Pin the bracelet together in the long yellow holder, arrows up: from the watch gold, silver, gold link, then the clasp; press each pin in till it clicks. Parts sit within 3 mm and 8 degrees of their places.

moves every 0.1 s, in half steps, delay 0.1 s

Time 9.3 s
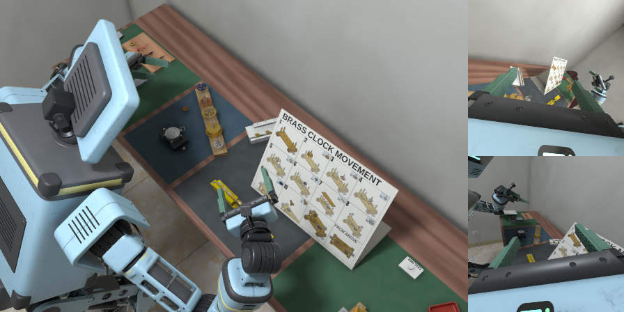C553 R487764428480507598591463521110e461828364 L427772534597506477482457412110e328821581

hold
R500496500 L500496500
R498486499e494480484 L498486499e514504490
R498474499e488464475 L498474499e520502484
R498462499501500498500e488452475 L499462497e518488483
R500454500e491446480 L501454498501500498500e519476486
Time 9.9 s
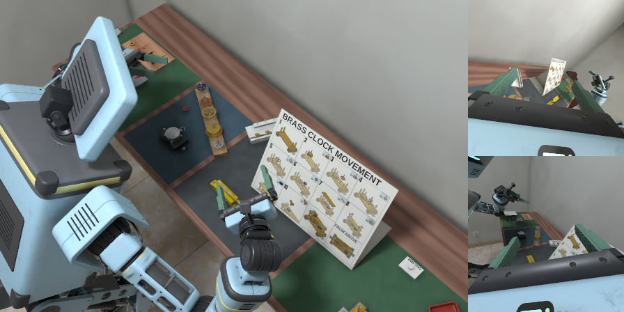C553 R487760427480506598591463521110e460824361 L426768534597506477482457412110e331821580

R500444500e496438481 L500444500e522466488
R498446499e496440483 L499446502e518464490
R498452499e494448487 L498450499e511462490
R501458498e494454491 L500458500e504464491
R500458500e495454492 L500456500e504464491
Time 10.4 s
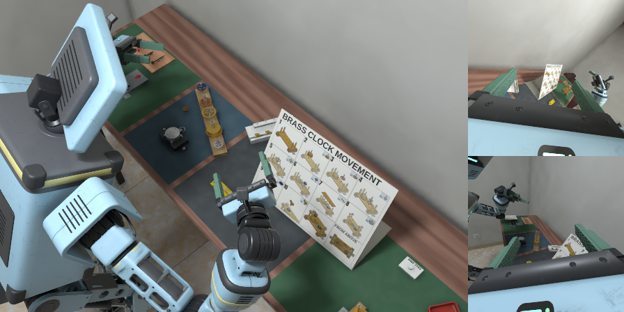C553 R486746427480506598590463520110e458809357 L426754534597505477482457411110e335813577

R500460500e494456494 L500458500e501464491
R498458499501500498500e494456494 L498460499e499464490
R498456499e494454494 L498458499e499462490
R498458499e494452494 L500458500e498462489
R500460500e493454496 L500460500e494462487
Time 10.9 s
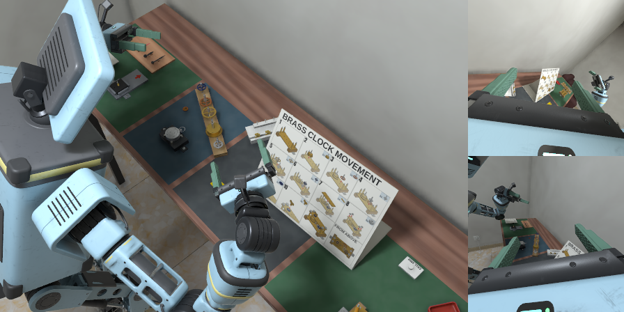C553 R486733427480506598590462520110e457794355 L426741534597505477482457411110e336800573

R500458500e492450495 L500456500501500498500e494460487
R500458500e492452495 L500458500e493460486
R500462500e490452493 L500464500e492462483
R502466501e488454492 L500468500499500502500e490466479
R503476502499500502500e485458493 L502476501e483470475
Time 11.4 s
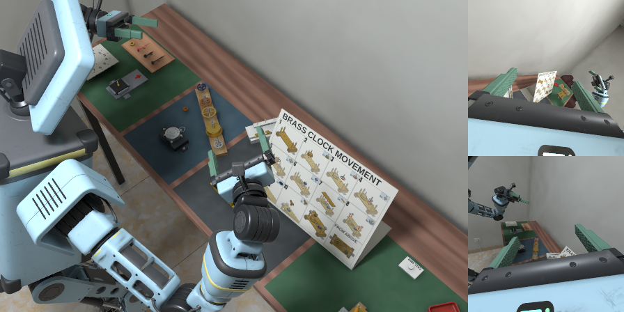C553 R486723427480506598590462520110e455783353 L426731534597505477481458411110e334792570

R505492503e487472494 L505492503499500502500e485484479
R505504503497500501500 L505504503499500502500e494498487
hold
R500496500500500500500 L500498500500500500500
hold
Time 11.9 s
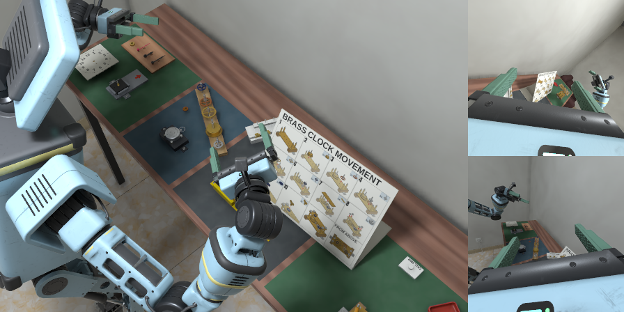C553 R487722428480507598591463521110e452777352 L427730534597506477482457412110e331789566

R498496499
L498496499 B501499498
B505496490
B512489475
B520482460
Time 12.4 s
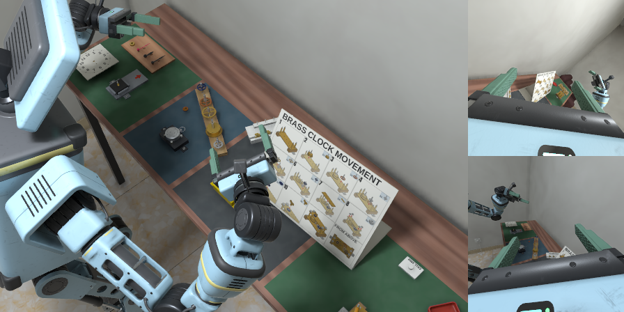C553 R488722425482507598591463519110e452777351 L430730533597506475480457412110e334789566

B527476447
B532471437
B534468431
B535467429
B534468430
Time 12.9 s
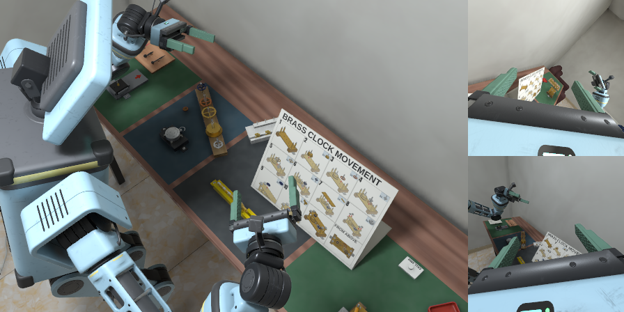C553 R504722387507507600593463496110e450777323 L474730506588506452459457420110e390789561

B532470434
B527474444
B522479455
B515487470
B507494485
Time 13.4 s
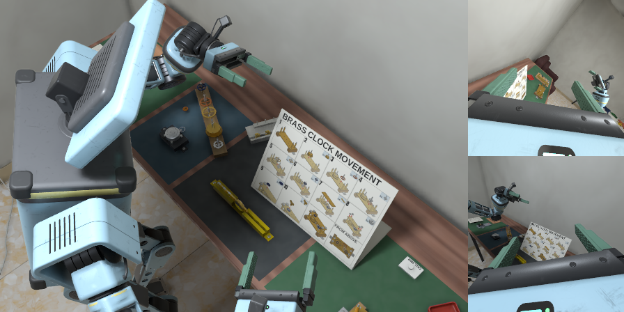C553 R509722356525506597591463479110e444777305 L501730478577506437445457428110e426789550

hold
hold
hold
hold
hold
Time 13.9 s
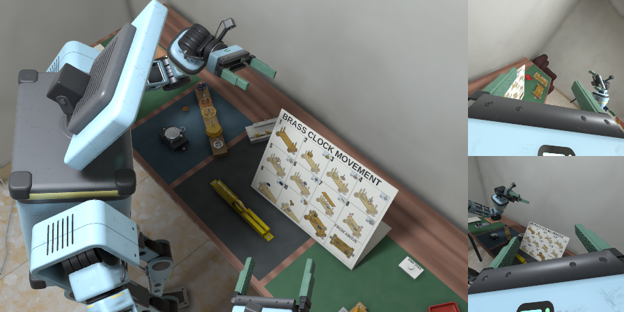C553 R508722354526507596590463478110e443777302 L502730476577506436444457429110e431789548

hold
hold
L500500500
L504506501503500502500
L513520506509498504500e496484517
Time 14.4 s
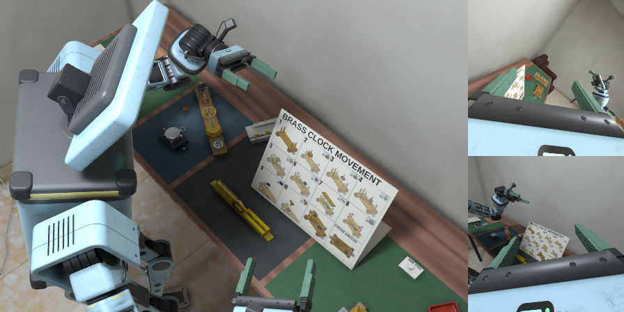C553 R508722354526507596590463478110e443777302 L502730476576506436444457429110e432789548

L523536515518494505500e489470531
L535552527526492507500e484458542
L543564544533488512500e477446550
L547578567537484517500e470438554
L544582590537482517500e461434556
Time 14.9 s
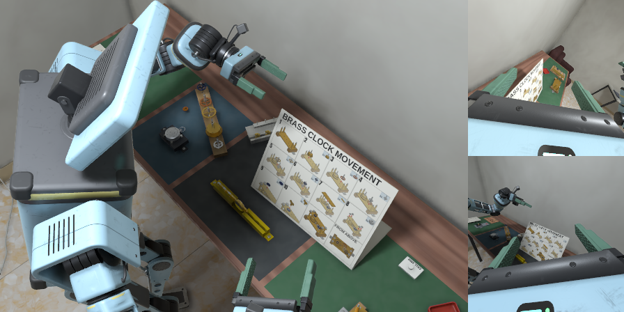C553 R508721354526506596590463478110e443777302 L512745485580529448455473415110e427777559

L538586613537478520500e455434554
L529580628534476517500e451438547
L518566631531476515500e449444538
L506558623526478515500e454454530
L500542603518482512500e461464523
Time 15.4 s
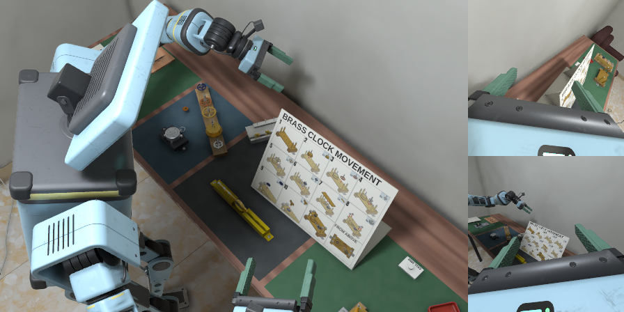C553 R508722354526506596590463478110e443777302 L520764515582551475474493404110e416764570

L498530573512488510500e474478514
L498514539507492504500e486488507
L498504513
hold
hold
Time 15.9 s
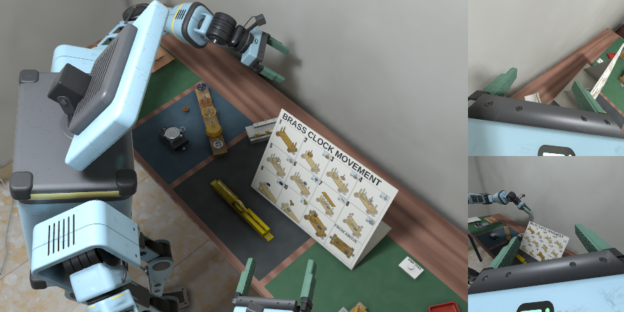C553 R508722354526507596590463478110e443777302 L519769528581557486483500402110e410758573

hold
L496512502501500503460
L493530507501500506460
L485556516502500511460
L478576526502500516460
L472592532502500518460
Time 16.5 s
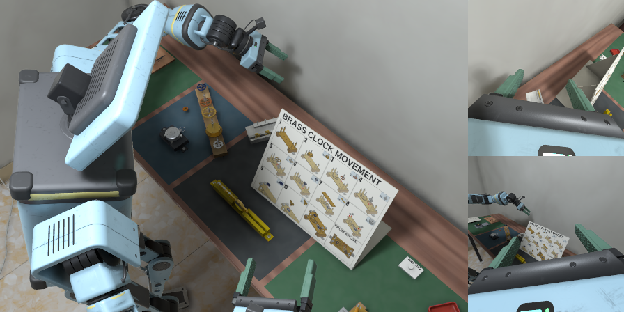C553 R508722354526507596590463478110e443777302 L518776530578561486483500402078e408759574

L469600533503500521460
L469602533503500521470
L471602534503500521500
L472598532504500519500
L473590530504500519500
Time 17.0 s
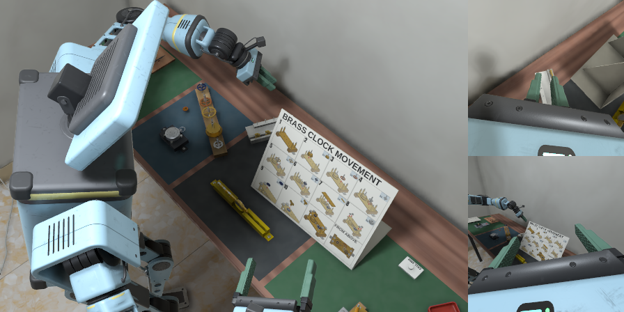C553 R508722354526507596590463478110e443777302 L510805540564576488483500402019e402763574

L478570524502500516500e498504499
L486546515501500510500
L493522507502500504500
L496512502
hold
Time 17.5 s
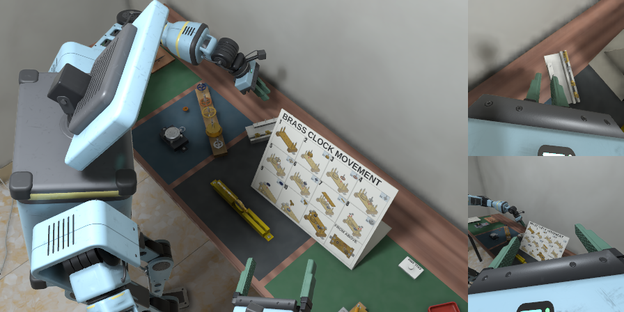C553 R508722354526507596590463478110e443777302 L505819544557582490482500402019e401764574

hold
hold
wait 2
L502500494499496502500
L502500487501492503500
L503500473501486506500
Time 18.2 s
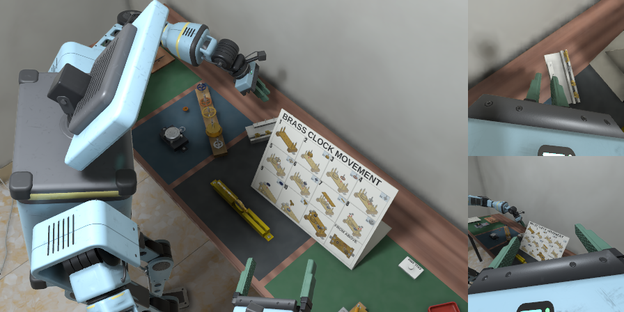C553 R508722354526507596590463478110e443777302 L506819543556582491485500401019e402765574

L502502463501480510500
L504504453501474513500
L505506448501470513500
L504510446500470512500
L503516447498470513500
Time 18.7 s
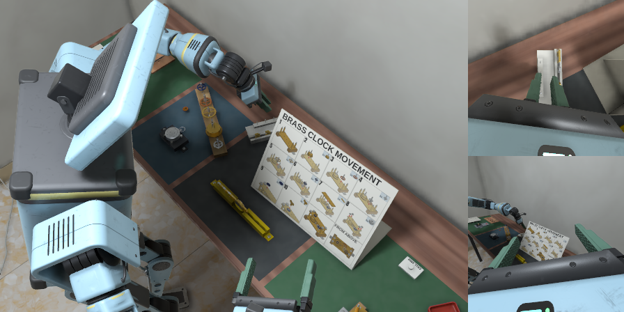C553 R508722354526507596590463478110e443777302 L506820532549587503506500400019e411769570

L502526449498472513500
L501534458498478511500
L499534476498488506500
L501528491
L500518500500498500500
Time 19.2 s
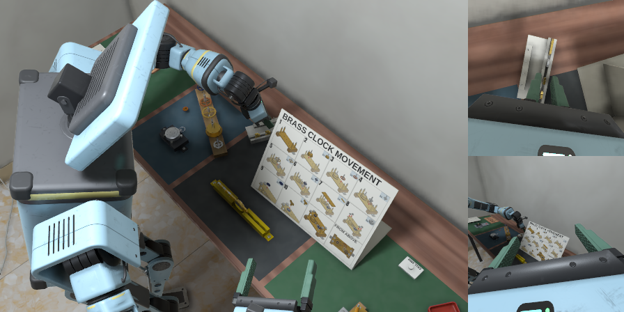C553 R508722354526507596590463478110e443777302 L507827522540591510525500403019e422777562

L500508500
hold
hold
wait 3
L500508500
L500516500
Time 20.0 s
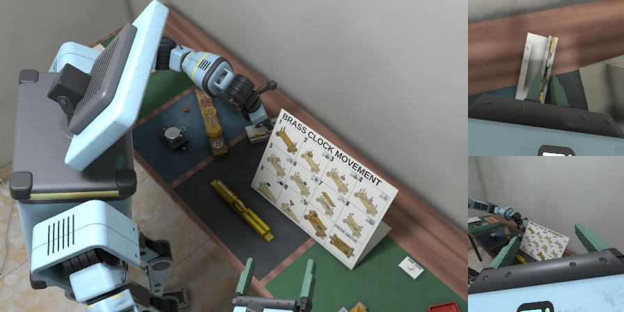C553 R508722354526507596590463478110e443777302 L507829522540591510526500403019e422778561

L501526498
L501530498
L500528500
L500518500e500500500
R500500500 L500508500
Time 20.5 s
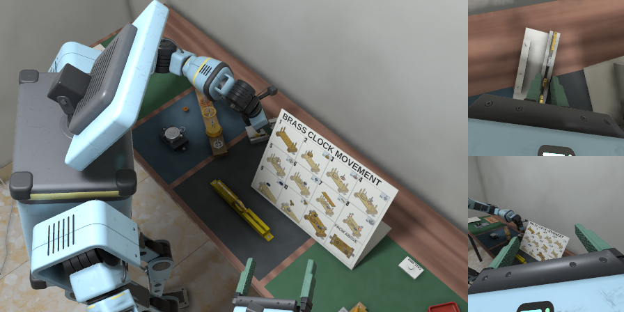C553 R508722354526507596590463478110e443777302 L507835522540591510526500403019e422780560

L500502500
hold
L500500500500500500480
hold
hold
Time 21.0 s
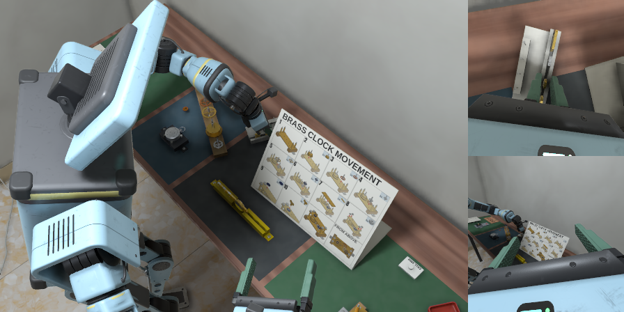C553 R508722354526507596590463478110e443777302 L507836522540591510526500403011e422780560

hold
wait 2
L500490500
L500480500
L499464497500502500500
L494452494
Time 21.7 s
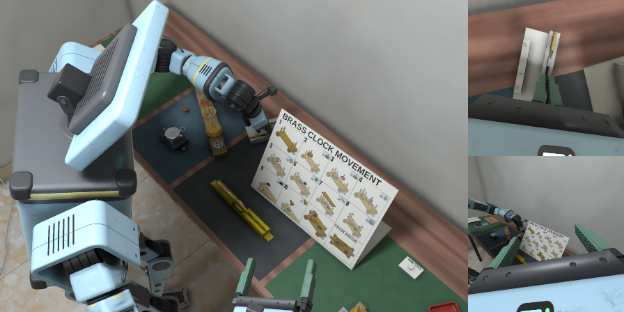C553 R508722354526507596590463478110e443777302 L507834522540591510526500403004e422779561

L486432481500508500500
L475422465500516500500
L463428447500524500500
L454440432499528502500
L448452423499532502500
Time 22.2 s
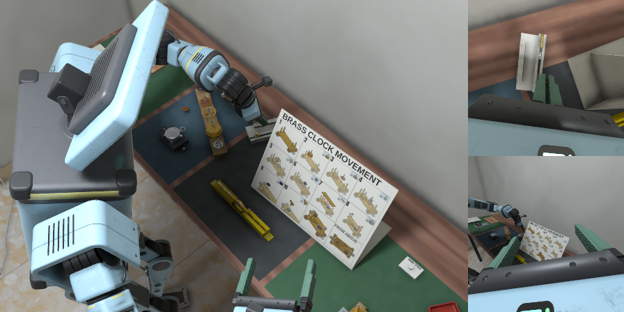C553 R508722354526506596590463478110e443777302 L502817514541591506514500401004e422773563

L450462420499534502500
L456474414502536501500e525496488
L467484412500536500500e535500480
L478494409499536502500
L486502408499536502500
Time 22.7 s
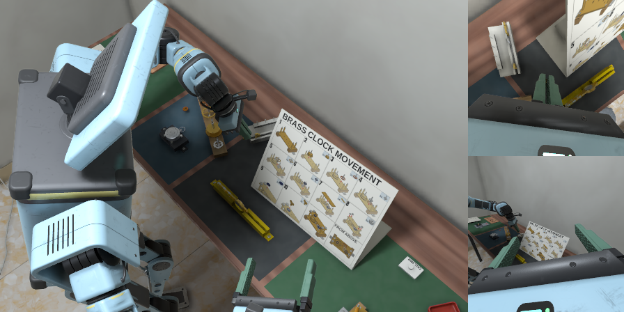C553 R508722354526507596590463478110e443777302 L489807492541591493483500401004e427772561

L496508407500538500500
L502516406500538500500
L510522404500536500500
L513526403498536499500
L514530404498536499500
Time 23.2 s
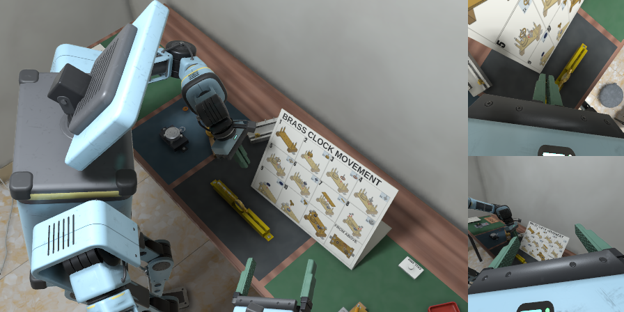C553 R508722354526507596590463478110e443777302 L488810467535591480451500413004e440777548

L516534406500536500500
L516540410500534500500e538512439
L512542422500528500500
L508538451498518499500
L503532478498510499500
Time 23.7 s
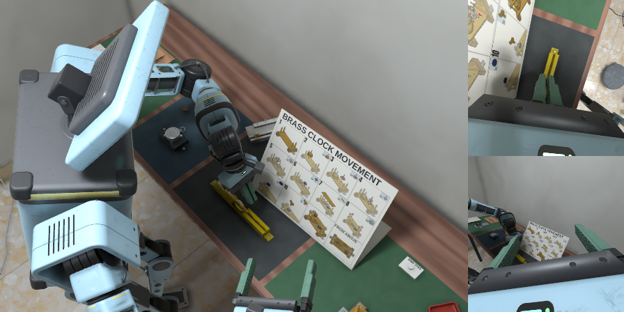C553 R508722354526507596590463478110e443777302 L491820443527592471426500433004e450782531

L501522496
hold
L500502500
hold
hold
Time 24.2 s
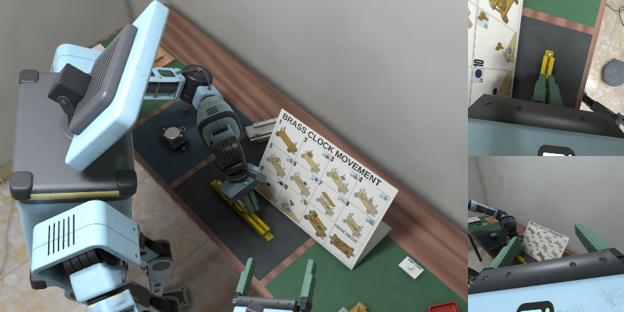C553 R508722354526507596590463478110e443777302 L492825440527591469423500436004e450784529

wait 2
L496508502
L491520506
L491528506499500502500
L494528506
L496520502
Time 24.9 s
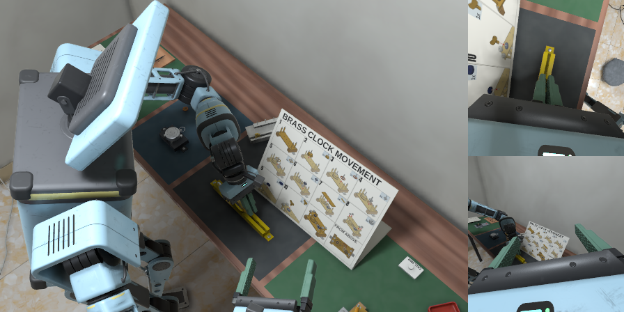C553 R508722354526507596590463478110e443777302 L490829441526591468423499436004e448785530

L499510502
hold
hold
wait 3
L500506500
L500514500498500499500
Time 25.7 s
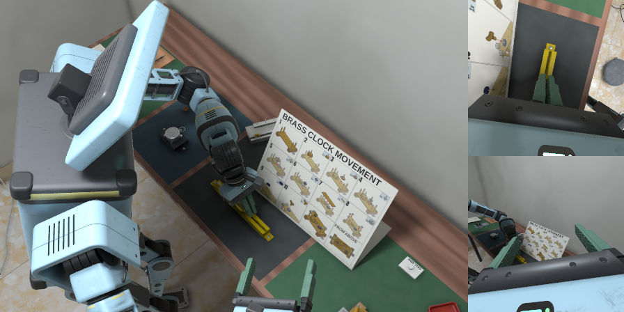C553 R508722354526507596590463478110e443777302 L490832441526591468423499436004e447787531

L500520500
L499518502
L495512504
L492506509
L491504511
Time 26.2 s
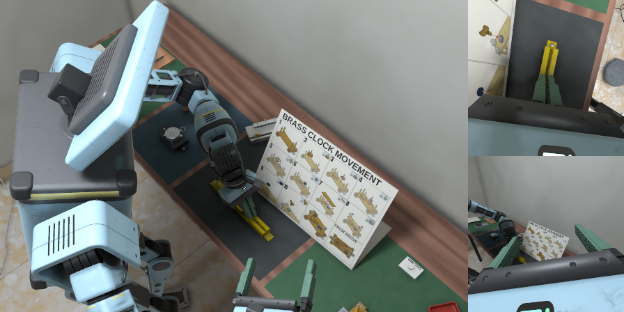C553 R508722354526507596590463478110e443777302 L490835442526591468423499436004e446789531

L491504511
hold
hold
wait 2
L498504503502500501510
hold
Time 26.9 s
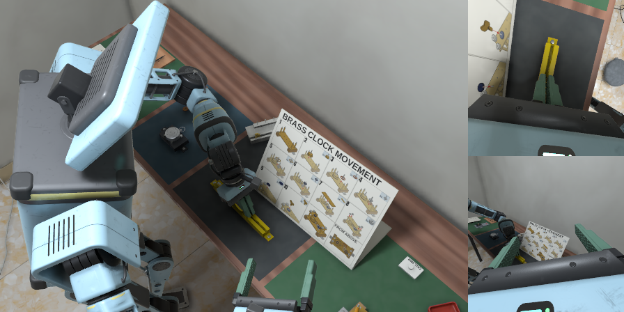C553 R508722354526506596590463478110e443777302 L489835443527591467423499436004e444789533

hold
hold
hold
hold
L500488500
L499472502
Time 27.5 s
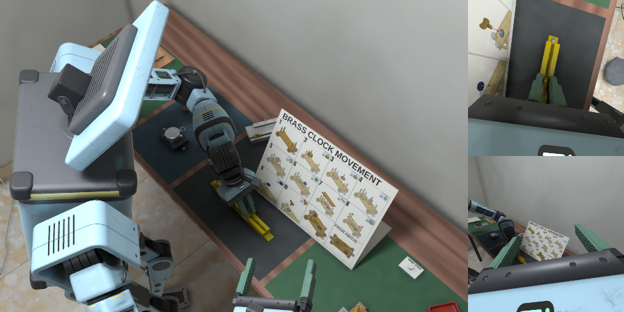C553 R508722354526507596590463478110e443777302 L488835443526591468423500436014e444789533

L494452513502502501500
L488442530502506504503
L478450560506514506500
L468466586510520507500
L463484600512522508500
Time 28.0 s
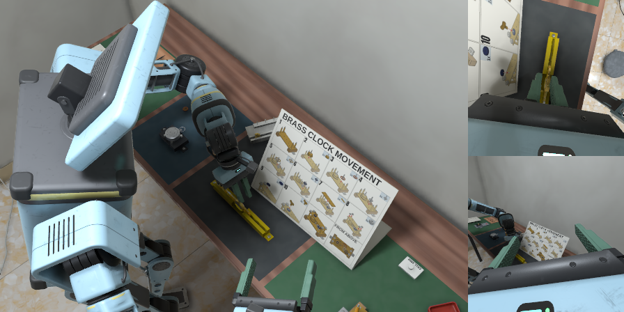C553 R508722354526506596590463478110e443777302 L484823455521593470418500443017e443780543

L465496601512522508500e453460572
L473500604512522508500
L485500607512522508500
L495502607512524508500
L507500610515524507500
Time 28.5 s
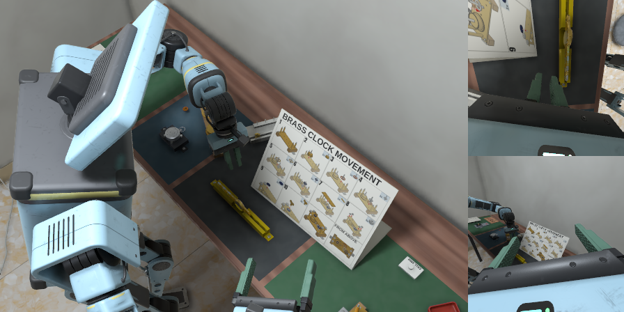C553 R508722354526506596590463478110e443777302 L478822484509597477408500462017e429770560

L519500606516524505500
L526500603514524504500
L533502603514524504500
L539502602513522502500
L541506598513522502500
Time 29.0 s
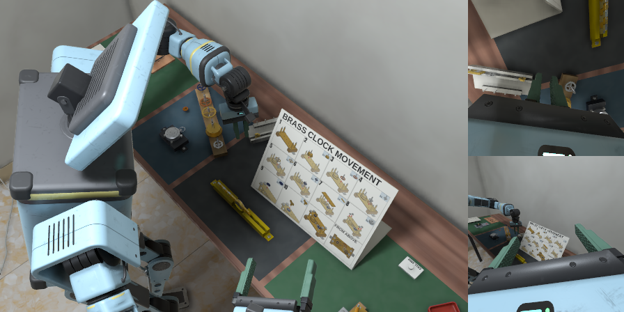C553 R508722354526506596590463478110e443777302 L485822509502599488402500481017e424765565

L542510597513522502500
L539524590513522502500e508490498
L534534580512518500500
L522536550508512498500
L509536520
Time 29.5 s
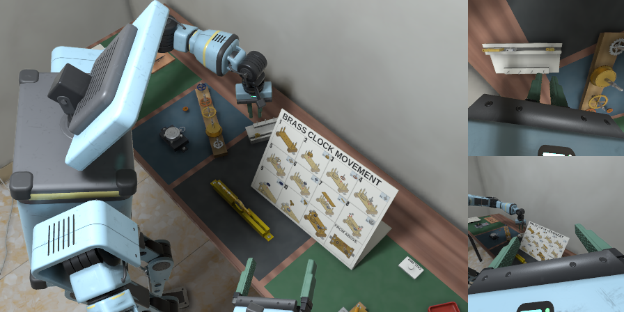C553 R508722354526507596590463478110e443777302 L496828533500600498400500499017e425762566

L502524504503502499500
L500510500
hold
hold
hold
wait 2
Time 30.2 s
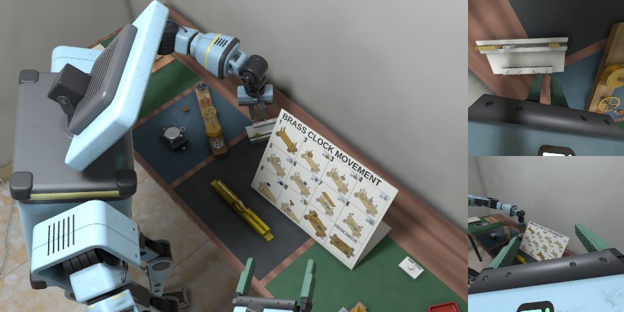C553 R508722354526507596590463478110e443777302 L496832534500600500400500501017e426764565

L500512500
L500524500
L498528499
L500520500
L500512500
hold
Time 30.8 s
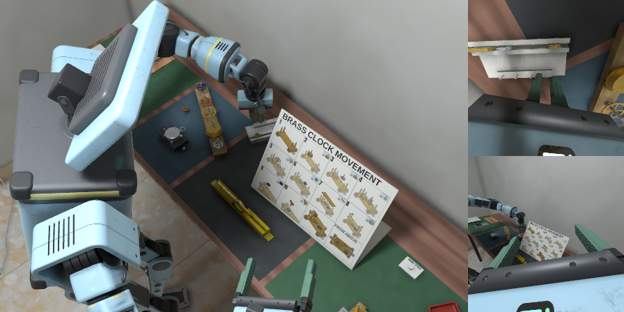C553 R508722354526507596590463478110e443777302 L496837534500600500400500501017e426766564

hold
L500498500500500500482
hold
hold
hold
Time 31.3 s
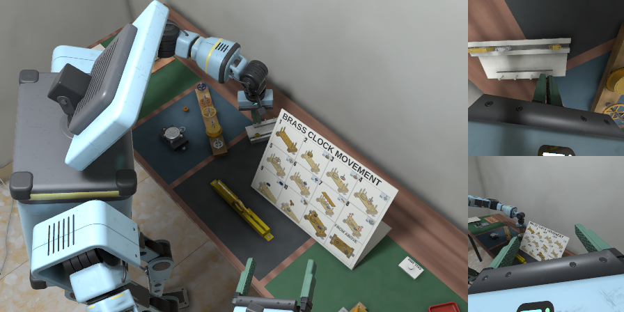C553 R508722354526507596590463478110e443777302 L496838534500600500400500501004e426766564

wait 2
L500492500
L500480500
L500468500
L499458497
L493442486500504500500
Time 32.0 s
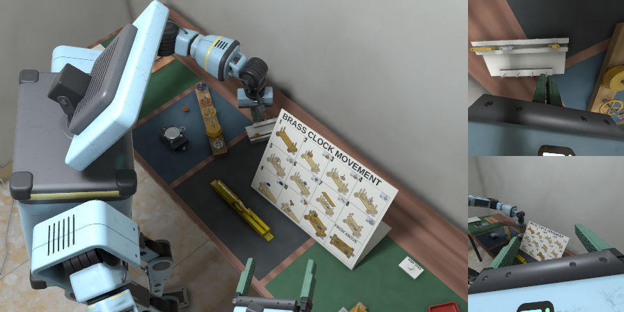C553 R508722354526507596590463478110e443777302 L496834534501600500400501501004e426765565

L482430469500510500500
L468436446500516500500
L457456427499522502500
L453478415499526502500
L452492409499526502500
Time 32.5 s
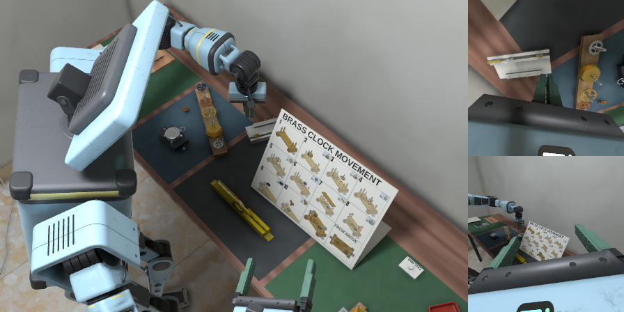C553 R508722354526506596590463478110e443777302 L488818521501600500401501514004e425760566

L458498403499528502500
L468500403499530502500e542508472
L481502397500530500500e556508462
L494500396500530500500
L503500397500528500500
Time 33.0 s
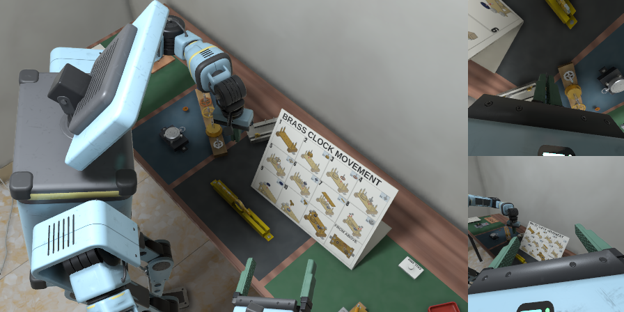C553 R508722354526507596590463478110e443777302 L479817497500600500407501538004e434762560

L510500397498528499500
L517502397497530501500
L522502400499528502500
L525504399500528500500
L524508401498528499500
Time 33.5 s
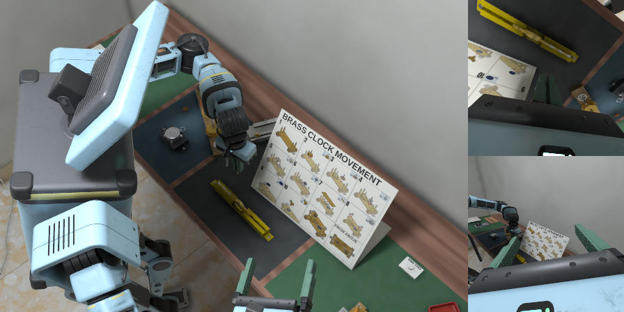C553 R508722354526507596590463478110e443777302 L482818469500600499421500561004e452766541

L523520410498526499500
L521530420498522499500
L514534449498514499500
L505532477
L501522496
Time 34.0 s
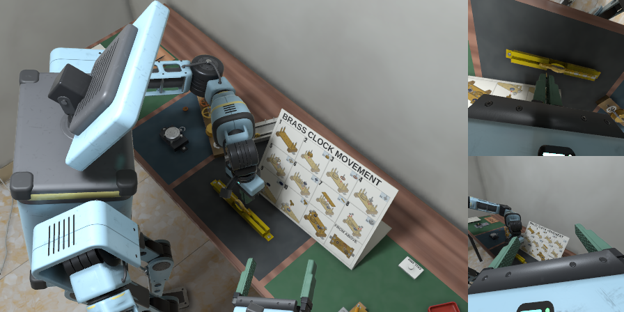C553 R508722354526507596590463478110e443777302 L487823447500600499436501576004e461769521

L500510500500500500500
hold
hold
hold
hold
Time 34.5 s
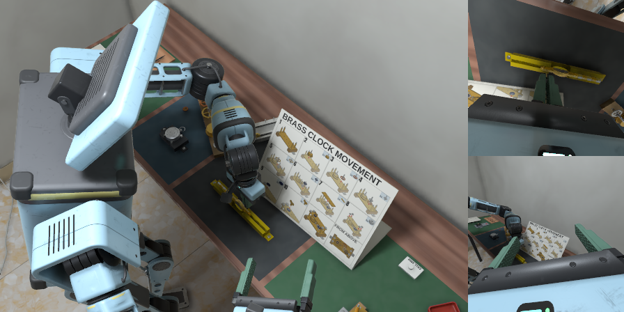C553 R508722354526507596590463478110e443777302 L487826447500600499436501577004e461770520

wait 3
L497506501
L497512501
L497514501
L500510500
L500506500
hold
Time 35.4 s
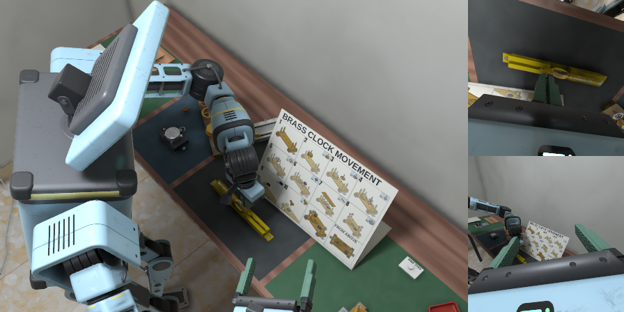C553 R508722354526507596590463478110e443777302 L487829447500600499436501577004e460771520

hold
hold
hold
L502500501
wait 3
L500504500
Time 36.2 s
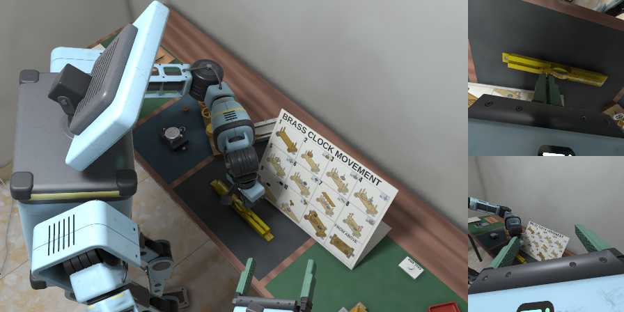C553 R508722354526507596590463478110e443777302 L487829447500600499436501577004e460771520

L500508500
L500508500
hold
hold
hold
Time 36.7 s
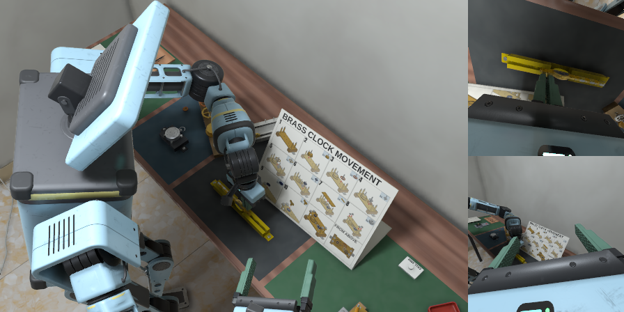C553 R508722354526507596590463478110e443777302 L487830447500600499436501577004e460772520

L500506500
L500512500
L498514499
L500514500
L500510500
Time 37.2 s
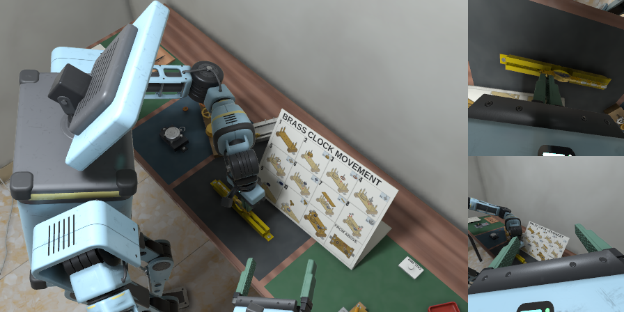C553 R508722354526507596590463478110e443777302 L487832447500600499436501577004e460773520

hold
hold
L500500500500500500510
L500500500500500500506
hold
hold
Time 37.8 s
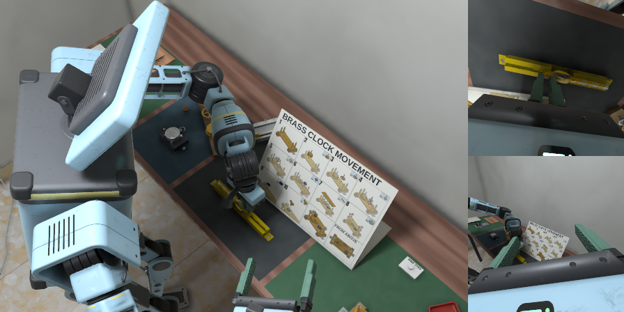C553 R508722354526507596590463478110e443777302 L487833447500600499436501577010e460773520

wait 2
L500492500
L500484500502500501500
L503484495
L508492488
L507500490
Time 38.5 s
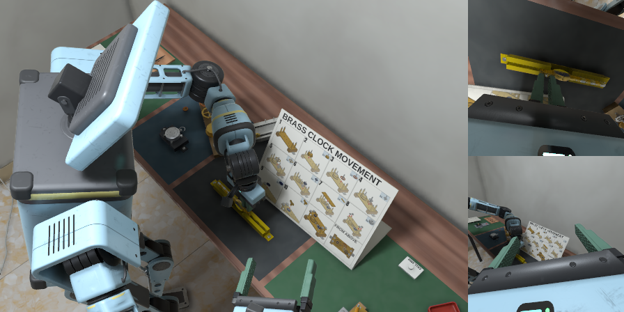C553 R508722354526507596590463478110e443777302 L487831446499600500436500577010e461772518

L504506493
L501512496
L498514499
L500514500
L501514503
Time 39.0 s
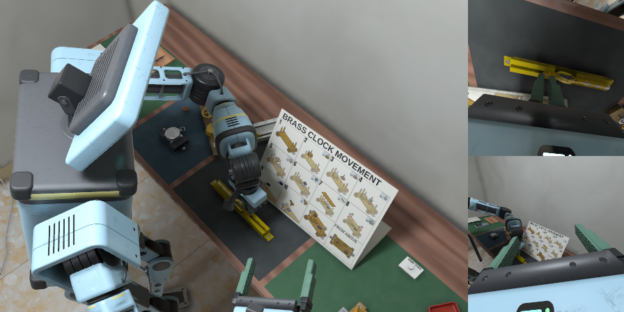C553 R508722354526507596590463478110e443777302 L488832445499600499436500577010e461773517

L499516502
L499520502
L499526502
L499530502
L499532502
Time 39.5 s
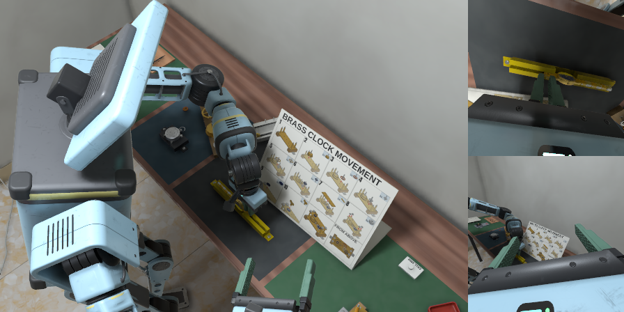C553 R507722354526507596590463478110e443777302 L488833445500600499436500577010e460773517

hold
hold
L499518502
L498502503
L496478509498502499500
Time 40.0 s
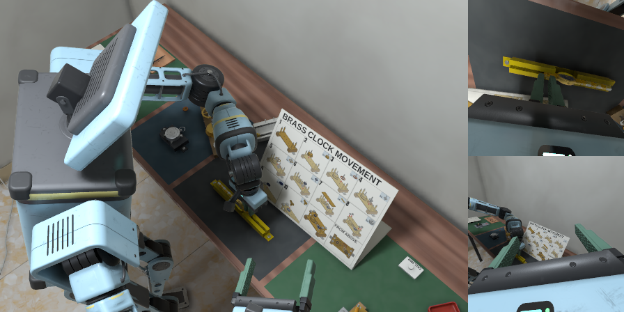C553 R508722354526507596590463478110e443777302 L488833445499600500436499577010e461773517

L495454523499504497510
L485448552499506497500
L475462582500510500500
L469478599499514502500
L468488604499514502500
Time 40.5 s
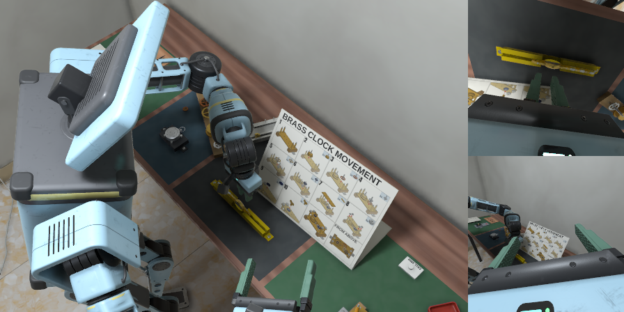C553 R508722354526506596590463478110e443777302 L484824458500600500441500581020e456767534

L467494605502514501500
L468498604502514501500
L470500605500514500500
L473500607500514500500
L482500608500514500500
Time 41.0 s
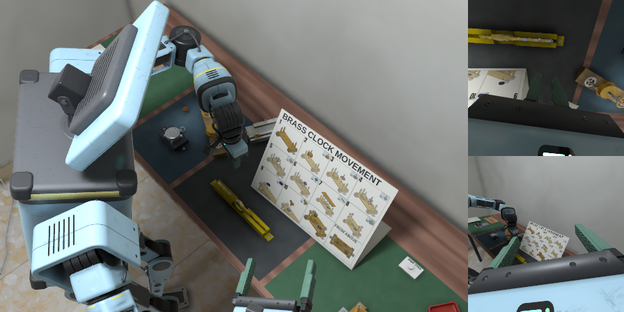C553 R508722354526506596590463478110e443777302 L477822484500600500451501587020e442764553

L492502607502514501500
L513502604502516501500
L538500596500516500500
L566500579500514500500
L586502558500512500500
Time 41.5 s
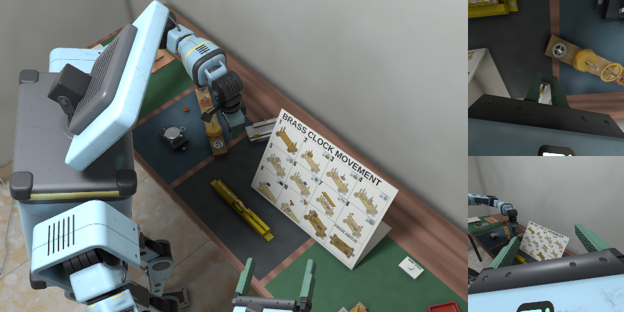C553 R508722354526506596590463478110e443777302 L479822512500600500464500593020e424759567

L601504535500510500500e554496468
L607506522500508500500
L602516516501508498500
L589530513501508498500
L559538508
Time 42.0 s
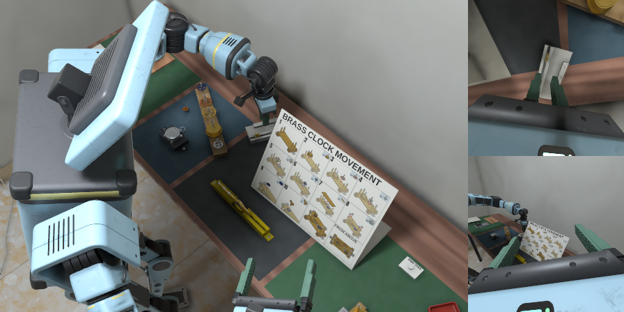C553 R508722354526507596590463478110e443777302 L505824522500600499472501596020e437759559

L529538502
L510526499
L501512498
hold
L500502500
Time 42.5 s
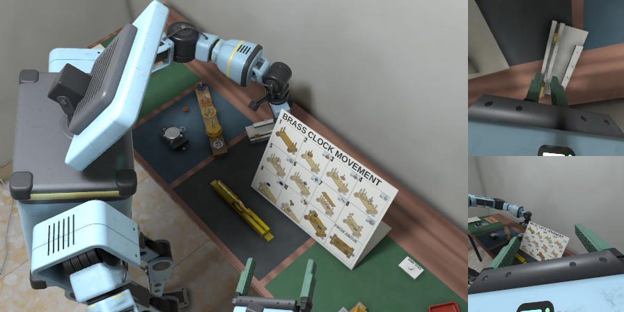C553 R508722354526507596590463478110e443777302 L513831523501600500474501597020e442762553

hold
hold
hold
L500506500
L500514500
L500522500
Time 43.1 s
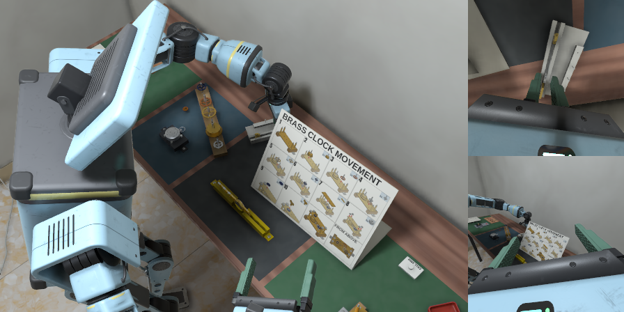C553 R508722354526507596590463478110e443777302 L513832523501600500474501597020e442762553

L502524501502500501500
L502520501
L501514498
hold
hold
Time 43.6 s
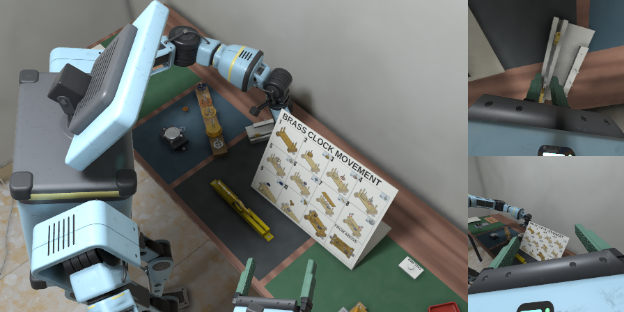C553 R508722354526507596590463478110e443777302 L513837523500600500474500597020e443765551

L500500500500500500480
hold
hold
hold
hold
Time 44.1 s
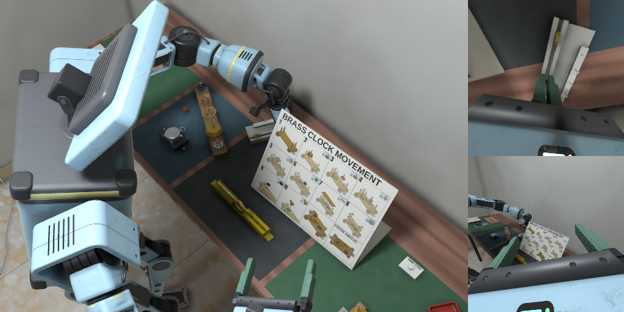C553 R508722354526507596590463478110e443777302 L513837523500600500474500597004e443765551

hold
L500490500
L500478500
L497460501500498500500
L489448498500494500500
L471438493500484500500
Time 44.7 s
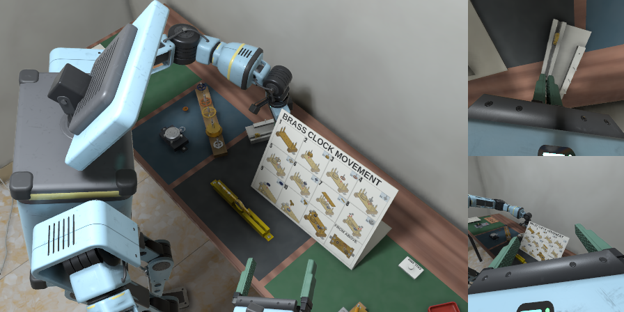C553 R508722354526507596590463478110e443777302 L513831523500600500473500596004e442761553

L448442488499472502500
L436458485499464502500
L433474482499462502500
L433488482500462500500
L434494484500462500500
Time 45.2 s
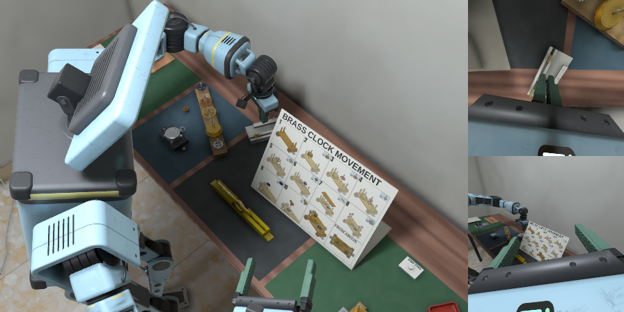C553 R508722354526506596590463478110e443777302 L500820520500600500450500587004e434758561

L435498482499462502500
L442498479499462502500
L448500473499460502500e483496511
L455502466500460500500
L464500460502462501500
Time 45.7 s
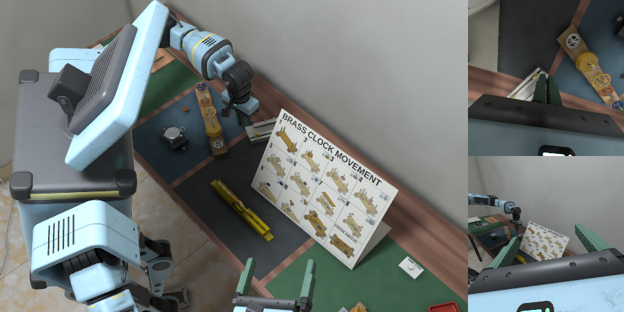C553 R508722354526507596590463478110e443777302 L482819514500600500421500561004e425758567

L472500455500462500500
L479500451499462502500
L486500445499462502500
L493500441500462500500
L499500435500462500500
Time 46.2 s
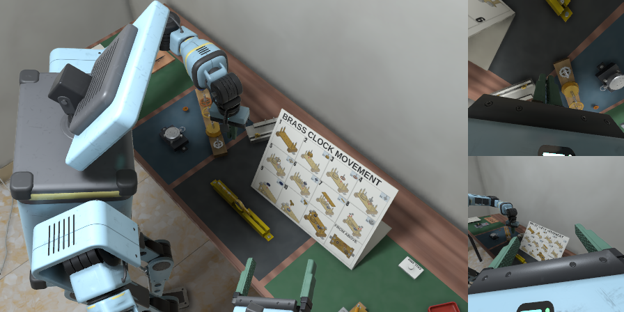C553 R508722354526507596590463478110e443777302 L476819501499600499404500529004e431761563

L505500429500462500500
L512502427500462500500
L518502421500460500500
L522500419500460500500
L526500417498462499500
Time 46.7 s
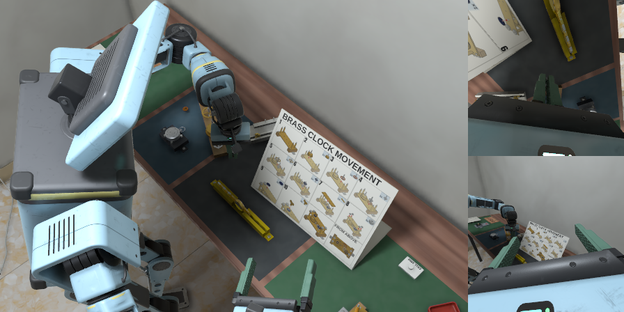C553 R508722354526507596590463478110e443777302 L478819483499600499400499497004e442765552

L529502411499462497500
L531504413501462498500
L531506413500462500500
L531512413498462499500
L530518414498462499500
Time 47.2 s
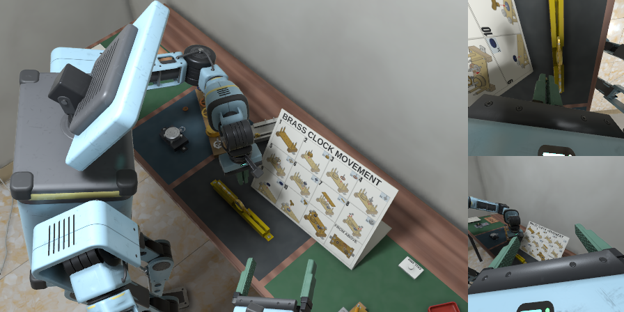C553 R508722354526507596590463478110e443777302 L485820460500600499407499462004e456769532

L527532418500464500500
L524542427501470498500
L515546455499480497500
L506542480498490499500
L502526497
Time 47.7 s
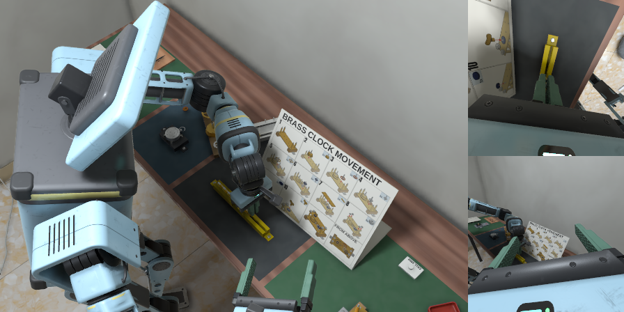C553 R508722354526507596590463478110e443777302 L491829440500600499422500437004e461775512

L500510500
L500502500
hold
hold
hold
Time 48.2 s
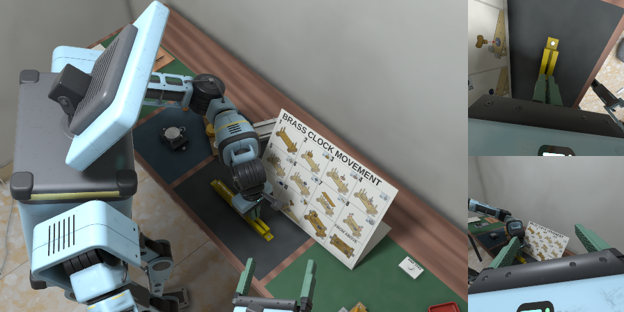C553 R508722354526507596590463478110e443777302 L491832439500600498423499436004e460777511

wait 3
L500508500
L503516499
L501520498
L500518500
L497514505
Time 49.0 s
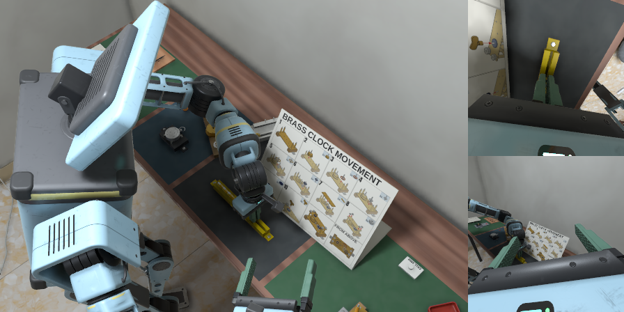C553 R508722354526507596590463478110e443777302 L492835439500600498423499436004e460778511

L493506510
L491506511
L491506511
hold
hold
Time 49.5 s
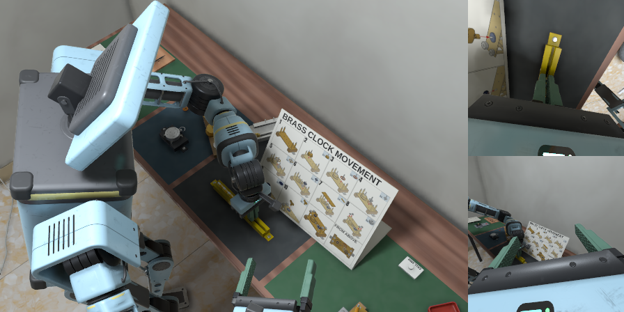C553 R508722354526507596590463478110e443777302 L490836441501600498423499436004e459779513

hold
L498506503502500501510
hold
hold
hold
hold
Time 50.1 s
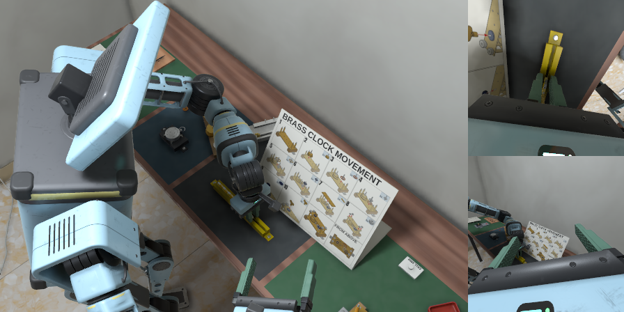C553 R508722354526507596590463478110e443777302 L490837441500600499423499436014e459779513

hold
L500486500
L499470502
L495448516
L490434534500498500503
L482434560
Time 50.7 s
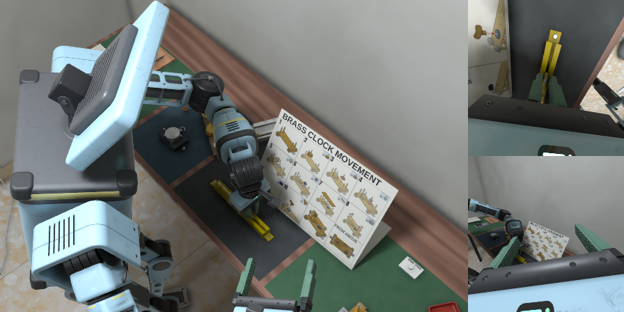C553 R508722354526506596590463478110e443777302 L489831443500600499423499436014e460776515

L473446582500498500500
L469458595500498500500
L469464599
L469470599502498501500
L471474600502496501500
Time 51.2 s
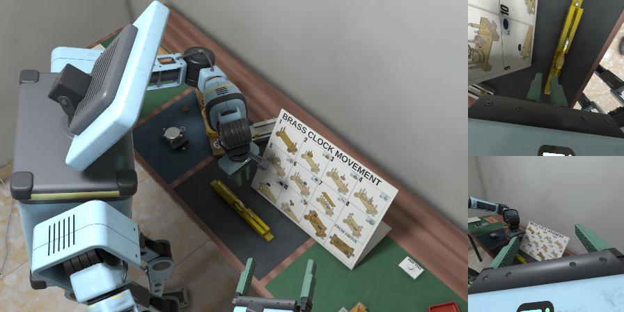C553 R508722354526506596590463478110e443777302 L483817464501600499424500435017e453770536

L476480603e437472583
L485484604499498502500
L495490607501498503500
L504498608502496501500
L521504604
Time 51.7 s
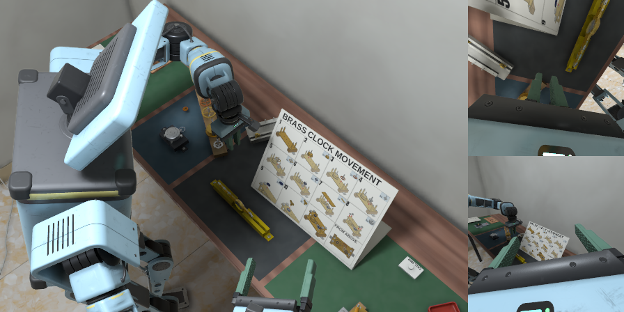C553 R508722354526507596590463478110e443777302 L478812495500600499426500433017e433762561

L533512600500498500500
L548522595500498500500
L556528589502496501500
L562536581
L562542576
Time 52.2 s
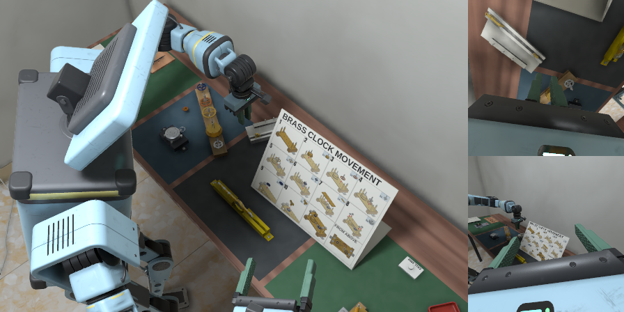C553 R508722354526507596590463478110e443777302 L488816519500600499428500431017e426761565

L555552567501498498500
L546558558
L529554536
L513542516
L503526502
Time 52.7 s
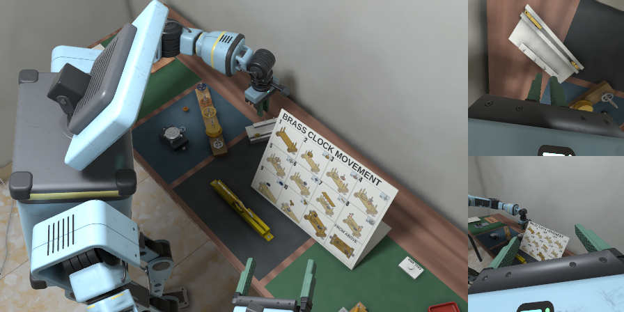C553 R508722354526507596590463478110e443777302 L502829535500600500429500430017e429765562

L501510498
hold
hold
hold
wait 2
L500512500
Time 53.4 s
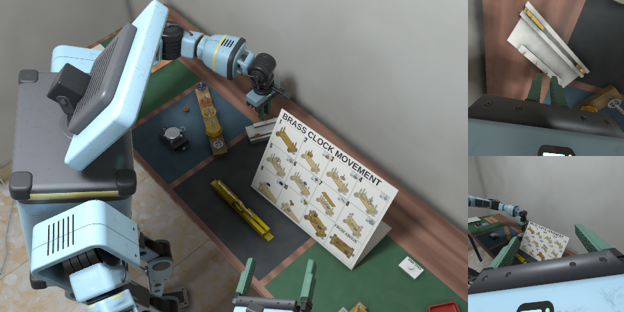C553 R508722354526507596590463478110e443777302 L502832535500600500429500430017e430767561

L498524499
L498528499
L500520500
L500510500
L500504500
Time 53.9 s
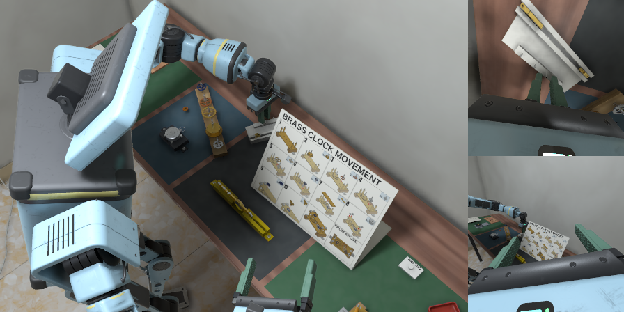C553 R508722354526507596590463478110e443777302 L502837535500600500429500430017e430769561

hold
L500500500500500500483
hold
hold
hold
hold
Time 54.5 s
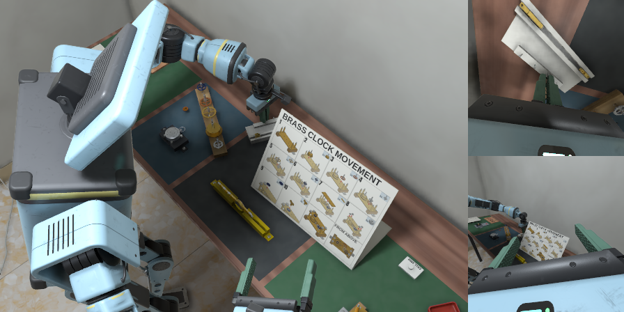C553 R508722354526507596590463478110e443777302 L502838535500600500429500430004e430769560

hold
L500490500
L500478500
L500464500
L498452496500498500500
L484436480500494500500e492470516
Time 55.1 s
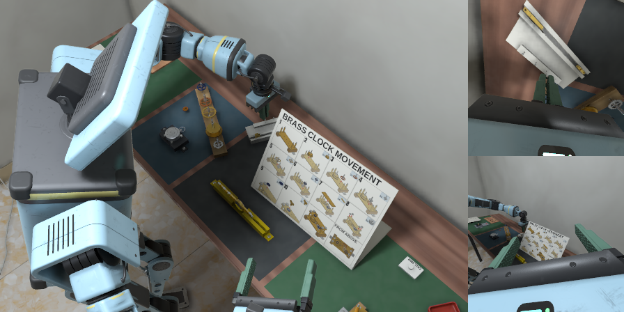C553 R508722354526507596590463478110e443777302 L502832535500600500429500430004e430767561

L467428462499488502500
L447442442499480502500
L436460425499476502500
L429482418499472502500
L432494413499472502500
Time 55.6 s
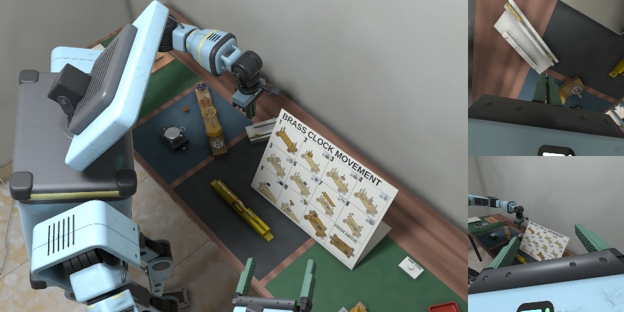C553 R508722354526506596590463478110e443777302 L490817521501600500441500419004e426762565

L441500407500470500500
L454502398500468500500
L470502392499468502500
L483502391499468502500
L499500392500468500500e570520436
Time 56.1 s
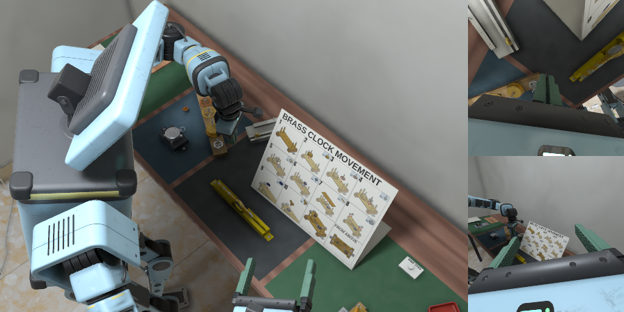C553 R508722354526507596590463478110e443777302 L477817495500600499466500406004e431767561

L510500389500468500500
L522500390500468500500
L526502390500468500500
L529506393498470499500
L530510395498470499500
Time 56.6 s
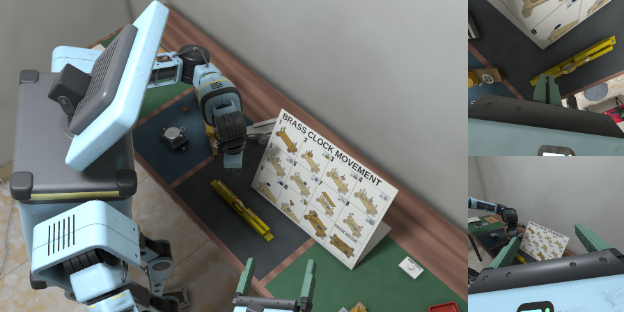C553 R508722354526507596590463478110e443777302 L481817465500600500495500400004e450773539

L529520400498472499500
L526528412498476499500
L518536443498484499500
L509536472500492500500
L503524492
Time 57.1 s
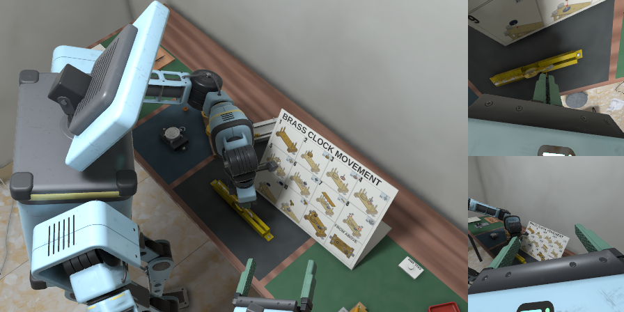C553 R508722354526507596590463478110e443777302 L487824444500600499516499401004e459777517

L500510500
L499504502499500497500
L500502500
L500500500500500500500
hold
hold
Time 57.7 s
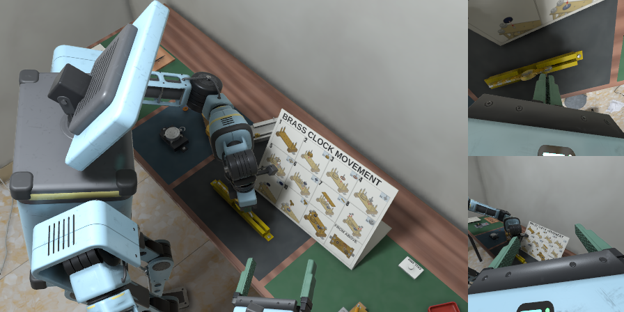C553 R508722354526507596590463478110e443777302 L487827443501600499517499401004e458779516

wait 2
L501504503
L502508504
L501510503
L500510500
hold
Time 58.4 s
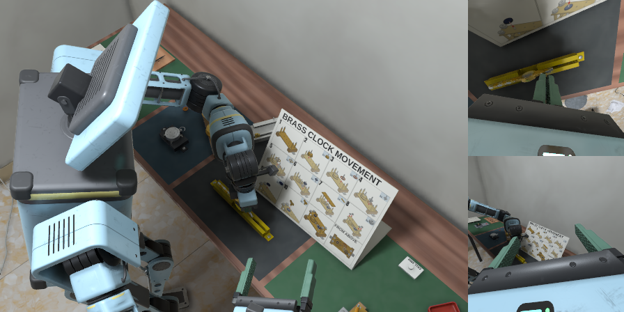C553 R508722354526507596590463478110e443777302 L487828444500600499517499401004e458779516

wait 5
L499502497
hold
hold
hold
hold
L501500503
hold
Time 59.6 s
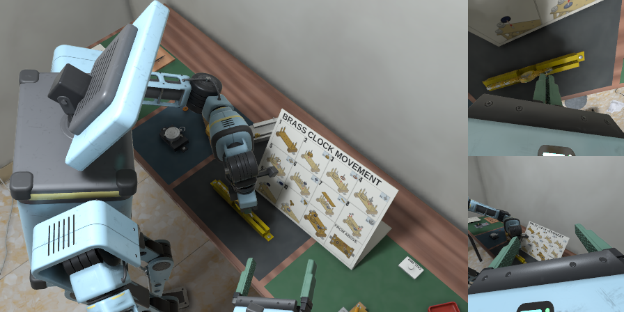C553 R508722354526507596590463478110e443777302 L487829443501600499517499401004e458780516

hold
hold
L500504500
L500508500
hold
hold
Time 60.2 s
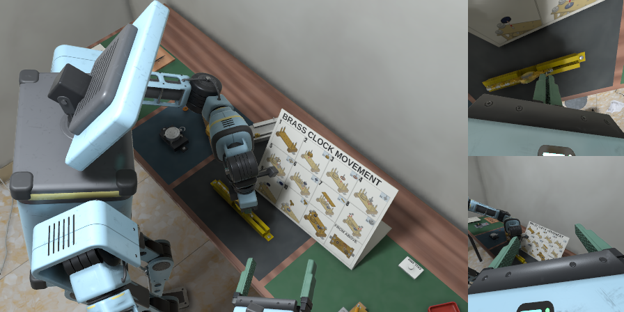C553 R508722354526507596590463478110e443777302 L487830443500600499517499401004e457780516

hold
L500506500
L500512500
L500514500
L500512500
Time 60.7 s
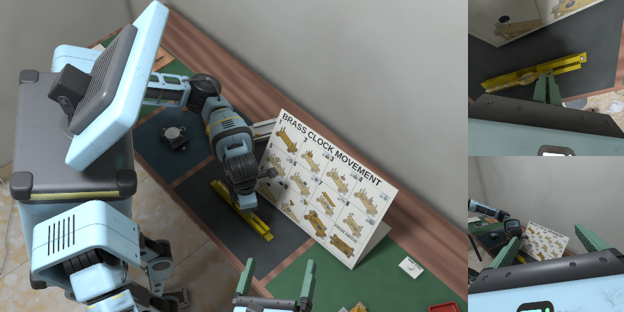C553 R508722354526507596590463478110e443777302 L487831443501600499517499401004e457781516

L500508500
hold
hold
L500500500500500500510
L500500500500500500506
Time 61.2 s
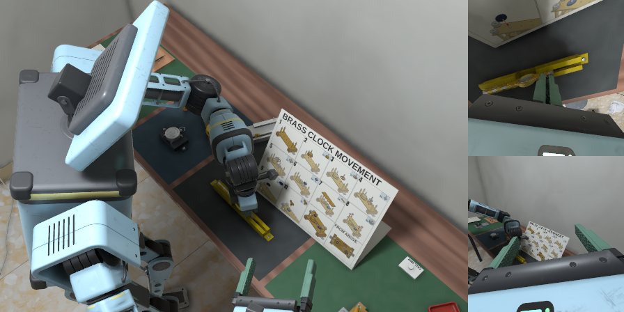C553 R508722354526507596590463478110e443777302 L487833443501600499517499401004e457782516

hold
hold
hold
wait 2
L500490500502500501500
L500482500
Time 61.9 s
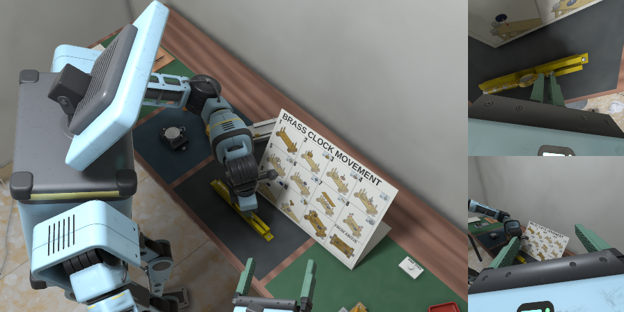C553 R508722354526507596590463478110e443777302 L487832443500600499517499401010e457781516

L503484492
L503494488
L505502489
L503506492
L502510497
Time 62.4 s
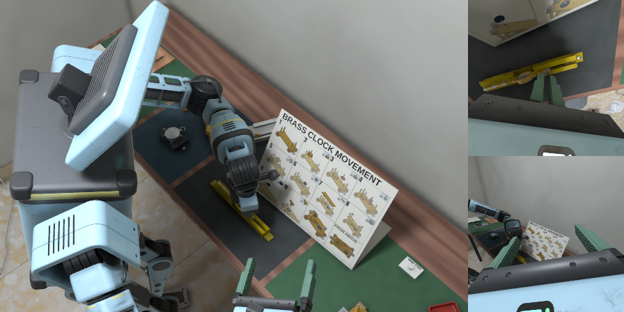C553 R508722354526507596590463478110e443777302 L488831441500600499517499401010e458780514

L500514500
L500514500
L500516500
L500516500
L499520502
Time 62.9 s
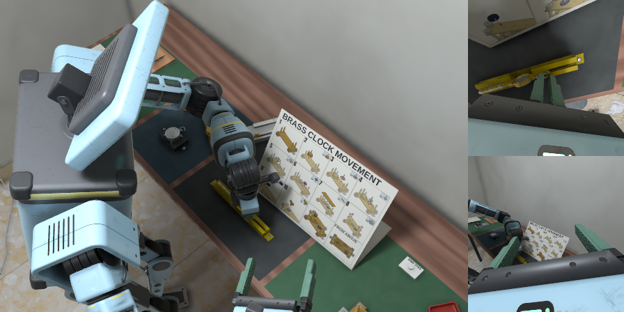C553 R508722354526506596590463478110e443777302 L488833441500600499517499401010e458781513

L499526502502500501500
L499530502
L499532502
hold
hold
L499518502
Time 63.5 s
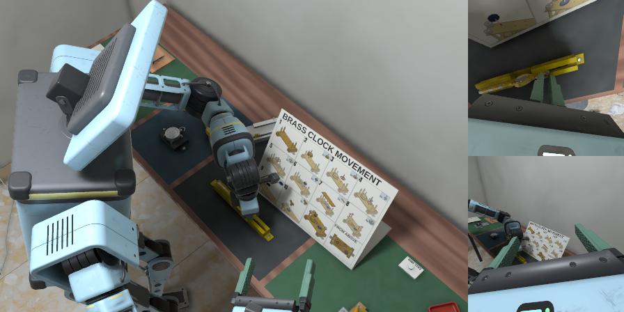C553 R507722354526507596590463478110e443777302 L488833441501600500517500401010e458781512

L499502502
L496476507
L492448519499500497510
L481444547501498491500
L469462577500498488500
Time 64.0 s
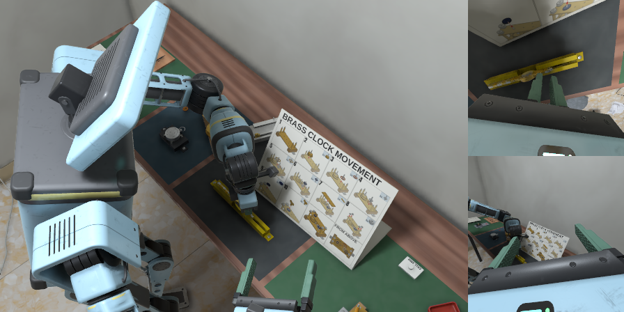C553 R508722354526506596590463478110e443777302 L486825446503600501517500402020e458778518

L464480596502498487500
L467492602504496486500
L477498605504496486500
L491500606503496485500
L507500607503496485500
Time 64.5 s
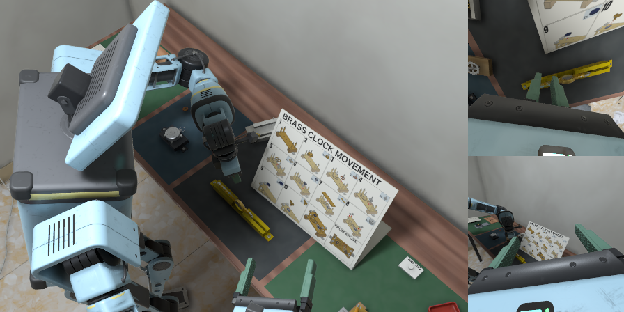C553 R508722354526506596590463478110e443777302 L479822470515599503520500402020e448776540

L519500610505496484500e434472579
L531500606505498484500e439470568
L541500603503498485500e442474556
L547504600503496485500e446480546
L551506598505496484500e450480537
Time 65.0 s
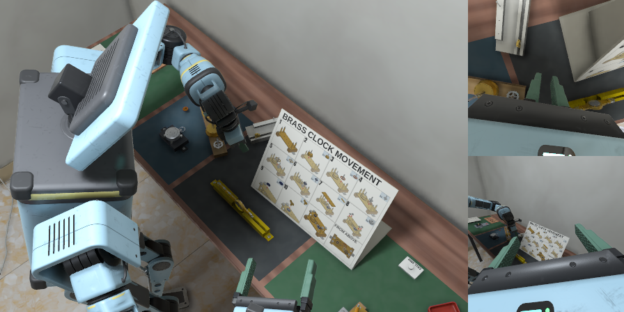C553 R508722354526506596590463478110e443777302 L487822499529595506523499403020e431770560

L547516593504498486500
L542526582503498488500
L526536555503498492500
L514534526502498494500
L503524507
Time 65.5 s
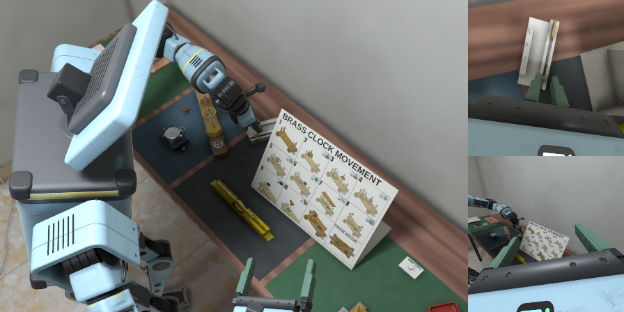C553 R508722354526507596590463478110e443777302 L498828519539592510525500403020e420768566

L500510500
hold
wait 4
L500508500
L500514500
L500520500
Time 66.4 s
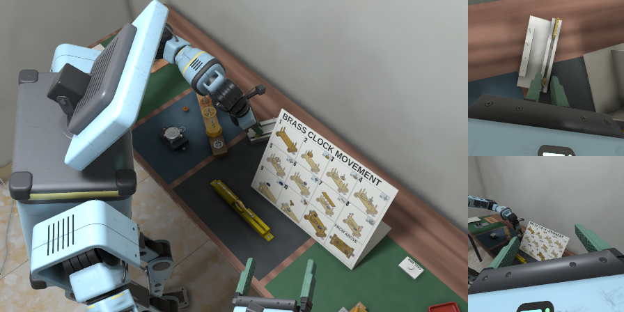C553 R508722354526507596590463478110e443777302 L498831519540591510526500403020e420769566

L501522498
L501520498
L500514500
L500508500
hold
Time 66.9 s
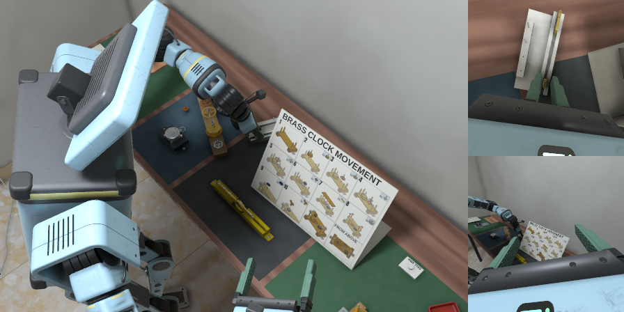C553 R508722354526507596590463478110e443777302 L498836519540591510526500403020e420771565

hold
L500500500500500500480
hold
hold
hold
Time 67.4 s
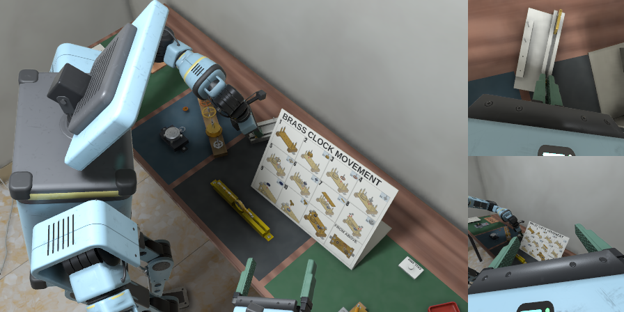C553 R508722354526507596590463478110e443777302 L498836519540591510526500403005e420772565

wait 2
L500490500
L500480500
L498464499
L496452495500504500500
L488440475500510500500
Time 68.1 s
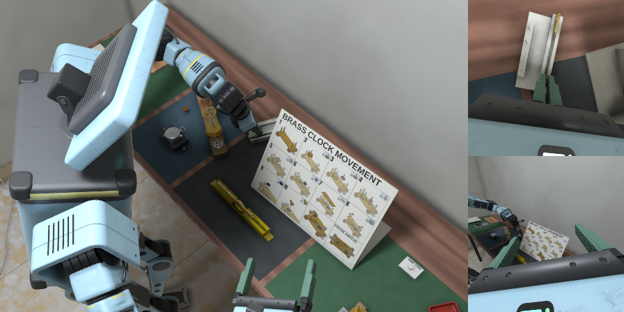C553 R508722354526507596590463478110e443777302 L498832519540591510526500403004e420770566

L476436453500518500500e508474505
L465450429500528500500e513480502
L456472417500534500500
L456490410500536500500
L464498409499536502500
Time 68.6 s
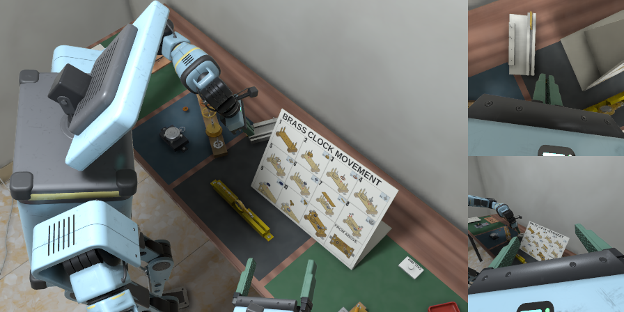C553 R508722354526506596590463478110e443777302 L490819505542591502506500400004e422766566

L473500409499536502500
L483500408500536500500
L494502410500536500500e551510462
L502502408500536500500e556508455
L512500408498536499500e556508451
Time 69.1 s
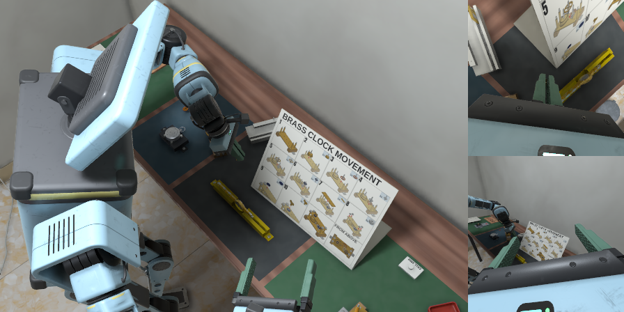C553 R508722354526507596590463478110e443777302 L484818478540591487469500405004e435770556

L518500407498536499500e557508446
L524500408500536500500e555506441
L526502409500536500500e552504438
L528510409498536499500e549504436
L527520410497534501500
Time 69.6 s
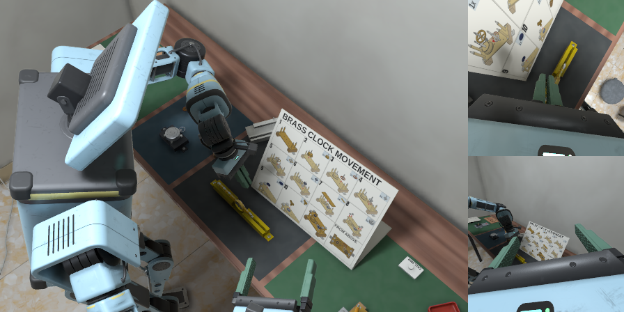C553 R508722354526507596590463478110e443777302 L488818456534591476442500418004e447771543

L524534423498530499500
L519548438498524499500
L511548464500514500500
L505538489500506500500
L501524498
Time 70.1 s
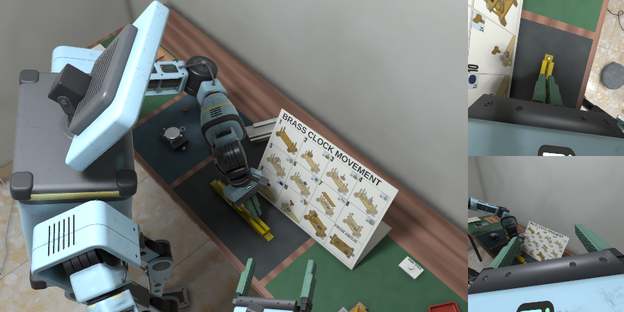C553 R508722354526507596590463478110e443777302 L494828437527591468424499435004e455776529

hold
hold
hold
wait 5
L500510500
L498518499
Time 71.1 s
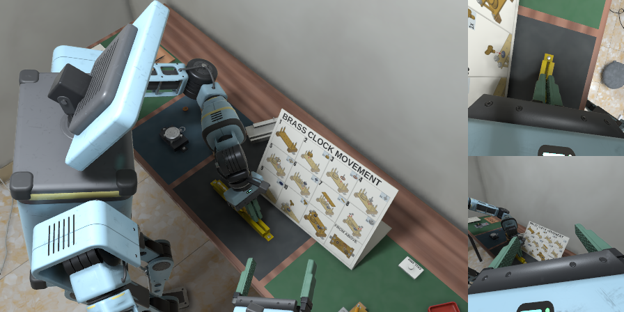C553 R508722354526507596590463478110e443777302 L494831437527591467423499436004e454777528

L498522499
L499518502
L495512504
L493506507
L491506511
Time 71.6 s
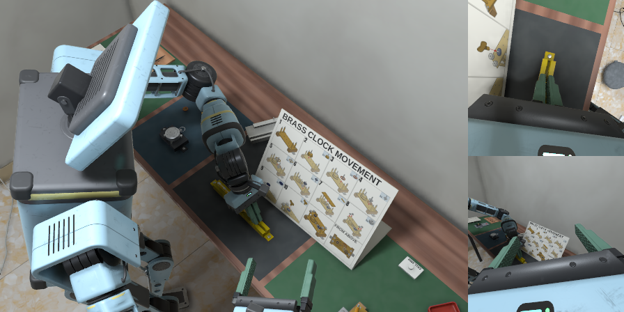C553 R508722354526506596590463478110e443777302 L494835437527591467423500436004e453780528

L491506511
L493506507
hold
hold
hold
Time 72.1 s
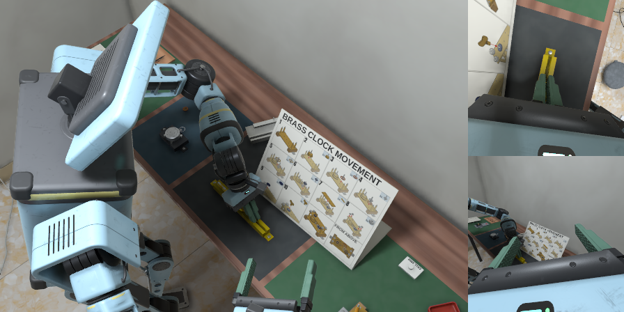C553 R508722354526507596590463478110e443777302 L492835438527590467423500436004e452780530

L498506503502500501510
hold
hold
hold
hold
hold
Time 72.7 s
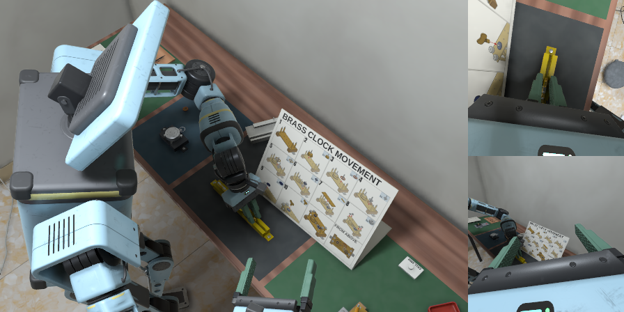C553 R508722354526506596590463478110e443777302 L492836439527591468424500436014e452780530

L500486500
L498470503
L495448518502504501500e505464522
L491436539502510504503e501450539
L484436566506518506500
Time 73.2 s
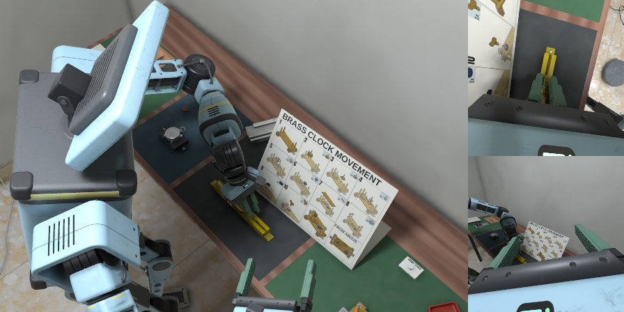C553 R508722354526506596590463478110e443777302 L491828441526591468422500437014e453776532

L477450587509524508500
L474458598510526507500
L473466604510528507500
L475472608510528507500
L478476607513528506500
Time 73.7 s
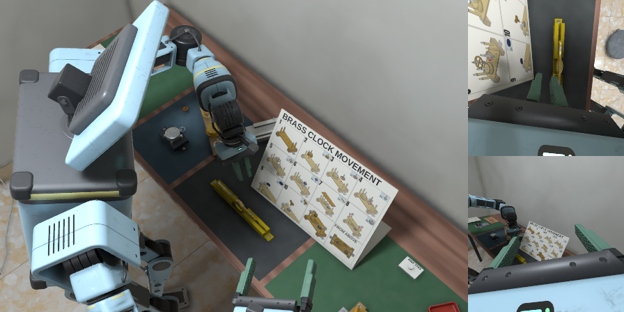C553 R508722354526506596590463478110e443777302 L485815466514595471410500456017e445763550

L483480611513530506500
L490484611513530506500e448464547
L501490613514530504500
L513496611513532502500
L527506608513532502500
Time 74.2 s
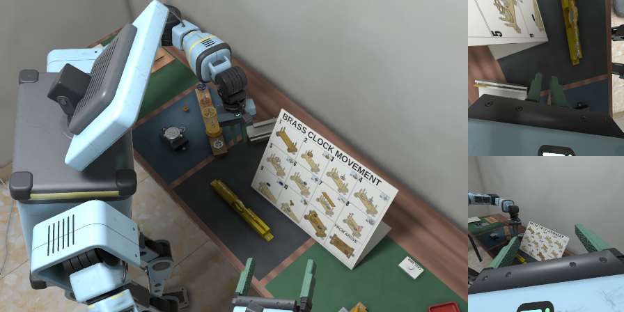C553 R508722354526506596590463478110e443777302 L483811496504598480402500482017e431755564

L539514604515530503500
L552522596513530502500
L562528588513528499500
L568536582513526499500
L567542577513524499500
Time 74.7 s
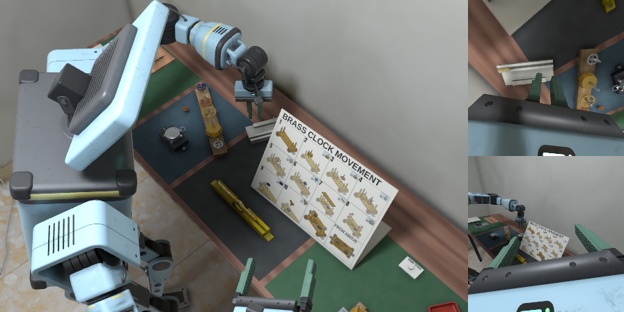C553 R508722354526507596590463478110e443777302 L497816522499600492400500510017e429754565

L564552570511522498500
L554558559509520497500
L534554536507514497500e523514479
L516544515
L508526503
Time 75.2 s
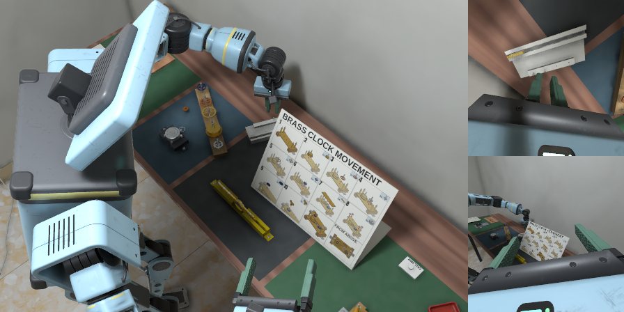C553 R508722354526507596590463478110e443777302 L510830537499600499403500526017e437758559

L502514501501500498500
hold
hold
hold
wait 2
L500512500
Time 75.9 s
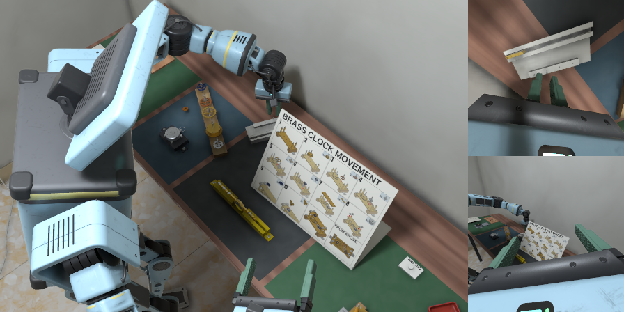C553 R508722354526507596590463478110e443777302 L511832537500600500403501526017e438759558

L500524500
L500528500
L500520500
L500512500
hold
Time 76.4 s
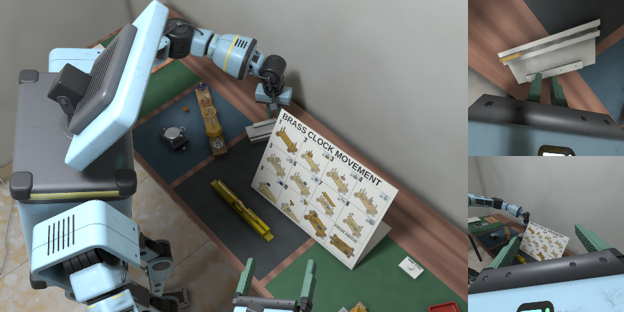C553 R508722354526507596590463478110e443777302 L510838538500600500403500526017e438761557

hold
L500500500500500500482
hold
hold
hold
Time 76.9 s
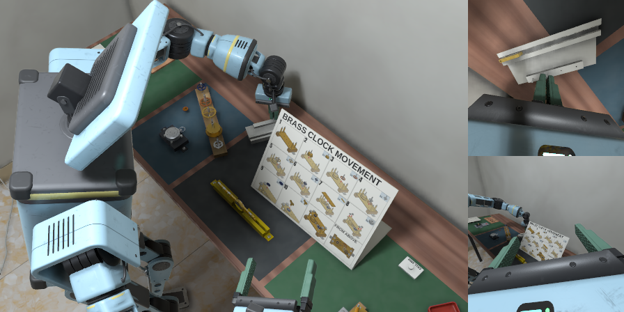C553 R508722354526507596590463478110e443777302 L511838537500600500403500526004e438762557

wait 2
L500490500
L500478500
L498464499
L496454495500502500500
L489436481500506500500
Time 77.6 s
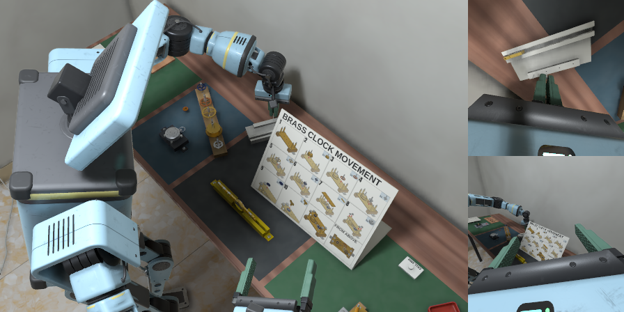C553 R508722354526507596590463478110e443777302 L510831537501600500404501527004e437759558

L474424464500510500500
L461426443500514500500
L450440430499518502500
L445454419499522502500
L443462415499524502500
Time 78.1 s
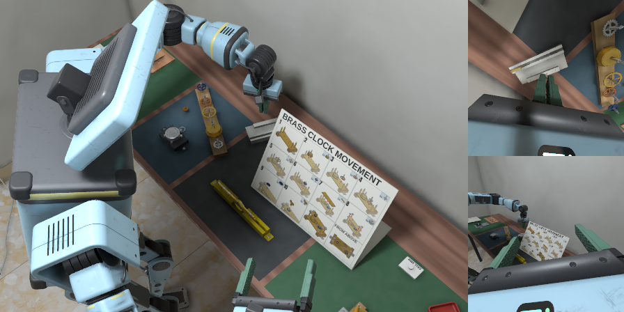C553 R508722354526506596590463478110e443777302 L501815524501600500408501538004e433753562

L442470412499524502500
L444474411500522500500e512486493
L447480406500522500500
L453484400499524502500
L464490398499522502500
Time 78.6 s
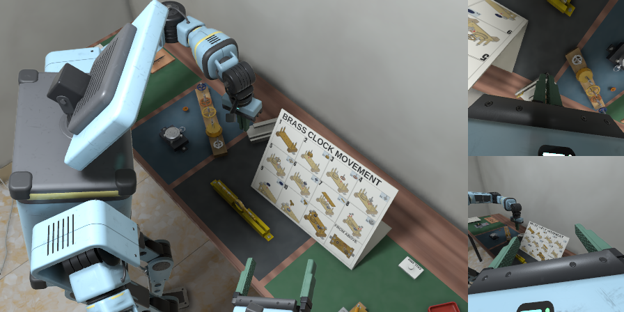C553 R508722354526507596590463478110e443777302 L485807500501600500418501557004e435749561

L475496395497520501500
L489506393498518499500
L500514393500516500500e567508427
L515522396500514500500e565510418
L528526399498510499500e558516414
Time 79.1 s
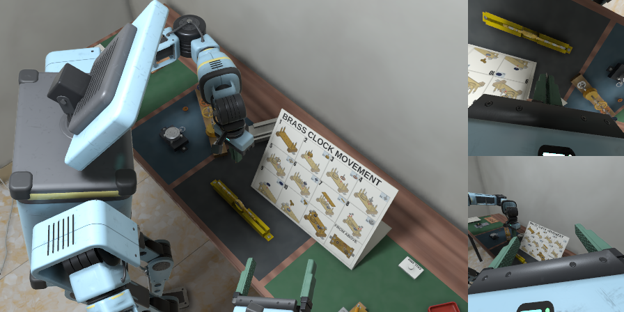C553 R508722354526507596590463478110e443777302 L481808471500600499429501571004e451751546

L533534402498510499500e551522411
L535542406498508499500e542524410
L533550416498508499500
L528556428498506499500
L517554456500504500500
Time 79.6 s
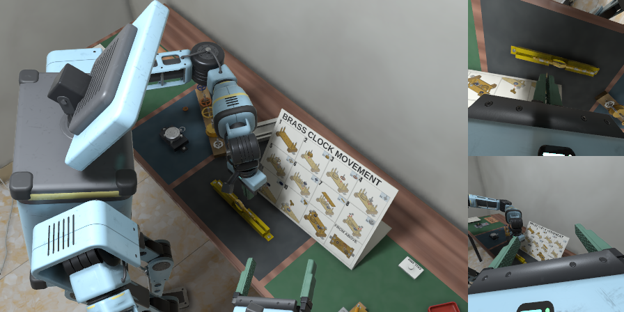C553 R508722354526507596590463478110e443777302 L489819446500600498435501576004e463757523

L508542481
L502526497
L500510500
hold
hold
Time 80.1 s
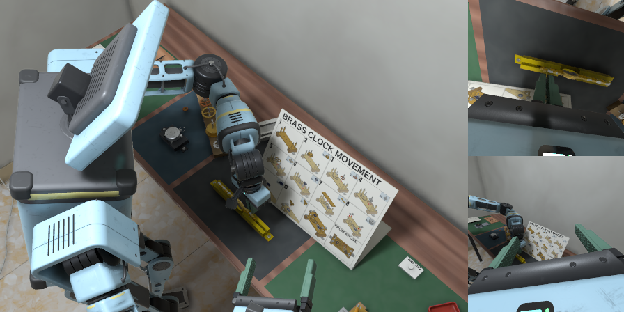C553 R508722354526507596590463478110e443777302 L491827442500600498436502577004e464762515

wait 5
L500506500
L500510500
L500512500
L502510501
hold
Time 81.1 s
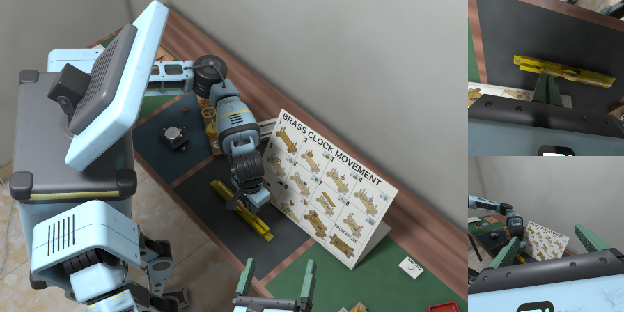C553 R508722354526507596590463478110e443777302 L491828442500600498436501577004e464763515

hold
hold
L500502500
L500504500
L500506500
L500506500
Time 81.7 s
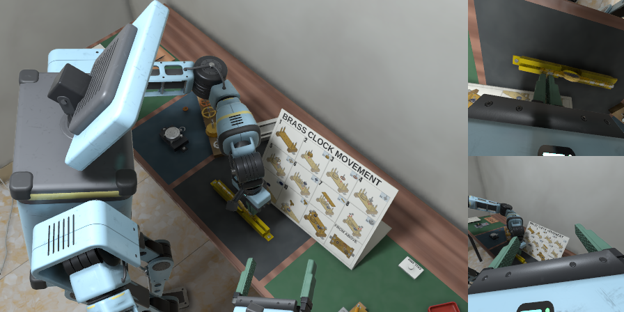C553 R508722354526507596590463478110e443777302 L491830442500600498436501577004e464763515

hold
hold
hold
L500504500
L500510500
L498514499
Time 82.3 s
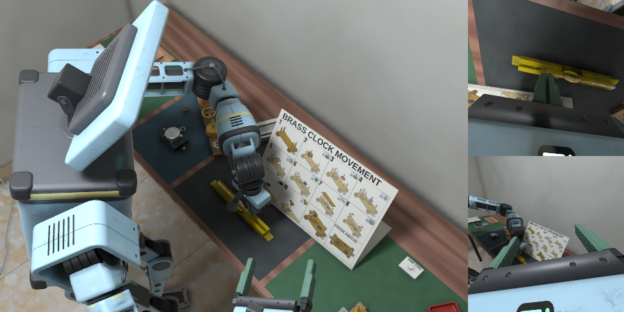C553 R508722354526507596590463478110e443777302 L491831442500600498436502577004e464764515

L498514499
L500510500
hold
hold
L500500500500500500510
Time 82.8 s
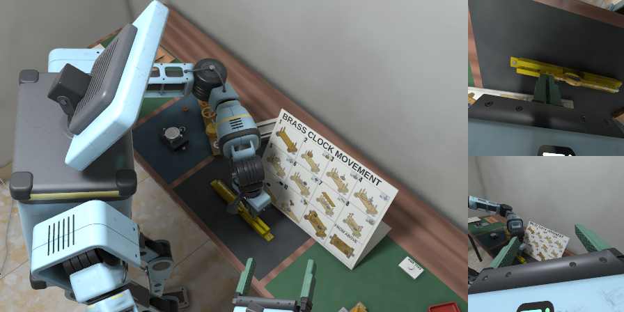C553 R508722354526507596590463478110e443777302 L491833442500600498436502577004e464765515

L500500500500500500506
hold
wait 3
L500490500502500501500
L500480500
L503482495502500501500
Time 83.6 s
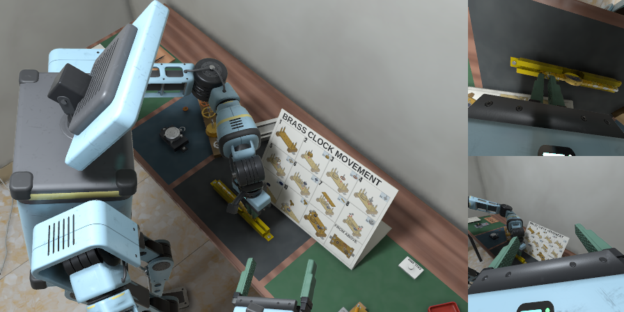C553 R508722354526507596590463478110e443777302 L491833442500600499436501577010e464765515

L507492490
L507500490
L504506493
L499512497
L500514500
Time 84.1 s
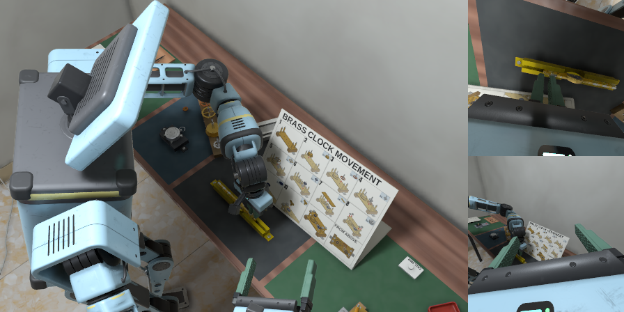C553 R508722354526507596590463478110e443777302 L492831440499600500436500577010e465764512

L500514500
L500516500
L500516500
L499518502
L499524502
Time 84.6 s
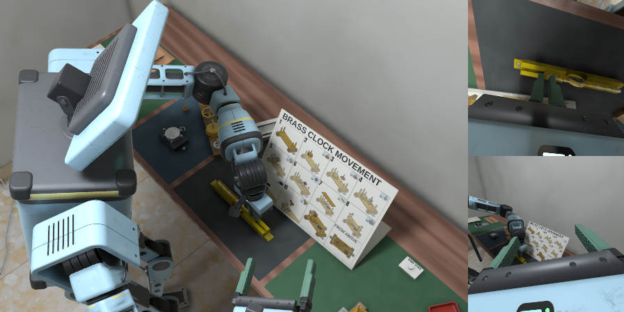C553 R508722354526506596590463478110e443777302 L492833440500600499436500577010e464765512

L499530502
hold
hold
L499518502
L499500502
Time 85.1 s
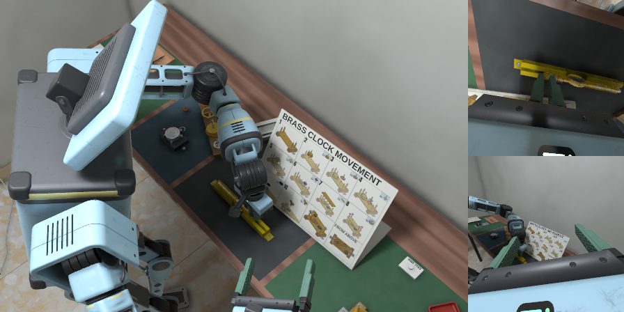C553 R508722354526507596590463478110e443777302 L492833440499600500436500577010e464765511

L496474509501502498500
L491446521502502494510
L476442549504506486500
L461460578508510481500
L457482596510512478500
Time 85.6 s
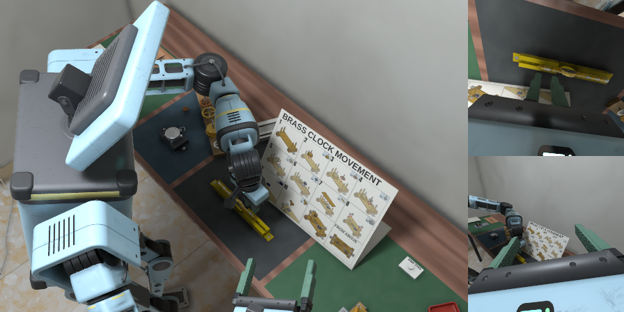C553 R508722354526506596590463478110e443777302 L489825445504600502438502578020e464760518

L458494601510512478500
L469498606506514480500
L485500607504516483500
L502500606499516487500
L517500606495518490500
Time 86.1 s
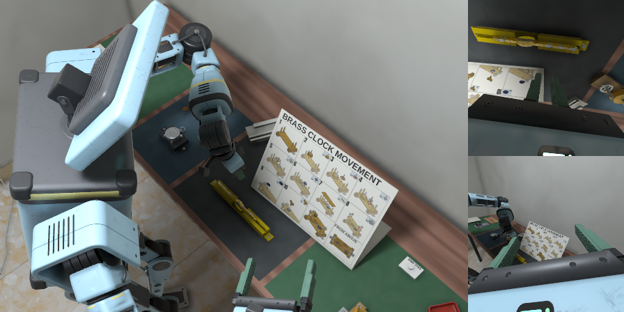C553 R508722354526506596590463478110e443777302 L481822476526597505451509587020e447754550

L529500605494518491500
L539502602494518494500
L547502597495518497500
L553500594497516498500e450480532
L564498589499514497500
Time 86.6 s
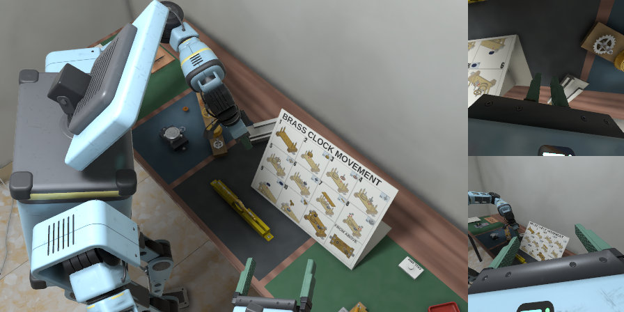C553 R508722354526506596590463478110e443777302 L490822500531595496465516592020e430751565

L574500581504512498500
L585502567512508500500
L596502558517504499500
L595514545520502499500
L584526536520502499500
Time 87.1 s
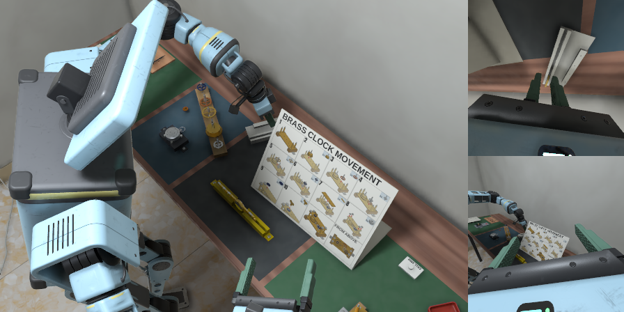C553 R508722354526507596590463478110e443777302 L511822521532595499474510596020e432749564

L556536520516500498500
L526538507508500498500
L506528502
L502512501
hold
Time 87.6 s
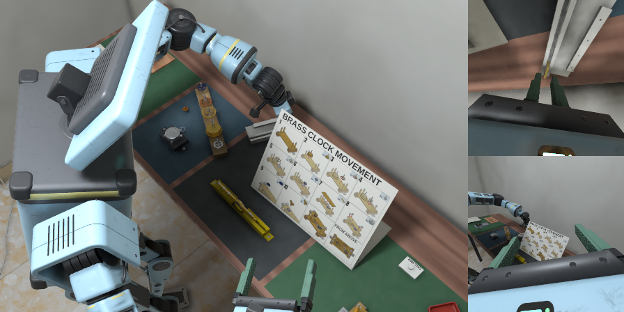C553 R508722354526507596590463478110e443777302 L524830526533594509474500597020e441753556

hold
hold
hold
hold
L500512500e504498498
L500524500
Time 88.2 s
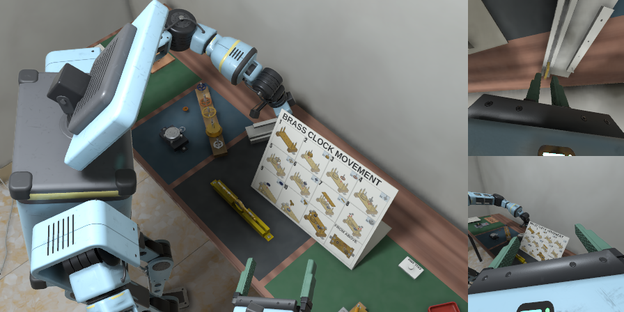C553 R508722354526507596590463478110e443777302 L524832526533594509475500597020e442753556

L500526500
L500522500
L498514499
hold
L500500500
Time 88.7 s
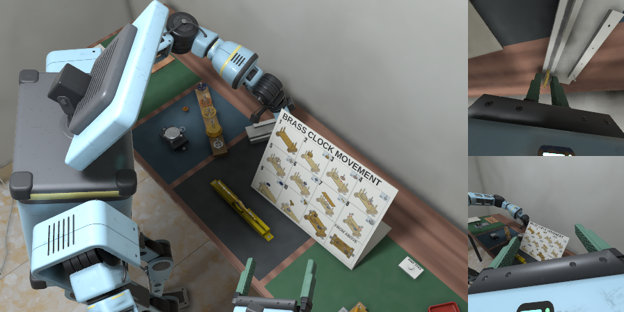C553 R508722354526507596590463478110e443777302 L524836526533594509474500597020e442755555

L499500502500500500480
hold
L500500500
hold
hold
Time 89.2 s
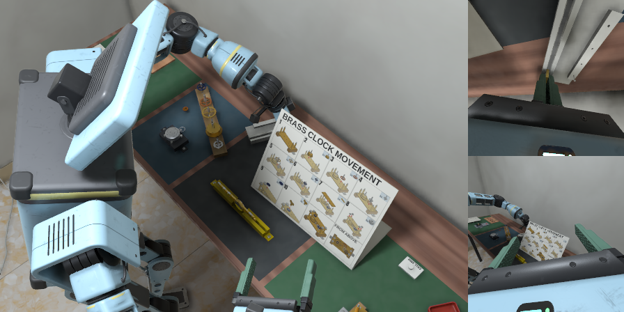C553 R508722354526507596590463478110e443777302 L524836526533594509474500597003e442755555

hold
L500490500
L500478500
L497462501500498500500
L488452500500496500500
L463444495500486500500
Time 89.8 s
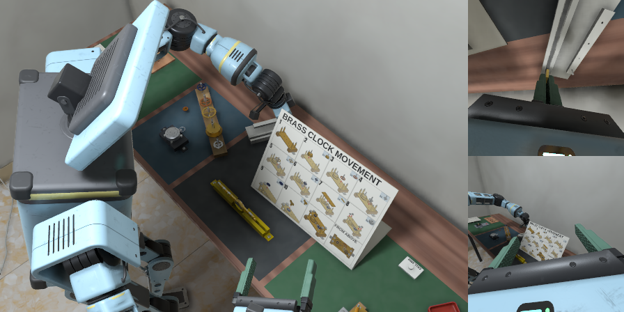C553 R508722354526506596590463478110e443777302 L523830526533594509473500596003e441753556

L435444494500474500500
L414456492500468500500
L406472491499464502500
L406486491501462503500
L404494490501462503500e468494520
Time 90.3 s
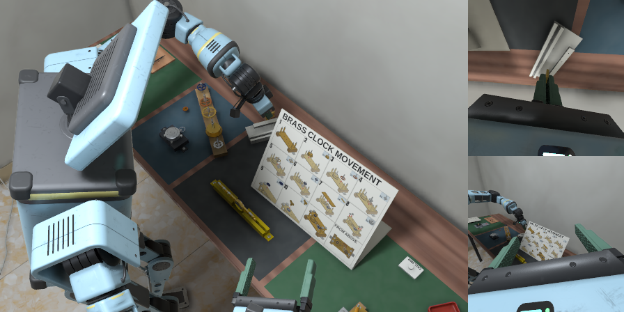C553 R508722354526506596590463478110e443777302 L503819524530594517450501586003e432747564

L405498488500462500500e473494516
L409500486500462500500e477502514
L417502482501462503500
L431500474501464503500
L444500466500464500500
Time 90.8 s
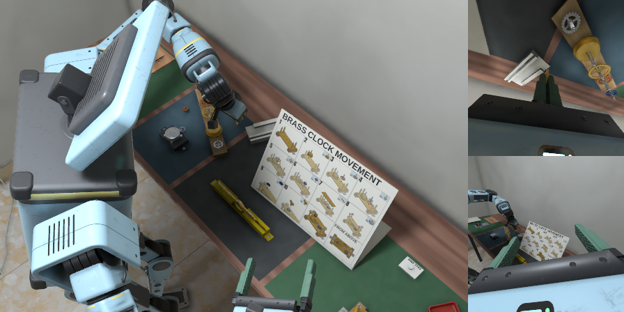C553 R508722354526506596590463478110e443777302 L480818521522594526423500564003e425747568

L452502459500464500500
L464500453500462500500
L474500445499462502500
L486500441499464502500
L495500435500464500500
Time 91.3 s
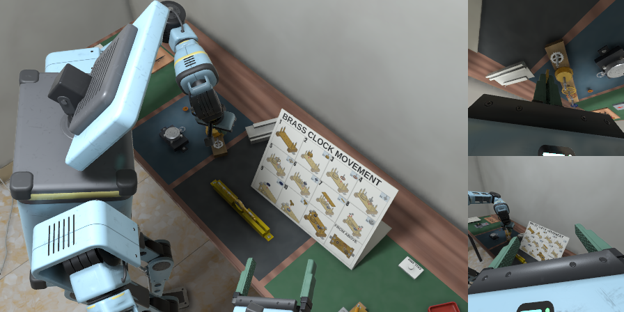C553 R508722354526507596590463478110e443777302 L469818508511594531406500534003e434750563

L504502428500462500500e566514438
L512500422500462500500e568508432
L520500418500464500500e570492422
L528502413500464500500e566494417
L538498408498464499500e560498412
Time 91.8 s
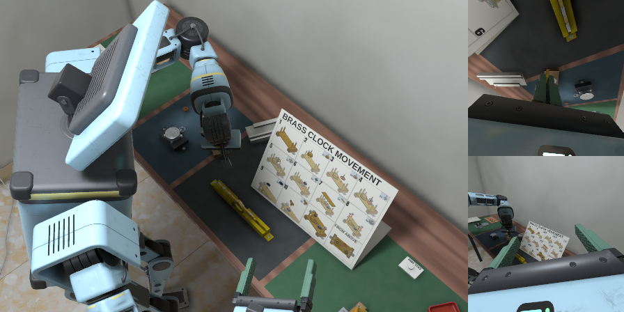C553 R508722354526507596590463478110e443777302 L471819488500594534400500500003e451753546

L542500406498464499500e554490406
L545500405498464499500e546490404
L547500406498466499500
L545506405500466500500
L544508407501466498500
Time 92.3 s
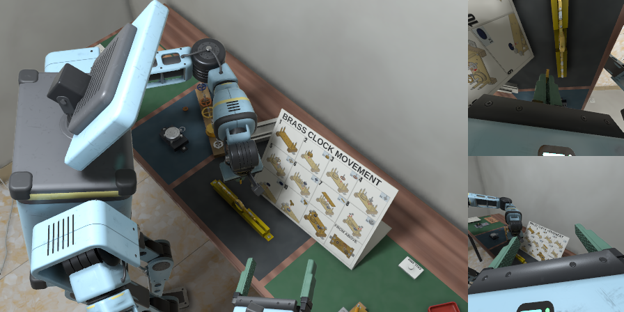C553 R508722354526507596590463478110e443777302 L483819462488594531406499467003e465752520

L545512405499466497500
L547520406498466499500
L542534417498470499500
L535544432499474497500
L522546459499484497500
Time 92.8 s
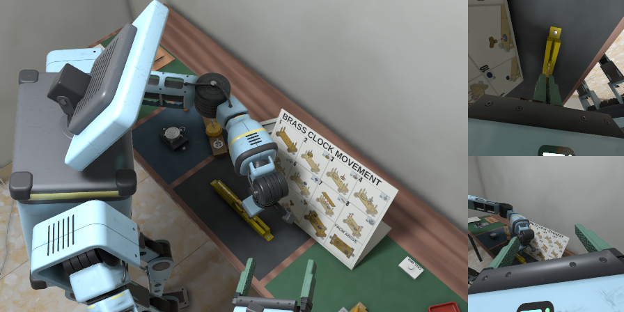C553 R508722354526507596590463478110e443777302 L494826436479594526421499438003e467759488

L511540483
L504524498
L501510503
L501502503500500500500
hold
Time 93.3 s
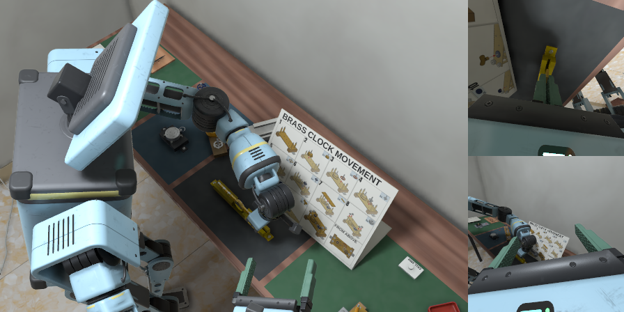C553 R508722354526507596590463478110e443777302 L496831434479595525423500436003e466762484

hold
L500500500
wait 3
L501508498
L504516498
L503520499
L500518500
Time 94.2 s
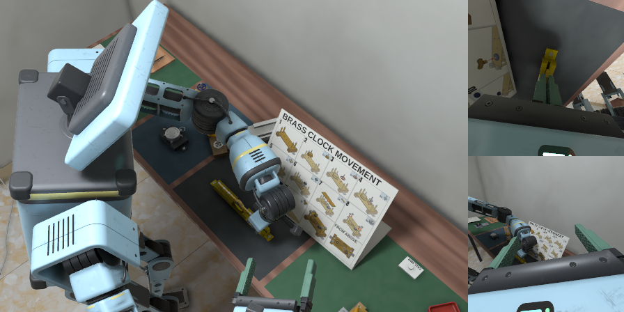C553 R508722354526507596590463478110e443777302 L496834434479594525423499436003e466763483

L497514505
L492506509
L491504511
L492504512
hold
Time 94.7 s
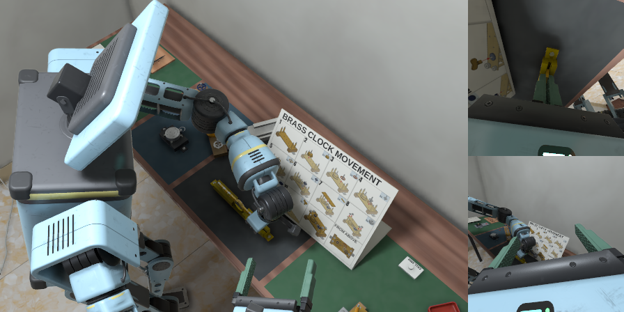C553 R508722354526507596590463478110e443777302 L495836436479594525423500436003e466764485

L498504503
hold
hold
L498504503502500501510
hold
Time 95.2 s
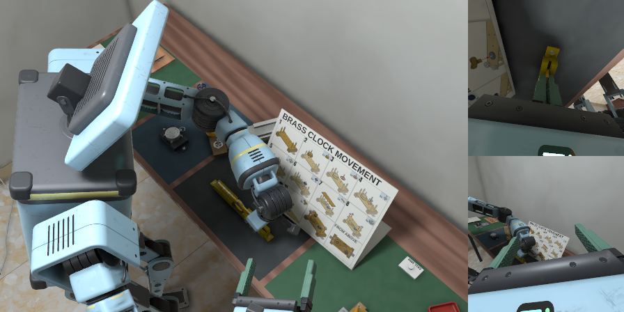C553 R508722354526507596590463478110e443777302 L495836436479594525423500436005e466764485

hold
hold
hold
hold
L500486500
L501470503
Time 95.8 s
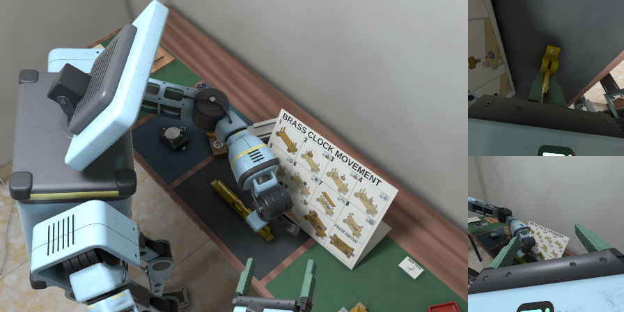C553 R508722354526507596590463478110e443777302 L494835436478594526423500436013e466764485

L498450518498504499500
L493438536497512498503
L490440563495520497500
L486450584494526498500
L484460597492530497500
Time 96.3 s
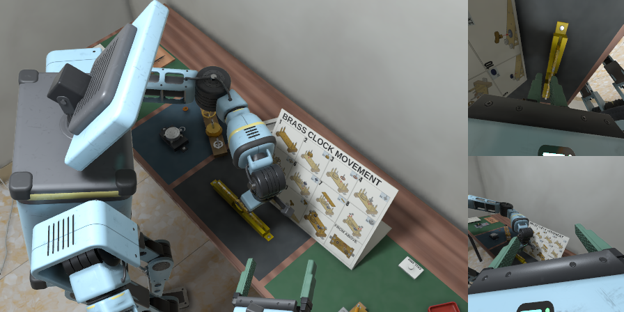C553 R508722354526506596590463478110e443777302 L493822446483595525416500445016e468757498

L484468602492530497500
L483474603492532497500
L484476602492532497500
L487480601492532497500
L492482604491532499500
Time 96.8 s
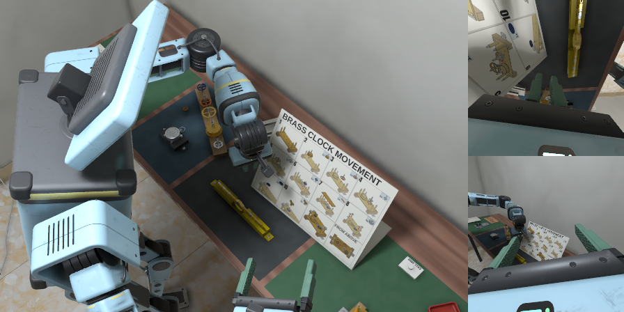C553 R508722354526506596590463478110e443777302 L489814473494598521404500472016e462750529

L499486604491534499500
L506492604491534499500
L514498602490534501500
L526502600490534501500
L537510598492534502500
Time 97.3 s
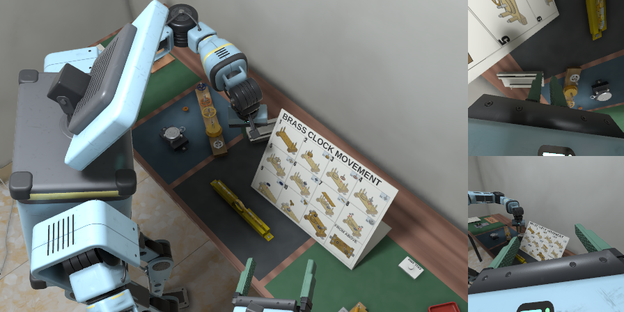C553 R508722354526506596590463478110e443777302 L491811501500599513400500503016e445747553

L545518592492534502500e467500529
L557524585492532502500e483502515
L564528582493532500500
L564534578492530502500
L563538572492530502500
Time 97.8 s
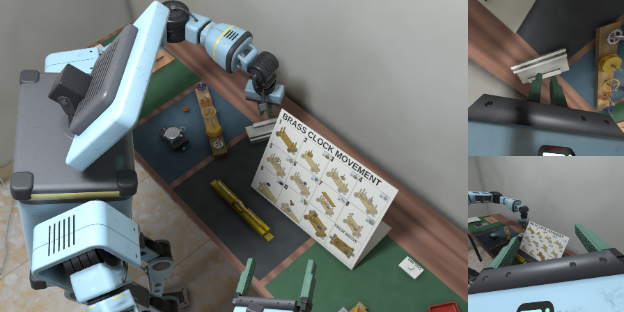C553 R508722354526507596590463478110e443777302 L507818527501600504406500535016e438749559

L557550566493528503500
L548556555494522501500
L529552533497514501500
L513542513
L504524501
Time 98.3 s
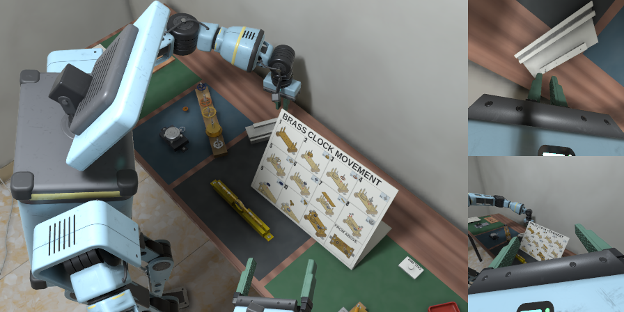C553 R508722354526507596590463478110e443777302 L517830539500600499413500550016e443755554

L501510498
L500502500
hold
hold
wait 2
L500512500
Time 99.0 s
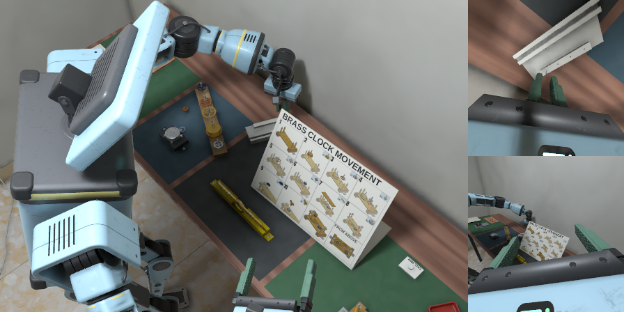C553 R508722354526507596590463478110e443777302 L518832539500600500413500550016e444757553

L500524500
L500528500
L502522501
L500512500
hold
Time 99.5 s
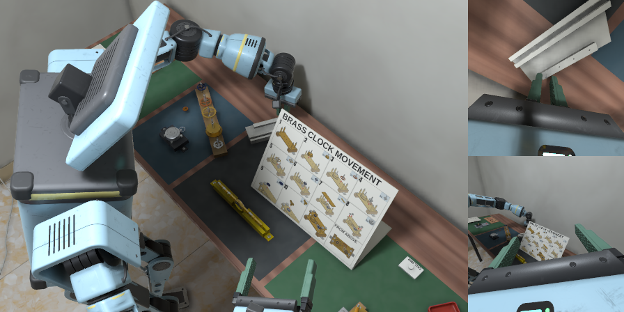C553 R508722354526507596590463478110e443777302 L518838539500600500413500550016e445760552

L500500500
L500500500500500500483
L500500500
hold
hold
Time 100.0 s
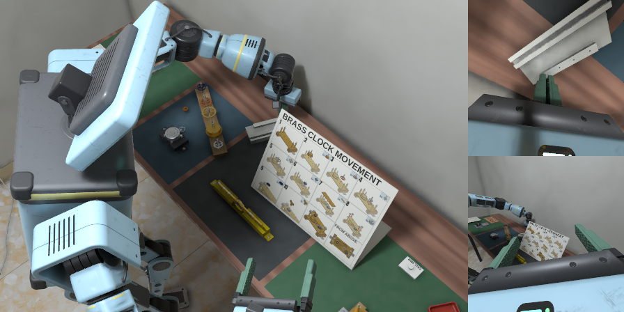C553 R508722354526507596590463478110e443777302 L518838539500600500413500550004e445760551

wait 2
L500490500
L500478500
L500464500
L496454495
L486440477
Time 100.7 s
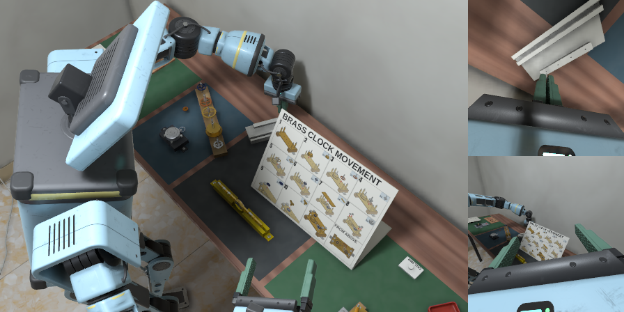C553 R508722354526507596590463478110e443777302 L518832539500600500413500550004e444758553

L471432457498502499500
L455442437
L445460423498500499500e476474522
L440478413498500499500
L437490409497502498500
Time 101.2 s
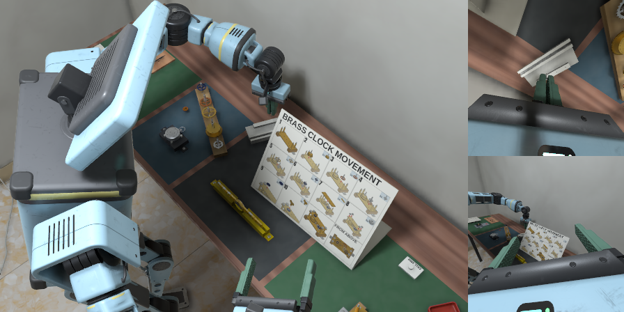C553 R508722354526506596590463478110e443777302 L507818524502600499414502551004e438750559

L436500408497502498500
L440500409
L445500405497502498500
L451500403
L465500403497504501500e538502467
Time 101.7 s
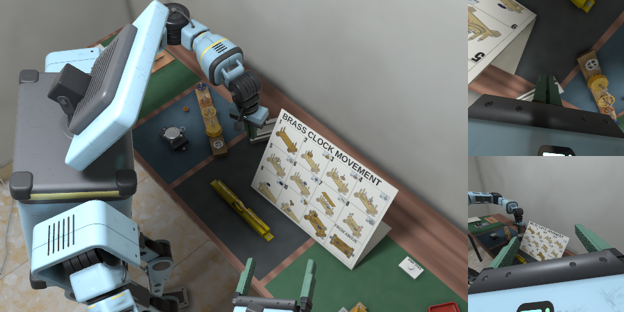C553 R508722354526507596590463478110e443777302 L489817497505600497415506552004e439751559

L482500403499506502500
L504500402501506503500
L519502400501504503500
L524500397501504503500
L518500395502504501500
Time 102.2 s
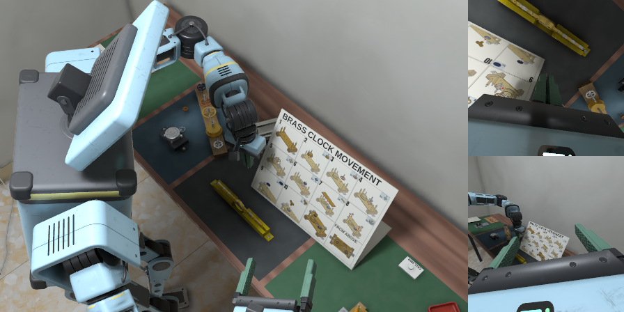C553 R508722354526507596590463478110e443777302 L489818473502600497417504555004e451752545

L515502393502504501500
L511506395502502501500
L509518401e537508407
L506530413502502501500
L504538446
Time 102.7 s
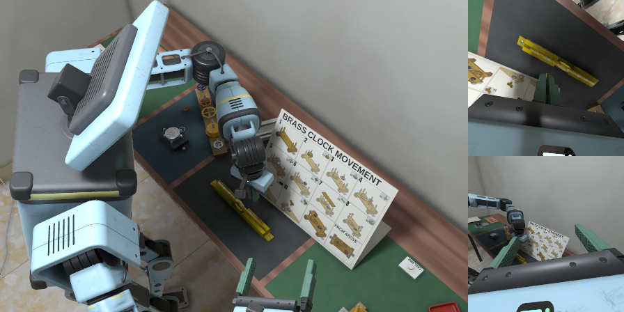C553 R508722354526507596590463478110e443777302 L492820445501600499418501557004e464754520

L502538475
L501526496
hold
L502502501
hold
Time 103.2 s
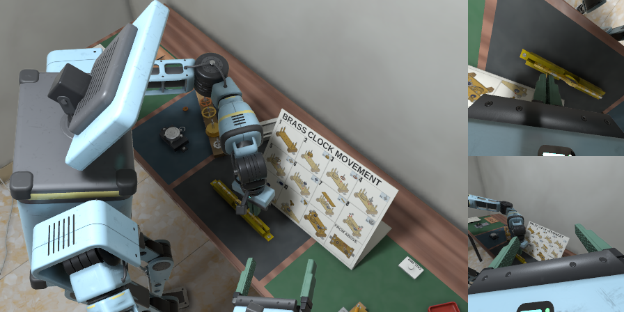C553 R508722354526507596590463478110e443777302 L493827440500600499418501558004e466758512

L500500500
hold
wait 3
L499506502
L497510501
L497512501
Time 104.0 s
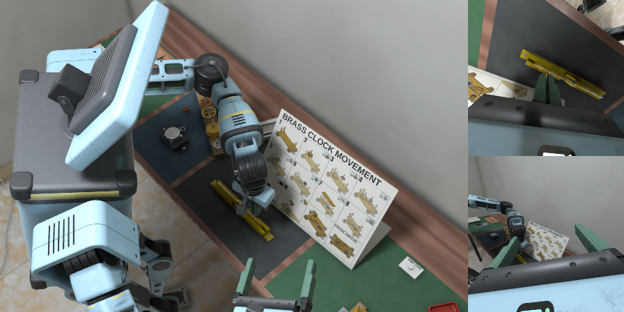C553 R508722354526507596590463478110e443777302 L493827440500600499418501558004e466758512

L500510500
hold
hold
hold
L497500501
hold
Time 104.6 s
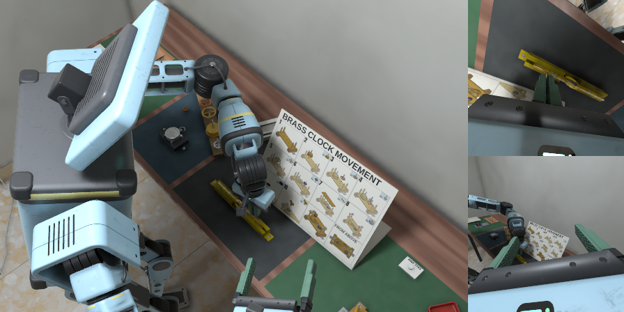C553 R508722354526507596590463478110e443777302 L492829440500600499418501558004e466759512

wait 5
L502500501
hold
hold
hold
L501504498
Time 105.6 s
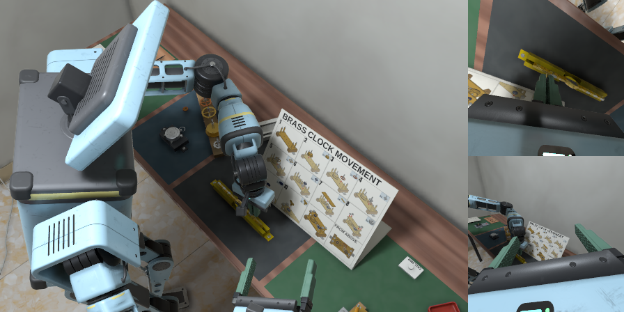C553 R508722354526507596590463478110e443777302 L492829440500600499418501558004e466759512

L500508500
L500508500
hold
hold
hold
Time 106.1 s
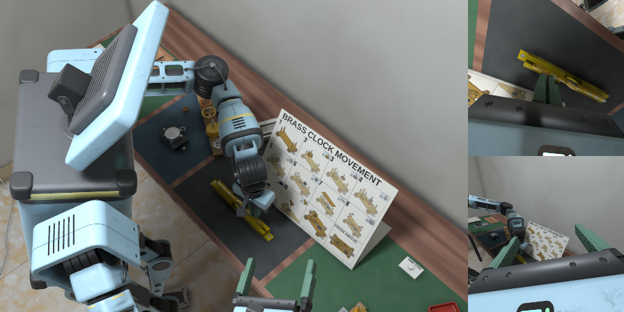C553 R508722354526507596590463478110e443777302 L492830440500600499418501558004e466760512

L498504499
L500510500
L500514500
L500514500
hold
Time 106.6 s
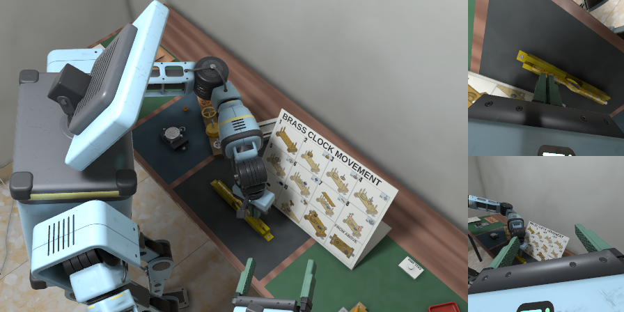C553 R508722354526507596590463478110e443777302 L492832440500600499419501558004e465761512

hold
hold
L500500500500500500510
L500500500500500500506
hold
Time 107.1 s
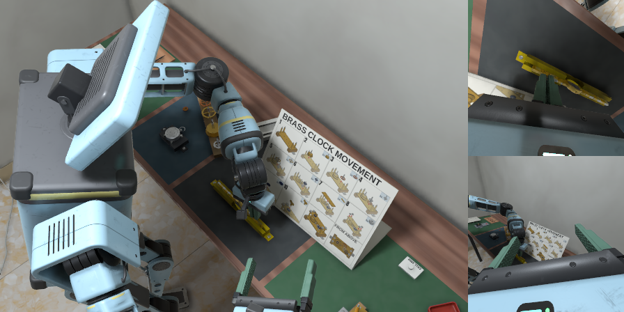C553 R508722354526507596590463478110e443777302 L492833440500600499418501558009e465762512

hold
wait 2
L500490500
L500482500501500503500
L505484496
L510492492
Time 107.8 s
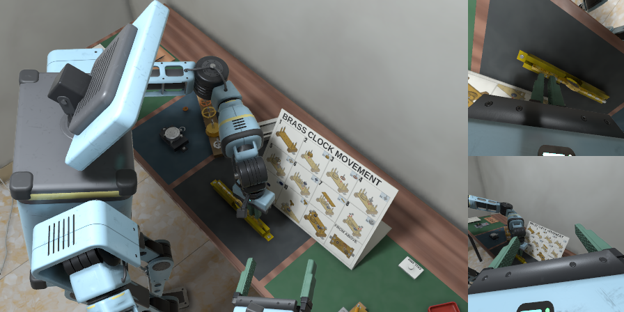C553 R508722354526507596590463478110e443777302 L492831440499600499418500558009e466761512

L508500491
L506506494
L501512498
L500514500
L500514500
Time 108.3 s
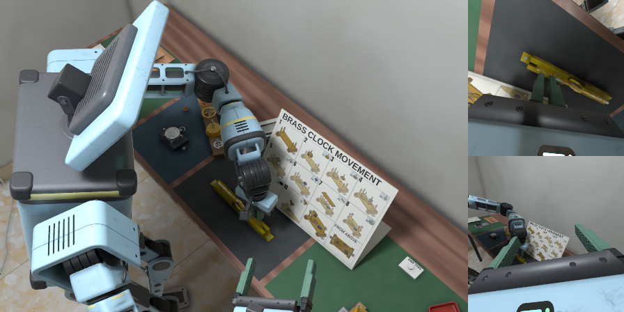C553 R508722354526507596590463478110e443777302 L494832438499600499418500558009e466761509

L500516500
L500516500
L499518502
L499524502
L499530502
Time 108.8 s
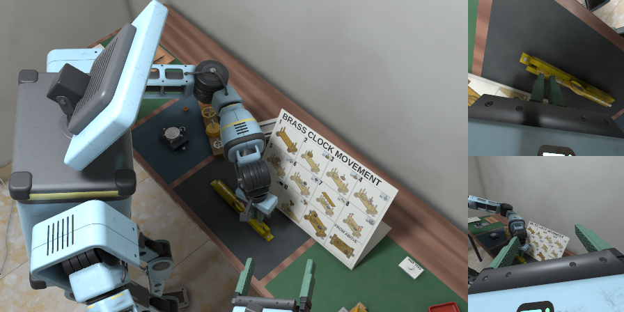C553 R508722354526507596590463478110e443777302 L494833438499600499419500558009e466762509

hold
hold
L499518502
L499502502501500498540
L499474502501500498540
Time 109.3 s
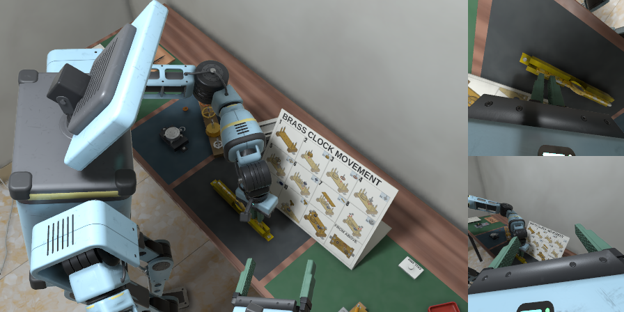C553 R508722354526507596590463478110e443777302 L494833438499600499419500558009e466762509

L496442502500498500540
L493418503498500499540
L490422505
L491442503500500500500
L493464503
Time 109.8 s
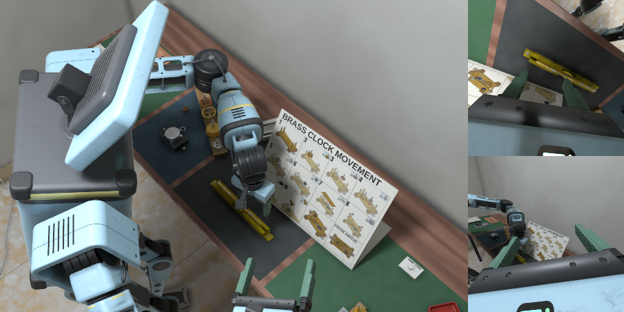C553 R508722354526506596590463478110e443777302 L492817439500600499419501558069e467754512

L497482501
hold
hold
L500502500
hold
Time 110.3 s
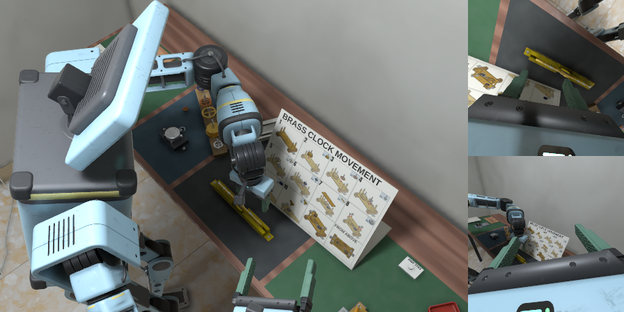C553 R508722354526506596590463478110e443777302 L492814440500600499418500558069e467752513

hold
hold
hold
hold
hold
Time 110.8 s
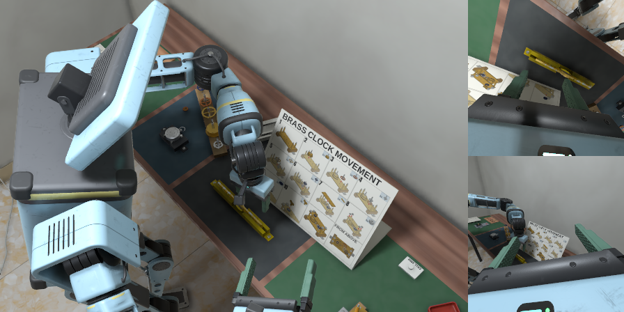C553 R508722354526506596590463478110e443777302 L492814440500600499418500558069e467752513

done
